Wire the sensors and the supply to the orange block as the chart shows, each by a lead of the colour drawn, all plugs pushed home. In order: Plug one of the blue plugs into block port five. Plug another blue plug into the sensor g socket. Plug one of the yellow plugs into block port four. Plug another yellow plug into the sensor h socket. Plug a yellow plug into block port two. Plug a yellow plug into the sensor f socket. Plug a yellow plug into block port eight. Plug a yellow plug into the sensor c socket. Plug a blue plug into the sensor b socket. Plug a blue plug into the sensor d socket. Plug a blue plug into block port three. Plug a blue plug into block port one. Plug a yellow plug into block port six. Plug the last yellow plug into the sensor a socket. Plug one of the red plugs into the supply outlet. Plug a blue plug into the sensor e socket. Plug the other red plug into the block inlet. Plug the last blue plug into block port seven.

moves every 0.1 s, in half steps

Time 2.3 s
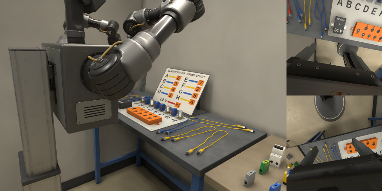C515 R492552472500600500444500583110e536466431 L451550583500600500557500418110e393466564

hold
R500496500 L500496500
R500486500e500486500 L500486500e500486500
R500472500e500472500 L500472500e500472500
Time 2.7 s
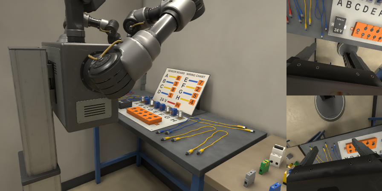C515 R492550472500600500444500583110e536465431 L451548583500600500557500418110e393465564

R500460500e500460500 L501460498e500460500
R499450497e499454497 L499450497e499454497
R499446497e499450495 L499446497e500452496
R500452500e499456497 L500452500e501456498
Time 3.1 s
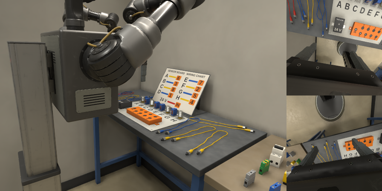C515 R491539472500600500444500583110e536456431 L451537583500600500557500418110e392456564

R500458500e500458500 L500456500e500458500
R500460500e500460500 L500460500e500458500
R500460500e500460500 L500460500e500460500
R500460500e500460500 L500460500e500460500
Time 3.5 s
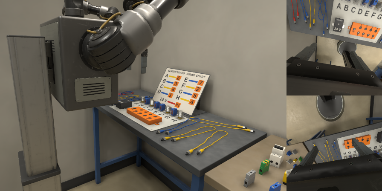C515 R491531472500600500444500583110e536447431 L451529583500600500557500418110e392447563

R501460498e500460500 L501460498e500460500
R501460498e500460500 L501460498e500458500
R501462498e502462501 L500462500e499460502
R500460500e501460503 L500460500e499460502
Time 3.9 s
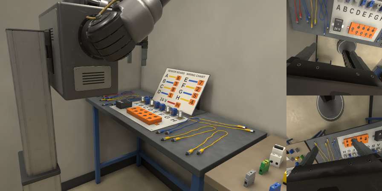C515 R492522472500600500444500583110e536439431 L451520583500600500557500418110e393438563

R500458500e499458502 L500458500e499458502
R500460500e501458503 L500460500e501458503
R498470499e501464505 L498470499e500464504
R498484499e501478505 L501482498e500478504
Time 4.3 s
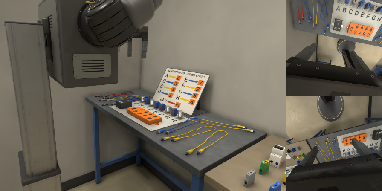C515 R491515472500600500444500583110e536430431 L451513583500600500557500418110e393430564

R500494500
hold
hold
hold
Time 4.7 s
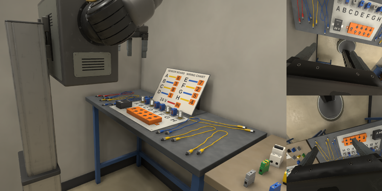C515 R492515472500600500444500583110e536429431 L451513583500600500557500418110e393429564

L498498499
B500500503
B500500511
B500500523
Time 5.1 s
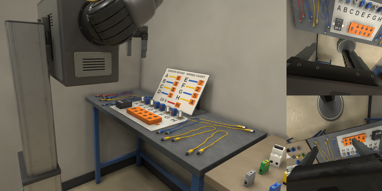C515 R491515473500600500442500581110e536429433 L448513583500600500558500419110e391429564

L497500501 B500500535
R496500502 L495500501 B500500546
B500500556
L496500500 B500500564
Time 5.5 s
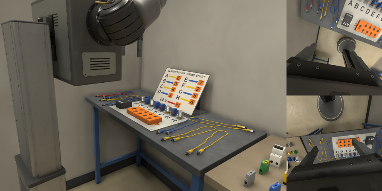C515 R483515482500600500431500572110e534429447 L425513585500600500569500428110e373429558

B500500570
L498498499 B500500576
R498498499 B500500578
B500500579
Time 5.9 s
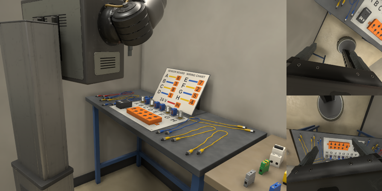C515 R469515494500600500416500555110e527429470 L389513580500600500584500445110e345429543

B500500578
B500500577
B500500571
B500500566
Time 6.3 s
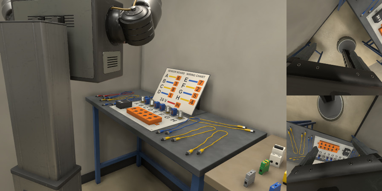C515 R453515501500600500406500535110e515429491 L356513568500600500594500465110e321429522

B500500557
B500500549
B500500537
R504500500 L504500500 B500500526
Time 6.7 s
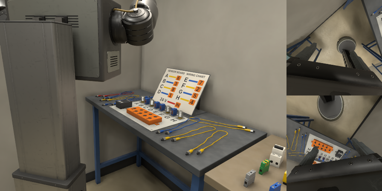C515 R443515504500600500403500522110e504429503 L338513557501600500598500478110e308429505

L506500501 B500500514
hold
R504500500
hold
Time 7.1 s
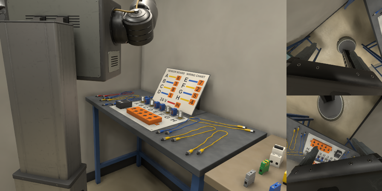C515 R442515504500600500402500521110e502429505 L337513556500600500598500479110e307429502

hold
hold
hold
R503502499503516499460
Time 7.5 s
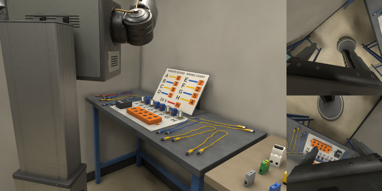C515 R442515504500600500402500522110e503429505 L336513556500600500598500479110e307429503

R507502500508532498460
R511504497509540496460
R514508496509542496460
R516512496510544494460e487478483
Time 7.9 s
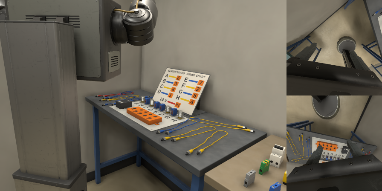C515 R444516504503600506413500550072e501429505 L337513556500600500598500479110e307429503

R519514495508546493460e483472478
R522514494508546493462e482482487
R524516495508544493500
R525518496507544492500
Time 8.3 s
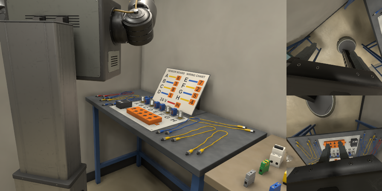C515 R449520503511599510434500575027e498425502 L337513556500600500598500479110e307429503

R528520495505544491500
R529520494506546490500
R529520494506546490500
R530522492503544490500
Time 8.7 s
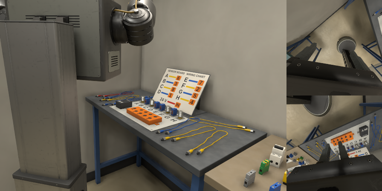C515 R455524502521597509462500593027e494427504 L337513556500600500598500479110e307429503

R530524492503544490500e485500498
R532524493503544490500e480490491
R532524493502544489500e487500499
R533526491500544488500
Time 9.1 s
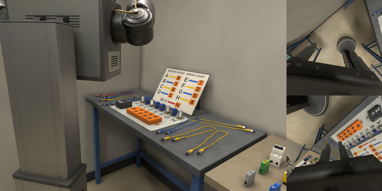C515 R461529500530595502494500600027e492427504 L337513556500600500598500479110e307429503

R535528492500546488500
R535528495500546488500
R535528495499544490500
R535528492496544491500
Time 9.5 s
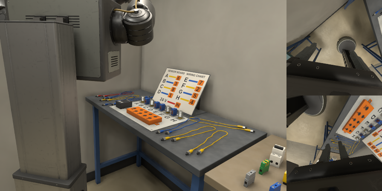C515 R469535499536593490527500596027e493433508 L337513556500600500598500479110e307429503

R536528491496544491500
R537530492497544489500
R537530492496544491500
R536532493493546492500
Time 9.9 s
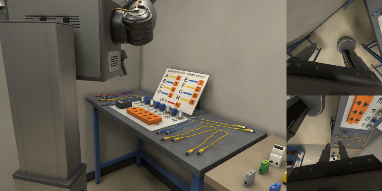C515 R476542497537589475556500583027e500441513 L336513556500600500598500479110e307429503

R536532493493546492500e542536515
R539534493493544492500
R539532493492544493500
R537534492492544493500
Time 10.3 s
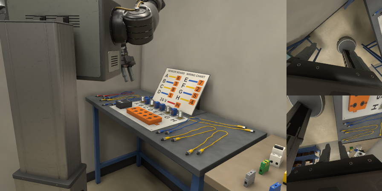C515 R484549496531586458580500560027e510449516 L337513556500600500598500479110e307429503

R539534493492546493500
R539536493491546495500
R538534494490544497500
R538536494490544497500e576554489
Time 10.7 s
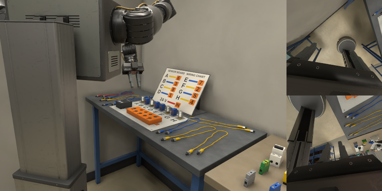C515 R492556495518581444595500531027e524459516 L337513556500600500598500479110e307429503

R539536493490544497500
R539538493489544498500
R541538494489544498500
R541538494488544500500
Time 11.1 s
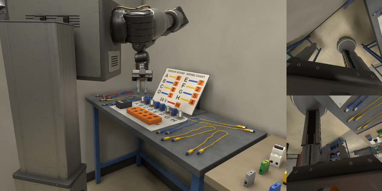C515 R501564493499576435600500498027e540470511 L337513556500600500598500479110e307429503

R541540494490546501500
R541542494490546501500
R541542494492544502500
R540542495491544504500e571560446
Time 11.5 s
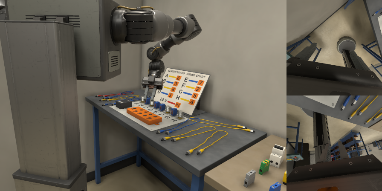C515 R509573492476571434594500466027e555480503 L337513556500600500598500479110e307429503

R540542495491544504500e562558441
R541544494491544504500e553548441
R541548494493542505500
R548562493494534506500
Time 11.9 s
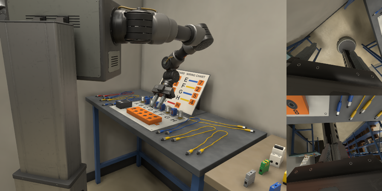C515 R518583491454565440579500438027e567491491 L337513556500600500598500479110e307429503

R556578491496522502500e517566471
R552588493499510502500e497570489
R540582495
R521552496501500498500
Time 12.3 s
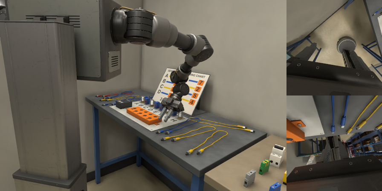C515 R528600490448564443574500433027e567504488 L337513556500600500598500479110e307429503

R505520499
hold
hold
hold
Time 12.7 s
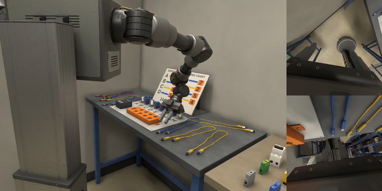C515 R528601490449565443574500433027e567505488 L337513556500600500598500479110e307429503

hold
R501500503
hold
hold
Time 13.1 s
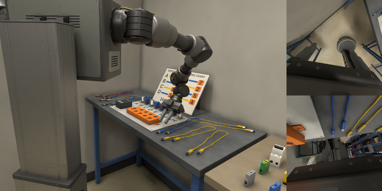C515 R528601490449565443574500433027e566505489 L337513556500600500598500479110e307429503

hold
R494516494500502500508
R488532489
R487542486
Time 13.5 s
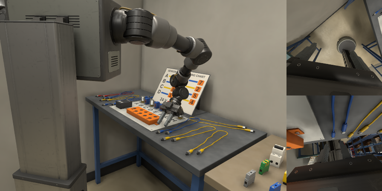C515 R527605488448564444574500432035e566508488 L337513556500600500598500479110e307429503

R490544490
R494542494
R498534496
R498518499
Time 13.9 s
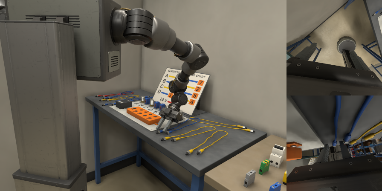C515 R525613487448564444574500432035e563514489 L337513556500600500598500479110e307429503

R500506500
hold
hold
hold
hold
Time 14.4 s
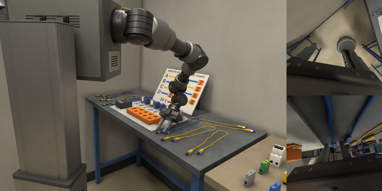C515 R526613487448565444574500432035e563515489 L337513556500600500598500479110e307429503

hold
hold
hold
hold
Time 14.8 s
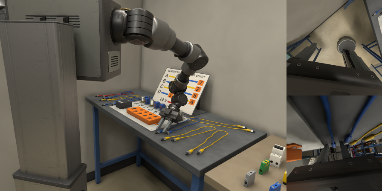C515 R526613487448565444574500432035e563515489 L337513556500600500598500479110e307429503

hold
hold
hold
hold
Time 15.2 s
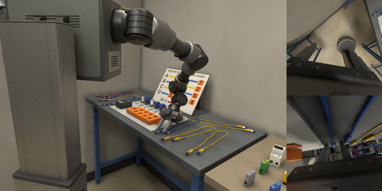C515 R526613487448565444574500432035e563515489 L337513556500600500598500479110e307429503

hold
hold
hold
hold
hold
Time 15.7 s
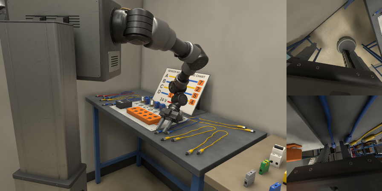C515 R526613487448565444574500432035e563515489 L337513556500600500598500479110e307429503

hold
hold
hold
hold
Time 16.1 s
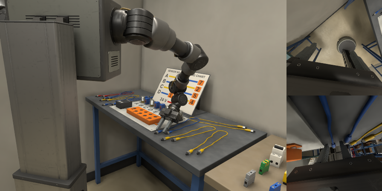C515 R526613487448565444574500432035e563515489 L337513556500600500598500479110e307429503

hold
hold
hold
hold
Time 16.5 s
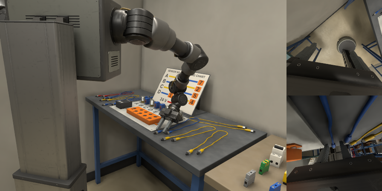C515 R526613487448565444574500432035e563515489 L337513556500600500598500479110e307429503

R500500500500500500466
hold
hold
hold
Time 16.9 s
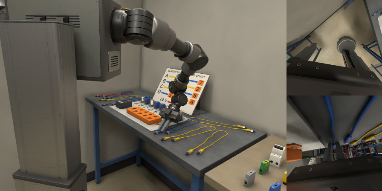C515 R526613487448565444574500432012e563515489 L337513556500600500598500479110e307429503

hold
hold
R498492499503500499500
R495466504513496494500
R494440510523494488500
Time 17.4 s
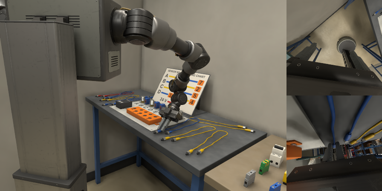C515 R525611488450567446574501433012e566512487 L337513556500600500598500479110e307429503

R489428519530492485500
R483432525531490486500
R477438535531488486500
R476446542532490484500
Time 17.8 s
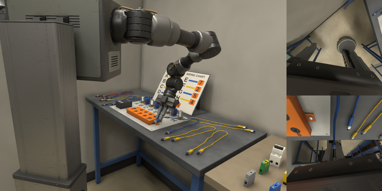C515 R522596493462583460579507440012e574499480 L337513556500600500598500479110e307429503

R474454545532490484500
R473458547531490486500e497460510
R471462550531488486500
R471466550532488484500
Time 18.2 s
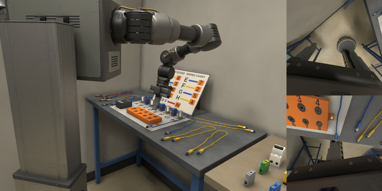C515 R516587503474594479585511448000e573491482 L337513556500600500598500479110e307429503

R472472544530492485500
R483486525517496491500
R495496509
hold
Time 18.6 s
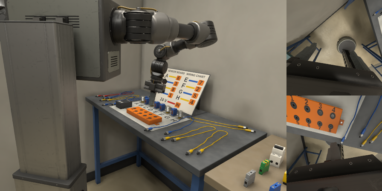C515 R512584509482598491588512453000e571488486 L336513556500600500598500479110e307429503

hold
hold
hold
R499482495491504504527
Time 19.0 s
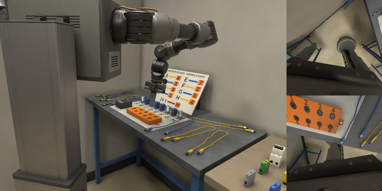C515 R513584509481598491587512453000e571488486 L337513556500600500598500479110e307429503

R499470490481508510500
R501476482474512513500
R502492473471514513500
R500508468470514515500
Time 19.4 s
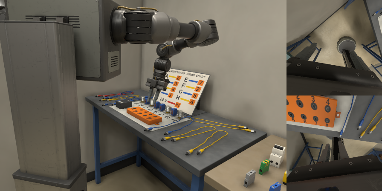C515 R512579505473593476583510444027e572487484 L337513556500600500598500479110e307429503

R501520466470514515500
R500534463470514515500
R500544463471512513500
R501556466471512513500
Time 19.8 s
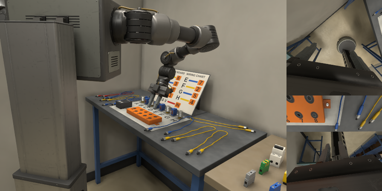C515 R513586498460583461576506435027e572494484 L337513556500600500598500479110e307429503

R501564470471512513500
R501566478480510511500
R499562486487506506500
R500540493
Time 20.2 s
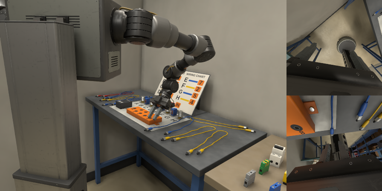C515 R513599493451572451571500429027e569506486 L337513556500600500598500479110e307429503

hold
hold
hold
hold
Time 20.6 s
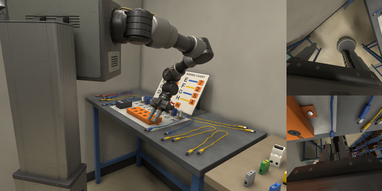C515 R513601493451572451571500429027e568507486 L337513556500600500598500479110e307429503

hold
R498504499500488500514e484494523
R496510495500476500500
R492522493500468500500
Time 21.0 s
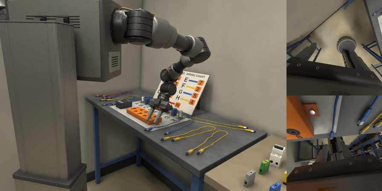C515 R512603492456572446578500437041e565506490 L337513556500600500598500479110e307429502

R491534492500468500500
R493546492500480500500
R495548493
R499532495
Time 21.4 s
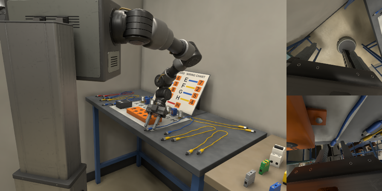C515 R511612491463572441585500447041e557512496 L336513556500600500598500479110e307429502

hold
hold
hold
R499500502
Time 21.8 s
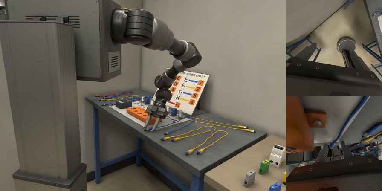C515 R511612491463572441585500447041e557513496 L337513556500600500598500479110e307429502

hold
R500500500500500500460
R501500498
hold
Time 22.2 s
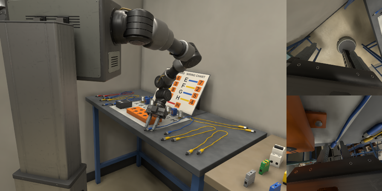C515 R511612491463572441585500447029e557513497 L337513556500600500598500479110e307429502

hold
hold
hold
R499482502506498497500
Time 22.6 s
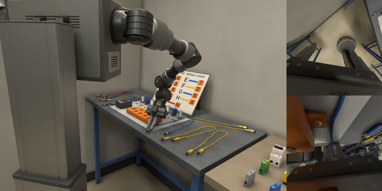C515 R511612491463572441585500447013e557513497 L337513556500600500598500479110e307429502

R499452506518496492500
R495432516528494488500
R491428523532492489500
R486434531535492488500
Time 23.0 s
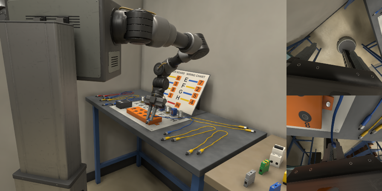C515 R510598494472585456587504452013e564502493 L337513556500600500598500479110e307429503

R484440539536492486500e510442499
R483448546536492486500e499446509
R484454548535492488500
R483460550535492488500
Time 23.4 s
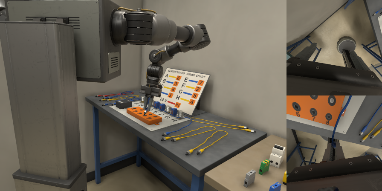C515 R506588504483596479591507458013e565491493 L337513556500600500598500479110e307430502

R482464552536492486500
R481472553536492486500
R480474555538492487500
R480480558538492487500
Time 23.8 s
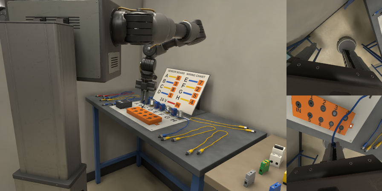C515 R502582515493600505594509466013e560486498 L337513556500600500598500479110e307429502

R480484558536492486500
R479488557536492486500
R480492555536492486500
R481498556538492487500
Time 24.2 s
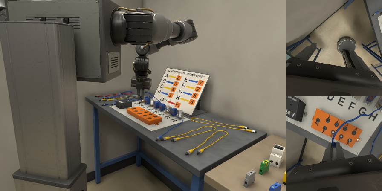C515 R498580528501595530596507473013e552485505 L337513556500600500598500479110e307429502

R481504556539494485500
R481510556539494485500e440522539
R482516554536492486500e443528534
R484526551536492486500e447544527
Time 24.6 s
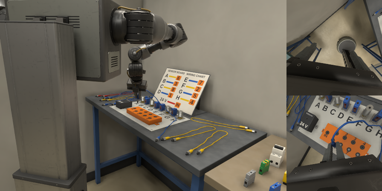C515 R494582539508584554598504480013e541489513 L337513556500600500598500479110e307429502

R487538543536492486500
R489548535532494489500
R493564524521496491500e484566500
R498554515
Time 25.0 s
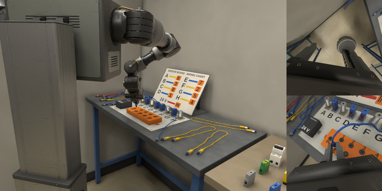C515 R491593546511571569599500484013e533502515 L337513556500600500598500479110e307429503

R501528505503498499500
hold
R501500498500500500500
hold
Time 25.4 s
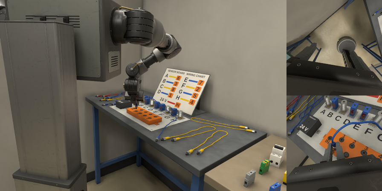C515 R491595547511571570599500485013e534504514 L337513556500600500598500479110e307429503

hold
R500500500
hold
hold
R501510498498500499500
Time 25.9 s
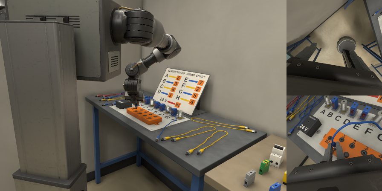C515 R491595547511571570599500485013e534504514 L337513556500600500598500479110e307429503

R501520498497500498500e506516494
R500522500e510522490
R500520500e512520491
R500518500e509516492
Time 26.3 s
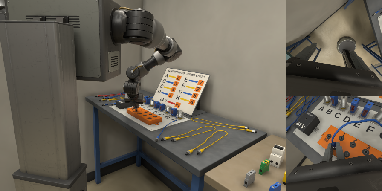C515 R491599547511572569599499485013e535508513 L337513556500600500598500479110e307429503

R501518498e509516492
R502522501e508516491
R502526501e504514493
R502524501
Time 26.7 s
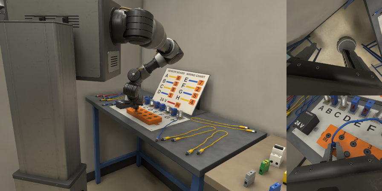C515 R491601547512570570599499484013e537510511 L336513556500600500598500479110e307429503

hold
hold
R501508498
R501498498
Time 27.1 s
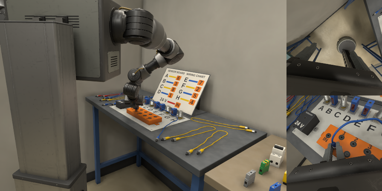C515 R491601547512571570599499484013e537511511 L336513556500600500598500479110e307429503

R501496498
hold
hold
hold
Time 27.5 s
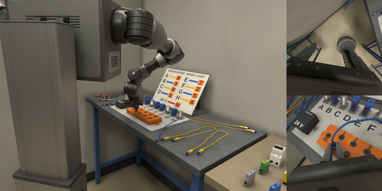C515 R491601547511572569599499485013e538511511 L337513556500600500598500479110e307429502

R501496498498500499514
hold
hold
hold
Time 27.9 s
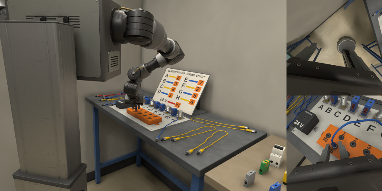C515 R491601547511572568599499485027e538511511 L337513556500600500598500479110e307429503

hold
hold
R499500497
R498486483
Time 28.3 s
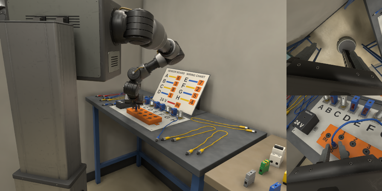C515 R491600546511572568599499485027e538511510 L337513556500600500598500479110e307429503

R498470464e503532488
R500460456496500502500e490520497
R507458456484502504500e487472515
R515462453471504506500e500426521
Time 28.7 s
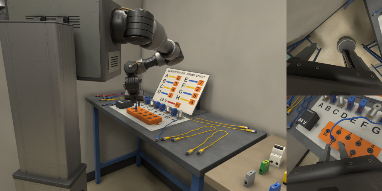C515 R492592537509578562599500485027e538512510 L337513556500600500598500479110e307429502

R522470450464504507500e516406512
R525480445463504508500e532414497
R526482439463504508500
R525486436463504508500
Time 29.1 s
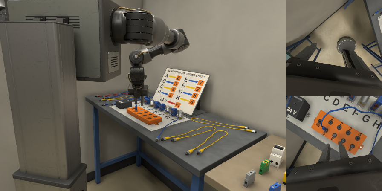C515 R497588525506591540598501482027e544496510 L337513556500600500598500479110e307429502

R526490434462504510500
R528494435462504510500
R528498435462502510500
R527500437462502510500
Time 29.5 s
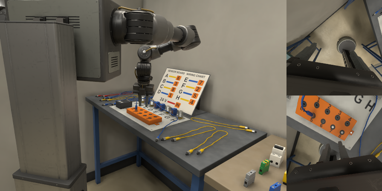C515 R503587512500599515598503479027e556492502 L337513556500600500598500479110e307429502

R525500436462504510500
R528502435463504508500
R528506435463504508500
R528508435463504508500e527502469
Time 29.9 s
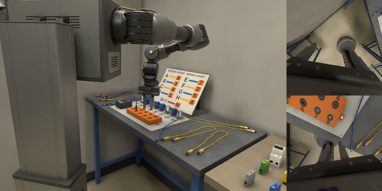C515 R509588498494599488597502475027e564491494 L337513556500600500598500479110e307429502

R527510437464502509500e523504472
R526512439463502511500e520508474
R525514441463504511500e519514476
R527516442463504508500
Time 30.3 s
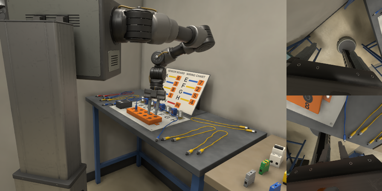C515 R514590485487592463596503472027e569493489 L337513556500600500598500479110e307429503

R526520443463504508500
R526520448464502509500
R522526450464502509500
R520532458468502507500
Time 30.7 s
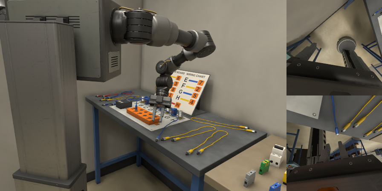C515 R519595475480578441595501470027e569499487 L337513556500600500598500479110e307429502

R515538467476502505500
R511536477485502503500
R505522487
hold
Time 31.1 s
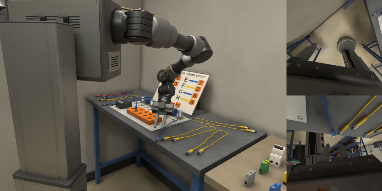C515 R521601471478572434595500469027e567506488 L337513556500600500598500479110e307429502

hold
hold
hold
R500512500494500503493
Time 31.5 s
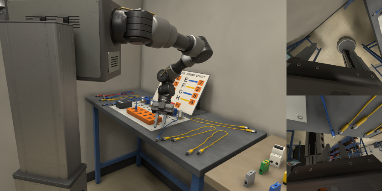C515 R521601471478572434595500469027e567506488 L337513556500600500598500479110e307429502

R501524498485500505500
R499538497485500505500
R499546497489500503500
R499544497
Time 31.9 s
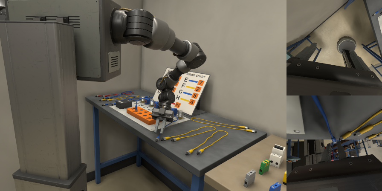C515 R521609470476564427595500469020e561513492 L337513556500600500598500479110e307429502

R499538497
R500522493
R497508489
R495500488
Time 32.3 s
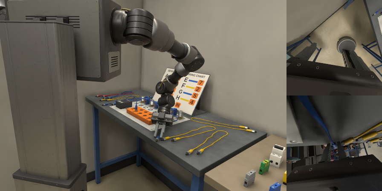C515 R521613469476564427595500469020e559517492 L337513556500600500598500479110e307429502

R495500488
R498500492
hold
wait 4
R499500497
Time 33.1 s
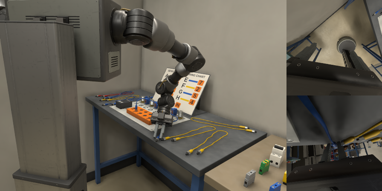C515 R520613467476564427595500469020e560517491 L337513556500600500598500479110e307429502

hold
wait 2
R500500500500500500480
hold
hold
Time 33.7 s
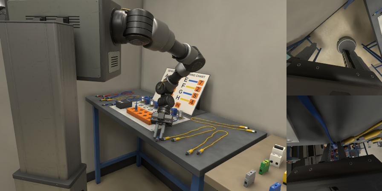C515 R520613467476564427595500469016e560517491 L337513556500600500598500479110e307429502

hold
hold
hold
R502482504507498500500
R506450510520496498500
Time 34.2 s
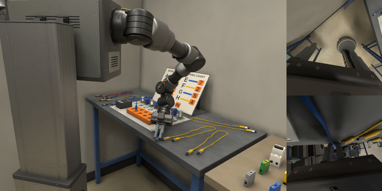C515 R520612467477565428595500469013e561516491 L337513556500600500598500479110e307429502

R511426525530494496500e552418470
R516420540534494497500e548410470
R523422552537492496500e542416464
R527428564537492496500e534428465
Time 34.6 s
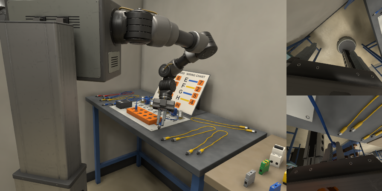C515 R524596475482582446597505475013e572498484 L337513556500600500598500479110e307429503

R531436574537492496500e527434465
R533442579538492494500e522440471
R533446582540492495500e519448467
R536450586539492497500e517458466
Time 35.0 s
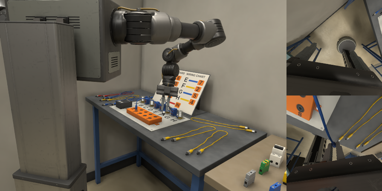C515 R530584491487594470598508482013e577486477 L337513556500600500598500479110e307429502

R537456588537492496500e513464473
R536460590538492494500
R537464591540492495500
R538468589540492495500
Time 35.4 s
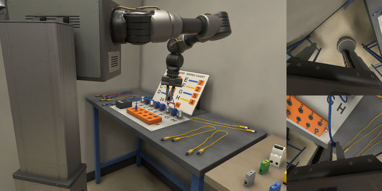C515 R538575510490599496599509491013e580480471 L337513556500600500598500479110e307429503

R537472588540492495500
R537476588540494495500
R536482586540494495500e509502477
R533486582540492495500
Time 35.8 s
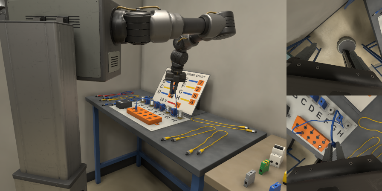C515 R545570529493597523600508498013e582479466 L337513556500600500598500479110e307429502

R532492581540492495500
R530500573540492495500
R526510563541492496500
R522518554541492496500
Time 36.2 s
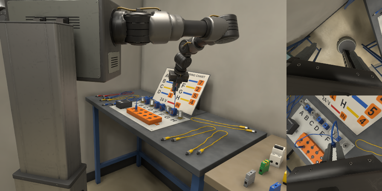C515 R551569544494587549600504506013e584485460 L337513556500600500598500479110e307429502

R517538538536494498500
R510564519527496497500
R503580506517496498500e496546502
R499586502
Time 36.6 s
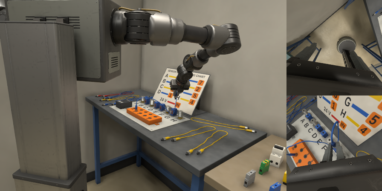C515 R554581550493576565599500510013e585494458 L337513556500600500598500479110e307429502

R498566499
R498536496
hold
hold
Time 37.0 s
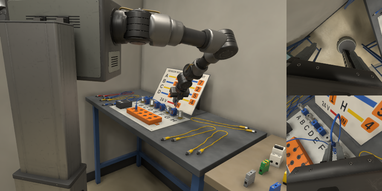C515 R554589550493575566599500511013e583499460 L337513556500600500598500479110e307429503

R497500498
hold
hold
R497502501
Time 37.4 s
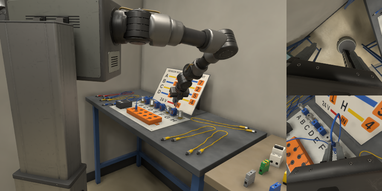C515 R554589550493575566599500511013e583499460 L337513556500600500598500479110e307429503

hold
hold
hold
R500514500
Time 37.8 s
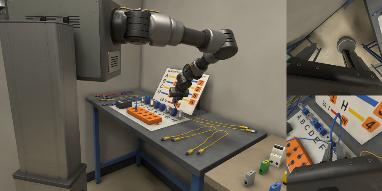C515 R554590550493575566599500511013e583499460 L337513556500600500598500479110e307429503

R500526500501500498500
R500528500
R502522501
R500518500
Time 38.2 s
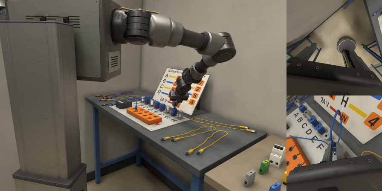C515 R554595550493575566599499511013e582502462 L337513556500600500598500479110e307429503

R498518499
R498524499
R498526499
R500526500
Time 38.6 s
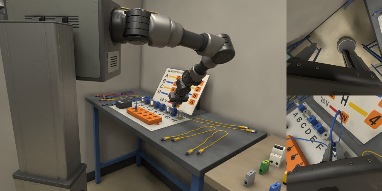C515 R554597550494574567599499510013e582504462 L336513556500600500598500479110e307429503

hold
hold
hold
R499506497
R499498497
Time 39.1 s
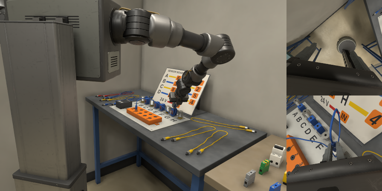C515 R554597550494574567599499511013e582504462 L336513556500600500598500479110e307429502

R498496499
R498494499
hold
hold
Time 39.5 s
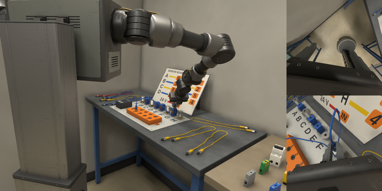C515 R554597550493575566599499511013e582503462 L337513556500600500598500479110e307429502

R498494499500500500514
hold
R499496497
hold
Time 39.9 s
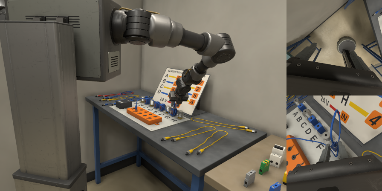C515 R553596550493575566599499511027e582503462 L337513556500600500598500479110e307429503

R502498497
R505476480
R510448462
R521424459494496494500
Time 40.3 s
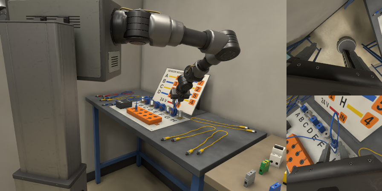C515 R555589545494575565599499511027e584500457 L337513557500600500598500479110e307429503

R536416466487490490500
R548422470480484483500e512438472
R558440469474480480500
R564456470472478477500
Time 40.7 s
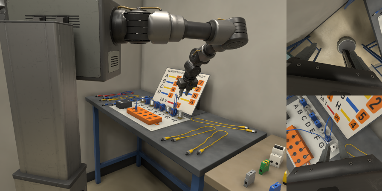C515 R565574538496584554597489524027e587488449 L337513556500600500598500479110e307429503

R568464466472478477500
R572470463472480477500
R576476461474480478500
R576484461474480478500
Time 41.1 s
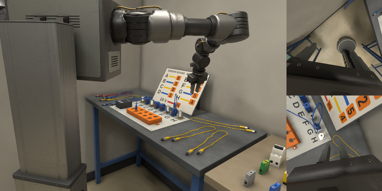C515 R581569531504593537589480541027e587483449 L337513556500600500598500479110e307429503

R578490462472480477500
R578494465472480477500e493478524
R579496463472480477500e494486522
R580500461472480477500e495498520
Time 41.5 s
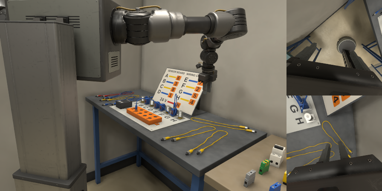C515 R597567523515597520578476558027e586479452 L337513556500600500598500479110e307429502

R579506460472478477500e494500527
R580510461472478477500
R579514463474480478500
R579518463475480476500
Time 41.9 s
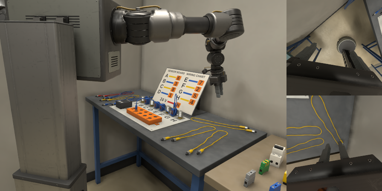C515 R613570515528596505564477573027e585479456 L337513556500600500598500479110e307429503

R577520464473480475500e494518522
R577524464472478477500
R574530464474478478500
R573536466475480476500
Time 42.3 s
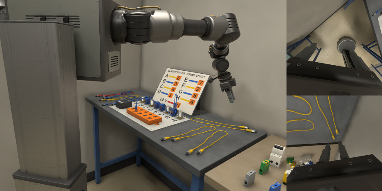C515 R629575508544590493548483586027e584483461 L337513556500600500598500479110e307429503

R570540467475480476500
R566546469475478476500
R563552472475478476500
R555562474474480478500
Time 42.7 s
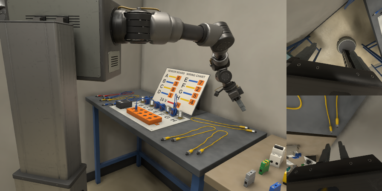C515 R643585501560579485533494594027e581491468 L337513556500600500598500479110e307429503

R548572477475482479500
R535578483485486487500
R522576490
R509548496
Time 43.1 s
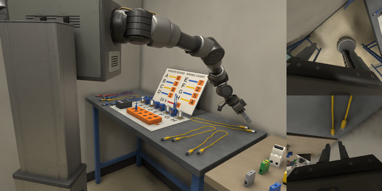C515 R650601498567572482525501597027e575506475 L337513556500600500598500479110e307429503

hold
hold
R498500499501500498500
R500500500
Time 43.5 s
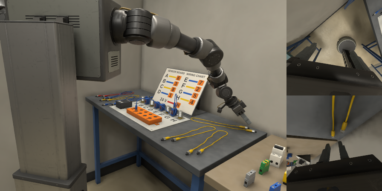C515 R649601498567572482525500597027e574509476 L337513556500600500598500479110e307429503

hold
hold
hold
hold
R501498498
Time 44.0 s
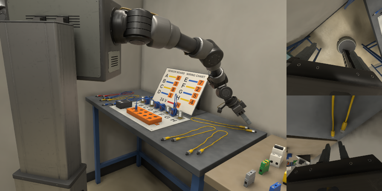C515 R650601498567572483525500597027e574509476 L337513556500600500598500479110e307429503

hold
hold
R502500501
hold
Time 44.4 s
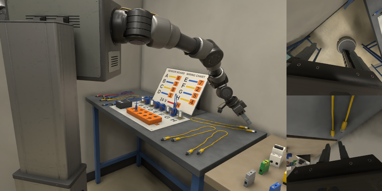C515 R650601498567572483525500597027e574509476 L337513556500600500598500479110e307429503

R503506499499500497508
R506516497497500489500
R512530495496500484500
R516542496496500486500
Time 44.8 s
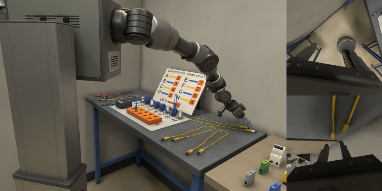C515 R652605498573566481525500597035e571515478 L337513556500600500598500479110e307429503

R514546496498500492500
R507546492e438598510
R501532498e449576505
Re474538501
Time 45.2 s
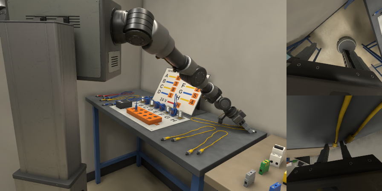C515 R653613497574564481525500597035e559534480 L337513556500600500598500479110e307429503

Re493510500
Re498500499
R500502500e498500499
Re498500499
Re498500499
Re498498499
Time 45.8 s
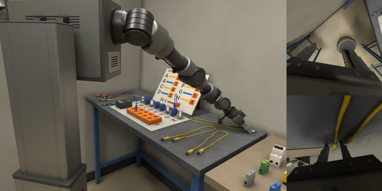C515 R653613497574564481525500597035e558535480 L337513556500600500598500479110e307429502

R500500500500500500465
hold
hold
hold
hold
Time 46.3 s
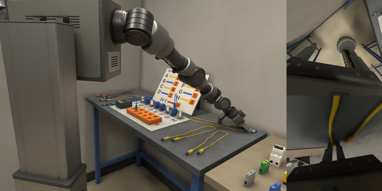C515 R653613497574564481525500597013e558535480 L337513556500600500598500479110e307429502

hold
R502496497
R497476498501506505500
R492454502505510512500
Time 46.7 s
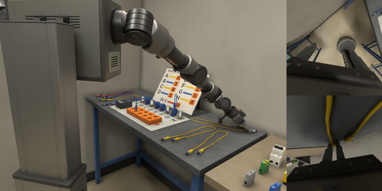C515 R653612497573565480526500596013e562530481 L337513556500600500598500479110e307429502

R484440504506512517500e560394493
R467428504506516522500e556396479
R448416509510522527500
R432416514512524530500
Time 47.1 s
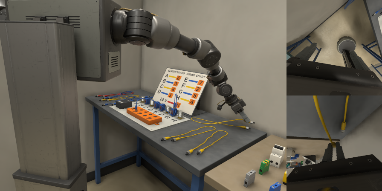C515 R647597499560576477537499593013e574506478 L337513556500600500598500479110e307429503

R420424514512524530500
R409432517513526529500
R404440518513526529500
R398448520516524528500
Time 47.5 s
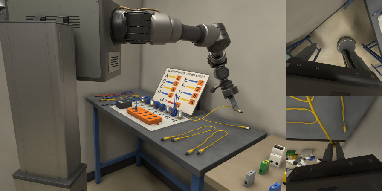C515 R629583502540589477552499585013e580491471 L337513556500600500598500479110e307429502

R392452518516524528500
R389458519517526526500
R388462521518526524500e512466468
R387466520520524525500e509458468
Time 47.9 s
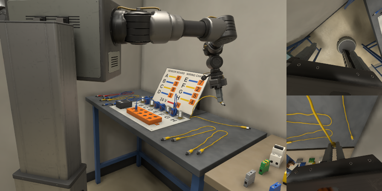C515 R606574506520597484566499575013e583483464 L337513556500600500598500479110e307429503

R383470522521524524500
R382476520521524524500
R383478522524524523500
R383484522525524521500
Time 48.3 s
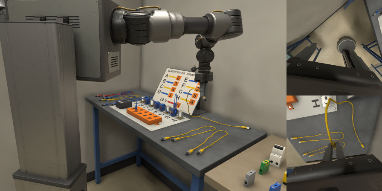C515 R582568511503600498578499563013e585480456 L337513556500600500598500479110e307429502

R383488522525524521500
R385490523526524520500e507506472
R387494523527524518500e507512476
R386498522527524518500
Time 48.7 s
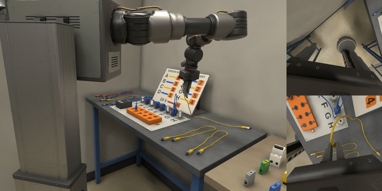C515 R559566516492598517587499548013e587481450 L337513556500600500598500479110e307429503

R390504522528524516500
R397510521530524515500
R404514518531524514500
R411522518530524513500
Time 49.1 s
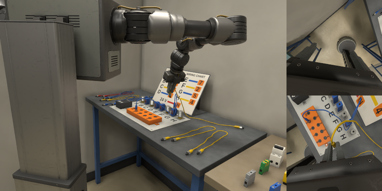C515 R537567520487591539595499533013e587486451 L337513556500600500598500479110e307429503

R418528517531524511500e492534530
R432540514532524509500e489550523
R448550509530522508500
R467572504522518506500
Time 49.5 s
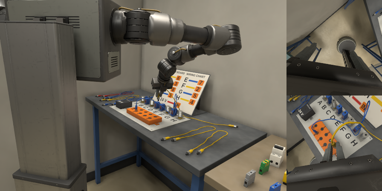C515 R523575523490580559599500517013e585496456 L336513556500600500598500479110e307429502

R488588500514512504500
R501594498509508501500
R504580498
R501548498
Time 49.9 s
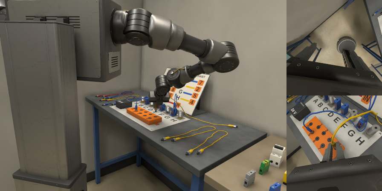C515 R521592523493575565599500510013e583513453 L337513556500600500598500479110e307429502

R499520497
hold
hold
R500514500
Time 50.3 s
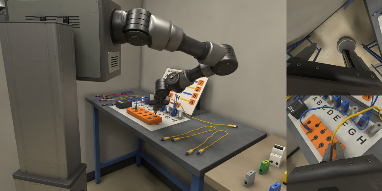C515 R521595523493575565599500510013e582514452 L337513556500600500598500479110e307429502

R499526502503500499500
R499528502
R500520500
R498518499
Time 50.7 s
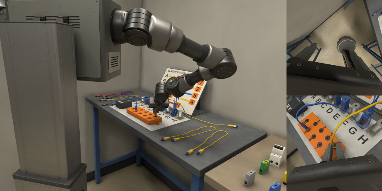C515 R521599524494574567599499510013e581518452 L337513556500600500598500479110e307429502

R498526499
R498534499
R499540497e493512512
R501542494
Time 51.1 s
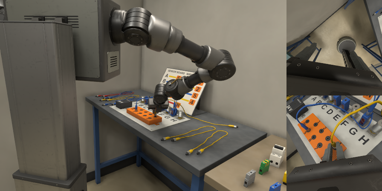C515 R521601524494572569599499510013e580520452 L336513556500600500598500479110e307429502

hold
hold
hold
R500508496
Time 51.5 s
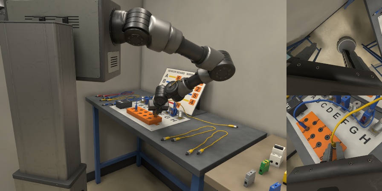C515 R521602524493572569599500510013e580520452 L336513556500600500598500479110e307429502

R500498496
R500496496
hold
R500496496500500500500
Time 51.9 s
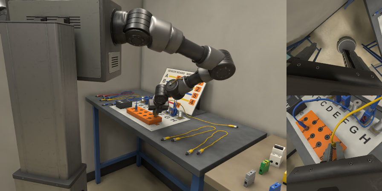C515 R521602524493574566599500511013e581519453 L337513557500600500598500479110e307429502

hold
hold
R500496496500500500514
hold
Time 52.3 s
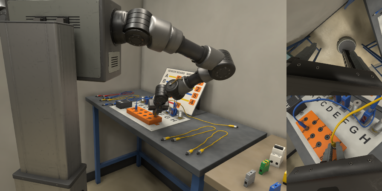C515 R521602524493574567599500511013e580519453 L337513557500600500598500479110e307429502

hold
hold
hold
hold
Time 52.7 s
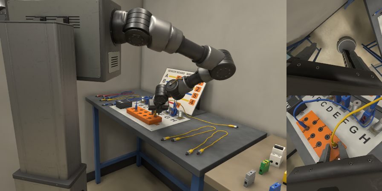C515 R521601523493574567599500511027e581519452 L337513556500600500598500479110e307429502

R502496497
R505476480
R511454465498498499500
R525438468492494493500
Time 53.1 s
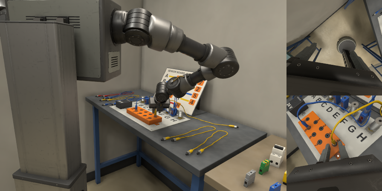C515 R522596520493574566599499511027e583516448 L337513557500600500598500479110e307429502

R538434483486488488500
R553444492481484482500
R561460494475482479500
R569470496473482475500e507440520
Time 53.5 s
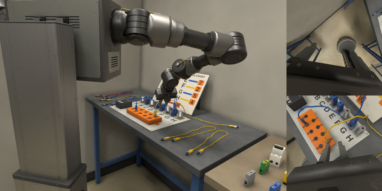C515 R532585517495582556597490522027e587501446 L337513556500600500598500479110e307429502

R575476495473482475500e502448520
R576480493473482475500
R577484491474482478500
R579488495475480476500
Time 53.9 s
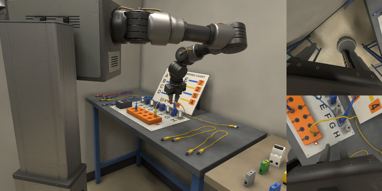C515 R547580515504591541590479538027e587492449 L337513556500600500598500479110e307429503

R581492496475480476500
R581496496475480476500
R583498497473482475500
R581500496475482476500
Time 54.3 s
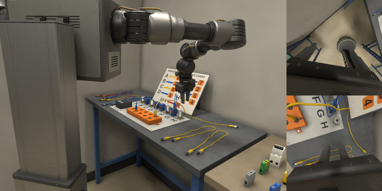C515 R564579515515596525579473554027e587489452 L337513556500600500598500479110e307429503

R581502496475480476500e493484533
R581504496475480476500e492486534
R583506497475482476500
R581510496475482476500
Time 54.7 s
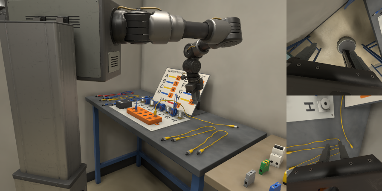C515 R581580514528595511566472570027e585487458 L337513556500600500598500479110e307429502

R581512496476480477500
R578514497476480477500
R581516496475480476500
R577516499476480474500
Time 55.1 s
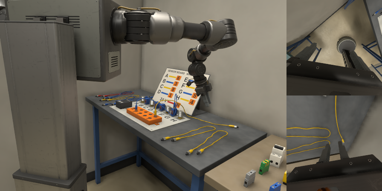C515 R598583513543590499551476583027e583488464 L337513556500600500598500479110e307429502

R575520498477480475500
R574522499477482475500
R573524498476482477500
R568526498476480477500
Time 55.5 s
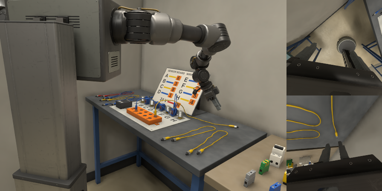C515 R614587513558581491535485592027e579493472 L337513556500600500598500479110e307429502

R566530499476480477500
R560534500477480475500
R553538501478480478500
R544546500482484483500
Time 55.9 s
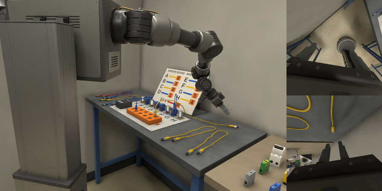C515 R627594512572569488520497598027e574501480 L337513556500600500598500479110e307429502

R532550500490490490500
R516534500
R504512500
hold
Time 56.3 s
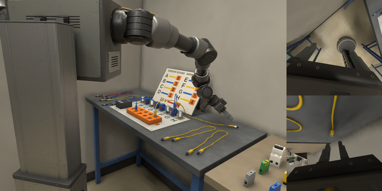C515 R631601513575565488516500599027e570508483 L337513556500600500598500479110e307429502

R498500499501500498500
hold
hold
R510518499500502500508
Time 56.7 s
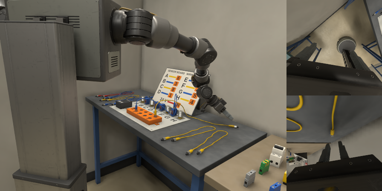C515 R631601512576564488516500599027e570508483 L337513556500600500598500479110e307429502

R518534497500504500500
R518544497500504500500
R514544496
R508540498
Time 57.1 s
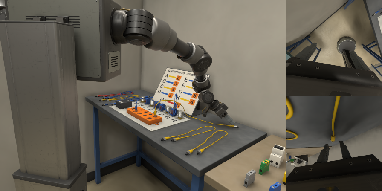C515 R635609512575564486519500598035e565517485 L337513556500600500598500479110e307429502

R503532499
R500518500
hold
hold
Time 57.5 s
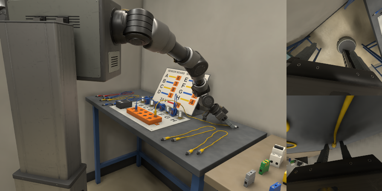C515 R635613512575564486518500598035e562522486 L337513556500600500598500479110e307429502

hold
R500500500500500500465
hold
hold
hold
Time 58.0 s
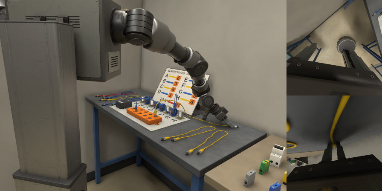C515 R635613512575564486518500598013e562522486 L337513556500600500598500479110e307429503

hold
hold
R498486499505506503500
R495460501513512510500
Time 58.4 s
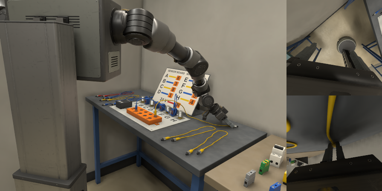C515 R635613512575565486520499598012e563521486 L337513556500600500598500479110e307429502

R488438505521518515500
R477432508526520520500
R466432510527522521500
R460438514526524520500
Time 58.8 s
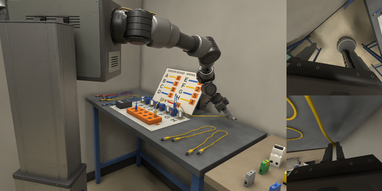C515 R630599513564576488534486593012e574504478 L337513556500600500598500479110e307429503

R456444516526524520500
R451448520526524520500
R447452520527524521500
R444456521528522519500
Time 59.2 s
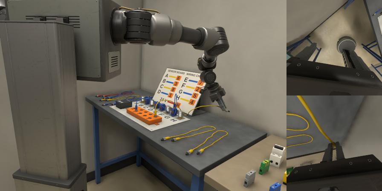C515 R620588517551586494552475582012e579495471 L337513556500600500598500479110e307429503

R442458520527522518500
R440462520526522520500e513470473
R439464522527524521500e511476474
R438466524527524521500
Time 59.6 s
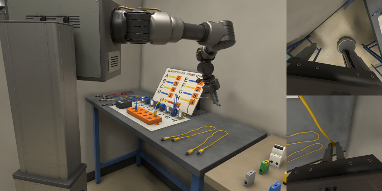C515 R608580521539592505568468566012e583489464 L337513556500600500598500479110e307429503

R438470524526522520500
R438472524526522520500
R439476522527522521500
R439478522527522521500
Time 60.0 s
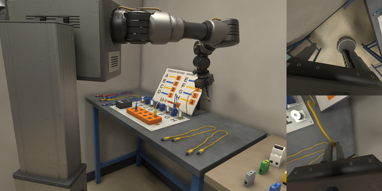C515 R594574526528594517582467547012e585488458 L337513556500600500598500479110e307429503

R439480522527522521500
R439482522526522520500
R440486523527522518500
R443490522528522519500
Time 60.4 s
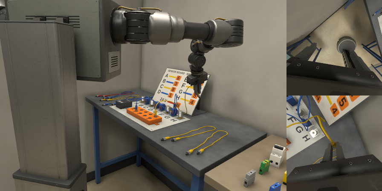C515 R582570531519593532592472527012e586488454 L337513556500600500598500479110e307429503

R444492521527522521500
R447496520527522521500
R451502518527522518500
R453506517528522519500
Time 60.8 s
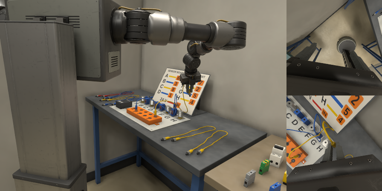C515 R570569535513587547598482506012e587491449 L337513556500600500598500479110e307429503

R460512516528522519500
R467518513527522521500
R476536509525518517500e500522484
R487560506518514513500
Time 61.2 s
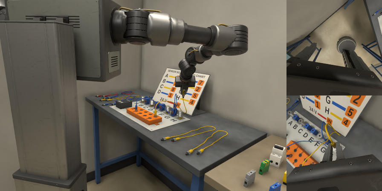C515 R563574538510579561599496489012e587495446 L337513556500600500598500479110e307429502

R495578501512508507500
R498584499507504504500
R501566498
R501532498
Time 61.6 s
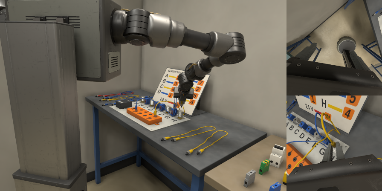C515 R562589538510576565599501484012e586503447 L337513556500600500598500479110e307429502

R501508498
hold
hold
R499508502501500498500
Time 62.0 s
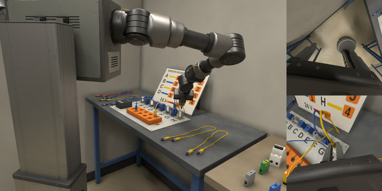C515 R562590538510576565599500484012e586503447 L337513556500600500598500479110e307429502

R500516504504500498500
R498518503
R500516500
R500516500
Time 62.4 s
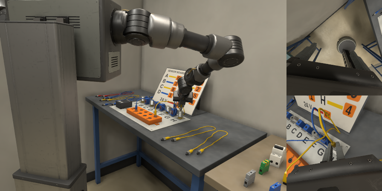C515 R562594539511574566599500484012e585506448 L337513556500600500598500479110e307429502

R500516500
R501518498
R501522498
R503526499
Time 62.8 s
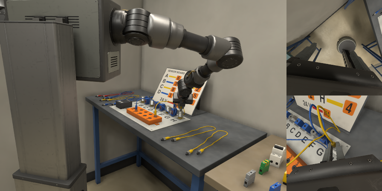C515 R562596539511573567599500484012e585507449 L336513556500600500598500479110e307429502

R503530499
R502528501
hold
hold
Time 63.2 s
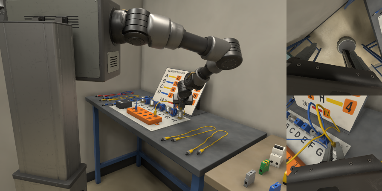C515 R562597539511573568599500484012e585508449 L336513556500600500598500479110e307429503

hold
R501510498
R501498498
R500496500
R500496500
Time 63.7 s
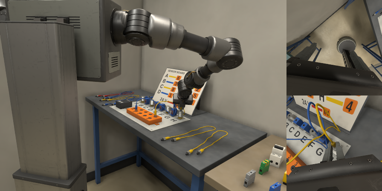C515 R562597539510575566599500485012e585508449 L337513557500600500598500479110e307429502

hold
hold
R501496498501500498515
hold
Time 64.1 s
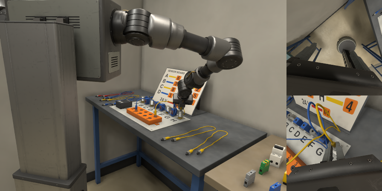C515 R562597539511574566599500485012e585508449 L337513556500600500598500479110e307429502

R501496498500500500500
hold
R498496496
R496476479
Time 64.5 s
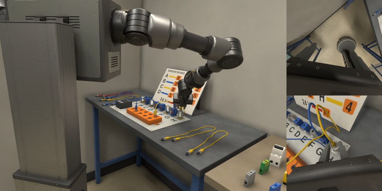C515 R562596538511574566599500485027e585507448 L337513556500600500598500479110e307429502

R493450461497500501500
R488434454490504506500
R482432455481510512500
R481444457474512517500e506452501
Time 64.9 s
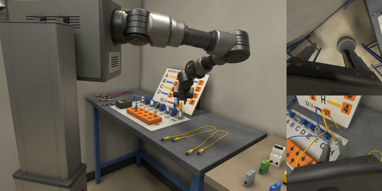C515 R560584530509579561598503481027e588500441 L337513556500600500598500479110e307429502

R481458457469514521500
R480472454466516522500
R481482450465516521500
R480486447466514519500
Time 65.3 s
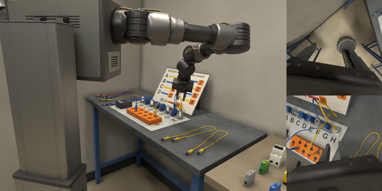C515 R556577520502591542595512470027e588493444 L337513556500600500598500479110e307429503

R478490446466514519500
R477496445466514522500
R476500446466516522500
R476504446467516520500
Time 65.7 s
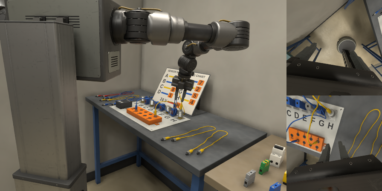C515 R551576509491598520589517457027e588491446 L337513556500600500598500479110e307429503

R476506446467514520500
R477510445467514520500
R477512445467514520500
R476516446467514520500
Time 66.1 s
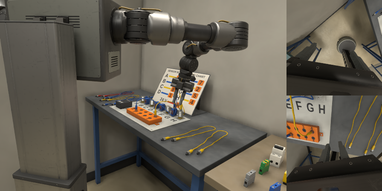C515 R546578498478598499581518444027e587491447 L337513556500600500598500479110e307429503

R476518446467514520500
R476520449469514521500
R476524449469514521500
R478526450469514521500e497514512
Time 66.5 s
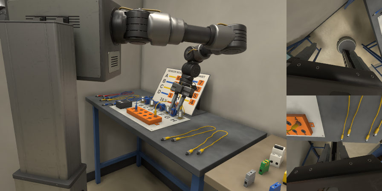C515 R541582486463591480572515432027e587495448 L337513556500600500598500479110e307429502

R480528451469514521500
R480532454469516521500
R482536455467516520500
R484540460468514519500
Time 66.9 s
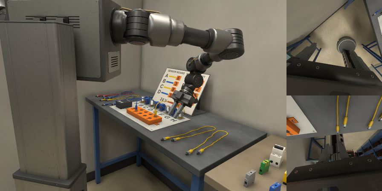C515 R537589477447577466562508422027e586499451 L337513556500600500598500479110e307429502

R483544465471512518500
R487552471478510515500
R490554478488506509500
R495536485495504504500
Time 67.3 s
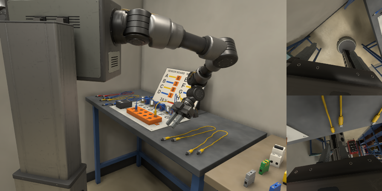C515 R534599470436565458555500417027e583508456 L337513556500600500598500479110e307429502

hold
R500500500500500500500
hold
hold
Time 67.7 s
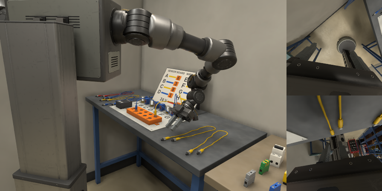C515 R534601470436564458555500416027e582509457 L337513556500600500598500479110e307429502

R493516496
R486532492500502500500
R485542489
R489544491
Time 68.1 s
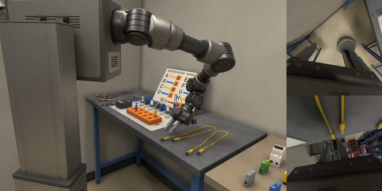C515 R532606468435564458554500416027e581513457 L337513556500600500598500479110e307429502

R492542493
R497534498
R500518500
R500506500
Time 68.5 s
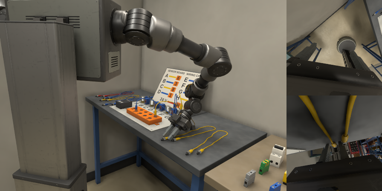C515 R531613468435564458554500416027e579517459 L337513556500600500598500479110e307429502

hold
hold
R500500500500500500473
hold
hold
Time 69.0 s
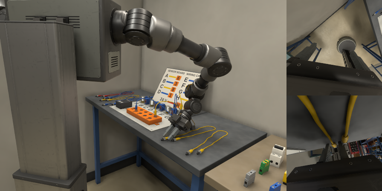C515 R531613468435564458554500416019e579517459 L337513556500600500598500479110e307429502

hold
hold
hold
R500494500501500498500
R497468505511496493500
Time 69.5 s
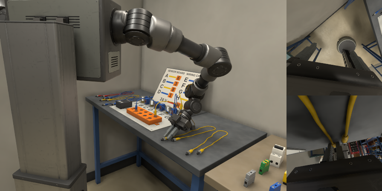C515 R531613468436564459554500416013e579517459 L337513556500600500598500479110e307429502

R495440513521490487500
R490426524526486483500e526436467
R486426536527486481500
R484432548529486482500
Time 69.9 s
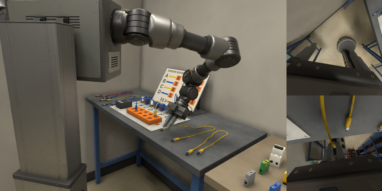C515 R529599473447578466562508422013e585505452 L337513556500600500598500479110e307429502

R480438558530486480500
R480446562530486480500
R479450564529484482500
R478452570530484480500
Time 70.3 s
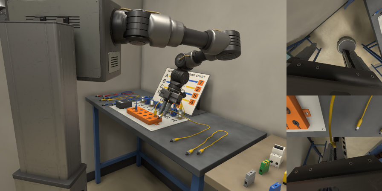C515 R525587485462590480571515431013e585499455 L337513556500600500598500479110e307429502

R476458569530486480500
R476462574530486480500
R475466575530486480500e481476561
R476470576530486480500e473478567
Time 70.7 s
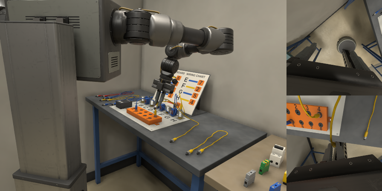C515 R520579501477597498580518443013e582495466 L337513556500600500598500479110e307429502

R476472576531486479500
R475474575531484479500
R476480574530484480500e464480567
R476484574532486481500e463472564
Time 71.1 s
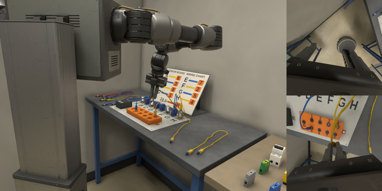C515 R515574516490598517588516456013e575491480 L337513556500600500598500479110e307429503

R478488573533486480500
R479492569531486479500e458492561
R481496565530486480500e458486557
R482504559530486480500e456498548
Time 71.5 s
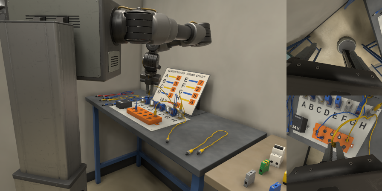C515 R510572531501592538594512469013e566488493 L337513556500600500598500479110e307429503

R484512555531486479500e462520542
R487520546532486481500e469536530 Le500500500
R489532535532484481500e477550516
R493558519522488485500e497584494
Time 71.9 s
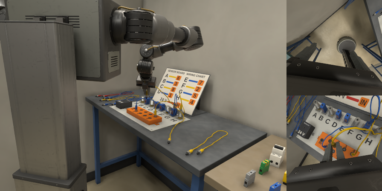C515 R507577541508581558598504481013e559494499 L336513556500600500598500479110e307430503

R497574510515492490500
R503586499509496496500
R504578498
R505546496503500499500
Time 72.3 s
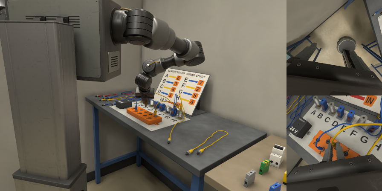C515 R507593543510576564599500485013e561512492 L337513556500600500598500479110e307429503

R502516497
hold
hold
hold
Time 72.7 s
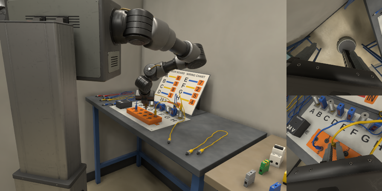C515 R507594543510575565599500485013e562514490 L336513556500600500598500479110e307429503

hold
hold
R500500500
R499506502
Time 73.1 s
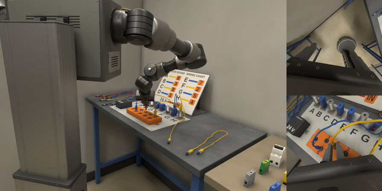C515 R507595543510576565599500485013e562514490 L337513556500600500598500479110e307429503

R498520503498500499500
R499526502
R500522500e495504504
R500518500
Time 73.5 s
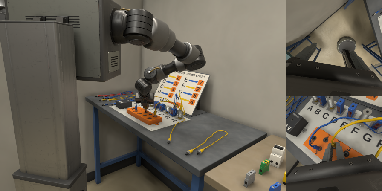C515 R507599543510576564599499485013e561515491 L337513556500600500598500479110e307429502

R501518498
R501522498
R501526498
R500526500
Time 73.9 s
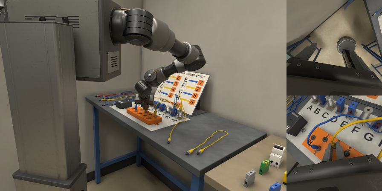C515 R507601543511575565599499484013e561516491 L336513556500600500598500479110e307429502

R502520501
hold
hold
hold
hold
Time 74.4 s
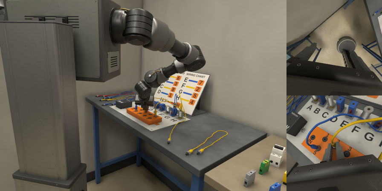C515 R507602543511575566599499484013e561516491 L336513556500600500598500479110e307429503

R501508498
R501498498
R500496500
hold
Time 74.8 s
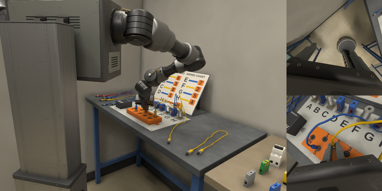C515 R507602543510576564599500485013e561516491 L337513557500600500598500479110e307429502

hold
hold
hold
R501496498500500500514
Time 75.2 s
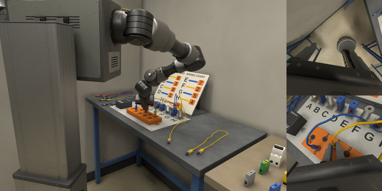C515 R507602543510576564599499485013e561516491 L337513556500600500598500479110e307429502

hold
hold
hold
R500496496
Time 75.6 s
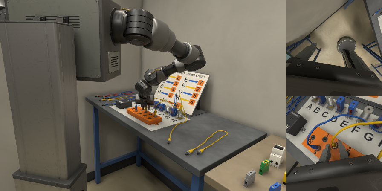C515 R507601543510576564599500485027e561516491 L337513556500600500598500479110e307429502

R496478479
R494456462
R497442457492502502500e488464528
R507438460484504504500e479436548
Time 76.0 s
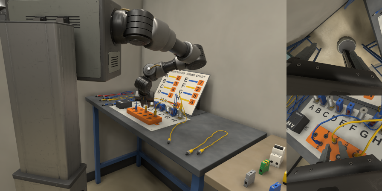C515 R506593536509578562599500485027e562513492 L337513556500600500598500479110e307429503

R517440463478506506500e491422539
R523454456470506508500e509420512
R527462446464508509500e516414500
R529470438462508510500e525424485
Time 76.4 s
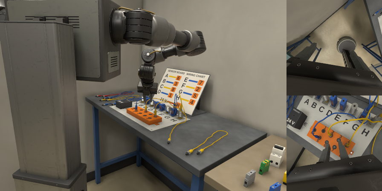C515 R510583527506588546598503481027e563496495 L336513556500600500598500479110e307429502

R528478435463506511500e535444467
R526486434463506511500
R528490435463506511500
R528494435462506513500
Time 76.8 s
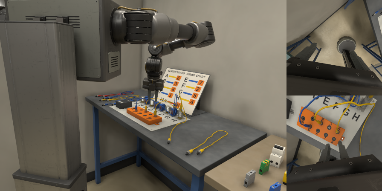C515 R516579514501597522597505475027e570488487 L337513556500600500598500479110e307429502

R528500435462506513500
R529504434462508513500
R530508432463508511500
R530512432463506511500
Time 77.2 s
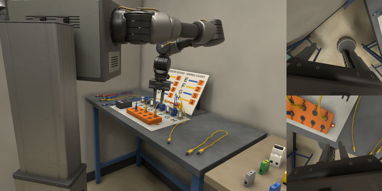C515 R522580500493600496595506469027e577487477 L337513556500600500598500479110e307429502

R528516435463506511500
R528518435463506511500
R529520438465506512500
R528524440465506512500
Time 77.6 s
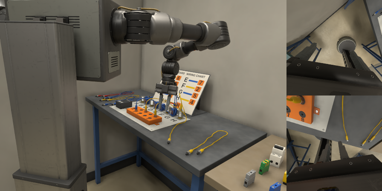C515 R528583487484594472593505463027e580490471 L337513556500600500598500479110e307429502

R527530442463506511500e499516497
R526534443463506511500
R526536448465506512500
R523540453466506510500
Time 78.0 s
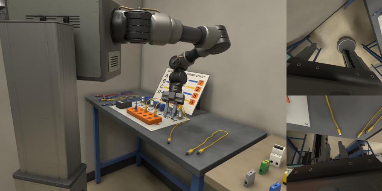C515 R534590475474582449591503458027e579495471 L337513556500600500598500479110e307429503

R519548460472506509500
R513556470481504505500
R509546480489502503500
hold
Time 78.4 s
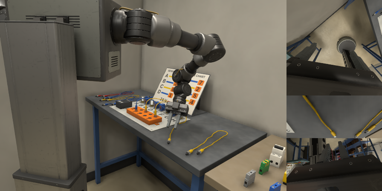C515 R537600468468572438589500455027e576504475 L337513556500600500598500479110e307429503

R501504498
hold
hold
R493514489500502500508
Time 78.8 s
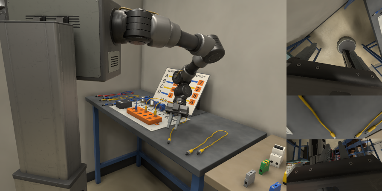C515 R537601468468572438589500455027e576504475 L337513556500600500598500479110e307429503

R486530476
R487540471500502500500
R488544477
R490542485
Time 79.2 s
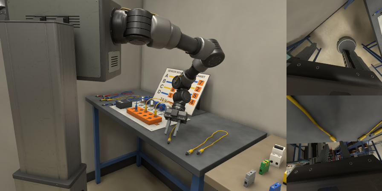C515 R535608463467572438589500454035e575509474 L337513556500600500598500479110e307429503

R496536491
R499522497
hold
hold
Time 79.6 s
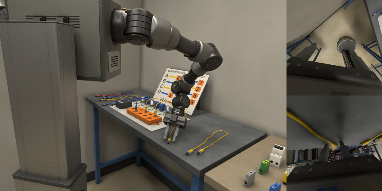C515 R534614462468572438589500454035e574513474 L337513556500600500598500479110e307429503

hold
R500498500500502500465
hold
R500500500
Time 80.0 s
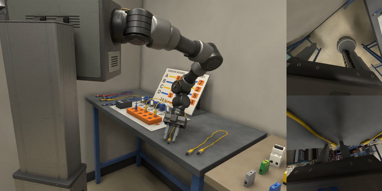C515 R534613462467572439588500453028e574513474 L337513556500600500598500479110e307429503

hold
hold
hold
R500482504506500497500
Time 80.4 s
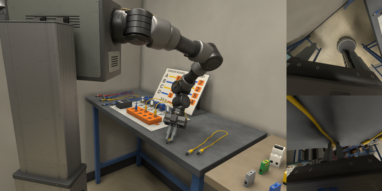C515 R534614462467572439588500453013e574513474 L337513556500600500598500479110e307429503

R501450514516502488500
R504426530526502483500
R505420547530502480500e530430464
R507424564530504480500e518434485
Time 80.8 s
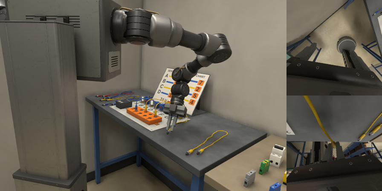C515 R535600468475584452588499452013e581501466 L337513556500600500598500479110e307429503

R510430578531504479500
R511436589531504479500
R511442597531504479500
R512448599531504479500
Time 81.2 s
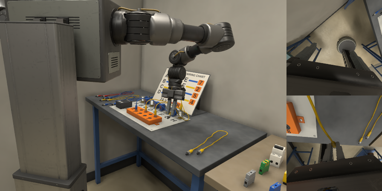C515 R537587486487596473586497448013e582490467 L337513556500600500598500479110e307430502

R513450605531504479500
R512456607531502479500
R511460608531502479500e480466542
R512464611534504478500e471452550
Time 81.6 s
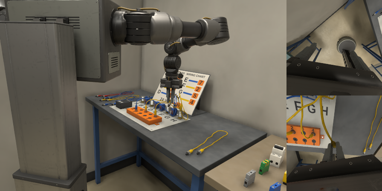C515 R539577508502600496584496446013e578484474 L337513556500600500598500479110e307429502

R515468610534504478500e469458549
R514472608534504478500e468476546
R513478605534504478500
R514482603534504478500
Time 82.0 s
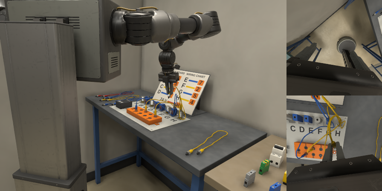C515 R542571532518596519582497442013e571478484 L337513556500600500598500479110e307430502

R514488599533504480500
R513494593531502479500
R510500587532502477500
R509510577534504478500
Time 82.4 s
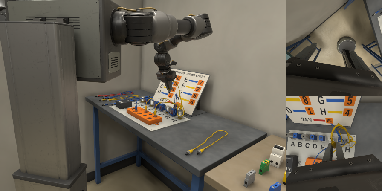C515 R544569552533586540580498440013e565480493 L337513556500600500598500479110e307430502

R509522561534504478500
R507542543530502480500
R505568524522502485500
R503584506512502491500
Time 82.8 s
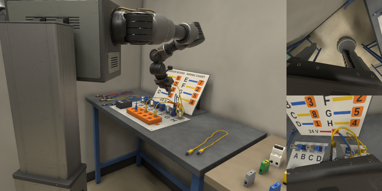C515 R545577562544571555578500437013e559490499 L336513556500600500598500479110e307430502

R501586498
R500566496
R500534496
hold
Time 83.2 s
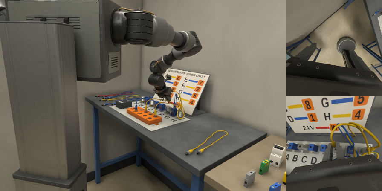C515 R546590562546569556578500437013e557499500 L337513556500600500598500479110e307430502

hold
hold
hold
hold
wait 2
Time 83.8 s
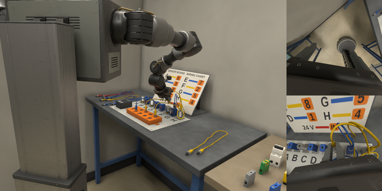C515 R546590562546569556578500437013e557499500 L337513556500600500598500479110e307430502

R498514499502500497500
R497528501505500496500
R499528502503500495500
R499520502
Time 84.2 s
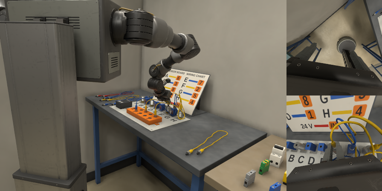C515 R545595562548566558578499437013e555503501 L337513556500600500598500479110e307430502

R500518500
R500520500
R500524500
R500530500
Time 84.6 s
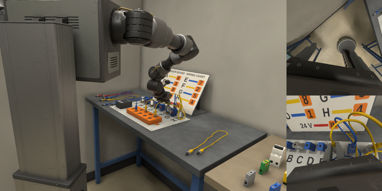C515 R545597562549565558578499437013e554505501 L336513555500600500598500479110e307430502

R502528501
hold
hold
hold
R500510500
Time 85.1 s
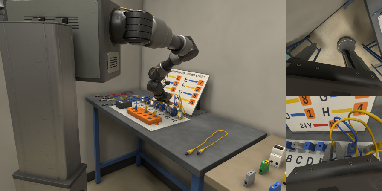C515 R545597562549564559578499437013e554505501 L336513555500600500598500479110e307430502

R500500500
R500498500
hold
hold
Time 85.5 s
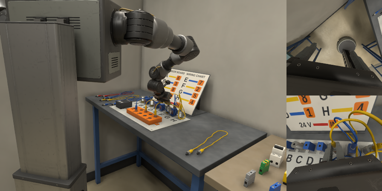C515 R545597562548566558578499437013e555505501 L337513556500600500598500479110e307430502

hold
hold
R500498500500500500515
hold
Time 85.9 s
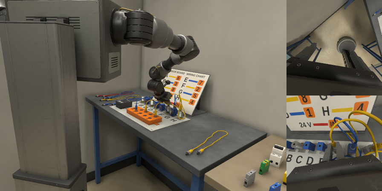C515 R545597562548567557578499437013e555505501 L337513556500600500598500479110e307430502

hold
hold
hold
hold
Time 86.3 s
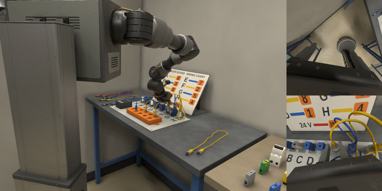C515 R545597562548566558578499437028e555505501 L337513556500600500598500479110e307430502

R493488489
R480462470
R479440456497500505500
R491432444489502515500
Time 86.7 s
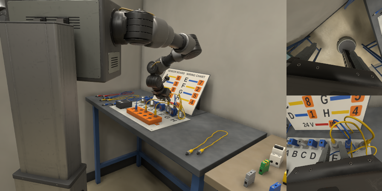C515 R542588556546569556578500437028e557502499 L337513556500600500598500479110e307430502

R501436434481504521500
R507452423476506525500
R510466418474506529500e553440445
R510474411473508531500e553438441
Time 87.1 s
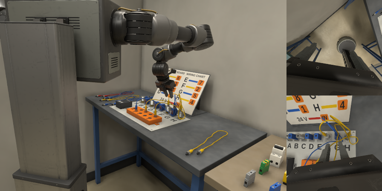C515 R543579540533584543575504434028e568491490 L337513556500600500598500479110e307430502

R510482407471506530500
R509488401471506530500
R509494401473506531500
R512496400473506531500
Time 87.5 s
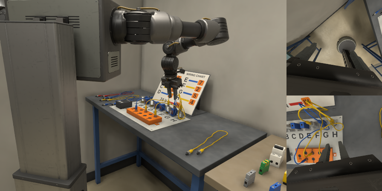C515 R545576520515596524571506430028e579485473 L337513556500600500598500479110e307429503

R513502399472506532500
R513506399473506531500
R511508398473506531500e526500411 Le500500500
R511510398473504531500
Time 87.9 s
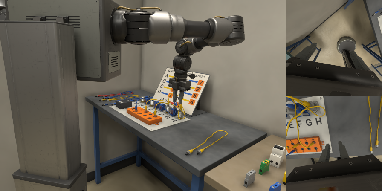C515 R548577498495600505567507426028e586486454 L337513556500600500598500479110e307429502

R511514398473504531500
R513518399473506531500
R514520400473506531500
R513522401473506531500
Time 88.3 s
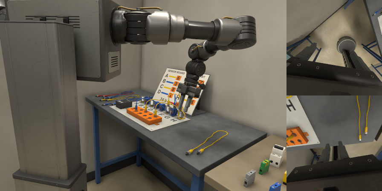C515 R551581477473595487562507422028e589488437 L337513556500600500598500479110e307429502

R511524405473506531500
R511528405473506531500
R511530409474506529500
R511534414474504529500
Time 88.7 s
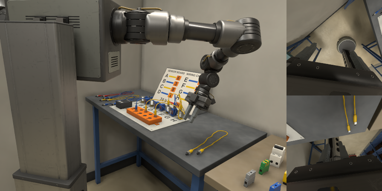C515 R553587458452583471558505418028e589491429 L337513556500600500598500479110e307429502

R512538419472504528500
R512542428474506529500
R510548439479504525500
R507554453487502515500
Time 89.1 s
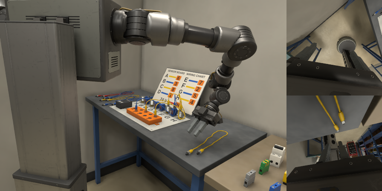C515 R556597444437566460555501416028e588497436 L337513556500600500598500479110e307429502

R504544470492502507500
R501522487
R499506497
hold
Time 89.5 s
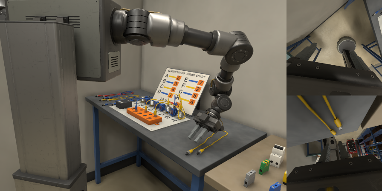C515 R556601441435564459554500416028e587502440 L337513556500600500598500479110e307429502

hold
hold
hold
R502498501
hold
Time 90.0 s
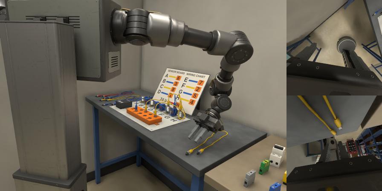C515 R556601441436564459554500416028e588501439 L337513556500600500598500479110e307429502

hold
hold
R497506498500486500500
R494514494500474500500
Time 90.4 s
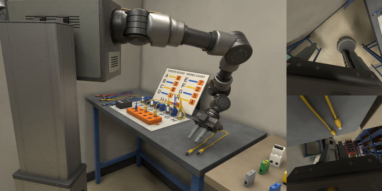C515 R556602441438564455559500419028e587502441 L337513556500600500598500479110e307429503

R490530490500468500500
R489542487500470500500
R490550490500480500500e485542533
R493550492500492500500e485544517
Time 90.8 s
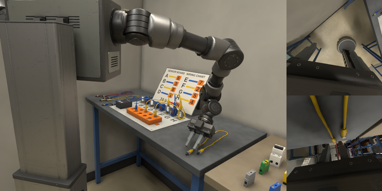C515 R554611438447564445572500431028e585508449 L337513556500600500598500479110e307429502

R497532494e491528504
hold
hold
hold
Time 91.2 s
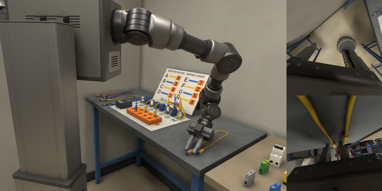C515 R554613438447564445572500431028e583512450 L337513556500600500598500479110e307429503

hold
hold
R501500498500500500473
hold
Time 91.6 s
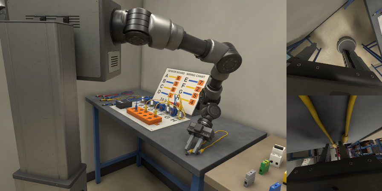C515 R554613438447564445572500431028e584512450 L337513556500600500598500479110e307429503

hold
R500500500
hold
hold
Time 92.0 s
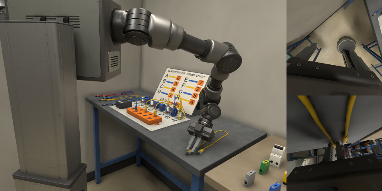C515 R554613438447564445572500431013e584512450 L337513556500600500598500479110e307429503

R498484503505496499500
R495458509516490496500
R492436518526486494500
R484430528531484495500
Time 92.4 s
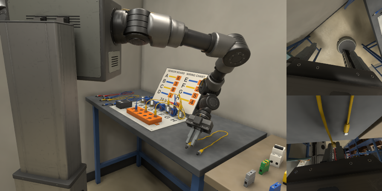C515 R552604441453573450577507437013e587504442 L337513556500600500598500479110e307429503

R478432538534484494500
R474438549534482494500
R471444557532482493500
R468450563534482494500
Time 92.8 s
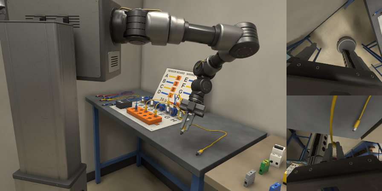C515 R547591451463586464585516451013e589495432 L337513556500600500598500479110e307429503

R466454566534482494500
R464456567533482496500
R463460568534482494500
R463464571534484494500
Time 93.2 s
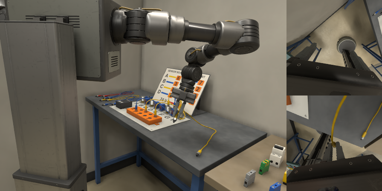C515 R539582465471594482592522468013e589492431 L337513556500600500598500479110e307429503

R462466573534482494500
R462470573534482494500
R462474573534482494500
R461476575534482494500e497492545
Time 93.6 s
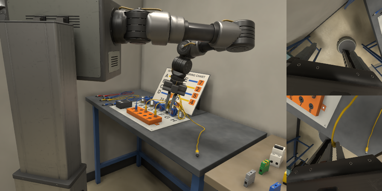C515 R531576481476597502596524486013e589491438 L337513556500600500598500479110e307429503

R461480575534482494500
R464482574534482494500
R463486571534482494500
R464490569535482492500
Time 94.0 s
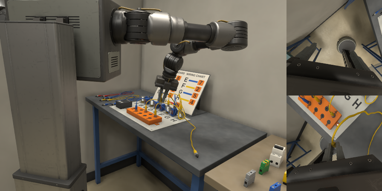C515 R523573496479595522598520504013e587491448 L337513556500600500598500479110e307429502

R465494568535482492500
R468498563534482494500
R470504559535484495500
R472508556535482495500
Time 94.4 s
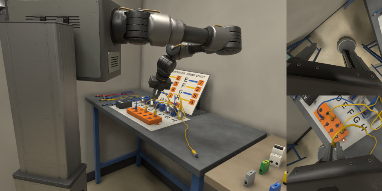C515 R516573510479588542597513521013e586495454 L337513556500600500598500479110e307429502

R477516547534482494500
R481524540536482493500
R488542528531486495500
R497566512523490497500e497556457
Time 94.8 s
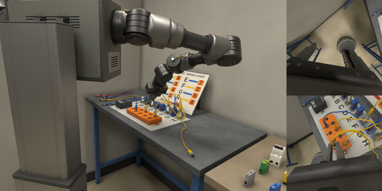C515 R512580517477578558594503534013e585505450 L337513556500600500598500479110e307429502

R502580504515494497500
R503584499
R504564498
R504532498
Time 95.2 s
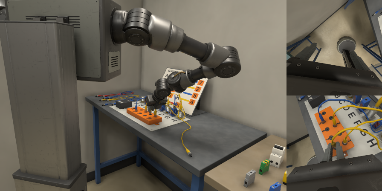C515 R513595517477576561593500536013e583516447 L337513556500600500598500479110e307429502

R501508498
hold
hold
hold
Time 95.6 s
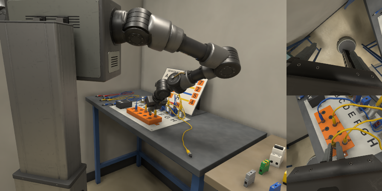C515 R513595517476575561593500536013e583516446 L337513556500600500598500479110e307429503

hold
hold
hold
hold
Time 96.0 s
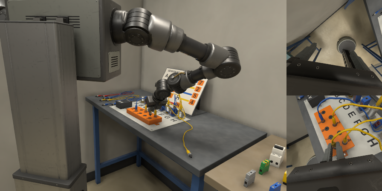C515 R513595517476575561593500536013e583516446 L337513556500600500598500479110e307429503

hold
hold
hold
hold
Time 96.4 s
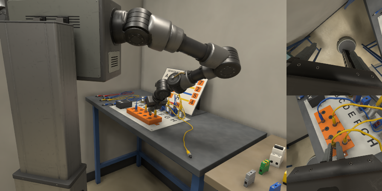C515 R513595517476575561593500536013e583516446 L337513556500600500598500479110e307429502

hold
hold
hold
hold
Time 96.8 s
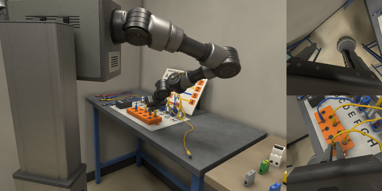C515 R513595517476575561593500536013e583516446 L337513556500600500598500479110e307429502

hold
hold
hold
hold
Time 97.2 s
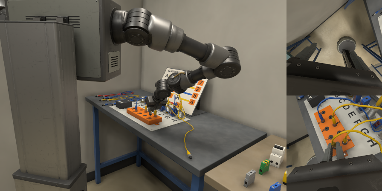C515 R513595517476575561593500536013e583516446 L337513556500600500598500479110e307429502

hold
hold
hold
hold
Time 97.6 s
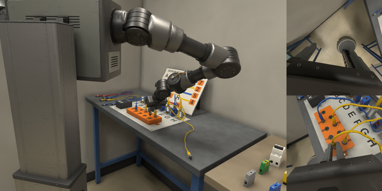C515 R513595517476575561593500536013e583516446 L337513556500600500598500479110e307429502

hold
hold
hold
R497512501501500498500
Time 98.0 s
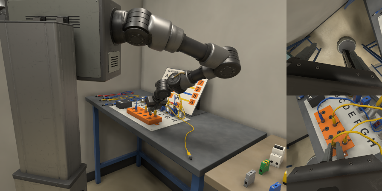C515 R513595517477575561593500536013e583516446 L337513556500600500598500479110e307429502

R497524501
R498526499
R500520500
R500518500
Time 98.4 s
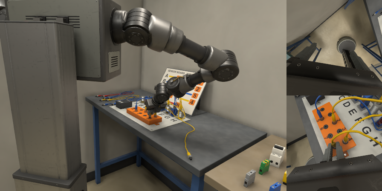C515 R512600517477575562593499536013e582520447 L337513556500600500598500479110e307429503

R500520500
R500524500
R500526500
R500524500
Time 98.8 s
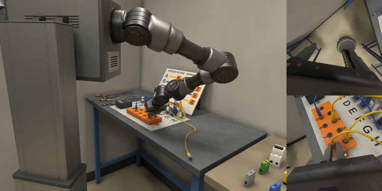C515 R512602517477574563594499535013e581521446 L336513556500600500598500479110e307429503

hold
R500518500497498498500
hold
hold
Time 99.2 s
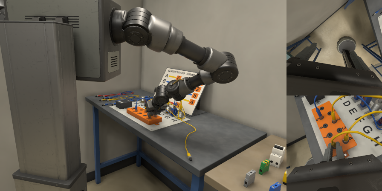C515 R512602517477574563593499536013e581522446 L336513556500600500598500479110e307429503

hold
hold
hold
hold
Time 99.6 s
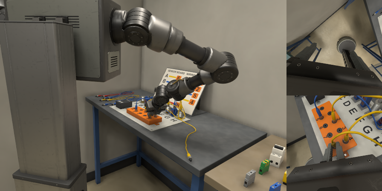C515 R512602517477574563593499536013e581522446 L336513556500600500598500479110e307429503

hold
hold
hold
R500516500
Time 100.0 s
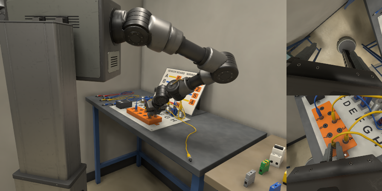C515 R512602517477574563593499536013e581522446 L336513556500600500598500479110e307429503

R500508500
R500498500
R500496500
hold
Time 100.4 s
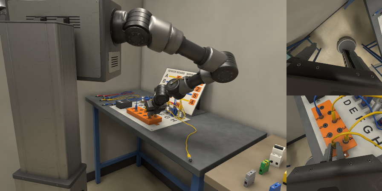C515 R512602517477576561593499536013e581521447 L337513557500600500598500479110e307429502

hold
hold
hold
hold
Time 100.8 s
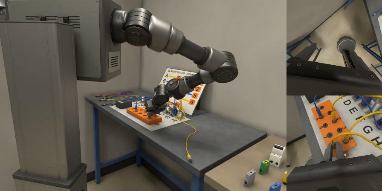C515 R512602517477575561593499536013e581521447 L337513556500600500598500479110e307429502

hold
hold
hold
hold
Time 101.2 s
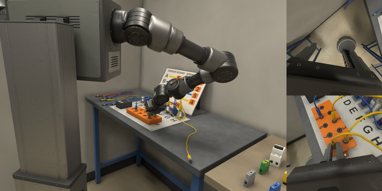C515 R512602517477575561593499536013e581521447 L337513556500600500598500479110e307429502

hold
hold
hold
hold
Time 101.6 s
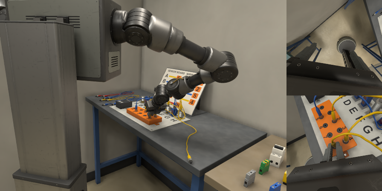C515 R512602517477575561593499536013e581521447 L337513556500600500598500479110e307429502

hold
hold
hold
hold
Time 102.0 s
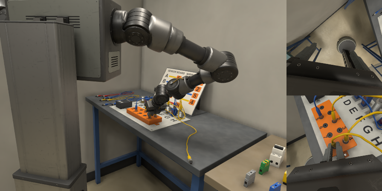C515 R512602517477575561593499536013e581521447 L337513556500600500598500479110e307429502

hold
hold
hold
hold
hold
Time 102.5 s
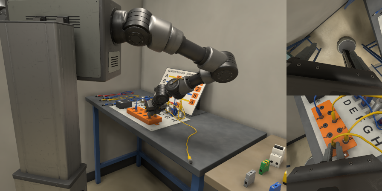C515 R512602517477575561593499536013e581521447 L337513556500600500598500479110e307429502

R501496498502500501514
hold
hold
hold
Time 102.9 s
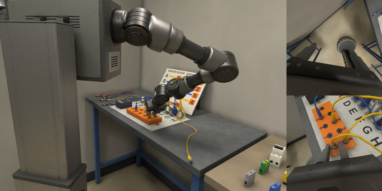C515 R513601518477575562593499536027e581521446 L337513556500600500598500479110e307429502

hold
R505486484
R514464460
R520452445489502498500
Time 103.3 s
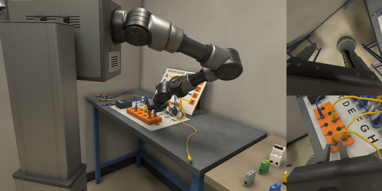C515 R515596512477576561593499536027e583518442 L337513557500600500598500479110e307429503

R521456440474504497500
R522464441464506495500
R527474442462508494500
R532480437460508493500e502450536
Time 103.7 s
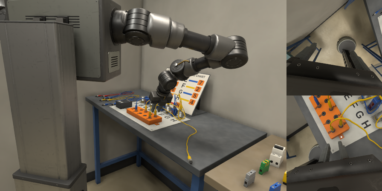C515 R519589500482588543595504531027e586506442 L337513556500600500598500479110e307429502

R532486433458508492500
R535490428458508492500
R534494425459508490500
R536496426459508490500
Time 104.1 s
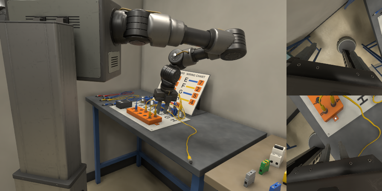C515 R526587485488598518597507524027e587499447 L337513556500600500598500479110e307429502

R536498426458508492500
R534500425458508492500
R533502427460508493500
R533504427460508493500e499488513
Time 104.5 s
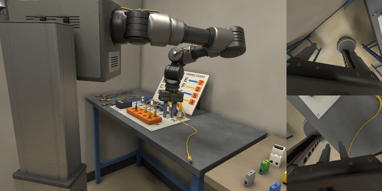C515 R533587470493599490598508516027e587497449 L337513556500600500598500479110e307429502

R534506425460508493500e498486515
R533508427460508493500e497492517
R532510429460508493500e495498520
R531512430460508493500e497498521
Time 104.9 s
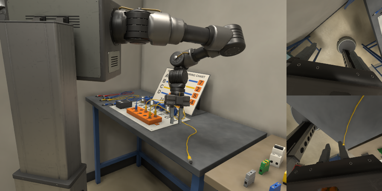C515 R540589454496593463599507508027e586495451 L337513556500600500598500479110e307429503

R530514432460508493500
R529516434462508494500
R528518435462506494500
R528522440462506494500
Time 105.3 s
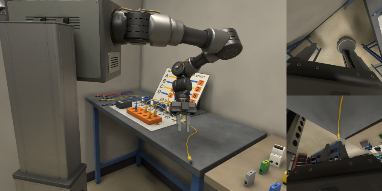C515 R546593440498579439600504502027e585498455 L337513556500600500598500479110e307430502

R525526445462508494500
R520532454468506495500
R517540463477504496500
R511534477488502497500
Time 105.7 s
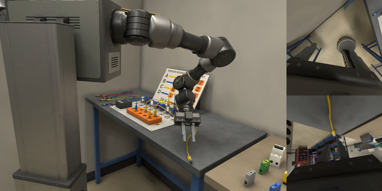C515 R550600432497565424600501497027e582506461 L337513556500600500598500479110e307430502

R504516489
hold
hold
R499500502
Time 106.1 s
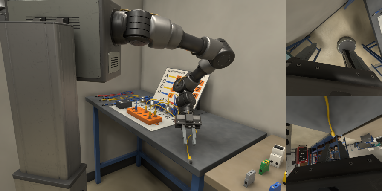C515 R551601431497565424600500497027e581508462 L337513556500600500598500479110e307430502

hold
hold
hold
hold
R499514486498504499500
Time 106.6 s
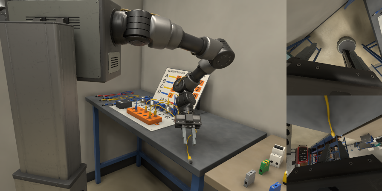C515 R551601431497565424600500496027e581508462 L337513556500600500598500479110e307430502

R498530471498508499500
R500540468500506500500
R500544472
R499542481
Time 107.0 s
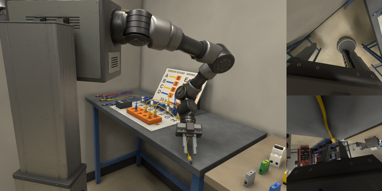C515 R551610424494564423600500493027e581513460 L337513556500600500598500479110e307430502

R499536490500502500500
R499522497
hold
hold
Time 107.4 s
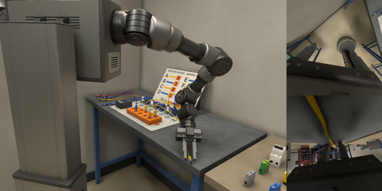C515 R550613424494564423600500492027e579517460 L337513556500600500598500479110e307430502

hold
R500500500500500500473
hold
hold
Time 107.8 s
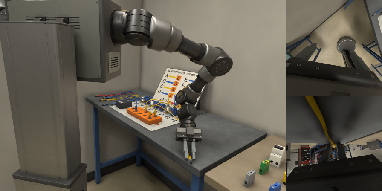C515 R551613424494564423600500492014e579517461 L337513556500600500598500479110e307430502

hold
hold
hold
R498484508507502500500
R497454521520506498500e528444460
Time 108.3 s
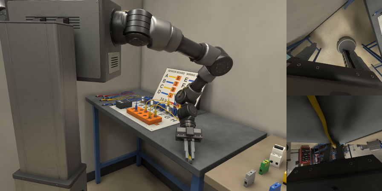C515 R550612424494565425600500492013e580515459 L337513556500600500598500479110e307430502

R494434543527510497500e535422448
R488428565530512496500
R484434583530512496500
R483442597528512495500
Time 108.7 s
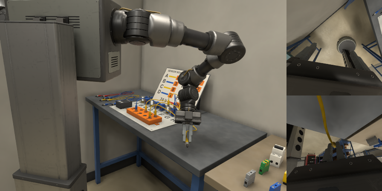C515 R548598437490580441599500484013e586500450 L337513556500600500598500479110e307429502

R482450603525510493500
R483456606525510493500
R482460607524510495500
R482464607524510495500e493474535
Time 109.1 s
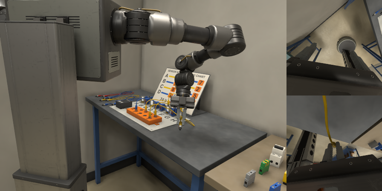C515 R544589459490590457597500477013e586494452 L337513556500600500598500479110e307429502

R481466609525508493500e490466550
R481468609525508493500e488460553
R481470609522508494500e483466553
R480472611522510494500e482474552
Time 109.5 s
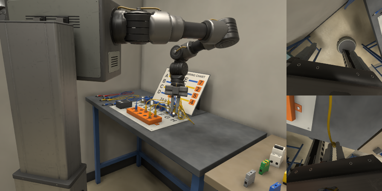C515 R540582482492596474596500471013e583487463 L337513556500600500598500479110e307429503

R481476609523510492500
R482476610523508492500
R482476610521508491500
R481478612521508491500
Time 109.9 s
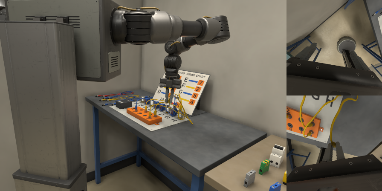C515 R536577505496599489593500464013e578483474 L337513556500600500598500479110e307429502

R480480613521508491500e466484559
R480480613522508490500e464482558
R481482612522508490500e460486558
R480484611522508490500e458490557
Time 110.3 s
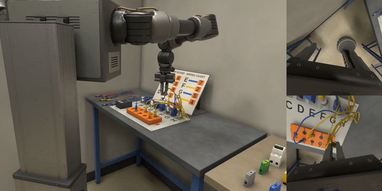C515 R532573529502600505591500459013e570480487 L337513556500600500598500479110e307429502

R479486612522510490500e452492558
R480486613523510488500
R481490612523508488500
R481490612523508488500
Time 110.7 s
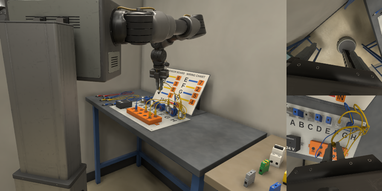C515 R527570553511597520588500453013e559479499 L337513556500600500598500479110e307429502

R481494612524510486500
R481496612524510486500
R480500613525510485500
R481504612527512481500
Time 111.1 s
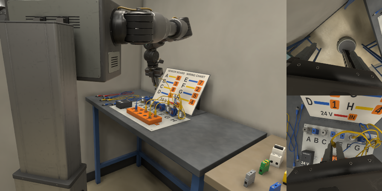C515 R523569576522591534584500446013e544482510 L337513556500600500598500479110e307429502

R482512603528512479500
R486520591531512479500
R490540566527510481500
R495566536520508486500
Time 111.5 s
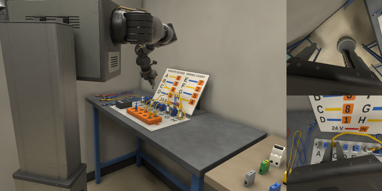C515 R520573596537579549579500439013e527490519 L336513556500600500598500479110e307429502

R500582512512506491500
R504582500
R502564497
R502532497
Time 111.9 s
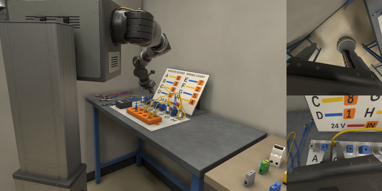C515 R520589597542575552578500437013e521502520 L337513556500600500598500479110e307429502

hold
hold
hold
hold
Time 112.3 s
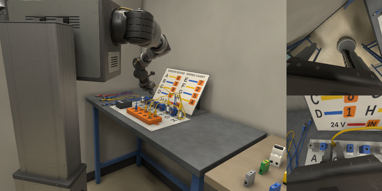C515 R520590597542575552578500437013e521503520 L337513556500600500598500479110e307429502

hold
R501500498
hold
R501498498
hold
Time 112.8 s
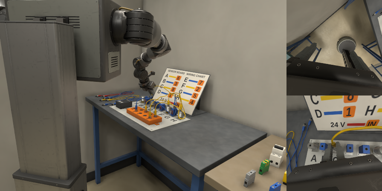C515 R520590597542575552578500437013e522503519 L337513556500600500598500479110e307429502

hold
R500512500
R499524502498500499500
R499526502
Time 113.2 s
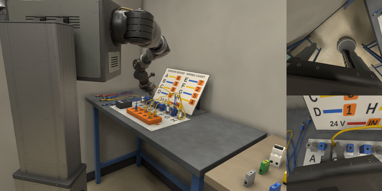C515 R520593597542575551578499437013e521505519 L337513556500600500598500479110e307429502

R499520502
R500518500
R501518498
R501524498
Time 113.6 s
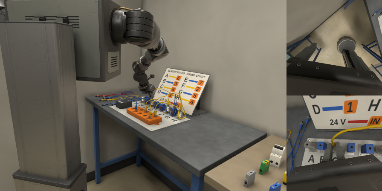C515 R519595597542574552578500437013e519507519 L336513556500600500598500479110e307429502

R501528498
hold
hold
hold
hold
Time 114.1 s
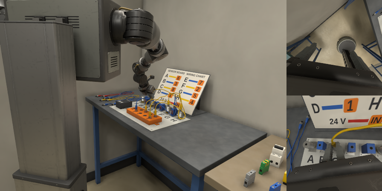C515 R519597597543574552578500437013e518509519 L336513556500600500598500479110e307429502

R501506498
R501498498
R501496498
hold
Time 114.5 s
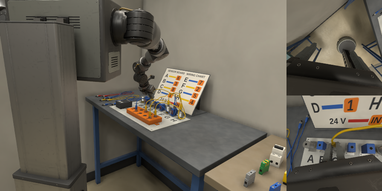C515 R520597597542575551578499437013e519508519 L337513557500600500598500479110e307429502

hold
R501496498500500500514
hold
hold
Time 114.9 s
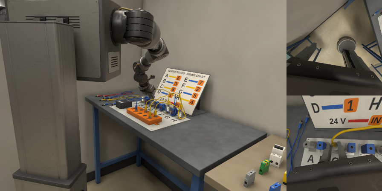C515 R520596597542575551578500437027e519508519 L337513556500600500598500479110e307429502

hold
R498496496
R487480486
R478456474
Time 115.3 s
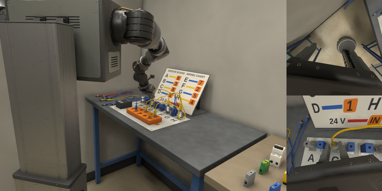C515 R519595596542575551578499437027e520506519 L337513556500600500598500479110e307429502

R478428478e519444504
R482410487e510434506
R483400497
R477404500
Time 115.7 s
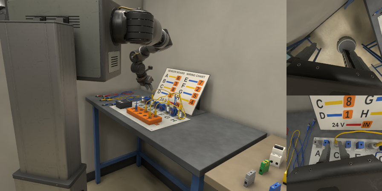C515 R514578593541575551578500437027e523494520 L337513556500600500598500479110e307429503

R468406507
R457412510
R451428513
R451448513e449462512
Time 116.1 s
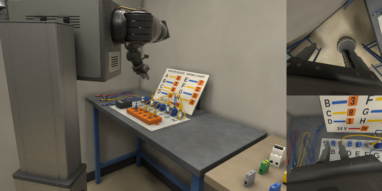C515 R506560595541575551578500437027e518484522 L337513556500600500598500479110e307429503

R469472510e464474507
hold
hold
hold
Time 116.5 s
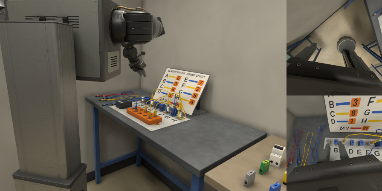C515 R502556596542575551578499437027e514480523 L336513556500600500598500479110e307429503

R503500499
hold
B500500499
B500500496
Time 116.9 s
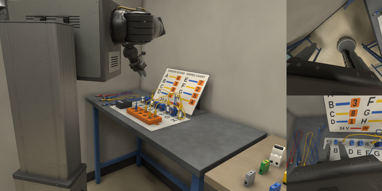C515 R502556596542575551578500437027e514480523 L337513556500600500598500479110e307429503

B500500491
B500500485
B500500479
L504498500 B500500474
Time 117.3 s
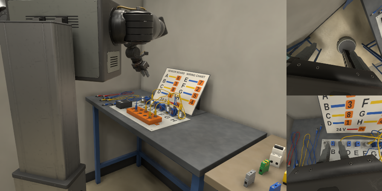C515 R509556593544575549575499434027e517480519 L342513560500600500597500475110e310429507

R503500499 B500500470
B500500466
R501500498 B500500462
B500500456
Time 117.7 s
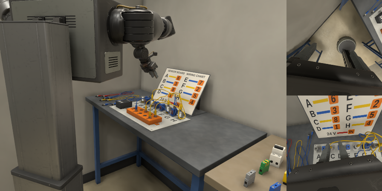C515 R525556584548575545568499427027e526480510 L356513568500600500594500466110e319429519

L503500499 B500500452
R504500498 B500500448
B500500443
R503500499 B500500441
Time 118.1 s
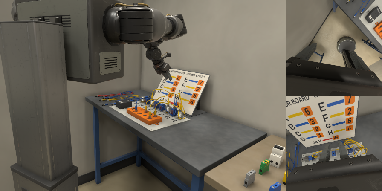C515 R548556567555575537556499417027e538480493 L378513577500600500588500452110e334429534

B500500436
R501500498 B500500433
B500500429
L503498499 B500500426
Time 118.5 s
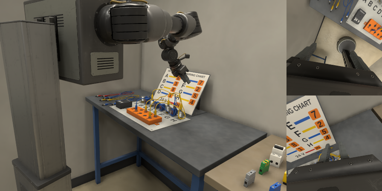C515 R573556540561575525539499408027e549480470 L409513584500600500577500436110e357429550

B500500423
B500500421
B500500420
R499498497 B500500417
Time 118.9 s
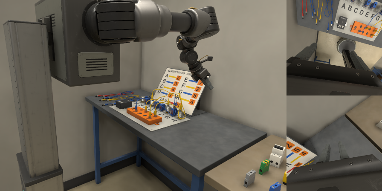C515 R596556503565575511517499401027e556480441 L446513584500600500560500420110e388429563

L499500497 B500500415
B500500413
B500500414
L501498498 B500500413
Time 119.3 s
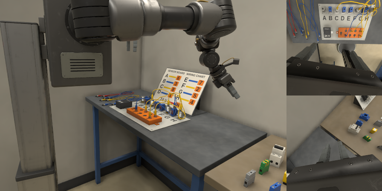C515 R610556458566575494491500400027e556480408 L485513574500600500538500407110e424429568

B500500410
B500500412
B500500411
B500500412
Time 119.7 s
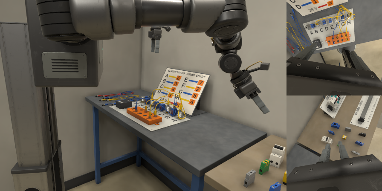C515 R612556409562575477466500406027e546480375 L522513553500600500512500401110e461429564

B500500412
B500500413
B500500416
B500500417
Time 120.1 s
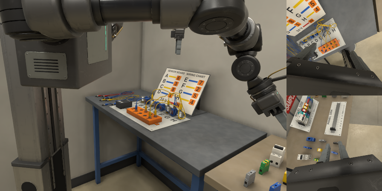C515 R601556362554575462443500418027e529480346 L551513525500600500486500401110e495429551

B500500419
B500500420
B500500423
B500500424
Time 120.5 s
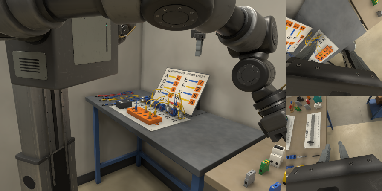C515 R581556323543575450425500434027e507480324 L571513493500600500463500407110e523429531

B500500427
B500500430
L497500501 B500500435
L498500503 B500500437
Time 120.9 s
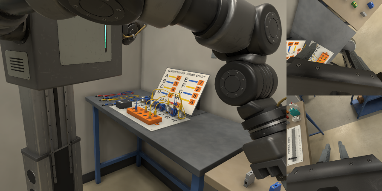C515 R556556293532575443413500451027e484480309 L581513461500600500445500417110e542429509

R501500503 B500500442
B500500446
B500500450
B500500454
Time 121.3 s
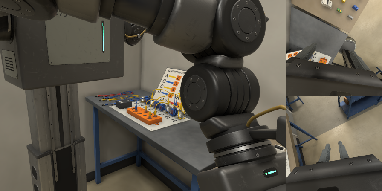C515 R533556274522575438406500466027e464480302 L585513436500600500432500427110e554429489

B500500458
B500500463
R501498503 B500500468
L500500504 B500500473
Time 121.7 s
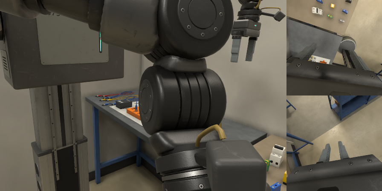C515 R515556263515575436403500477027e450480299 L585513418500600500424500435110e561429475

B500500477
B500500483
R502500501 B500500488
B500500493
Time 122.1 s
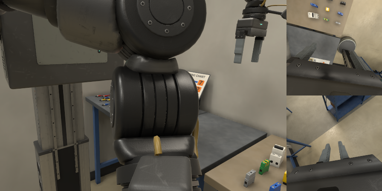C515 R506556259512575435402500482027e443480298 L584513410500600500420500439110e563429467

B499500497
B494500500
B484500501
L497498505 B474500500
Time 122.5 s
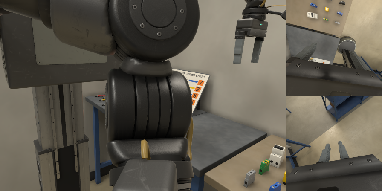C515 R505557260511576435402499483027e441480300 L583513410500600500420500440110e562429469

B465500500
B456500500
B448500500
B442500500
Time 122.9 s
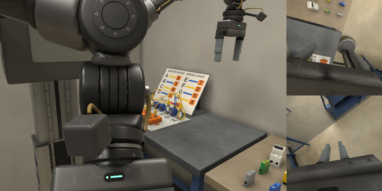C515 R493556275511575435402499483027e430480314 L572513426500600500420500440110e551429484

B437500500
B432500500
R498496503 B431500500
B430500500
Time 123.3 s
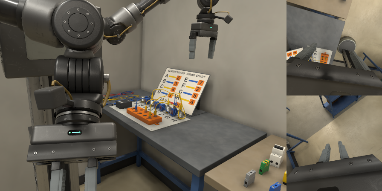C515 R476556297511575435402499483027e413480337 L555513448500600500420500440110e534429506

B430500500
B434500499
B436500500
B442500500
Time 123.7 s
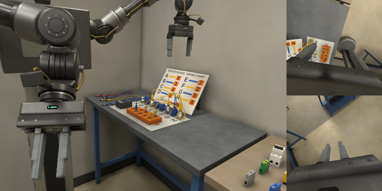C515 R459556321511575435402500483027e396480360 L537513471500600500420500440110e517429529

L501500498 B449500500
B457500500
B465500500
B474500500
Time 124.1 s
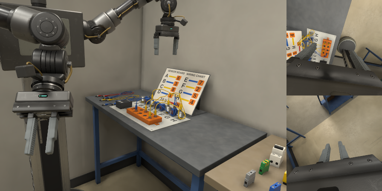C515 R447556336511575435402500483027e385480375 L525512487500600499420500440110e505429544

B484500500
hold
B499500507
B501500517
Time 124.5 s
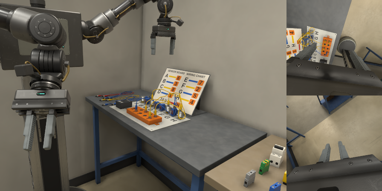C515 R445556340512575435402500482027e383480378 L523513491500600500420500439110e502429548

B500500530
R501496505 L500500507 B500500541
R502494508 B500500552
R502496508 L499498509 B500500561
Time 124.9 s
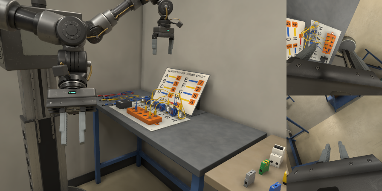C515 R464556349519575437404500471027e397480381 L524513508500600500428500431110e497429563

B500500568
L500500500 B500500573
R500500500 B500500576
B500500579
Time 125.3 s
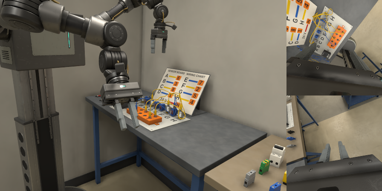C515 R496556374531575442412499452027e423480391 L521513542500600500444500417110e482429590

R499498502500498500500 B500500581
L498500503 B500500579
R499498502 B500500575
B500500571
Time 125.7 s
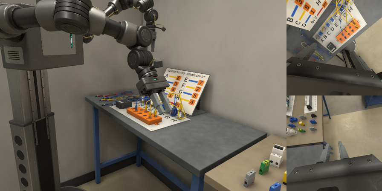C515 R523556408544575451427499432027e449480407 L508513577500600500465500406110e459429615

R499500497 B500500563
B500500554
R498500496 B500500545
L500498496 B500500535
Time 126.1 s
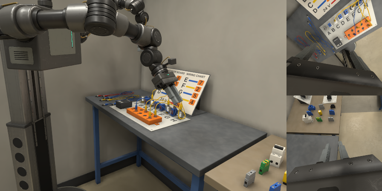C515 R537556435552575459439499421027e464480422 L494513600500600499481500402110e440429629

R499500495 B500500524
B500500512
R500500493500502500500 L501500494
hold
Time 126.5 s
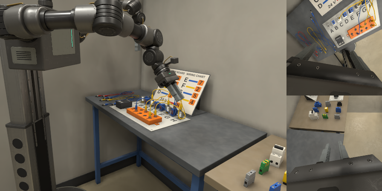C515 R540556443554575462442499418027e468480426 L490513606500600500485500401110e435429632

hold
L500498500
R499500502
hold
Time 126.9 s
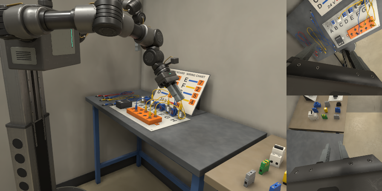C515 R540556442553575461442499419027e468480426 L490513605500600500485500401110e435429631

hold
hold
hold
L498500503
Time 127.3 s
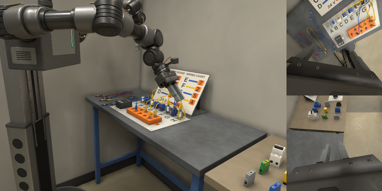C515 R540556442553575461442499419027e468480426 L490513605500600500485500401110e435429631

L496500511
L492500521498502499500
L489500531497504501500e479502516
L483502541497504501500e473502519
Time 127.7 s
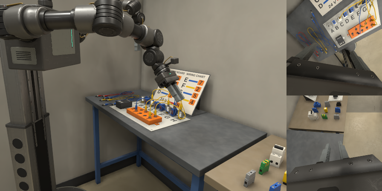C515 R540556442553575461442499419027e468480426 L489513609500600499484499401110e432430634

L479504548496504500500e467506525
L473508554493506500500e461512531
L469512558493506500500e459516531
L463516560490508501500e454522536
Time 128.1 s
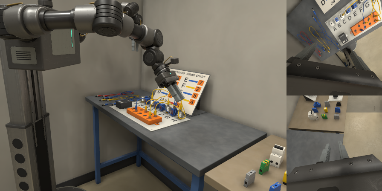C515 R540556442553575461442499419027e468480426 L484515620500600494480494402110e424432640

L459522559488512500500e453528537
L452532558487514502500e451534541
L447542555486516501500e451542541
L447550548481518501500e454548540
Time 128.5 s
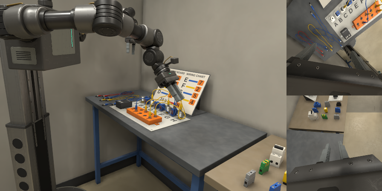C515 R540556442553575461442499419027e468480426 L474521632498599484470484406110e414440648

L446558538478522499500
L448564525478526499500
L448572514476528498500e467566534
L452578500472532496500e472574532
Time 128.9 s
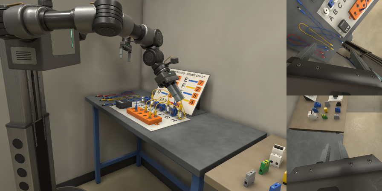C515 R540556442553575461442499419027e468480426 L463535638496594467454469417110e405453656

L457580487472536493500e484578528
L461582475470538492500e493580524
L467580465469540489500e501582519
L471578455470544487500e511578513
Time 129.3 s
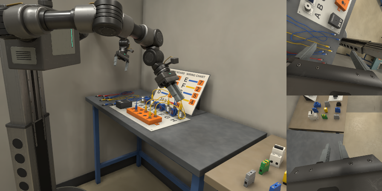C515 R540556442553575461442499419027e468480426 L456549634492587452435459436110e403466661

L495502501500500500500
R497498501
hold
L500498500
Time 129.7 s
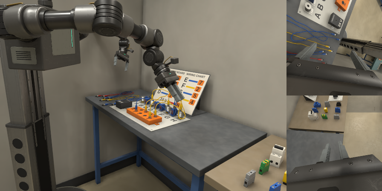C515 R540556442553575461442499419027e468480426 L456549635492587452435459436110e402466661

hold
L498500499500504500460
L499502497499514495460
L499504495497524489460
L499508490495530485460
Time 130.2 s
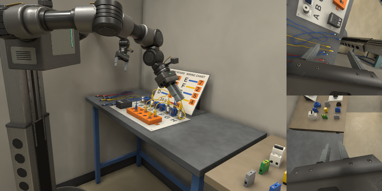C515 R540556442553575461442499419027e468480426 L455550634490587452428461442083e403466661

L496512486494534483460
L496516484493534484460
L494518483492534486473
L495522481490534485500
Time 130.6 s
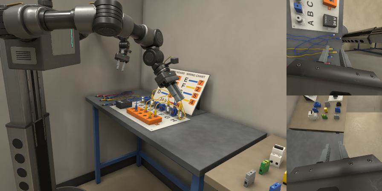C515 R540556442553575461442499419027e468480426 L455553631488586450413467464027e404468661

L496524479490534485500
L496526479489534487500
L495528476488534489500
L495528476488532489500
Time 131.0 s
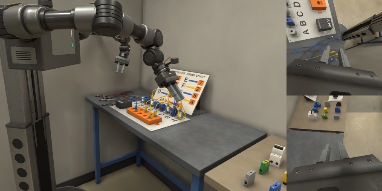C515 R540556442553575461442499419027e468480426 L454558627484583447404475490027e408473661

L493530475486534488500
L493532475485534489500
L493534475486534492500
L496536475485534494500
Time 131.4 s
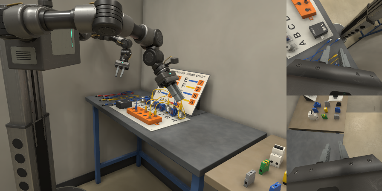C515 R540556442553575461442499419027e468480426 L453565621476579444403483516027e412483662

L495534476485530494500
R500500500 L496530479489524496500e525548493
L496522484492520498500e526524492
L497518485492518498500e530516492
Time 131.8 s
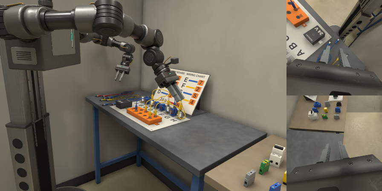C515 R540556443553575461442499419027e468480426 L452571617468575442407488535027e417494660

L497520485492518498500e528514491
L494530483489524498500e540518486
L495540476485530498500e551526479
L496548475482532499500e564528473
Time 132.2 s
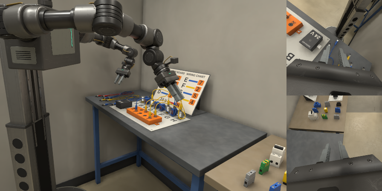C515 R540556442553575461442499419027e468480427 L451577613459570442415493552027e426498657

L494554474484532500500e563532467
L494564471488528500500e565532464
L494576471490520501500e560532461
L494578478496510500500e551528467
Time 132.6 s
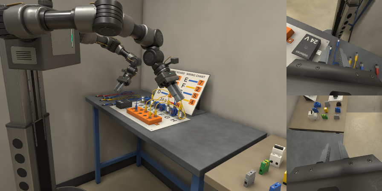C515 R540556442553575461442499419027e468480426 L450591607448564444427499568027e439505649

L496570486500504500500e532526472
L497542494e518514485
L498516499
hold
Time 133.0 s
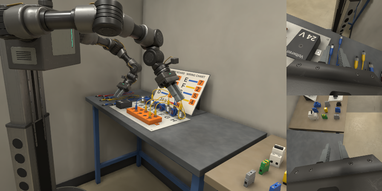C515 R540556442553575461442499419027e468480426 L450601606446564445428499569027e444508645

hold
hold
hold
L494516494
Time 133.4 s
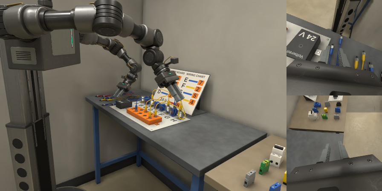C515 R540556442553575461442499419027e468480426 L450601606447564445428499569027e444508646

L488532489500498500500
L487542486
L492542491
L494540494
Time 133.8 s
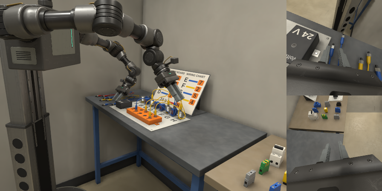C515 R540556442553575461442499419027e468480426 L448608603447564444427499569027e445513644

L497534498
L499520497
hold
L500500500
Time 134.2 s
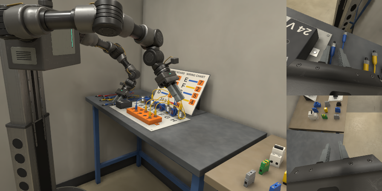C515 R540556442553575461442499419027e468480426 L447613603447564444427499569027e446516642

hold
L499500502500500500473
hold
hold
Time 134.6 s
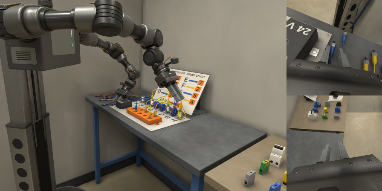C515 R540556442553575461442499419027e468480426 L447613603447564444427500569021e446516642

hold
hold
hold
L501494498501500498500
L507466500507502488500
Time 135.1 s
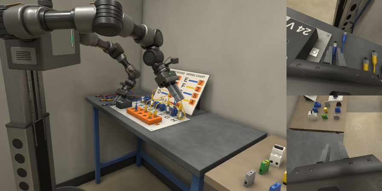C515 R540556442553575461442499419027e468480426 L447613603447564445427500569013e445516642

L513436501513506478500
L522420501519508472500
L534420501520508470500
L545426503520508470500
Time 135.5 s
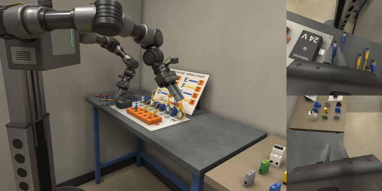C515 R540556442553575461442499419027e468480427 L452598603459580456431504572013e436503652

L554430503521510468500
L561438503521510468500
L562446504521508468500
L564450505521508468500
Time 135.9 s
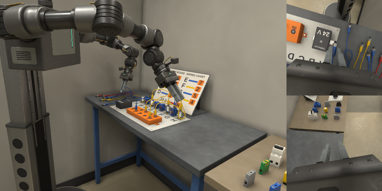C515 R540556442553575461442499419027e468480426 L464585605477593471437508578013e433495654

L565452503521508468500
L568456502521510468500e518482492
L570460503522510466500e518480492
L570466506524508467500
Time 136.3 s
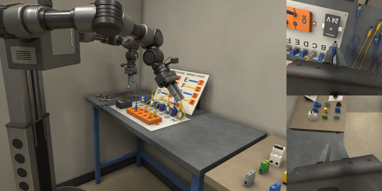C515 R540556442553575461442499419027e468480427 L478576606498599487445510583013e436491653

L570470506524508467500
L567476504521508468500
L564480505521508468500e523488488
L564484505522508466500e522488490
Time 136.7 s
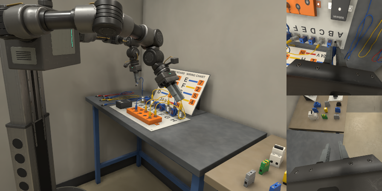C515 R540556442553575461442499419027e468480427 L492570607520598502452508587013e441490650

L561488506522508466500e520496489
L557496505522510466500
L553504505522510466500
L545514503521508468500
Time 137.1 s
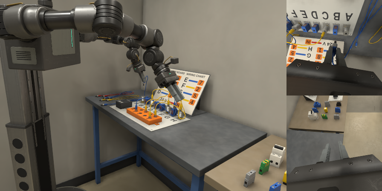C515 R540556442553575461442499419027e468480426 L505569608544589515459504591013e445490648

L535528504520508470500
L521552503517506475500
L509574501511506481500
L502584501506504490500
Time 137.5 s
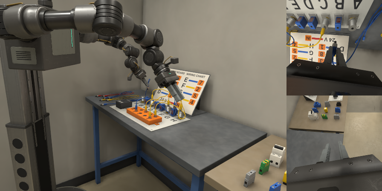C515 R540556442553575461442499419027e468480426 L511579608559577523464500593013e446498646

L496578502
L496550502
hold
L496502500500500500500
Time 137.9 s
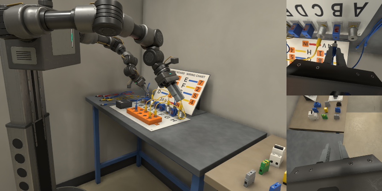C515 R540556442553575461442499419027e468480426 L511590609561576523465500593013e445503646

L498500499
hold
hold
hold
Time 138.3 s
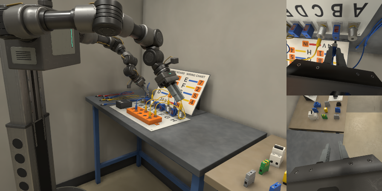C515 R540556442553575461442499419027e468480426 L510590609561576523464500593013e445503646

hold
hold
L498498499
L498504499
L501514498
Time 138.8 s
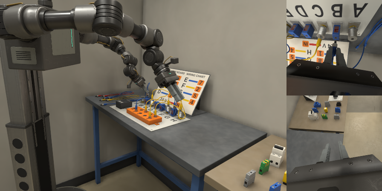C515 R540556442553575461442499419027e468480426 L510590609561576523464500593013e445504646

L501522498
L501522498
L499518497
L498516499
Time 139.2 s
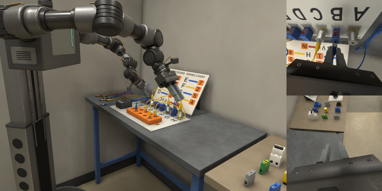C515 R540556442553575461442499419027e468480427 L511594609561576524464500593013e446506645

L498520499498500499500
L498524499
L498526499
hold
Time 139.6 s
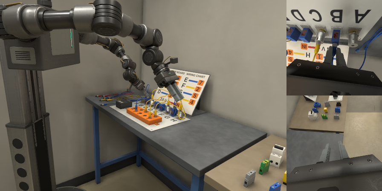C515 R539556442553575461442499419027e468480427 L510596609562574524464500593013e445507645

hold
hold
L498506499
L498498499
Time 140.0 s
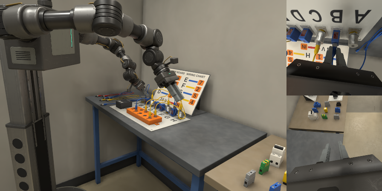C515 R540556442553575461442499419027e468480426 L511596609562575524464500593013e445507645

L498496499
hold
hold
hold
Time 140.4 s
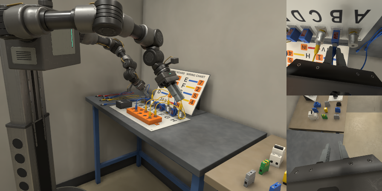C515 R540556442553575461442499419027e468480426 L511596609561576523464500593013e445507645

hold
hold
L498494499500500500514
hold
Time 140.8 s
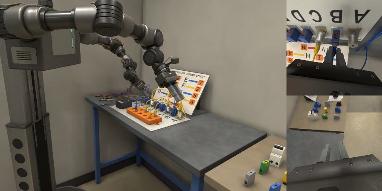C515 R540556442553575461442499419027e468480426 L511596609561576523464500593015e445507645

hold
hold
hold
L489486496
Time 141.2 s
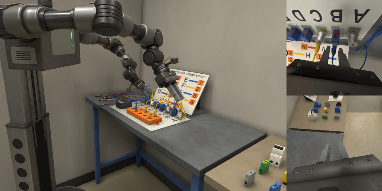C515 R540556442553575461442499419027e468480426 L510595609561576523464500593027e445506645

L470462492
L469452494498492503500
L481456501497478510500
L495464509495468513500
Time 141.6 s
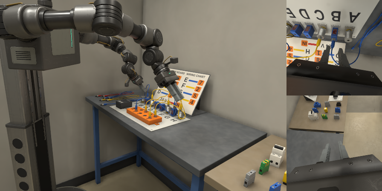C515 R539556442553575461442499419027e468480427 L505586608556578527456501590027e447503645

L502470513494462515500e559478458
L503476515494462515500e555462460
L501476514492462514500e547452467
L498476515492462514500e539452469
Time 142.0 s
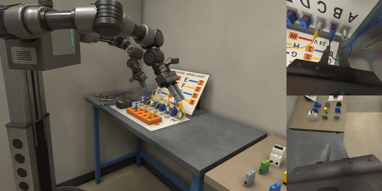C515 R540556442553575461442499419027e468480427 L505581611540585534434501575027e457497638

L497478517490462513500e528450475
L500480516490464510500e519452483
L501482514490464510500e518456485
Re500502500 L501484514490464510500e512456486
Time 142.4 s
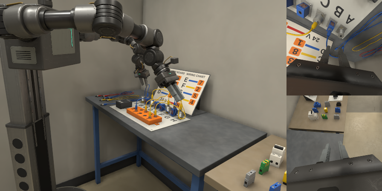C515 R540556442553575461442499419027e468480427 L505577614524590536416500555027e461487635

L502484517488464509500e508464491
L502484517486464508500e503468495
L499486518484464507500e498470499
L502488517485464505500
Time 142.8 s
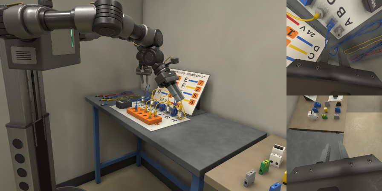C515 R540556442553575461442499419027e468480426 L505574618510595531405500531027e462480633

L502490517486464504500
L502490517485466503500
L501492519485466503500
L501492522485464503500
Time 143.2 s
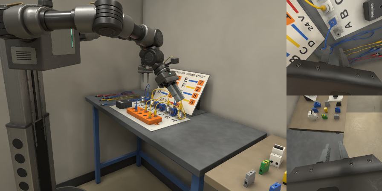C515 R540556442553575461442499419027e468480426 L506572621501598521400500506027e460479636

L501494519486464501500
L501496519485464498500
L501498519485464498500
L502498520485466498500
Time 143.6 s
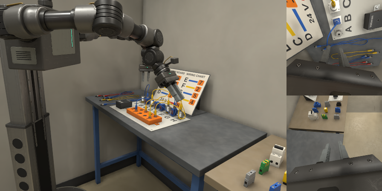C515 R540556442553575461442499419027e468480426 L506571625498599510402500480027e456480639

L502498520486466496500
L502500520485464494500
L502502520485464494500
L501502514489474496500
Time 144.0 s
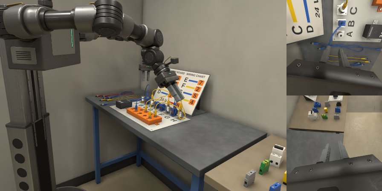C515 R540556442553575461442499419027e468480426 L507572630500600499410500456027e452482643

L500500507
hold
hold
hold
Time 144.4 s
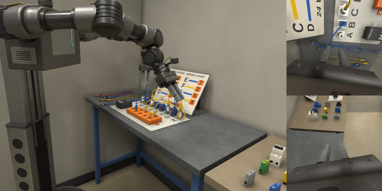C515 R540556442553575461442499419027e468480426 L507572630501600498411500454027e450483644

hold
hold
L498498499
hold
hold
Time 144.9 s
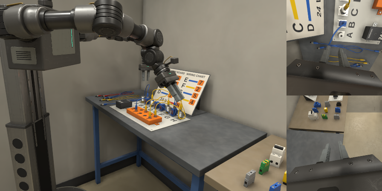C515 R540556442553575461442499419027e468480426 L507572630501600498411500454027e450482644

L500500500500496500500
L500502507495484497500
L502504517490472494500
L500506523487466490500e467504520
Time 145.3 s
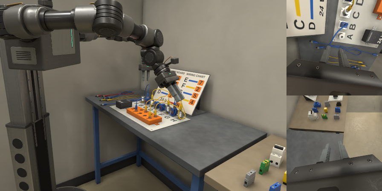C515 R540556442553575461442499419027e468480426 L507572632503600495417500444027e448483646

L500506523488466489500
L501506522488464489500
L503506518490464490500
L501510519490464490500
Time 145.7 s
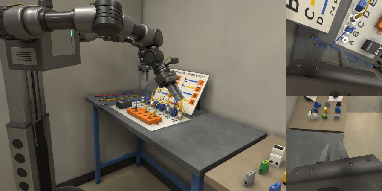C515 R540556442553575461442499419027e468481426 L507573636513599489434500425027e441485650

L500512521491466488500
L501512522492466486500
L501512522492464486500
L500512521493464484500
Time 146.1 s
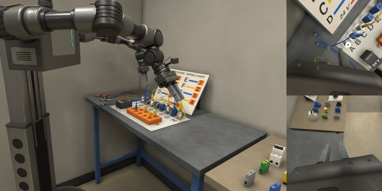C515 R540556442553575461442499419027e468481426 L508576641525596487455500411027e433488655

L501514519495464485500
L501516519495464485500
L502516520496466484500
L501518522497466485500
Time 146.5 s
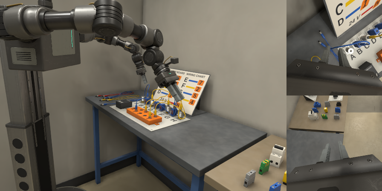C515 R540556442553575461442499419027e468481426 L508580645538592492480500402027e425490658

L500518521497466485500
L499518518500464484500
L499520518500464484500
L502522517502466485500
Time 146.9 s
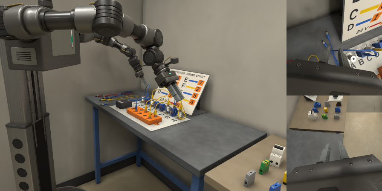C515 R540556442553575461442499419027e468481426 L508584649549587503506500400027e421492659

L501524519502466485500
L500524516503466483500
L500524516505464484500e515506495
L500524516506464485500e524508491
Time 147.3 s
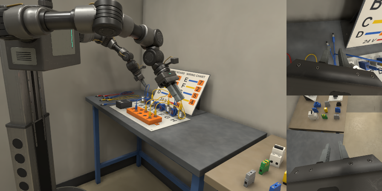C515 R540556442553575461442499419027e468480426 L508589653555581518531500405027e422493659

L501526514506464485500e527512490
L499528513508466486500e531520486
L499530513508466486500e538520483
L500538512506474490500
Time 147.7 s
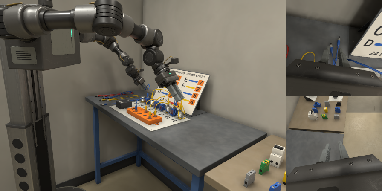C515 R540556442553575461442499419027e468480426 L508595656556574537554500416027e429497656

L499542509503486495500
L498530508503494499500
hold
hold
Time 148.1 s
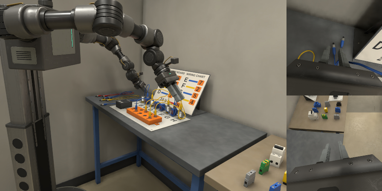C515 R540556442553575461442499419027e468480426 L508601658555572542560500420027e434500653

hold
L503510502504498493508
L510524506510498487500
L511538509510500487500
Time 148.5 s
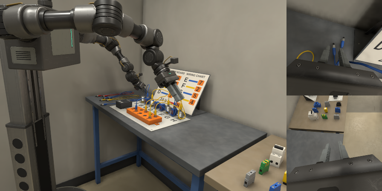C515 R540556442553575461442499419027e468480426 L509603658558568545561500421035e435503652

L512544507508500491500
L509546505e517542480
L503538502
L499522502
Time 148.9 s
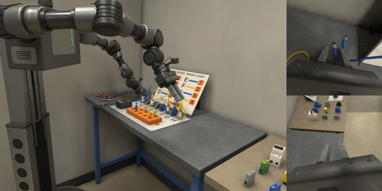C515 R540556442553575461442499419027e468480426 L511612660560564547561501421035e439511648

hold
hold
hold
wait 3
L501498503
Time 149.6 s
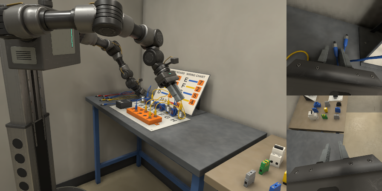C515 R540556442553575461442499419027e468480426 L511613660561564547561500421035e439511648

hold
L500500500
hold
hold
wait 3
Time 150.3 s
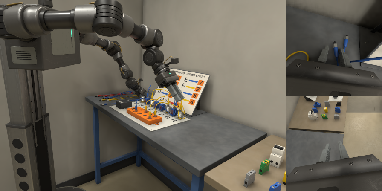C515 R540556442553575461442499419027e468480426 L511613660561564547561500421035e439511648

L500498500500500500465
hold
hold
hold
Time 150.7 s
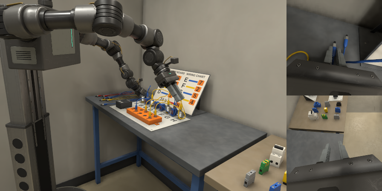C515 R540556442553575461442499419027e468480426 L511613660561564547561500421012e439511648

hold
hold
L497488498501504503500
L494460494506512510500
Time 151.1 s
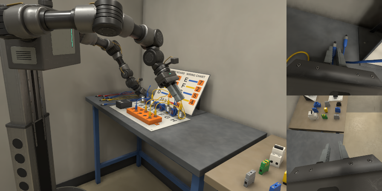C515 R540556442553575461442499419027e468480426 L511611660560565546559502419012e439511648

L488436489511520518500
L480426479515524522500
L472430472516526523500
L469434466516526523500
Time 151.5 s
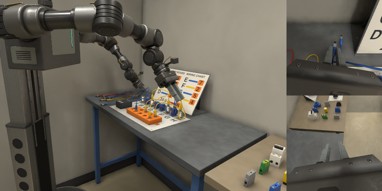C515 R540556442553575461442499419027e468480426 L506597655558570543542519411012e431500654

L467442462515526522500
L469446459515526522500
L468450456515526525500
L470452452515526525500
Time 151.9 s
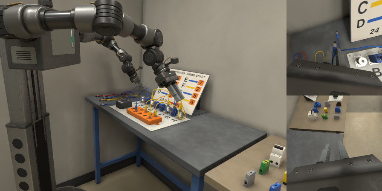C515 R540556442553575461442499419027e468480426 L499585646554575539520534408012e425494658

L472456453516524523500
L474460453516524523500
L478462450516526523500e543484481
L481464450517526526500e560484477
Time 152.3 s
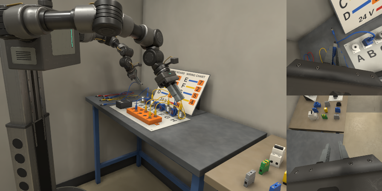C515 R540556442553575461442499419027e468480426 L494577636549579538497546411012e429492656

L487466451517524526500e569486468
L489470447517524526500e579480460
L493474448516526523500e581466457
L498474448516526523500e586448444
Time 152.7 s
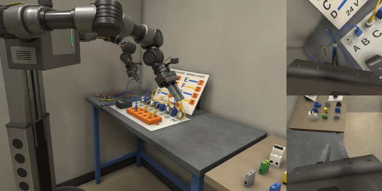C515 R540556442553575461442499419027e468480426 L492571625542582539472553420012e443487649

L501474450516526523500e584436435
L505474452516524523500e577438431
L509478452518524524500e573446427
L513482454518524524500e563456430
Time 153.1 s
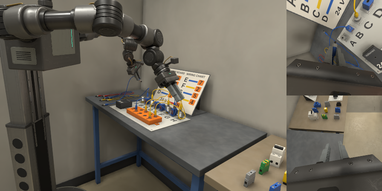C515 R540556442553575461442499419027e468480426 L493566615535584542449555434012e459475636

L516484452515526525500e557460426
L521486452514526524500e549458427
L524488454515526525500e547458419
L531488455516526523500e543462418
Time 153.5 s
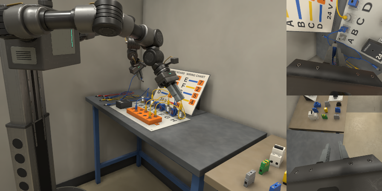C515 R540556442553575461442499419027e468480426 L498563605528584545428550451013e470466620

L534490457516526523500e537472424
L537494459515526522500e532484429
L539498460515526522500
L541500461515526522500
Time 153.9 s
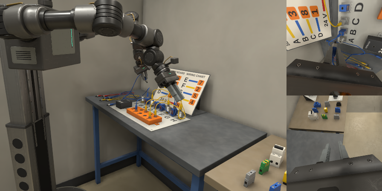C515 R540556442553575461442499419027e468480426 L506562597523583550413541472013e478463605

L543502465515526522500
L545506466515526522500
L549508468515526522500
L549510471515526522500
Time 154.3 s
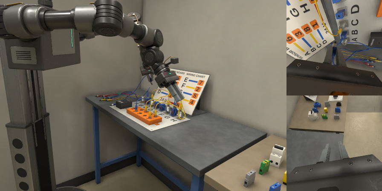C515 R540556442553575461442499419027e468480426 L516564590519581555404527493013e483465591

L546516476516526521500
L545520478517526522500
L541524482515526522500
L534530485515526522500
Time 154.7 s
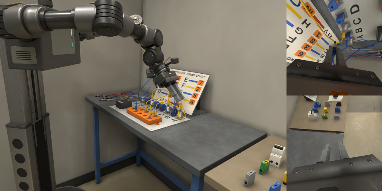C515 R540556442553575461442499419027e468480426 L526569586516578560401510513013e486472578

L524546491514524520500
L511568497511516513500
L503582499505510507500
L500582500
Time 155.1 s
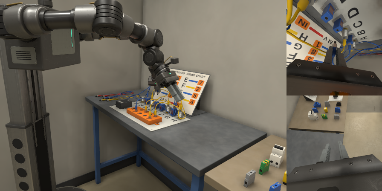C515 R540556442553575461442499419027e468480426 L528583585515576564403499524013e488484569

L499564502
L498532499
hold
hold
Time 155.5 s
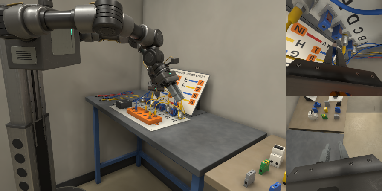C515 R540556442553575461442499419027e468480426 L528589585516576563403500524013e488492568

hold
hold
hold
hold
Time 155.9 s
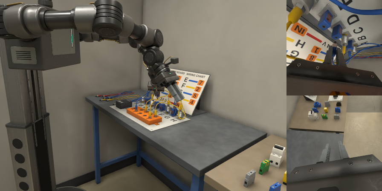C515 R540556442553575461442499419027e468480426 L528589585516576563403500524013e488492568

hold
hold
hold
hold
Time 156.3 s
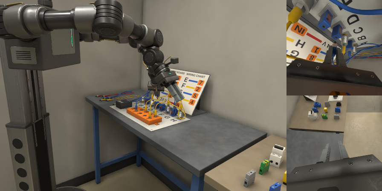C515 R540556442553575461442499419027e468480426 L528589585516576563403500524013e488492568

hold
hold
hold
L500502500
L500514500501500503500e498522503
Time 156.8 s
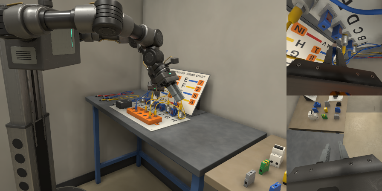C515 R540556442553575461442499419027e468480426 L528590585516576563403500524013e488492568

L498526499500500504500e497534505
L499526502e498534503
L500520500
L500518500
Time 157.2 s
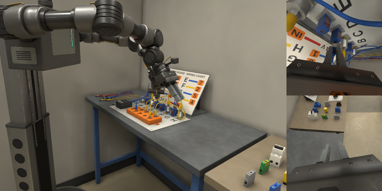C515 R540556442553575461442499419027e468480426 L528594585514576563403498524013e487498568

L498520499
L500524500
L500526500e496524502
L500526500
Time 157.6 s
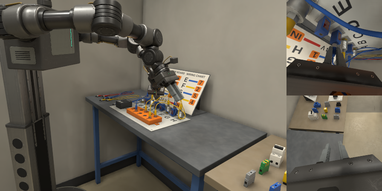C515 R539556442553575461442499419027e468480426 L528597585515575565403499524012e487501567

hold
hold
hold
hold
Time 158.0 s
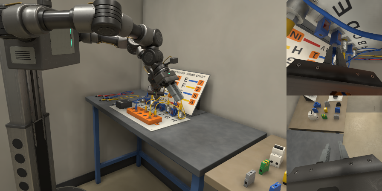C515 R539556442553575461442499419027e468480426 L528597585515575565403499524012e487502567

hold
hold
hold
hold
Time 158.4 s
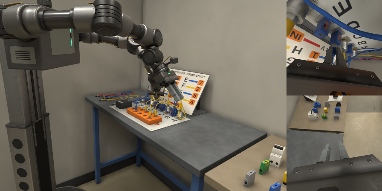C515 R539556442553575461442499419027e468480426 L528597585515575565403499524012e487502567

hold
hold
L500508500
L500498500
L500496500
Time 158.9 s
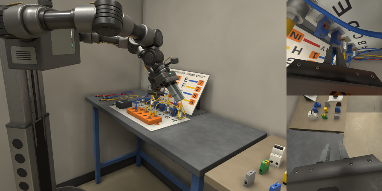C515 R540556442553575461442499419027e468480426 L528597585514576564403498524012e487501568

hold
hold
hold
hold
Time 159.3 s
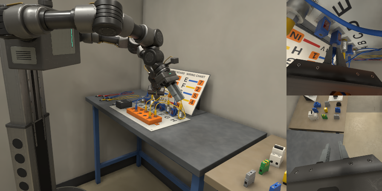C515 R540556442553575461442499419027e468480426 L528597585514576563403498524012e487501569

L498496499500500500514
hold
hold
hold
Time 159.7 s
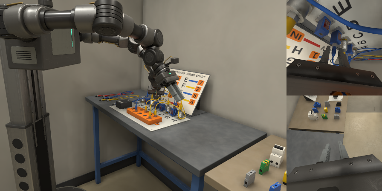C515 R540556442553575461442499419027e468480426 L528596585514576563403498524026e487500569

L498496496
L495478481
L489454468
L477438475492504507500
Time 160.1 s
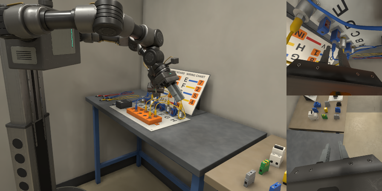C515 R540556442553575461442499419027e468480426 L526590580514577562403498525026e487496568

L466432494485510514500
L459444511480512518500
L455460518475514523500
L454474520474514524500
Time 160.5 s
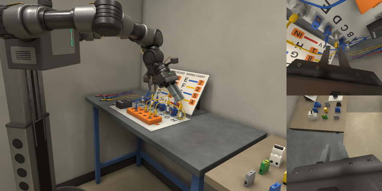C515 R540556442553575461442499419027e468480426 L517579582509587549407490535026e487482584

L452478519474514524500
L446484517474514524500e473468586
L443488518473516523500
L442494520473516523500
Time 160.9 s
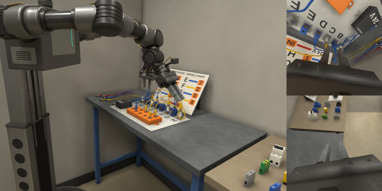C515 R540556442553575461442499419027e468480426 L507576586498595531414483548026e481475603

L443498522473514523500
L444502525474514524500
L445504523474516524500
L443506522473516523500
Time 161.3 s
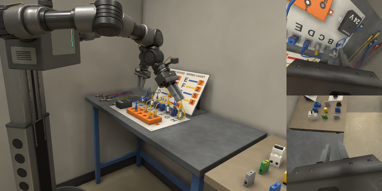C515 R540556443553575461442499419027e468480426 L495576591484598514423479561026e473475618

L441508521473514523500
L440510523474514524500
L442514524475516523500e472512537
L444516525475516523500e475514532
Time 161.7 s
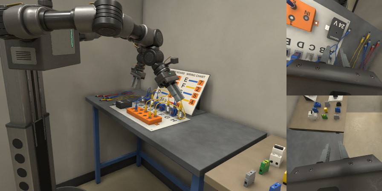C515 R540556442553575461442499419027e468480426 L482579596469595498434480573026e466478629

L445518523475514523500e477520528
L445520523474514524500e482522522
L445524523473514523500e483530520
L448526523474514522500e487536515
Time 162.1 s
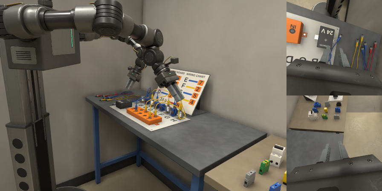C515 R540556442553575461442499419027e468480426 L471583600453587484446485583026e461483634

L448528523475516523500e496542507
L451530520475516523500e506538494
L454534520475516523500
L457538519475516523500
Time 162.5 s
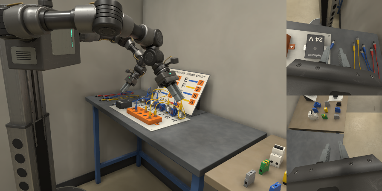C515 R540556442553575461442499419027e468480426 L461590605437574476458493590026e462491634

L462542517476514521500
L469548514482510515500
L478550510491506508500e509558477
L487534506e504540489
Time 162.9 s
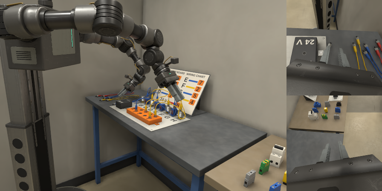C515 R540556442553575461442499419027e468480426 L455600608428564473464500593026e466502627

L495512501499500502500
hold
hold
L491510488500498500505
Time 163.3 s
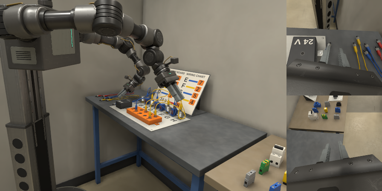C515 R540556442553575461442499419027e468480426 L455601607428564472464500593026e466504627

L485524475500496500500
L482534471
L485538478
L491538483
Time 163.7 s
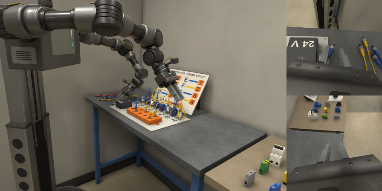C515 R540556442553575461442499419027e468480426 L451608602429564471462500593031e465509626

L493534492501498498500e493532496
L495520501e488522505
L492506514
L492500518
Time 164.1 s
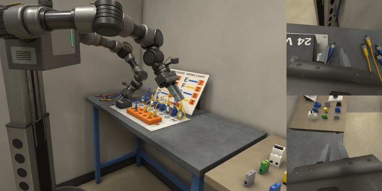C515 R540556442553575461442499419027e468480426 L450611603429564471462500592031e464513626

L492500518
L496502511
L499504502
L501508498
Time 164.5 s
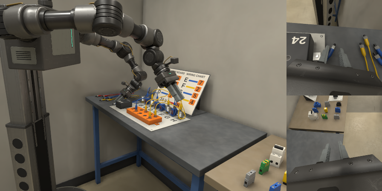C515 R540556442553575461442499419027e468480426 L449612605430565470461500592031e463513627

L501510498
hold
hold
hold
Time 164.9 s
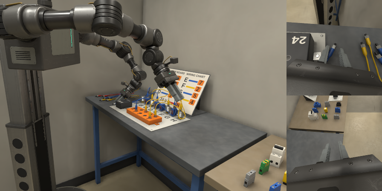C515 R540556442553575461442499419027e468480426 L449612605431566470461502592031e462513628

L498506499501502505468
hold
hold
hold
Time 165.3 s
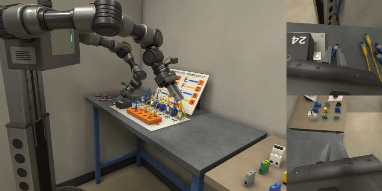C515 R540556442553575461442499419027e468480426 L449612605431566470462502592013e462513628

L498504499
hold
L499486497503500502500
L502454492506500494500
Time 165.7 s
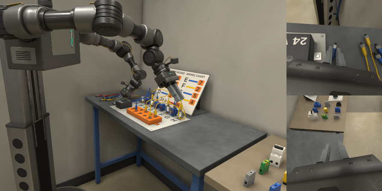C515 R540556442553575461442499419027e468480426 L449610605432567471461501592013e462512629

L511424485509500484500
L520408474511500474500
L527406462513500470500
L537414452514502469500
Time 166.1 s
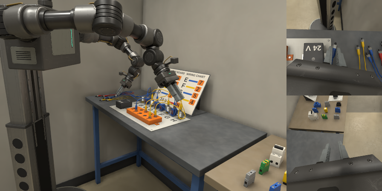C515 R540556442553575461442499419027e468480426 L454592599446581477462500592013e454498641

L547424444512502468500
L555430437513500466500e511452497
L557440434513500466500
L560446428513500466500
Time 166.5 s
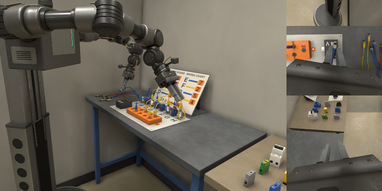C515 R540556442553575461442499419027e468480426 L466578586467594487462500593013e455488641

L559452426513500466500
L562458425513500466500e556454440
L564466426513502466500e560450428
L566470425514502464500e561458420
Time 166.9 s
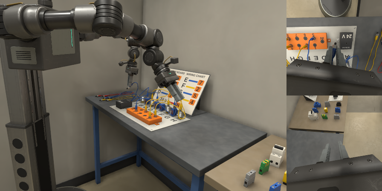C515 R540556442553575461442499419027e468480426 L479570570492600496463500593013e466479629

L565476424514500464500e561458403
L562480425513500466500e557454390
L562486425514502464500e553464385
L560494428514502464500e545474378
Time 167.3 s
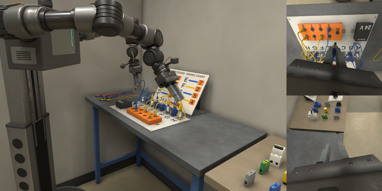C515 R540556442553575461442499419027e468480426 L492566555517598507464500593013e478471607

L561500431514500464500e539474370
L559506435513500466500e530488369
L554514439514500464500e524510371
L547524444514502464500e516516366
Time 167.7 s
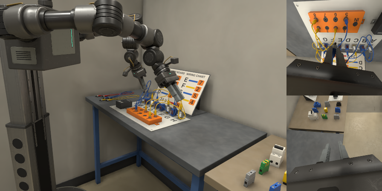C515 R540556442553575461442499419027e468480426 L505568541541590516463500593013e485469580

L540536454514502464500e507524368
L534546462514500464500e502548374
L522566474511500469500e498576395
L510586487508502479500e496590428
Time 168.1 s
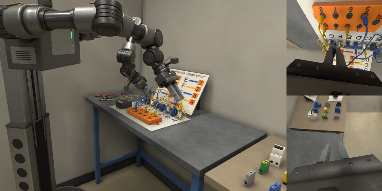C515 R540556442553575461442499419027e468480426 L511580534560577523464500593013e486478554

L502594501504502489500
L500586504502500497500
L499562506e497562505
L498530503e501534514
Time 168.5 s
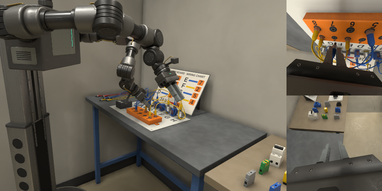C515 R540556442553575461442499419027e468480426 L511595534562574524464500593013e486494550

Le500510507
hold
hold
hold
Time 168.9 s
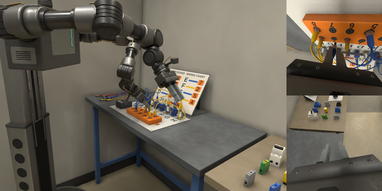C515 R540556442553575461442499419027e468480426 L511595534562575524464500593013e486496550

L499512502499500497500
L497524501498500496500
L503520495498500496500
L510506490
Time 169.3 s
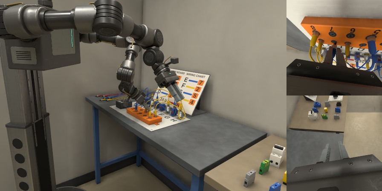C515 R540556442553575461442499419027e468480426 L512599533564573523464502593013e485499550

L508502493
L504504498
L500510500
L500512500
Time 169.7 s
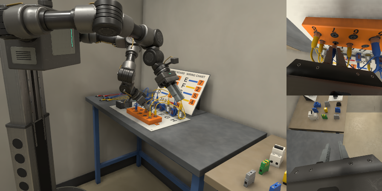C515 R540556442553575461442499419027e468480426 L512600533564573523464502593013e485500550

L499516502
L498520499
L500524500
L500526500e498522508
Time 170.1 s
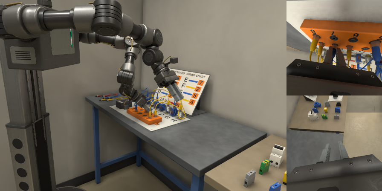C515 R539556442553575461442499419027e468480426 L512602533565572524464502593013e484503549

L499524502e499520513
hold
hold
hold
L498508499
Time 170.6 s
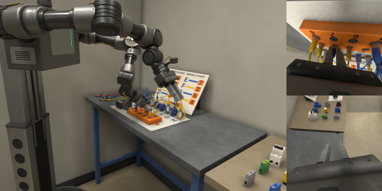C515 R539556442553575461442499419027e468480426 L512603533566572524464502593013e484504549

L498498499
L498496499
hold
hold
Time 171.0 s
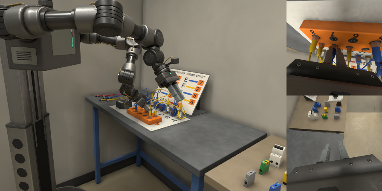C515 R540556442553575461442499419027e468480426 L513603533564574523464502593013e485503551

hold
L498496499500500500514
hold
hold
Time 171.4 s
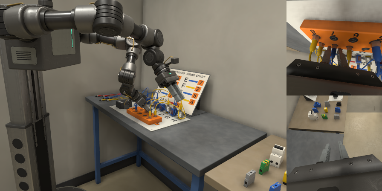C515 R540556442553575461442499419027e468480426 L513602533564574523464502593026e485503551

hold
L496496500
L481474496
L469450494500498500500e500458472
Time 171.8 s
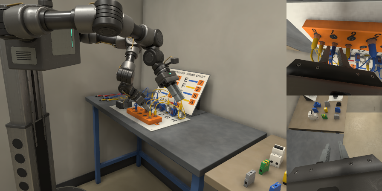C515 R540556442553575461442499419027e468480426 L510599532564574523464502593027e485502550

L475434507498490503500e504432481
L488430525498482508500e508412498
L500442537495472513500e507416516
L503456539493466517500e507436532
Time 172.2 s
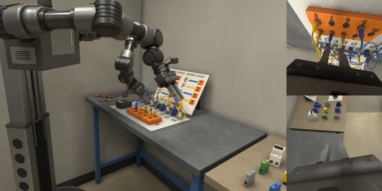C515 R540556442553575461442499419027e468480426 L507586537555578529451502587027e486486549

L505466540490464517500e508454551
L506468541491464516500
L503474543489464515500
L503476543488464514500
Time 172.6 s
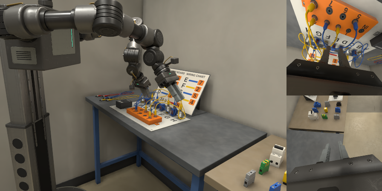C515 R540556442553575461442499419027e468480426 L508580546538586535430502571027e487477560

L503476546486464513500
L505480547486466513500
L507482548487466511500
L506484550485464510500
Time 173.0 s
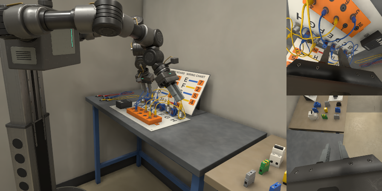C515 R540556442553575461442499419027e468480426 L509575555522592533414502551027e487473575

L505486551485464510500
L507486552483464509500
L507488552484466507500e484490572
L507488552484466504500e481488568
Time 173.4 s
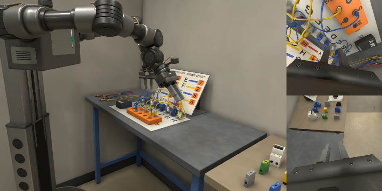C515 R540556442553575461442499419027e468480426 L511573566508596526404501527027e484471591

L507490552484466504500e478496573
L506492554482464503500e475510578
L506494554482464503500e472512576
L506494557481464501500
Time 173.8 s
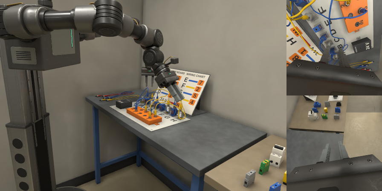C515 R540556442553575461442499419027e468480426 L512571578501599514400501501027e479472607

L507494555482466499500
L507496555482466499500
L507498555483464497500
L507498552484468495500
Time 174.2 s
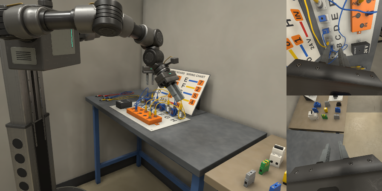C515 R540556442553575461442499419027e468480426 L514570589501600502403501476027e471474621

L504500533490480497500
hold
L501500498
hold
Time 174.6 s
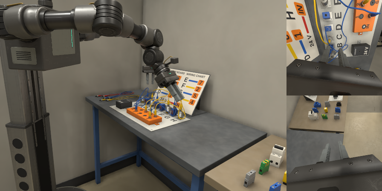C515 R540556442553575461442499419027e468480426 L514570592502600499405501470027e468476626

hold
hold
L502500524492486498500
L505500547486472496500
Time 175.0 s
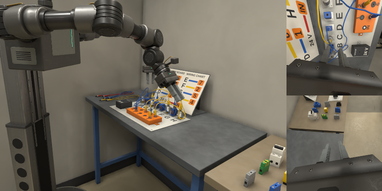C515 R540556442553575461442499419027e468480426 L515570595503600496407501464027e467476627

L506502561483464493500
L507502560483464493500
L505504559484464491500
L507504555485466489500
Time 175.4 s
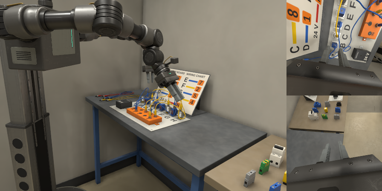C515 R540556443553575461442499419027e468480426 L516571608511598486419501441027e457480638

L507504555486464488500e448512546
L507506555486464488500
L507508555486466488500
L506508557487466486500
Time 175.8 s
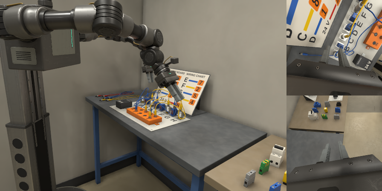C515 R540556442553575461442499419027e468480426 L518573619524595481437500422027e447483647

L506510557490464485500
L506510554490466485500
L507512552491466483500
L506512554494464483500
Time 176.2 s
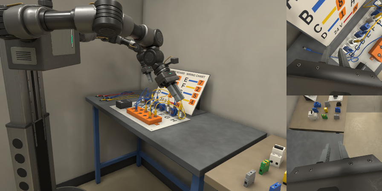C515 R540556442553575461442499419027e468480426 L519575631539590483459500409027e437487653

L506512554494464483500
L507514552494466483500
L505518551494466483500
L506520550497466482500
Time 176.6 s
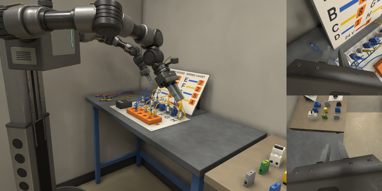C515 R540556442553575461442499419027e468480426 L520579642553584491483500401027e429490656

L504520549499466481500
L503520546499464481500
L503524546499464481500
L504526544501466482500
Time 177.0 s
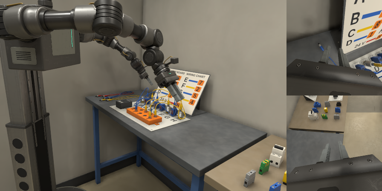C515 R540556442553575461442499419027e468480426 L521583652565576506509500400027e426493658

L504528541504466481500e513512494
L505532540504464481500e522514490
L504536537506464482500
L502544533507468483500
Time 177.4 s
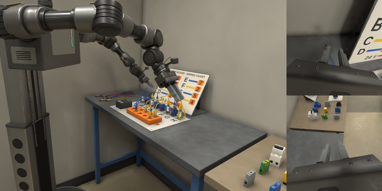C515 R540556442553575461442499419027e468480426 L522590661570567525534500406027e430496656

L502556529504480489500
L501562522
L500544512
hold
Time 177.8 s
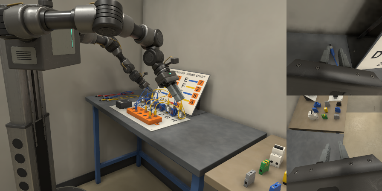C515 R540556443553575461442499419027e468480426 L523601665570564530540500408027e436504652

hold
hold
hold
L508516502500498500514
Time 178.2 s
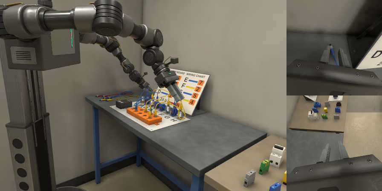C515 R540556442553575461442499419027e468480426 L522601665570564530540500408027e436504652

L517534507
L518544506
L513544505
L508538502
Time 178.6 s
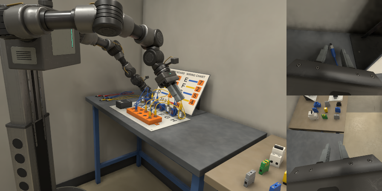C515 R540556442553575461442499419027e468480426 L526610666570565531540500408041e441510647

L502530501
L500516500
L498506499
hold
hold
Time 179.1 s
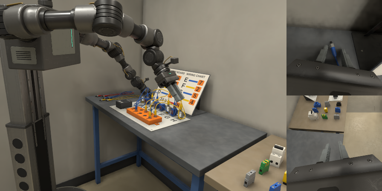C515 R540556442553575461442499419027e468480426 L526613666570564531540500409041e443514645

L500500500500500500460
hold
hold
hold
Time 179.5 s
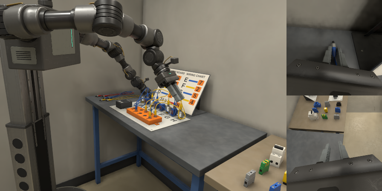C515 R540556442553575461442499419027e468480426 L526613666570564531540500409013e443514645

hold
hold
L500496500
L498482499500512504500
L495466497498524508500
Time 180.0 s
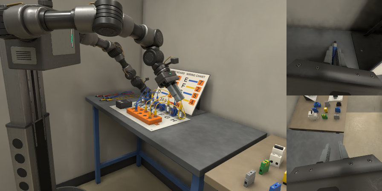C515 R540556442553575461442499419027e468480426 L526612666570565529538500407013e442513646

L490456494496532511500
L484454491496536511500
L480454486496538514500
L477458484498538515500
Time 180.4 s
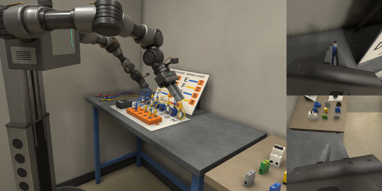C515 R540556442553575461442499419027e468480426 L523603664569572510514500401013e435504652

L478460482499538513500
L474462480499538513500
L472464477499538513500
L470466476502538513500
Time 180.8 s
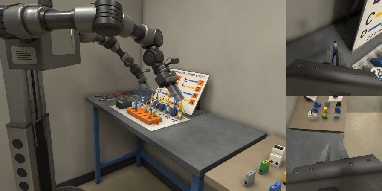C515 R540556442553575461442499419027e468480426 L518595660562578492487500401013e429497656

L471468474502538513500
L472470472504538514500
L472472472504538514500
L474472469505538512500
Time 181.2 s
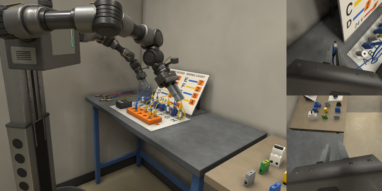C515 R540556442553575461442499419027e468480426 L512589655551584478460500408013e426493658

L472472468506538513500
L472474468506536513500
L473476466507536511500
L473478463509538512500
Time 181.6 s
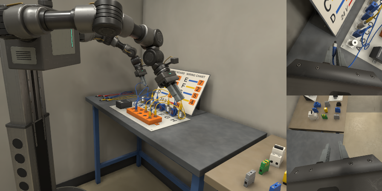C515 R540556442553575461442499419027e468480426 L506583648537588471438500422013e426490658

L474478462510538510500
L475478463510538510500
L476478461511538509500
L478480462511538509500
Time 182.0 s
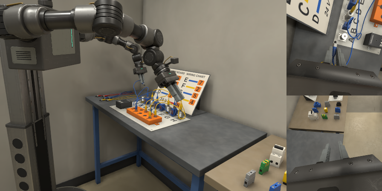C515 R540556442553575461442499419027e468480426 L501579640522593469419500442013e428487657

L479482460511538509500
L479482460512538507500
L482482459511538504500
L483484458511538504500
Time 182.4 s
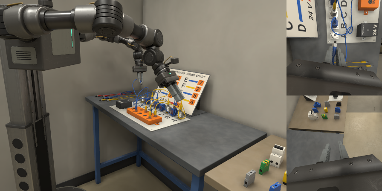C515 R540556442553575461442499419027e468480426 L497575632510596473406501466013e432485655

L483484458511536504500
L486484457514536504500
L486486457514538504500
L487486458512538503500
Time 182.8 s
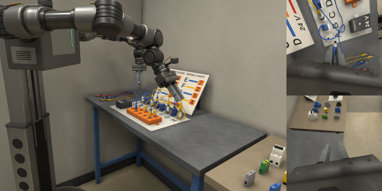C515 R540556442553575461442499419027e468480426 L494572623502598481400500493013e437482653

L488488456512536500500
L489488455513538498500e531482479
L490488457513538498500e531478479
L494488459513534498500
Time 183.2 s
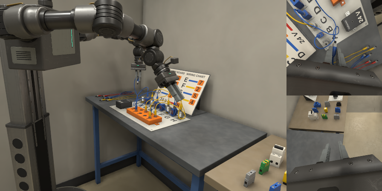C515 R540556442553575461442499419027e468480426 L491569614498600490402500520013e443479649

L495494472507522500500
hold
hold
hold
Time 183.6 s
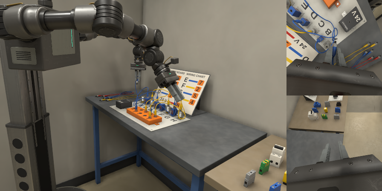C515 R540556442553575461442499419027e468480426 L491569611498600494404500530013e446478647

hold
hold
hold
L499496481505514499500
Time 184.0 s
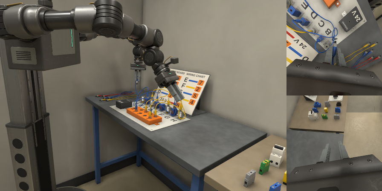C515 R540556442553575461442499419027e468480426 L491569611498600494404500529013e446478647

L498492464510530494500
L497490454513538494500
L497490454512538495500
L499492453510538494500
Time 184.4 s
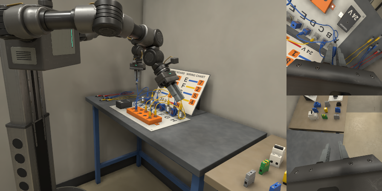C515 R540556442553575461442499419027e468480426 L491567602501600502414500552013e452475642

L500494456509536492500
L500496456509536492500
L502496457509536492500e533486466
L503496455508538491500e531486467
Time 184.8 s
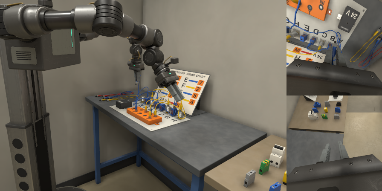C515 R540556442553575461442499419027e468480426 L491566593508599508431500572013e459473636

L506496455508538491500e529486466
L505498456506536490500
L507496456507536488500
L509498457505536487500
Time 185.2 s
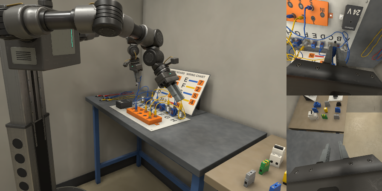C515 R540556442553575461442499419027e468480426 L492565584518598510453500588013e465471629

L510500459504536489500
L510500459503538488500
L510500459503538488500
L510502459503538488500
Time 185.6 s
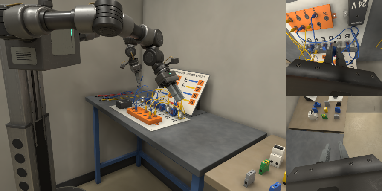C515 R540556442553575461442499419027e468480426 L494566575529595506479500598013e468472624

L511504460501536487500
L513504461499536486500
L513506461499536486500
L514506464499536486500e500516504
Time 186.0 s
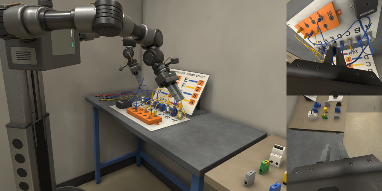C515 R540556442553575461442499419027e468480426 L497567567539592498505500600013e470475623

L514508464498538487500
L513508466496538486500
L514510469495536488500
L514510471494536487500
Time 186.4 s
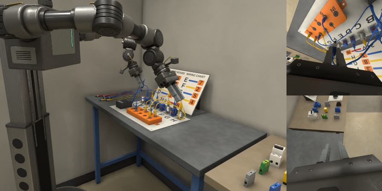C515 R540556442553575461442499419027e468480426 L500569560545588485532500595013e468480627

L513512473494538487500
L511516474493538489500
L510516476493538489500
L509518477490538490500
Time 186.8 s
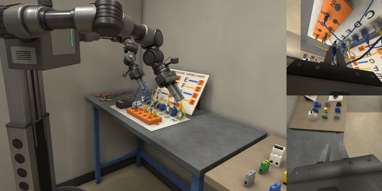C515 R540556442553575461442499419027e468480426 L503572554546583469556500583013e462489633

L508520482490538490500
L504522489490538490500e472526525
L500528493489536491500
L488552500490526494500
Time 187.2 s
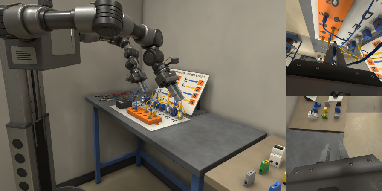C515 R540556442553575461442499419027e468480426 L504577551541578452576500564013e457495638

L479574504493516496500
L474582508
L476574509
L484546504
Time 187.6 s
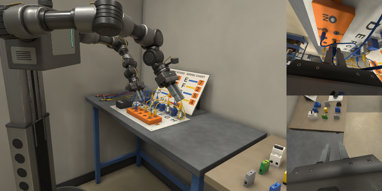C515 R540556442553575461442499419027e468480426 L500592553539575447581500559013e454505639

L493516500
hold
hold
L500514500501500498500
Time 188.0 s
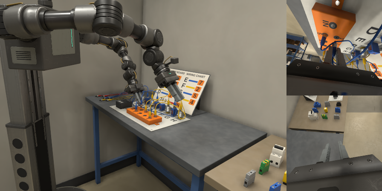C515 R540556442553575461442499419027e468480426 L499594553539575447581500559013e454506639

L503526499501500494500
L503528499e505516491
L500520500e504510493
L500518500e503508495
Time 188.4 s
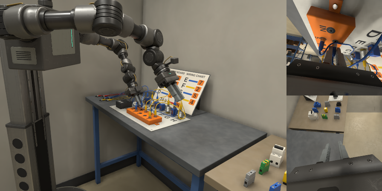C515 R540556442553575461442499419027e468480426 L499599553541574447581498559013e454509638

L498520499e501514494
L498524499e505512491
L500528500
L499528502501502503500
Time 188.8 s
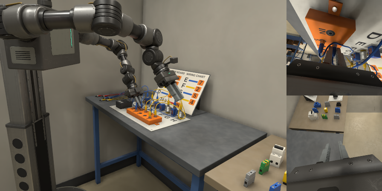C515 R539556442553575461442499419027e468480426 L499601553542573447581497559013e454511637

hold
hold
L499508502
L497498501
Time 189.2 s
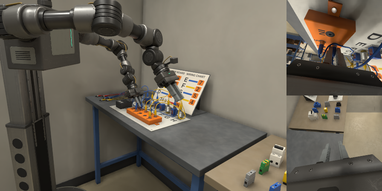C515 R539556442553575461442499419027e468480426 L499601553542573446581498559013e454511637

L498496499
hold
hold
hold
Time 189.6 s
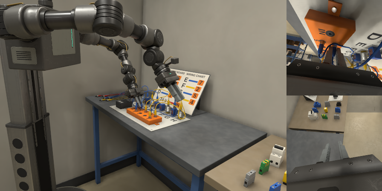C515 R540556442553575461442499419027e468480426 L499601553540574447581498559013e455510637

L497496501500500500514
hold
hold
L497496501
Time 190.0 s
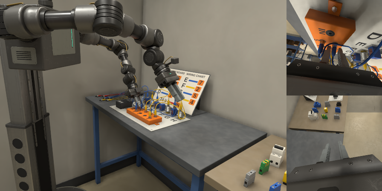C515 R540556442553575461442499419027e468480426 L499601553540574447581498559026e454510637

L496496502
L488476516
L476452533502498501500
L468436539502492508500
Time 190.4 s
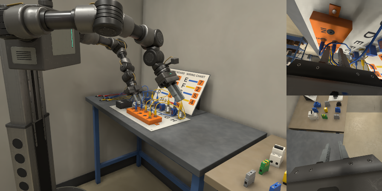C515 R540556442553575461442499419027e468480426 L497596556541575447581498559026e451506641

L462436538503488518500
L462446538503484527500
L462458538505480531500
L461470540506478534500
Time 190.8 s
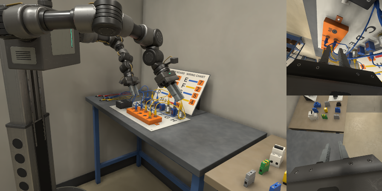C515 R540556442553575461442499419027e468480426 L489584564533582453573509568027e444496648

L459476543506478534500
L455480546504478533500
L451484548506478534500e483470513
L451488548506478534500
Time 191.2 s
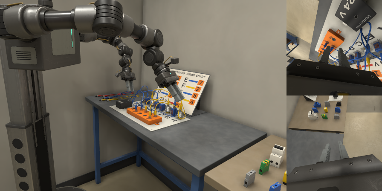C515 R540556442553575461442499419027e468480426 L479580574520589460558522579027e440491651

L453492549507478532500
L450496550506478534500
L450496550506478534500
L449498552506478534500
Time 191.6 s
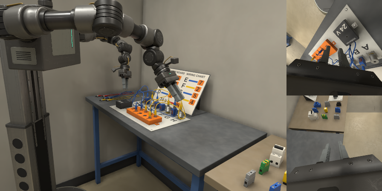C515 R540556442553575461442499419027e468480426 L469578584505594466538530587027e434488654

L451502553507478532500
L452504551507478532500
L450504550506478534500
L450506550506478534500
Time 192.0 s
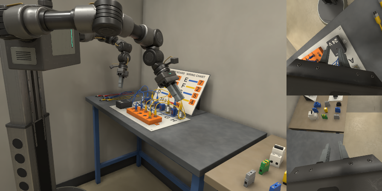C515 R540556442553575461442499419027e468480426 L459579594489594469516533593027e428488657

L449510552506478534500
L450512550505480531500
L450512550505480531500
L451512548506478534500
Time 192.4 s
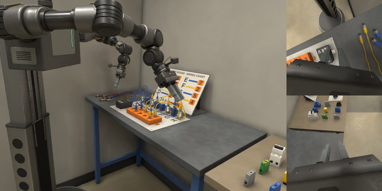C515 R540556442553575461442499419027e468480426 L448581605472591469494531595027e424489658

L454514547507478532500
L454518547507480532500
L454520547505480531500
L457522547505478531500
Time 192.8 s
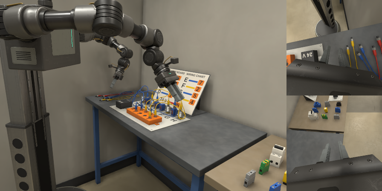C515 R540556442553575461442499419027e468480426 L438585615456584467473523593027e423491659

L458522545505478531500e519504495
L459526543507480532500
L464528539505480531500
L465532537507478532500
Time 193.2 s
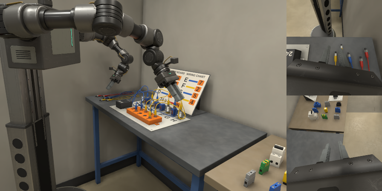C515 R540556442553575461442499419027e468480426 L430590624444573461454512588027e428493657

L468534535506480529500
L472544528504486521500
L479548520502492513500
L487532511
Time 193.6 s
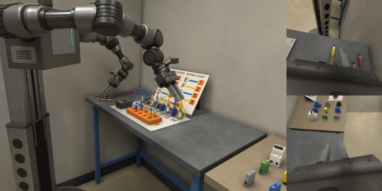C515 R540556442553575461442499419027e468480426 L424599630437564456444501583027e435500653

hold
L500500500
hold
L498502499
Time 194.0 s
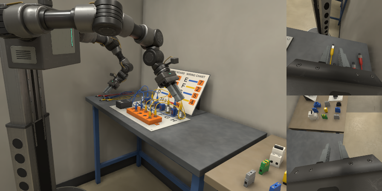C515 R540556442553575461442499419027e468480426 L423600631437564457443500582027e436501652

L493516496500498500500e492516502
L486530492500496500500e492526502
L483540493
L488542493500498500500
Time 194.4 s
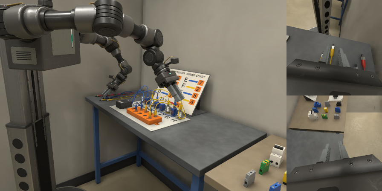C515 R540556442553575461442499419027e468480426 L421606629438564455442500582027e435505652

L491542495
L497534498
L500520500
hold
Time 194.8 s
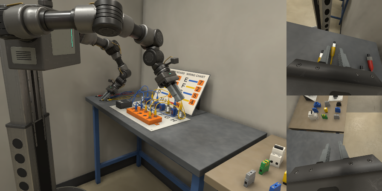C515 R540556442553575461442499419027e468480426 L420613629437564455442500581027e437510649

hold
hold
L498498499500500500473
hold
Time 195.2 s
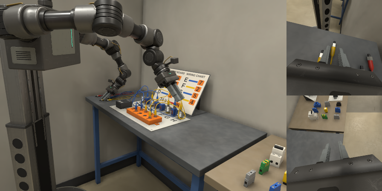C515 R540556442553575461442499419027e468480426 L420613629438564455442500581027e437510649

hold
hold
L500500500
hold
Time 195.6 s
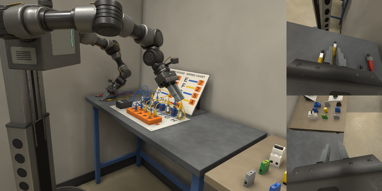C515 R540556442553575461442499419027e468480426 L420613629438564455442500581013e437510649

L503482495504500493500
L511450485510502483500
L522428471515504474500
L534422453515506470500
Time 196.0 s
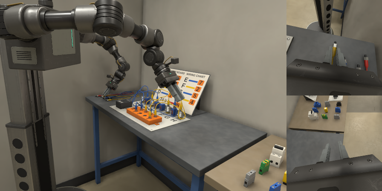C515 R540556443553575461442499419027e468480426 L424602625447576462443501582013e428500656

L547426439516504468500
L556434431515504470500
L562444425514504471500
L564452422514504471500
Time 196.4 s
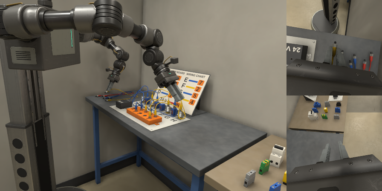C515 R540556442553575461442499419027e468480426 L436589610464590474447504585013e420493660

L566456418514504471500
L567460416514504471500
L567464416514504471500
L568466415514504471500e600492452
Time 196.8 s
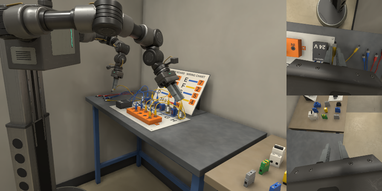C515 R540556442553575461442499419027e468480426 L450581593484597485450505586013e432492655

L571468414514506471500e613488436
L571472414513504473500e623476416
L570476411514504471500e632460392
L570478411515504470500e631442366
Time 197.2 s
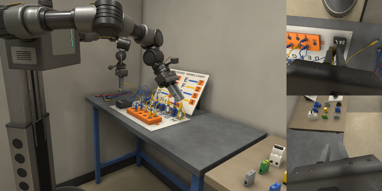C515 R540556443553575461442499419027e468480426 L465575575504600496454506589013e458487638

L570480411517504471500e621436348
L572482412517504471500e604434333
L573486410516504468500e584450320
L572492412517506466500e564456315
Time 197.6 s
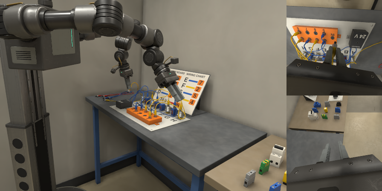C515 R540556442553575461442499419027e468480426 L480572556526596507458504591013e480475604

L570496416517506466500e542468312
L568502419517506466500e522476311
L558514427517504466500e504492310
L548524442518504464500e490514318
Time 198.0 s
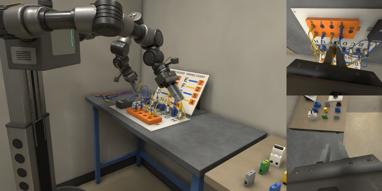C515 R540556442553575461442499419027e468480426 L494574541548586518462502592013e486470564

L536542458515504470500e484548352
L518568478513504478500
L506584494508504486500
L501586503
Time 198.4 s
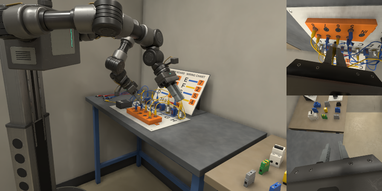C515 R540556442553575461442499419027e468480426 L498588536561576523464500593013e484483541

L500566504
L495532504
hold
L497500501
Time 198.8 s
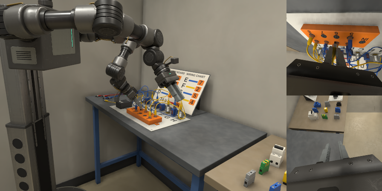C515 R540556442553575461442499419027e468480426 L497594536561576523465500594013e484492541

hold
hold
hold
L497516501503500499500
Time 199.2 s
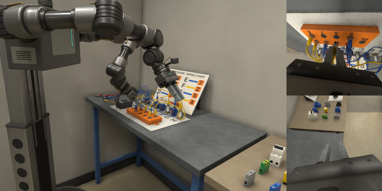C515 R540556442553575461442499419027e468480426 L498594537561576523465500594013e484492541

L496530500
L497530501
L500522500501500498500
L499518502
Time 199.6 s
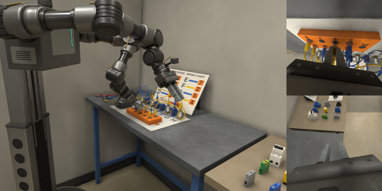C515 R540556442553575461442499419027e468480426 L497600536562575524465499593013e483497540

L499520502
L500524500
L500526500
L500522500
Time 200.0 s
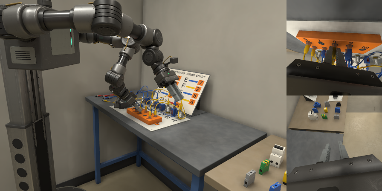C515 R539556442553575461442499419027e468480426 L497602536563574525465499593013e482501539

hold
hold
hold
hold
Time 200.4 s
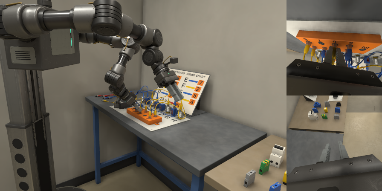C515 R539556442553575461442499419027e468480426 L497602536563573525464499593013e482501538

hold
hold
hold
hold
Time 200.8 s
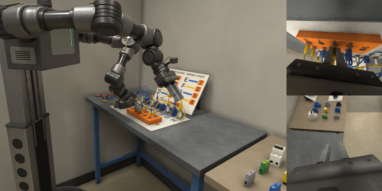C515 R539556442553575461442499419027e468480426 L497602536563573525464499593013e482501538

hold
hold
L499508502e504490505
L499500502
L500498500
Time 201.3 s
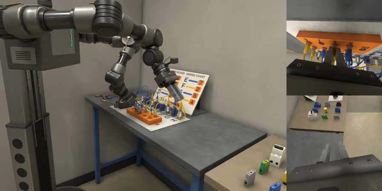C515 R540556442553575461442499419027e468480426 L497602536562574524465499594013e482500538

hold
hold
L498498499500500500514
hold
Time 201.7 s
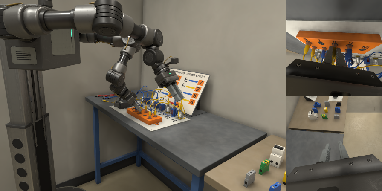C515 R540556442553575461442499419027e468480426 L497602537561575524465499593013e482499539

hold
hold
L496496500
L481476496
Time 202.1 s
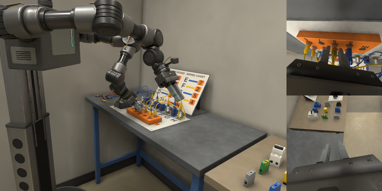C515 R540556442553575461442499419027e468480426 L497601536561575524465499593027e482499539

L465452493499500502500
L460428502499502506500e502428480
L463416520501504514500e504394505
L464422539501506526500e513390549
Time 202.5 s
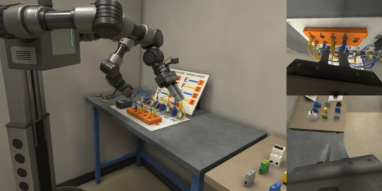C515 R540556442553575461442499419027e468480427 L490588537558578523466498594027e482485536

L460434553500510532500e522402601
L455452562500512537500e522430638
L456456564500512537500
L450466566499510538500
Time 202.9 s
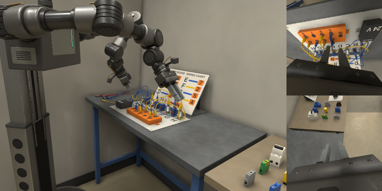C515 R540556442553575461442499419027e468480426 L481576549539590519475490596027e486469560

L448472565500510537500e494470654
L446478566500512537500e484490655
L446482568500512537500e473508658
L446488573500512537500
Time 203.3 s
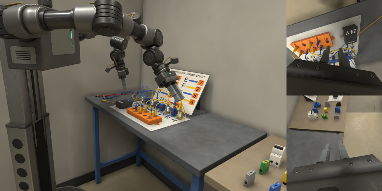C515 R540556442553575461442499419027e468480426 L470571563516597516487486598027e482465592

L447494576500512537500
L446496573500512537500
L446500568500510537500
L445504570500510537500
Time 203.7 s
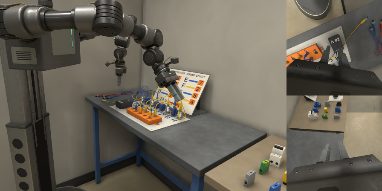C515 R540556443553575461442499419027e468480426 L458570578491598515499485599027e473467617

L447508571500512537500
L450512570500512537500e457538570
L450516570501512535500
L450522570501510535500
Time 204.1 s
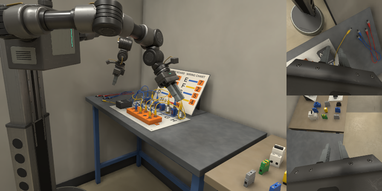C515 R540556442553575461442499419027e468480426 L447572593467593516511487599027e463474632

L450526570501512535500
L450530566501512535500
L453534565501512535500
L458542561501512535500
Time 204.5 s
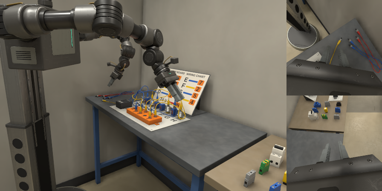C515 R540556442553575461442499419027e468480426 L437579607446582519522492597027e459481636

L460550558500512537500
L465560552501512535500e528558468
L469568545501510531500e533568459
L480572530499506518500e515572474
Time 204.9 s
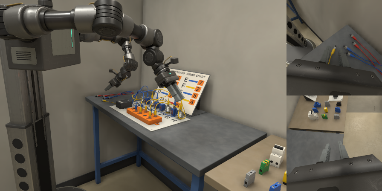C515 R540556442553575461442499419027e468480426 L429591618429566524531499595027e465494631

L487566518e499562490
L492542509e494538499
hold
hold
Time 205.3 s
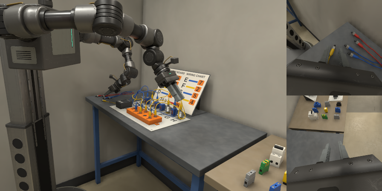C515 R540556443553575461442499419027e468480426 L427601621427564524532501595027e464502629

L501498498501500498500
hold
L498504499500500500508
L489526503
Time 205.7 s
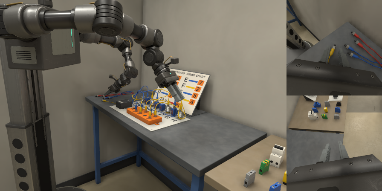C515 R540556442553575461442499419027e468480426 L427601621427564524532500595027e464502629

L481550505e489548498
L484558504
L489552503
L497532501
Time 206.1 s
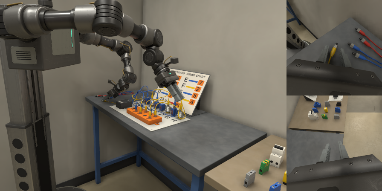C515 R540556442553575461442499419027e468480426 L424612622427564524532500595035e463512627

hold
hold
L498500499
L498500499500502500465
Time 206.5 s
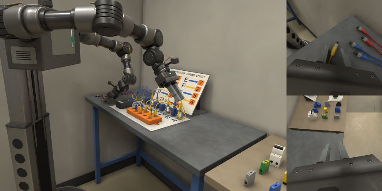C515 R540556442553575461442499419027e468480426 L424613622427564524532500595035e463513627

L500500500
hold
hold
hold
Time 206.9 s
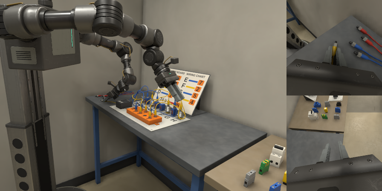C515 R540556442553575461442499419027e468480426 L424613622427564525533500594013e463513627

hold
L500494500499500497500
L506468501492504491500
L513442501484510484500
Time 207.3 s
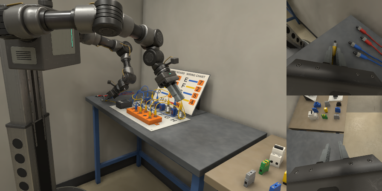C515 R540556442553575461442499419027e468480426 L425610622430567524534502594013e462510630

L525428501478512478500
L537426500475514476500
L550430501475514476500
L560436500476514474500
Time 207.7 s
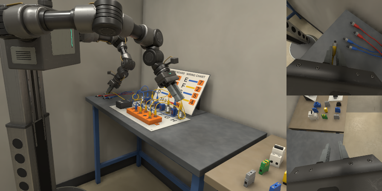C515 R540556442553575461442499419027e468480426 L433595622445582518544511589013e451493644

L566442501476514474500
L571446502476516474500
L573452501475516476500
L576456500475516476500
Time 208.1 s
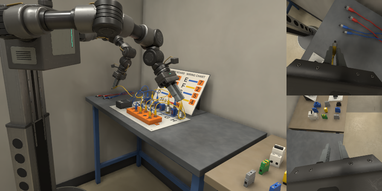C515 R540556442553575461442499419027e468480426 L447584622463593507556517581013e438486652

L578458501476514474500
L578462501474514473500
L579466500474514473500
L581468501474514473500
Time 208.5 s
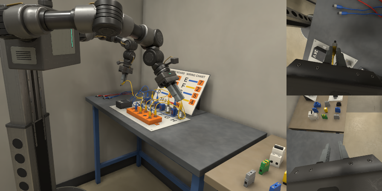C515 R540556442553575461442499419027e468480426 L464575623481598492568519571013e429484656

L581472501476514474500
L581476501474516473500
L579482500474516473500e493494500
L576484500475514472500e495498501
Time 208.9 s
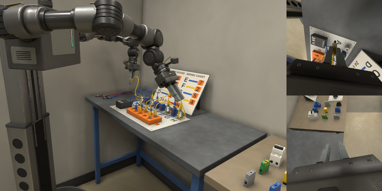C515 R540556442553575461442499419027e468480426 L481570623497597475579518559013e427484657

L573488501477514473500e500506504
L567494500476514474500
L563500499474514473500
L561504498474514473500
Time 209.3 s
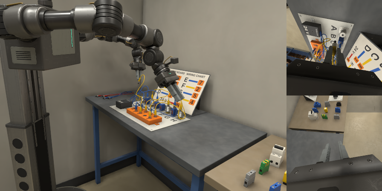C515 R540556442553575461442499419027e468480426 L496569623512590457587511547013e428485657

L551514500474514473500
L539526500476514474500
L525552501480510479500
L512574500486506485500
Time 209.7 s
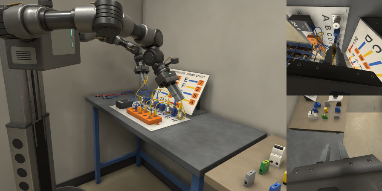C515 R540556442553575461442499419027e468480426 L505575623521578441593502537013e432489655

L500584500
L497578498498500496500
L497548498
hold
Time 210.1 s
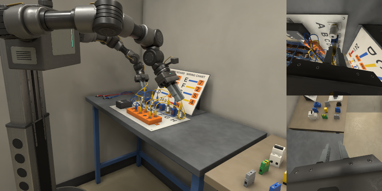C515 R540556442553575461442499419027e468480426 L505589623524575438593500536013e436495653

hold
hold
L499508502490500497500
L500516504482500494500
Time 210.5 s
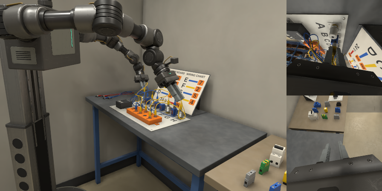C515 R540556442553575461442499419027e468480426 L505590623525573437593500536013e436496653

L493514500486500496500
L489504491
L487498486498500499500
L487498486
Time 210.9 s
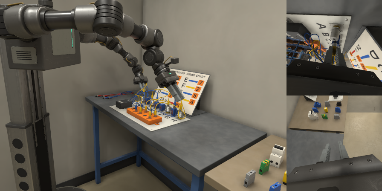C515 R540556443553575461442499419027e468480426 L503592622526569432593501536013e434499653

L492502491
L498506496
L500510500
L500512500
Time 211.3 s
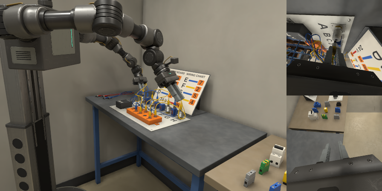C515 R540556442553575461442499419027e468480426 L502593621526569432593501536013e434499653

L500514500
L498520499
L498528499
L500534500
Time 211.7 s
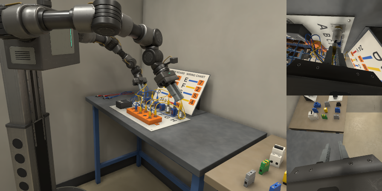C515 R539556442554575462442500419027e468480426 L502593621527567431593499536013e435501653

L499536502
hold
hold
hold
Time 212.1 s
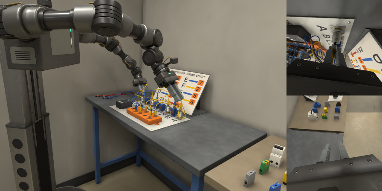C515 R539556442553575461442499419027e468480426 L502595621527567430593500536013e435502652

L498498503515500506500
L499480506520500509500
L501476503513500505500
L497488501505500503500
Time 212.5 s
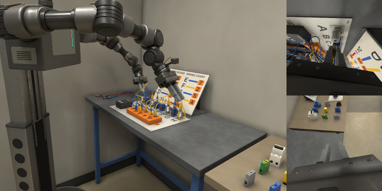C515 R540556442553575461442499419027e468480426 L502593621524574437593500536013e434497654

hold
hold
hold
L503508499502500501500
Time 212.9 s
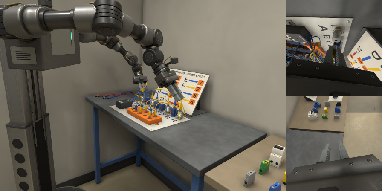C515 R540556442553575461442499419027e468480426 L502592621524574438593500536013e434497653

L501516498503500499500
L499518497503500499500
L498516499
L500516500
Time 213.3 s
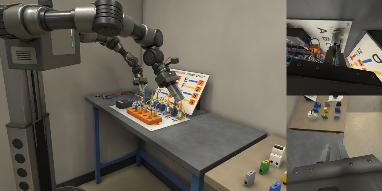C515 R540556442553575461442499419027e468480426 L502595621524575439593500536013e436498653

L498520499
L498524499
L498526499
L498524499
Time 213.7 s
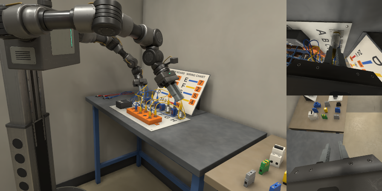C515 R539556442553575461442499419027e468480426 L502598621525575438593499536013e437500652

hold
hold
L497506501
L497498501
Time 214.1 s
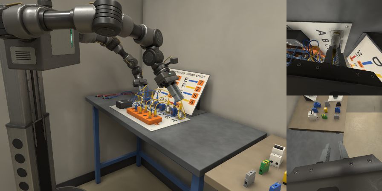C515 R540556442553575461442499419027e468480426 L502598621524575438593499536013e436500652

L498496499
hold
L498496499
hold
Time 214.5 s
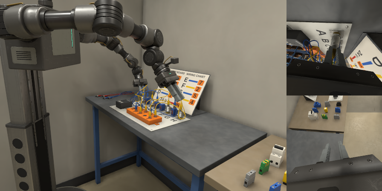C515 R540556442553575461442499419027e468480426 L502598621524575439593500536013e436499652

L498496499500500500514
hold
hold
hold
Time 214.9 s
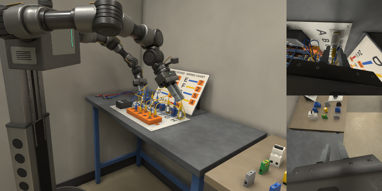C515 R540556442553575461442499419027e468480426 L502597621524575439593500536027e436499652

L498496503
L494476515
L489452523501500503500
L489442507507492511500
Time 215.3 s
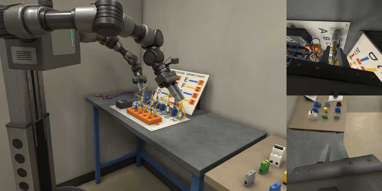C515 R540556442553575461442499419027e468480426 L500591624523576440593501537027e433496654

L489446482515486522500
L489454471519482527500e501464503
L488460472521482528500
L484468477521482528500
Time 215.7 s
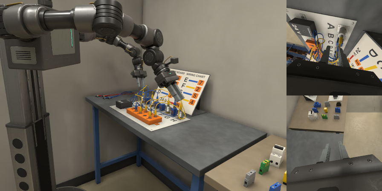C515 R540556442553575461442499419027e468480426 L498581619515587453586512549027e432489655

L477472480520482530500
L471476486520482530500
L467480490521482528500
L462486494522482529500
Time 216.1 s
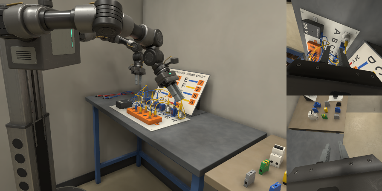C515 R540556442553575461442499419027e468480426 L492577617501595468575520563027e435486654

L460488497521482531500
L456492504520482530500
L450496510521482528500
L443502518521482528500
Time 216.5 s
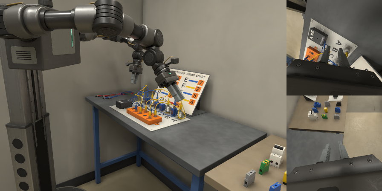C515 R540556442553575461442499419027e468480426 L482576618485597481561524576027e440483651

L439504522520480530500e517492487
L436508527520480530500
L435510532521482528500
L430516538521482528500
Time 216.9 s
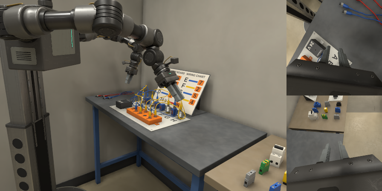C515 R540556442553575461442499419027e468481426 L468577624467594491544524587027e442483650

L427518543520482530500
L423522550520482530500
L422524554521482528500
L420528558521482528500e504514498
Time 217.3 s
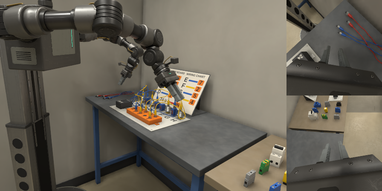C515 R540556442553575461442499419027e468481426 L452582635448586498527518595027e442486650

L417532558521482528500e507516495
L417536563521482528500
L418538566521482528500
L422542566521482528500
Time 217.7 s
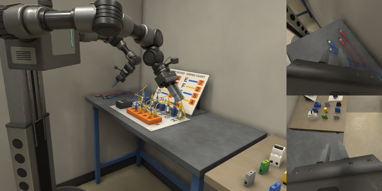C515 R540556442553575461442499419027e468480426 L435590648431573502511508599027e444492649

L426546564520484525500
L442548552513488517500
L456544539508494509500
L476528521
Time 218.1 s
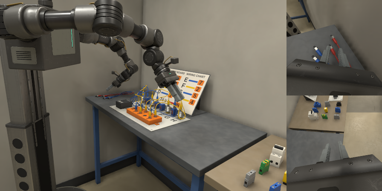C515 R540556442553575461442499419027e468480426 L423600658423564502503500600027e447502645

hold
hold
hold
L500500500
hold
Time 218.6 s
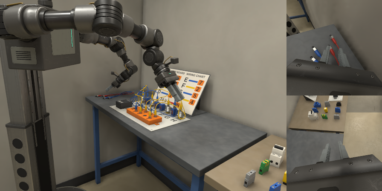C515 R540556442553575461442499419027e468480426 L423601658423564502503500600027e446503645

hold
L500500500
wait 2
L491526499500500500520
L481552501
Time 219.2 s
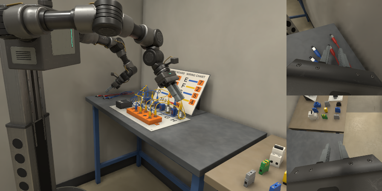C515 R540556442553575461442499419027e468480426 L421604658423564502503500600033e447505645

L483560502
L490554501
L496532500
hold
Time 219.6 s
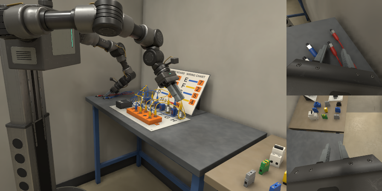C515 R540556442553575461442499419027e468480426 L420613659423564502503500600047e448514641

hold
hold
L500500500
hold
L500500500500500500460
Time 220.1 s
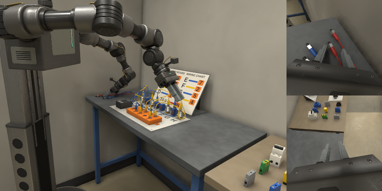C515 R540556442553575461442499419027e468480426 L420613659423564502503500600047e448513641

L500500500500500500460
L498498499500500500460
hold
L500500500500500500469
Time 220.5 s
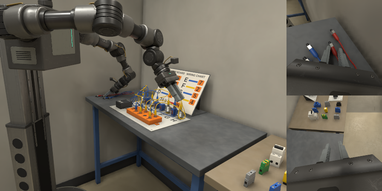C515 R540556442553575461442499419027e468480426 L419613658423564502503500600018e448513641

hold
hold
hold
L501490498495504497500e484488516
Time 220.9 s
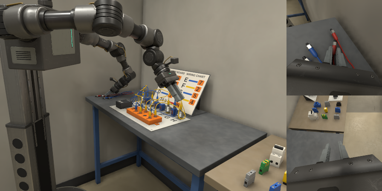C515 R540556442553575461442499419027e468480426 L420613658423564502503500600012e448514641

L503470495489510491500e464462539
L506454490483516485500
L512450479478520482500
L519450472476522481500
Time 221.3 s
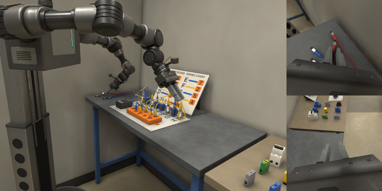C515 R540556443553575461442499419027e468480426 L421605656430572503515511598013e439503650

L523452465476522481500
L528456460476522481500
L529460459476522481500
L531462455476522481500
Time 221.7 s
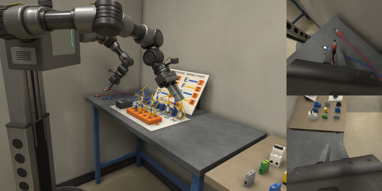C515 R540556442553575461442499419027e468480426 L427596649441581500533523591013e429494656

L533464452474522480500
L534466450476522481500
L535468448476522481500
L535470448476522481500
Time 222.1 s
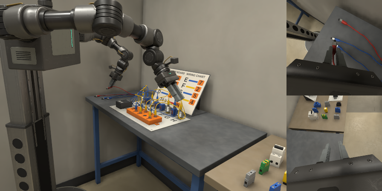C515 R540556442553575461442499419027e468480426 L434588638453588495551532580013e422491659

L538472446474522480500
L538474446476522481500
L537476445476522481500
L537476445476522481500
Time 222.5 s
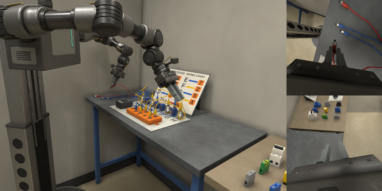C515 R540556442553575461442499419027e468480426 L442583627464592486568536564013e419490660

L539478444474522480500
L539480444474522480500
L539482444476522481500
L538484446477522480500
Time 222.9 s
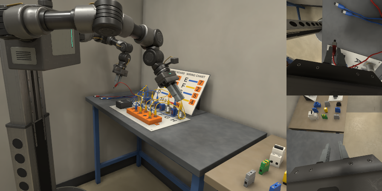C515 R540556442553575461442499419027e468480426 L450579616474593475582535545013e420489660

L538486446475522479500
L536488447474522480500
L535490448476522481500
L535492451476522481500
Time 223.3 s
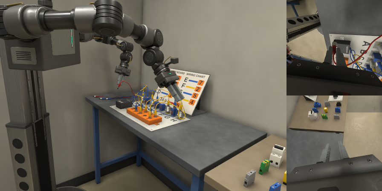C515 R540556442553575461442499419027e468480426 L458576605482591462593529525012e422489659

L534494453475522479500
L532498456475524479500
L528502460474522480500
L526506464476522481500
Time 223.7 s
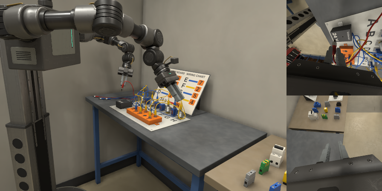C515 R540556442553575461442499419027e468480426 L465576595487585449598517504012e424490658

L523510469477522480500e514502496
L517520475477520480500e514504496
L511534485480518483500
L504550493485514489500
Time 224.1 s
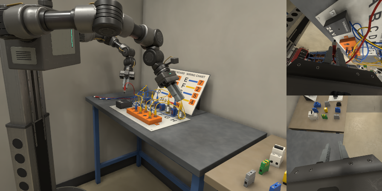C515 R540556442553575461442499419027e468480426 L469580590489578438599503487012e428491657

L502564497
L500556500
L500528500
hold
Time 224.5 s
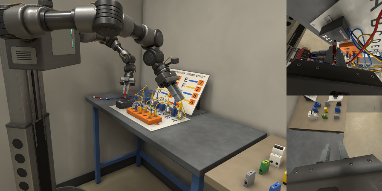C515 R540556442553575461442499419027e468480426 L469590590489576436599501484013e432494655

hold
hold
hold
hold
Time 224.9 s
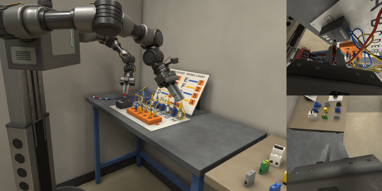C515 R540556442553575461442499419027e468480426 L469590590489576436599501484013e432494655

L498498499
L498498499498500499500
hold
hold
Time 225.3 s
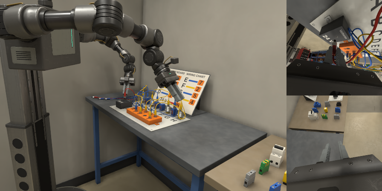C515 R540556442553575461442499419027e468480426 L469590590490576435599500484013e432494655

hold
hold
hold
hold
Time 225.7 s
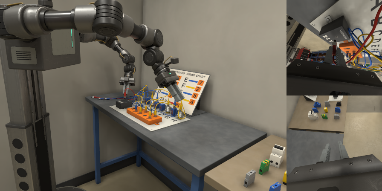C515 R540556442553575461442499419027e468480426 L469590590490576435599500484013e432494655

hold
hold
hold
hold
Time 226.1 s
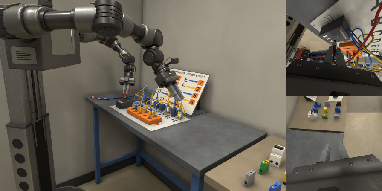C515 R540556442553575461442499419027e468480426 L469590590490576435599500484013e432494655

hold
hold
hold
hold
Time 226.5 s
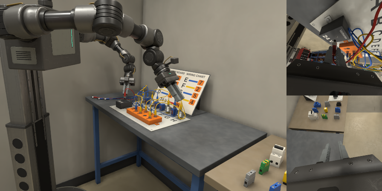C515 R540556442553575461442499419027e468480426 L469590590490576435599500484013e432494655

hold
hold
hold
hold
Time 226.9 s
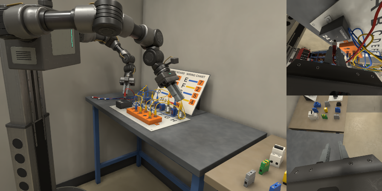C515 R540556442553575461442499419027e468480426 L469590590490576435599500484013e432494655

hold
hold
hold
L501506503
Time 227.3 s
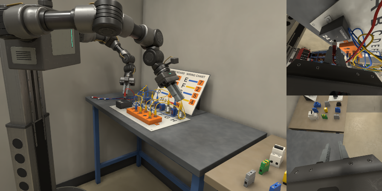C515 R540556442553575461442499419027e468480426 L469590590490576435599500484013e432494655

L502512504498500499500
L502514504
L501516503
L500518500
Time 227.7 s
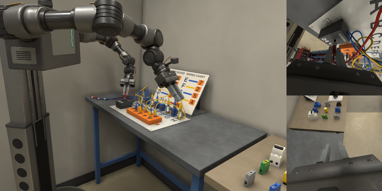C515 R540556442553575461442499419027e468480426 L469593590490575435599500484013e433496654

L498518499
L499522502
L499530502
hold
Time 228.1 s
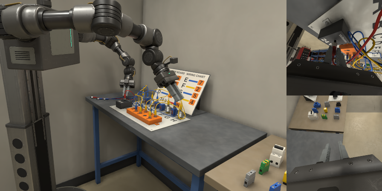C515 R539556442554575462442500419027e468480426 L469595589489573433599500484014e434497654

hold
hold
L501520505
hold
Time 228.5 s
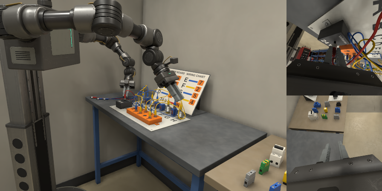C515 R539556442553575461442499419027e468480426 L469595590489573433599500484013e434497653

hold
hold
hold
hold
hold
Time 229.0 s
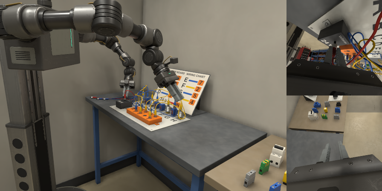C515 R539556442553575461442499419027e468480426 L469595590489574433599500484013e435497653

hold
hold
L504502505498500496500
L504488505491500495500
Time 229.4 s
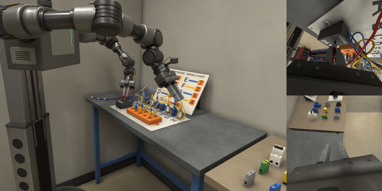C515 R540556442553575461442499419027e468481426 L469595590490573432599498484013e434497654

L505486503491500495500
hold
L498496499
hold
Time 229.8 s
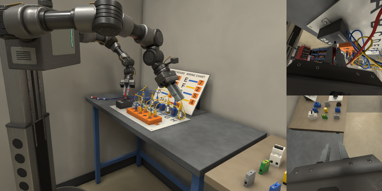C515 R540556442553575461442499419027e468480426 L470593590492571430599496484013e432497654

hold
hold
hold
L500502500
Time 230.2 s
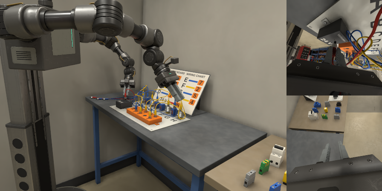C515 R540556442553575461442499419027e468480426 L470593590491571430599496484013e432497655

hold
hold
L500500500
hold
hold
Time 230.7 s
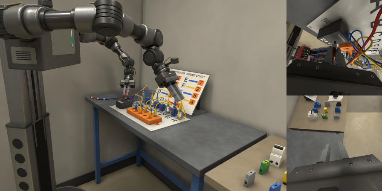C515 R540556442553575461442499419027e468480426 L470594590492571430599496484013e432497654

hold
hold
hold
L498496496497500505500
L498494496497500510500
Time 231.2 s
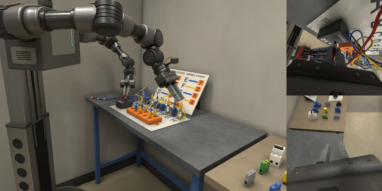C515 R540556442553575461442499419027e468480426 L470593590491570429599497484013e433497654

L498496496
hold
hold
hold
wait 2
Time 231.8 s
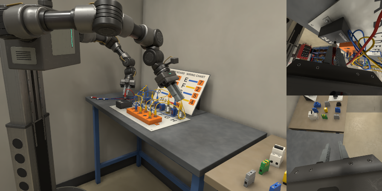C515 R540556442553575461442499419027e468480426 L469593590489569429599500484013e433497654

L498498499
hold
hold
hold
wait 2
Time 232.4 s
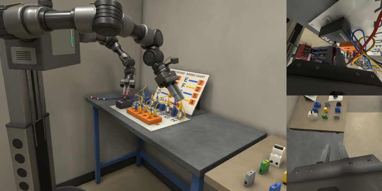C515 R540556442553575461442499419027e468480426 L469593590489569429599500484013e433497654

L500506500
L501510503498500499500
L499514502
L500516500
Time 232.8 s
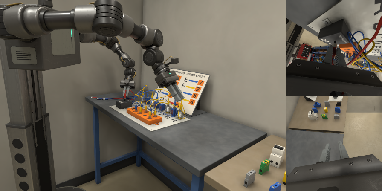C515 R540556442553575461442499419027e468480426 L469595590489569428599500484013e434498654

L500518500
L500518500
L498522499
L498524499
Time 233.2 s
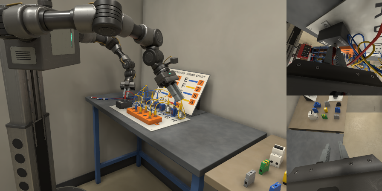C515 R540556442553575461442499419027e468480426 L469598590489568427599499484013e435499653

L497522501
hold
hold
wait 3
L499506502
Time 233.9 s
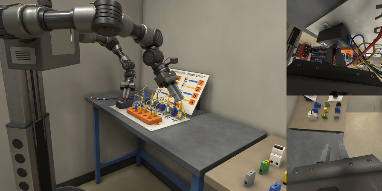C515 R540556442553575461442499419027e468480426 L469598590489568427599499484013e436500652

L500498500
hold
L500496500
hold
hold
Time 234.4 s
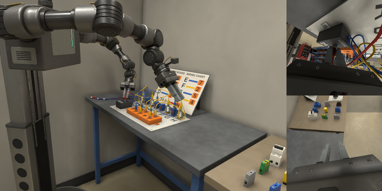C515 R540556442553575461442499419027e468480426 L469598590489569428599500484013e435500653

hold
hold
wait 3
L499496502500500500514
hold
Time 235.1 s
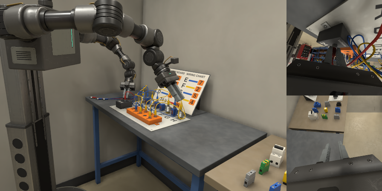C515 R540556442553575461442499419027e468480426 L469598590489569428599500484016e435500653

hold
L497500501
L500490507
L506466522
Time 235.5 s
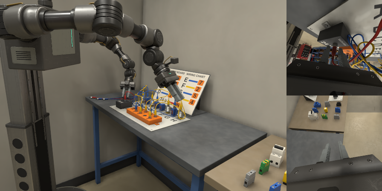C515 R540556442553575461442499419027e468480426 L470596591489569428599500484027e435499653

L510448522505496503500
L510446503516488509500
L506452482523482516500e493470505
L504458477527480518500
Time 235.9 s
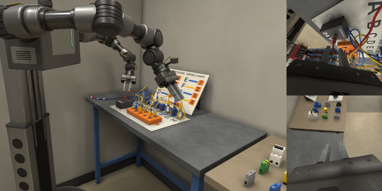C515 R540556443553575461442499419027e468480426 L471585591490576436599509494026e431493655

L503464479529478517500
L499470481529478517500
L495474485527480518500
L490478490527480518500
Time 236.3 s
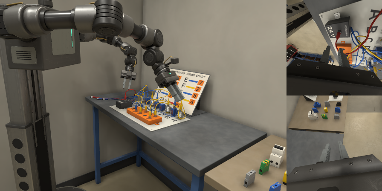C515 R540556442553575461442499419027e468480426 L471579588488586451597521513027e433490655

L485480494527480518500
L480484498527480518500
L477490503528480516500
L474492508528480516500
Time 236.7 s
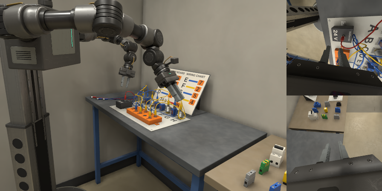C515 R540556442553575461442499419027e468480426 L467576588483593467590528532027e438487652

L470496512528478519500
L468498516528478519500
L464502523528480516500
L461504528528480516500e518492489
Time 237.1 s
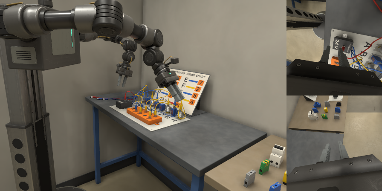C515 R540556442553575461442499419027e468480426 L459576592475595483580530552027e443486649

L456508532528480519500e520496489
L451512536528480519500e518498489
L448514542528480519500
L446516545528478516500
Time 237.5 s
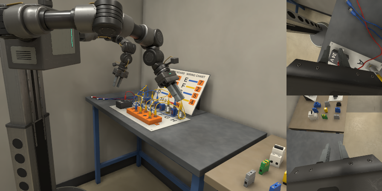C515 R540556442553575461442499419027e468480426 L449579600464593497567527569027e446486647

L444520548528478516500
L441524554527480518500
L441526558528480519500
L437530561528480519500
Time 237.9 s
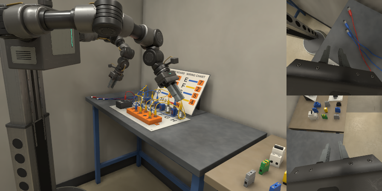C515 R540556442553575461442499419027e468480426 L437584612452587509552520583027e445489648

L436532562528480516500
L435534564528478516500
L437536565529478517500
L437540565528480519500e506526494
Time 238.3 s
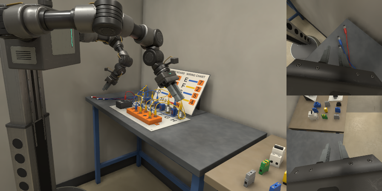C515 R540556442553575461442499419027e468480426 L423592625439577517536507593027e443495649

L446544557524484514500
L457548547516490509500
L470538531507494504500
L484520516
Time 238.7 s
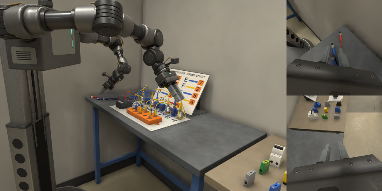C515 R540556442553575461442499419027e468480426 L415601634433571520529500596027e444501648

L495506504
hold
hold
hold
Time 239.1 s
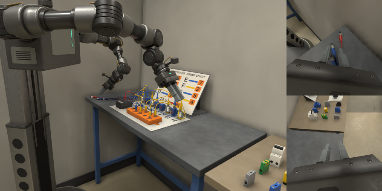C515 R540556442553575461442499419027e468480426 L415601634433572520529500596027e443501648

hold
L501498498
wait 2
L500500500
hold
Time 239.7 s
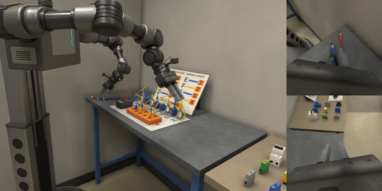C515 R540556442553575461442499419027e468480426 L415601634433572520529500596027e443501648

L500500500500500500497
L503500499500490500500
L505502499500478500500
L512506500500468500500
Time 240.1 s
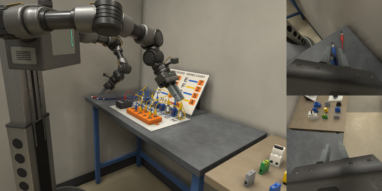C515 R540556442553575461442499419027e468480426 L416601634431572513519500598024e442500649

L517508498500464500500
L522512499501462498500
L523516497500462500500
L524522498500464500500
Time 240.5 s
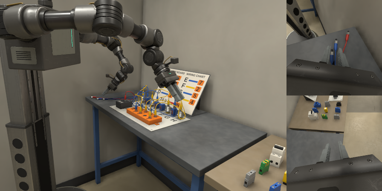C515 R540556442553575461442499419027e468480426 L420604633430572494491500600024e440501650

L527526497500470500500
L524536498500482500500
L520542498501492498500
L512530495
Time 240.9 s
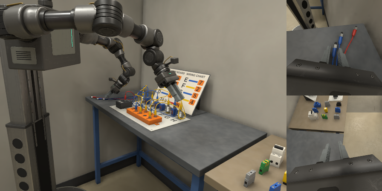C515 R540556442553575461442499419027e468480426 L425612633432572486479500598024e443506647

L504510493
L502500489
L502500489500500500500
hold
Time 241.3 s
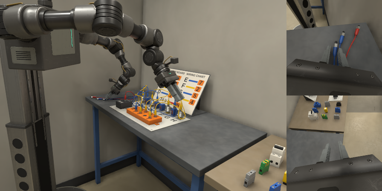C515 R540556442553575461442499419027e468480426 L426612631432572486479500598024e444507646

L498504499
L500504500
L500504500
hold
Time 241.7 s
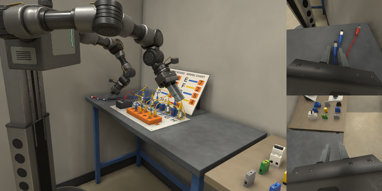C515 R540556442553575461442499419027e468480426 L426613631432572486479500598023e445508645

L500502500
hold
hold
hold
L500502500500500500476
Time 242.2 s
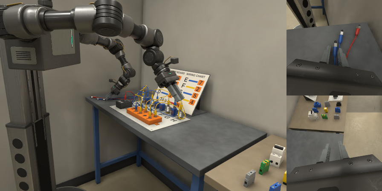C515 R540556442553575461442499419027e468480426 L426613631432572486479500598024e445508645

hold
hold
hold
L501498498499500497500
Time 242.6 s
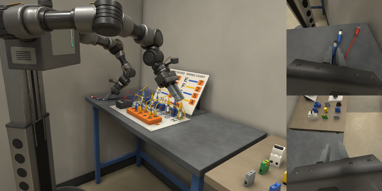C515 R540556442553575461442499419027e468480426 L426613631431571486479499598013e445508645

L508472493500502488500
L519440488502502476500
L539422476505502468500
L557422466506502466500
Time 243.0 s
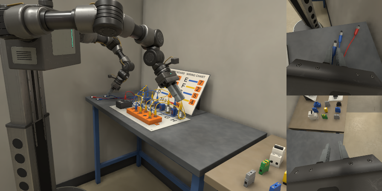C515 R540556442553575461442499419027e468480426 L430603629443581488480501598013e435498653

L572428456506502466500
L583436453505502468500
L591444451505502468500
L591450451505502468500
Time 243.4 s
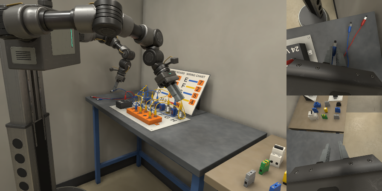C515 R540556442553575461442499419027e468480426 L447589620464593493482501598013e431492655

L593454448505502468500
L593456448504500470500
L594462446504502470500
L597464445504502470500
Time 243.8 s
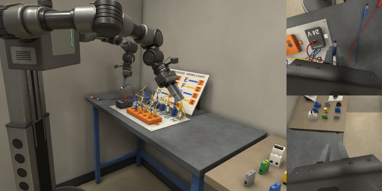C515 R540556442553575461442499419027e468480426 L466580609486599496484502599013e438489652

L598468446504502470500
L601470445505502468500e552482466
L599472444505502468500e555484460
L600472443505502468500e553484461
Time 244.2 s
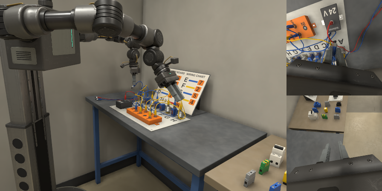C515 R540556442553575461442499419027e468481426 L488573598508600499485502599013e450486645

L599478444506502466500
L601480445504502465500
L602486444504502465500
L602490444505502464500
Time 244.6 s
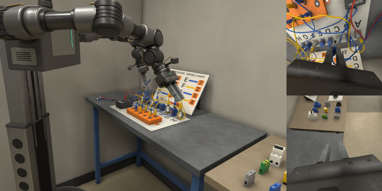C515 R540556442553575461442499419027e468481426 L509569586531595502487502599013e460485635

L598496446506502462500
L592502449507502460500e540520454
L581512457505502459500e528526463
L564524465504502461500
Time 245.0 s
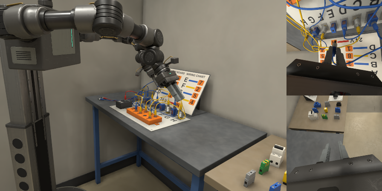C515 R540556442553575461442499419027e468480426 L529569575556583506488501599013e469488625

L540552479504502470500
L517576491503502479500
L503584502503502488500
L498578503
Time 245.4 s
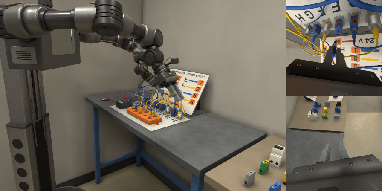C515 R540556442553575461442499419027e468480426 L535583572569572507489500599013e470500623

L496550502
hold
hold
hold
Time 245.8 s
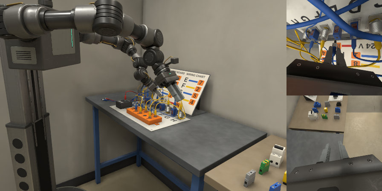C515 R540556442553575461442499419027e468480426 L534589572569572507490500599013e469504622

hold
hold
hold
L497502501
hold
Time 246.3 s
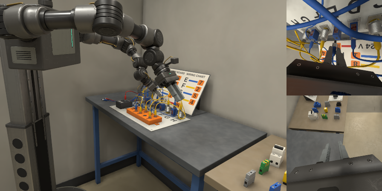C515 R540556442553575461442499419027e468480426 L534589573569572507490500599013e469504622

hold
L500500500
hold
L503504499499500497500e503498495
L508510502501500491500
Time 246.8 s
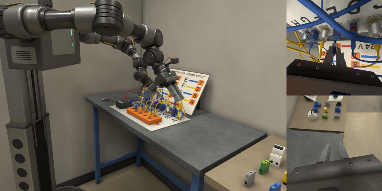C515 R540556442553575461442499419027e468480426 L534590573569572507490500599013e469504622

L509510505502500489500
L504506505
L501500503499500497500
hold
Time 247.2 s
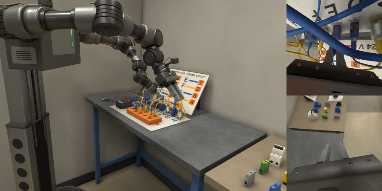C515 R540556442553575461442499419027e468480426 L536591574573568508490500599013e469505622

hold
hold
L501504498502500501500
L501510498503500502500
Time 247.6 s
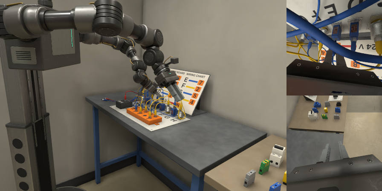C515 R540556442553575461442499419027e468480426 L536592573573568508490499599013e469505622

L500516500
L500516500
L500516500
L500520500
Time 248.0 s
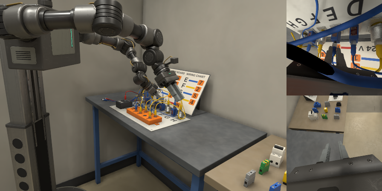C515 R540556442553575461442499419027e468480426 L536594574573568509489499599013e470507621

L500524500
L500528500
hold
L500520500
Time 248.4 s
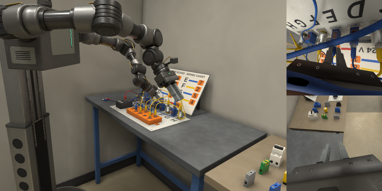C515 R539556442553575461442499419027e468480426 L536596573574567509489499599013e470508620

hold
hold
L500506500
L500498500
L500496500
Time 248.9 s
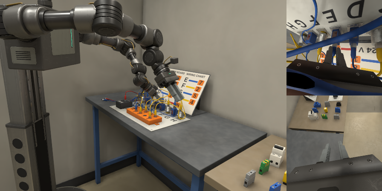C515 R540556442553575461442499419027e468480426 L536596573573568509489499599013e470508620

hold
L498496499501500498500
hold
hold
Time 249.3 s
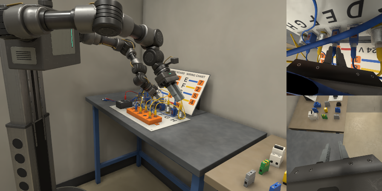C515 R540556442553575461442499419027e468480426 L536596573573568509490498599013e470508620

hold
L500496500500500500514
hold
hold
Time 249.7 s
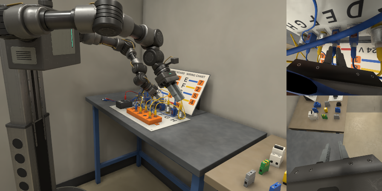C515 R540556442553575461442499419027e468480426 L536596573572569509490498599016e470508620

hold
L494496499
L476476498
L458452501499500502500
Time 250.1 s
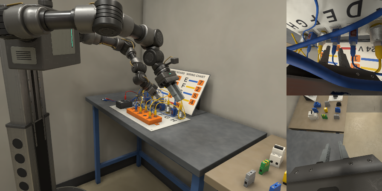C515 R540556442553575461442499419027e468480426 L534593573572568509490498599027e469507622

L446438513498504511500
L445432523500508521500
L440442535499512530500e473438542
L435458541498512536500
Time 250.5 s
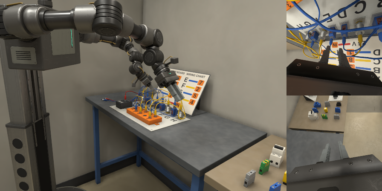C515 R540556442553575461442499419027e468480426 L522580577564577504495499600027e464497631

L428472544499512538500
L426480545501514538500
L421488549503514539500
L420492551503514539500
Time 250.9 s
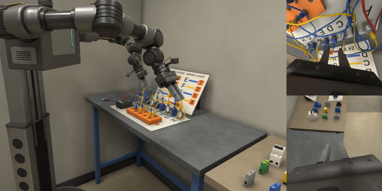C515 R540556442553575461442499419027e468480426 L507576586542591499506499600027e456489640

L420496551503514539500
L417500551505514540500
L417504551506514538500e476486518
L417508551506514538500
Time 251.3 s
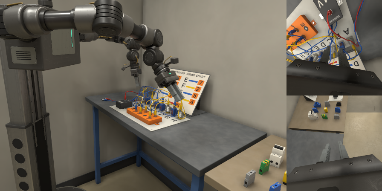C515 R540556442553575461442499419027e468480426 L490576597516599498516499599027e448486646

L419512552506514538500
L416514553508514537500
Re500502500 L419516552509514536500e496492502
L419520552511514537500e503494499
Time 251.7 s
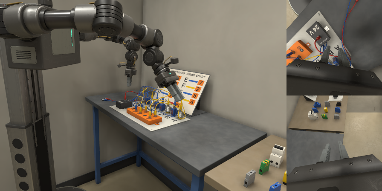C515 R540556442553575461442499419027e468480426 L473578608491600503526500596027e445485648

L419520552511514537500e505500496
L421522549511514537500e513502494
L423526550514514536500e522504485
L425530549515514534500e527510481
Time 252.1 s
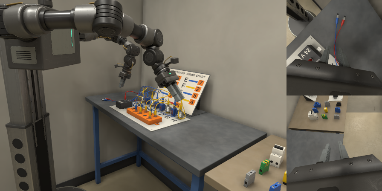C515 R540556442553575461442499419027e468480426 L456583618466593513536500593027e447486647

L429532547515514534500
L434536542515514534500
L440540539516514532500
L445544535517514531500
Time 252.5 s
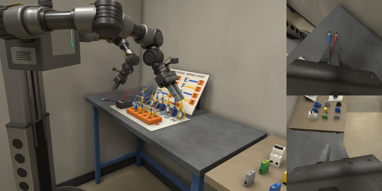C515 R540556442553575461442499419027e468481426 L442591627447580527546500589027e454492641

L456550528513510521500
L470552520506506513500
L484534512
hold
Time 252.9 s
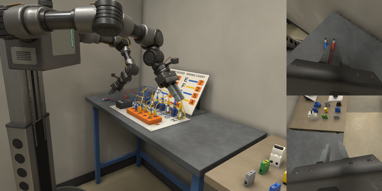C515 R540556442553575461442499419027e468481426 L435601632439571535550501587027e459501635

hold
hold
hold
L500500500
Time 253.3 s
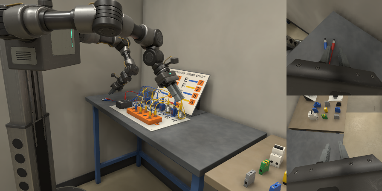C515 R540556442553575461442499419027e468481426 L435601632440572535550500587027e459501636

L500500500
hold
hold
L486512508500498500500
L473526514500496500500
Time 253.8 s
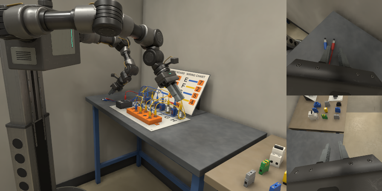C515 R540556442553575461442499419027e468481426 L434602633440572534550500587027e458502636

L468538519500494500500
L473544519
L481542512
L491536504
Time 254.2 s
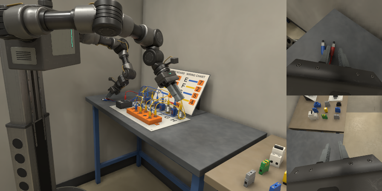C515 R540556443553575461442499419027e468481426 L429610636438572533547501588027e456507637

L497522501
hold
hold
hold
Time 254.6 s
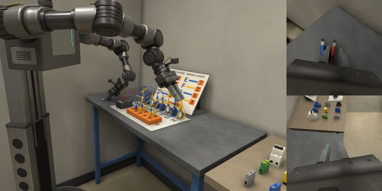C515 R540556442553575461442499419027e468481426 L428613636439572533547501588027e456509636

L500500500500500500473
hold
hold
hold
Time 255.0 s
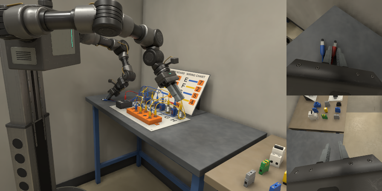C515 R540556442553575461442499419027e468481426 L428613636439572533547501588013e456509636

hold
hold
L500484496496502495500
L506454490489504487500e457456549
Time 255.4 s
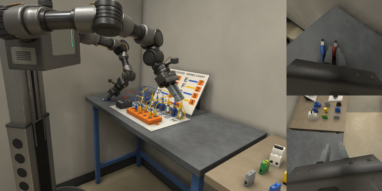C515 R540556442553575461442499419027e468481426 L429612636440573532548501588013e455508637

L515432479483506478500
L524426467477506475500
L533430455476506474500
L541434445476508474500
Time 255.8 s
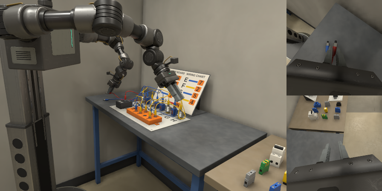C515 R540556442553575461442499419027e468481426 L434598630455586523552505585013e442495649

L548442438476508474500
L552446431477508473500
L553450429477508473500
L554456427476508474500
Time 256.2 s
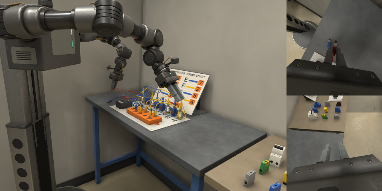C515 R540556442553575461442499419027e468481426 L444586616475596510559507581013e435490654

L556460424474508473500
L560464421474506473500
L560468421474506473500
L560470421476508474500e505490499
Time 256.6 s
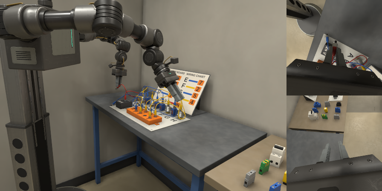C515 R540556442553575461442499419027e468481426 L456578600493600493565510576013e434487654

L561474420475508472500e507492495
L561478420475508472500e509496496
L560482421475508472500e506504497
L558486425475508472500e506508497
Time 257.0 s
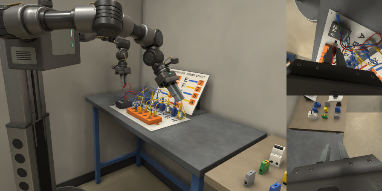C515 R540556442553575461442499419027e468481426 L469573583512596476571509570013e437486653

L556490428475508472500
L554496432475508472500
L550502434475506472500
L545508438475508472500
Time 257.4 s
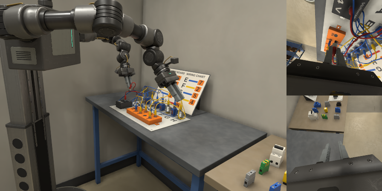C515 R540556442553575461442499419027e468481426 L480572569528587459576506565013e439490652

L540516447475508472500
L533526459474508473500
L522546474477506475500
L510572490485504482500
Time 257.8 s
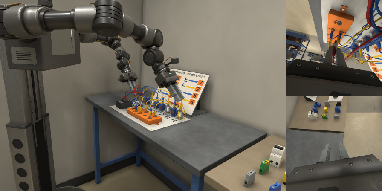C515 R540556442553575461442499419027e468481426 L488578559540572443580502559013e439498651

L503586499491502488500e511548485
L499584502496500495500e517546480
L497562501e513532485
L497532501
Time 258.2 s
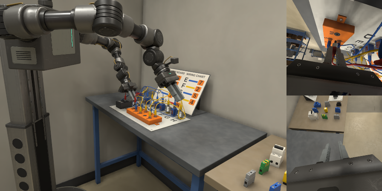C515 R540556442553575461442499419027e468481426 L488594559543567440581500559013e441507648

L497508501
hold
hold
hold
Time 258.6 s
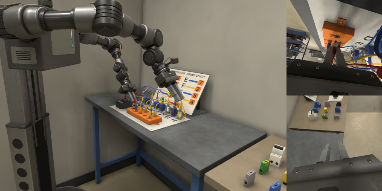C515 R540556442553575461442499419027e468481426 L488594559543567440581500559013e441508647

L502514501503500499500
L502526501
L500526500
L500520500
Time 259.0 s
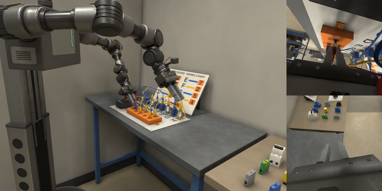C515 R540556442553575461442499419027e468480426 L488598559544568441581499559013e442510646

L500518500
L500520500502500501500
L500524500
L500530500
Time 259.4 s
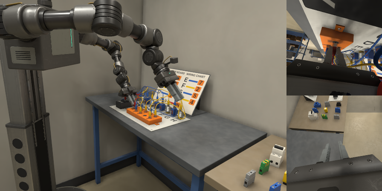C515 R539556442553575461442499419027e468480426 L488600559544567441581499559013e443511646

hold
hold
L500510500
L500500500
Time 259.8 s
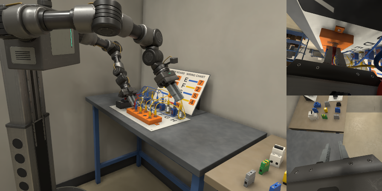C515 R539556442553575461442499419027e468481426 L488601559545567440581499559013e443512645

L500496500
hold
hold
hold
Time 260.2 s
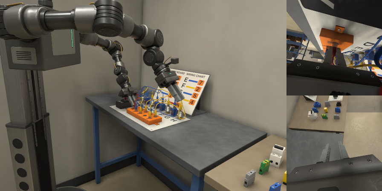C515 R540556442553575461442499419027e468481426 L488601559543568441581500559013e443512645

L500498500500500500514
hold
hold
L497500501
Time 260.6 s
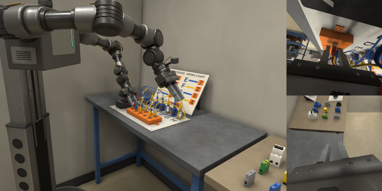C515 R540556442553575461442499419027e468480426 L488601559543568441581500559027e443511645

L495496504
L485476517
L477452531
L474428536506496506500
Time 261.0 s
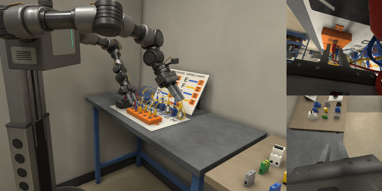C515 R540556442553575461442499419027e468481426 L486596563543569441581500559027e439508649

L473416535513492514500
L471426534517490522500
L469446537523488525500
L468462544523486527500
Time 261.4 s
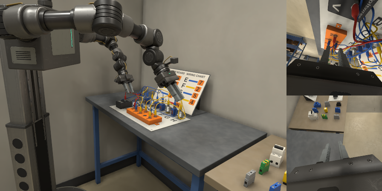C515 R540556442553575461442499419027e468481426 L479581570537580453576503565027e431496655

L466476547523486527500
L464486551525486528500
L465494549525486528500e529474489
L465502549525486528500
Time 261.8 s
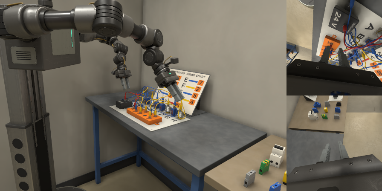C515 R540556442553575461442499419027e468480426 L472577580524592470568506573027e433490655

L465508549526486527500
L463516548526486527500
L466522547523486527500
L467530545523486527500
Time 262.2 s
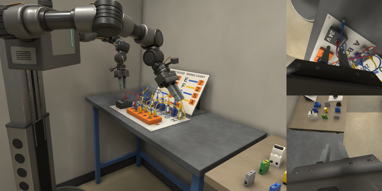C515 R540556442553575461442499419027e468480426 L464580590508599488559505580027e439489652

L468536544526486527500
L469544542526486527500
L473550535523488525500
L479558525517490519500
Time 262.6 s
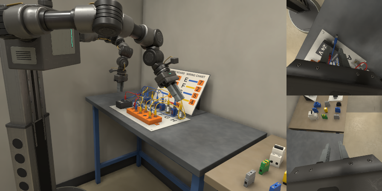C515 R540556442553575461442499419027e468480426 L458589599490599504551502586027e448491646

L485558517509494512500e529526473
L492538509506498506500
L498512503502500501500
hold
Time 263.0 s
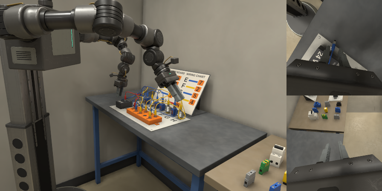C515 R540556442553575461442499419027e468481426 L456597601484598509548500588027e452495642

hold
hold
hold
L502506501496504491500
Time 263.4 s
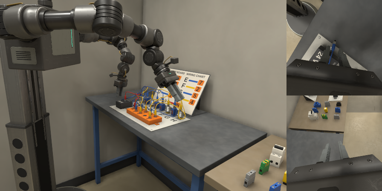C515 R540556442553575461442499419027e468481426 L456597601484598509548500588027e452495642

L500514500491506483500
L497528501488508481500
L500540500488508481500
L501546503
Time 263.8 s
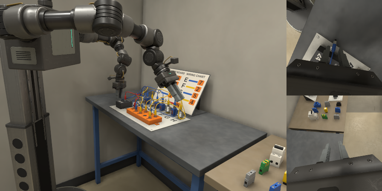C515 R540556442553575461442499419027e468481426 L456603601496600502553500585027e445498647

L502542501
L501526498
hold
hold
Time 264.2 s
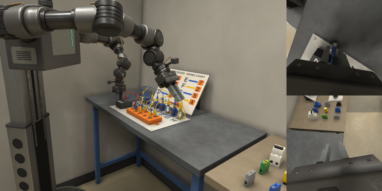C515 R540556442553575461442499419027e468481426 L457609601498600501553500585027e445501647

hold
hold
hold
L503500499500500500473
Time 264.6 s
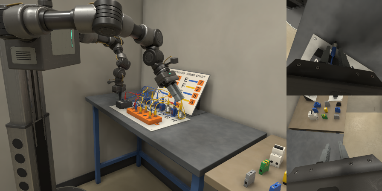C515 R540556442553575461442499419027e468481426 L456609601498600501553500585027e444501647

hold
hold
hold
hold
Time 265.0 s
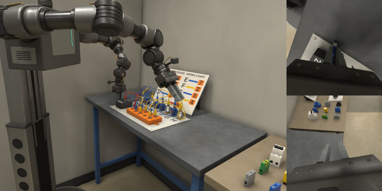C515 R540556442553575461442499419027e468481426 L456609601498600501553500585013e444501647

hold
L498480499
L497444501
L499412497
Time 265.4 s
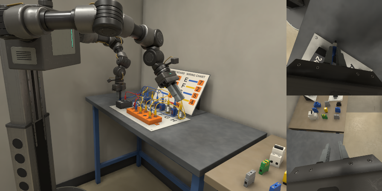C515 R540556442553575461442499419027e468481426 L456604601498600501553500585013e443498649

L501396491
L508392479500500500500e502450504
L517396466e526448487
L529408450499494497500e542452471
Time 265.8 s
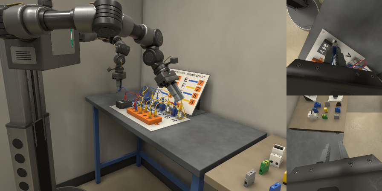C515 R540556442553575461442499419027e468481426 L458582597499600500553500585013e442488650

L541420434496484491500e550458466
L549434420493476484500e558450460
L552448415490472481500e563450447
L554460411490470478500e569458433
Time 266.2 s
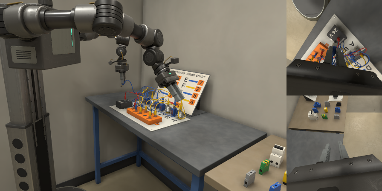C515 R540556442553575461442499419027e468480426 L468568582509600496539500592013e454478641

L555472409491470479500e574470420
L561478406492470477500
L563488403493470475500e584468380
L549494424495476481500e562462393
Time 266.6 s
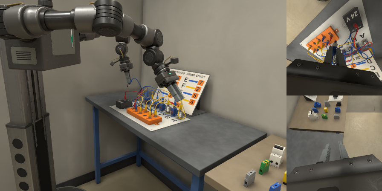C515 R540556443553575461442499419027e468481426 L480563563526596495518500598013e471472620

L522496462e529476443
L505496491499496497500e507496483
Le500502500
hold
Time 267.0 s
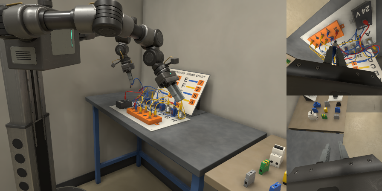C515 R540556442553575461442499419027e468481426 L483563558530595496513500599013e475469613

hold
hold
hold
hold
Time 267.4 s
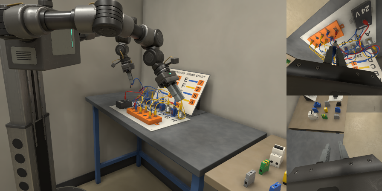C515 R540556442553575461442499419027e468481426 L483563558530595496513500599013e475469613

hold
hold
hold
hold
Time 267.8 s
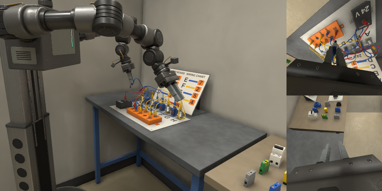C515 R540556443553575461442499419027e468481426 L483563558530595496513500599013e475469613

hold
hold
hold
hold
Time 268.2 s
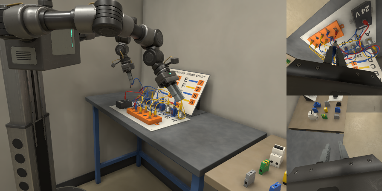C515 R540556442553575461442499419027e468481426 L483563558530595496513500599013e475469613

hold
hold
hold
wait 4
L525502461499488490500
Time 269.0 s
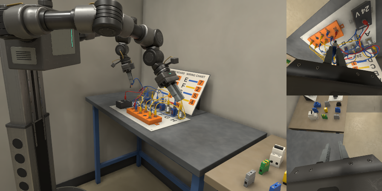C515 R540556442553575461442499419027e468481426 L483563558530595496513500599013e475469613

L550506422499476481500
L562512402500470477500e553486332
L561516403501470475500e537484325
L557524413502470476500e522500327
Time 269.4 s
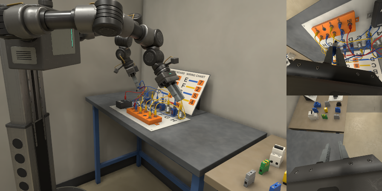C515 R540556442553575461442499419027e468480426 L495565541544590503493500600013e485467583

L550532425502468476500e507512328
L540544442505468475500e497530338
L530556457505472475500e488552357
L518576473504478481500e487574391
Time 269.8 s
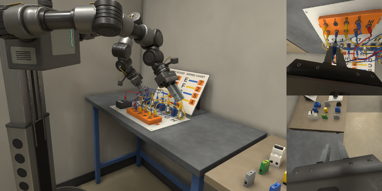C515 R540556443553575461442499419027e468480426 L503575528556581517471500596013e485473550

L509588489504484486500
L500592500
L498578503
L497546505
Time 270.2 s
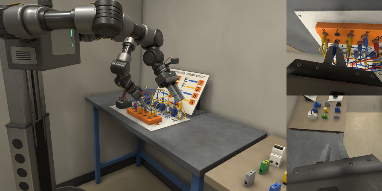C515 R540556442553575461442499419027e468480426 L505592526559577523464500593013e484490540

L498516503
hold
hold
hold
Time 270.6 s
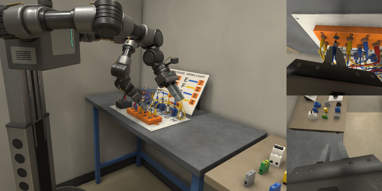C515 R540556442553575461442499419027e468480426 L504594526559577522464500593013e484492541

hold
L499504502503500495500
L499508502505500491500
L499510502506500490500
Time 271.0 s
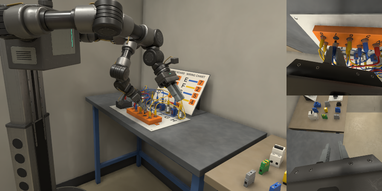C515 R540556443553575461442499419027e468481426 L504595527562575524464500593013e483494538

L500508500504500489500
hold
hold
hold
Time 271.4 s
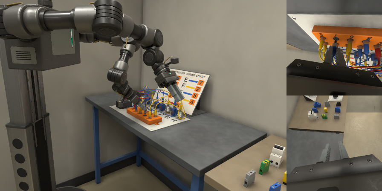C515 R540556442553575461442499419027e468480426 L505596527565571525464500593013e481497535

hold
L498504499
L498508499
L498512499
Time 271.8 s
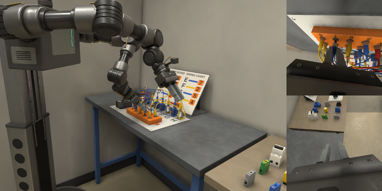C515 R540556442553575461442499419027e468480426 L504597527565571525464500593013e481498535

L500516500
L500518500
L500518500
L500524500500500500500
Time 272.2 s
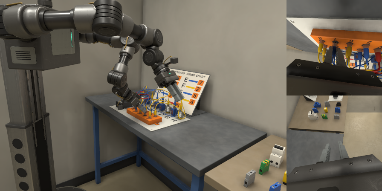C515 R540556442553575461442499419027e468480426 L504600527566571525464500593013e480501535

L502526501
L502524501
hold
hold
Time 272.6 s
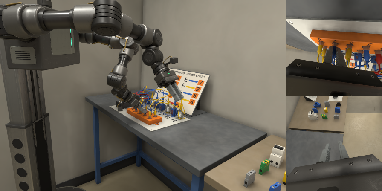C515 R539556442553575461442499419027e468481426 L504601527567569526464500593013e480503534

L500508500
L500498500
L500496500
hold
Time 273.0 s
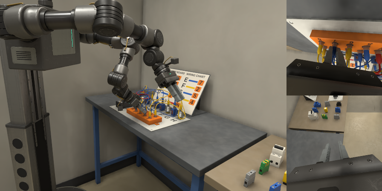C515 R540556442553575461442499419027e468481426 L505601527565571525464500593013e480501535

hold
L498496499501500498514
hold
hold
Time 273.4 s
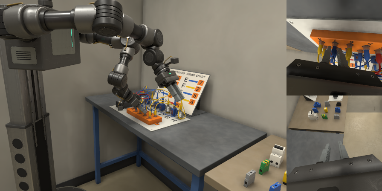C515 R540556442553575461442499419027e468480426 L505601527566571526464500593027e480501535

hold
L496496500e500494496
L481476493e497478482
L464448486499500502500e492456470
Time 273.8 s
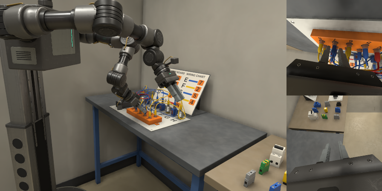C515 R540556442553575461442499419027e468481426 L503599526566571525464500593027e480499533

L461422480497500505500e494416466
L465404480496500511500e497392485
L463398476493500519500e496372502
L454404471491498527500e495366520
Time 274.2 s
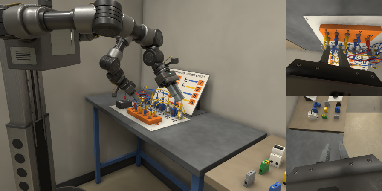C515 R540556442553575461442499419027e468481426 L495580522560577523465500594027e479478530

L446418466487498534500e496382539
L441430461488500537500
L441444459487500539500
L439454458487500539500
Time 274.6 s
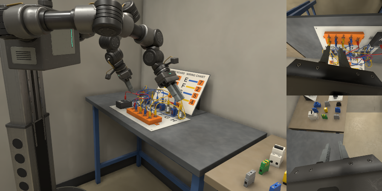C515 R540556442553575461442499419027e468481426 L483565514539591515464500593027e478458538

L442464460485500538500
L446472462485500538500e513492554
L453478466486500536500e515506550
L464486474490500529500
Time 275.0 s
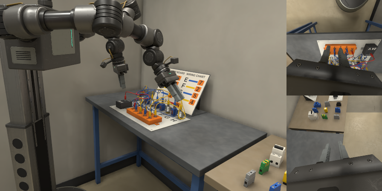C515 R540556442553575461442499419027e468481426 L472559506515599506464500593027e480455549

L480492483493500517500
L492498493
L498500499499500502500
hold
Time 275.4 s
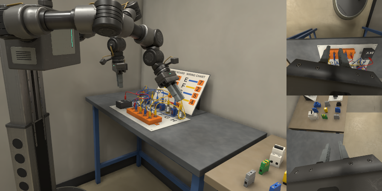C515 R540556442553575461442499419027e468481426 L470558504508600503464500593027e481456551

hold
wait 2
L498500499
hold
hold
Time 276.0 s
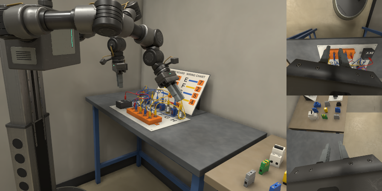C515 R540556442553575461442499419027e468481426 L469558504507600503464500593027e481456551

hold
hold
hold
hold
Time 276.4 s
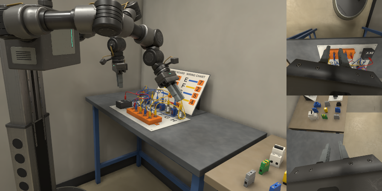C515 R540556442553575461442499419027e468481426 L469558504507600503464500593027e481456551

L500500500
hold
hold
hold
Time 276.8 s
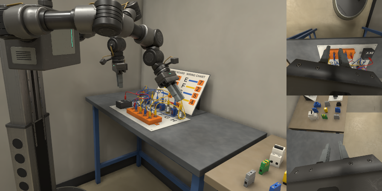C515 R540556442553575461442499419027e468481426 L469558504507600503464500593027e481456551

done
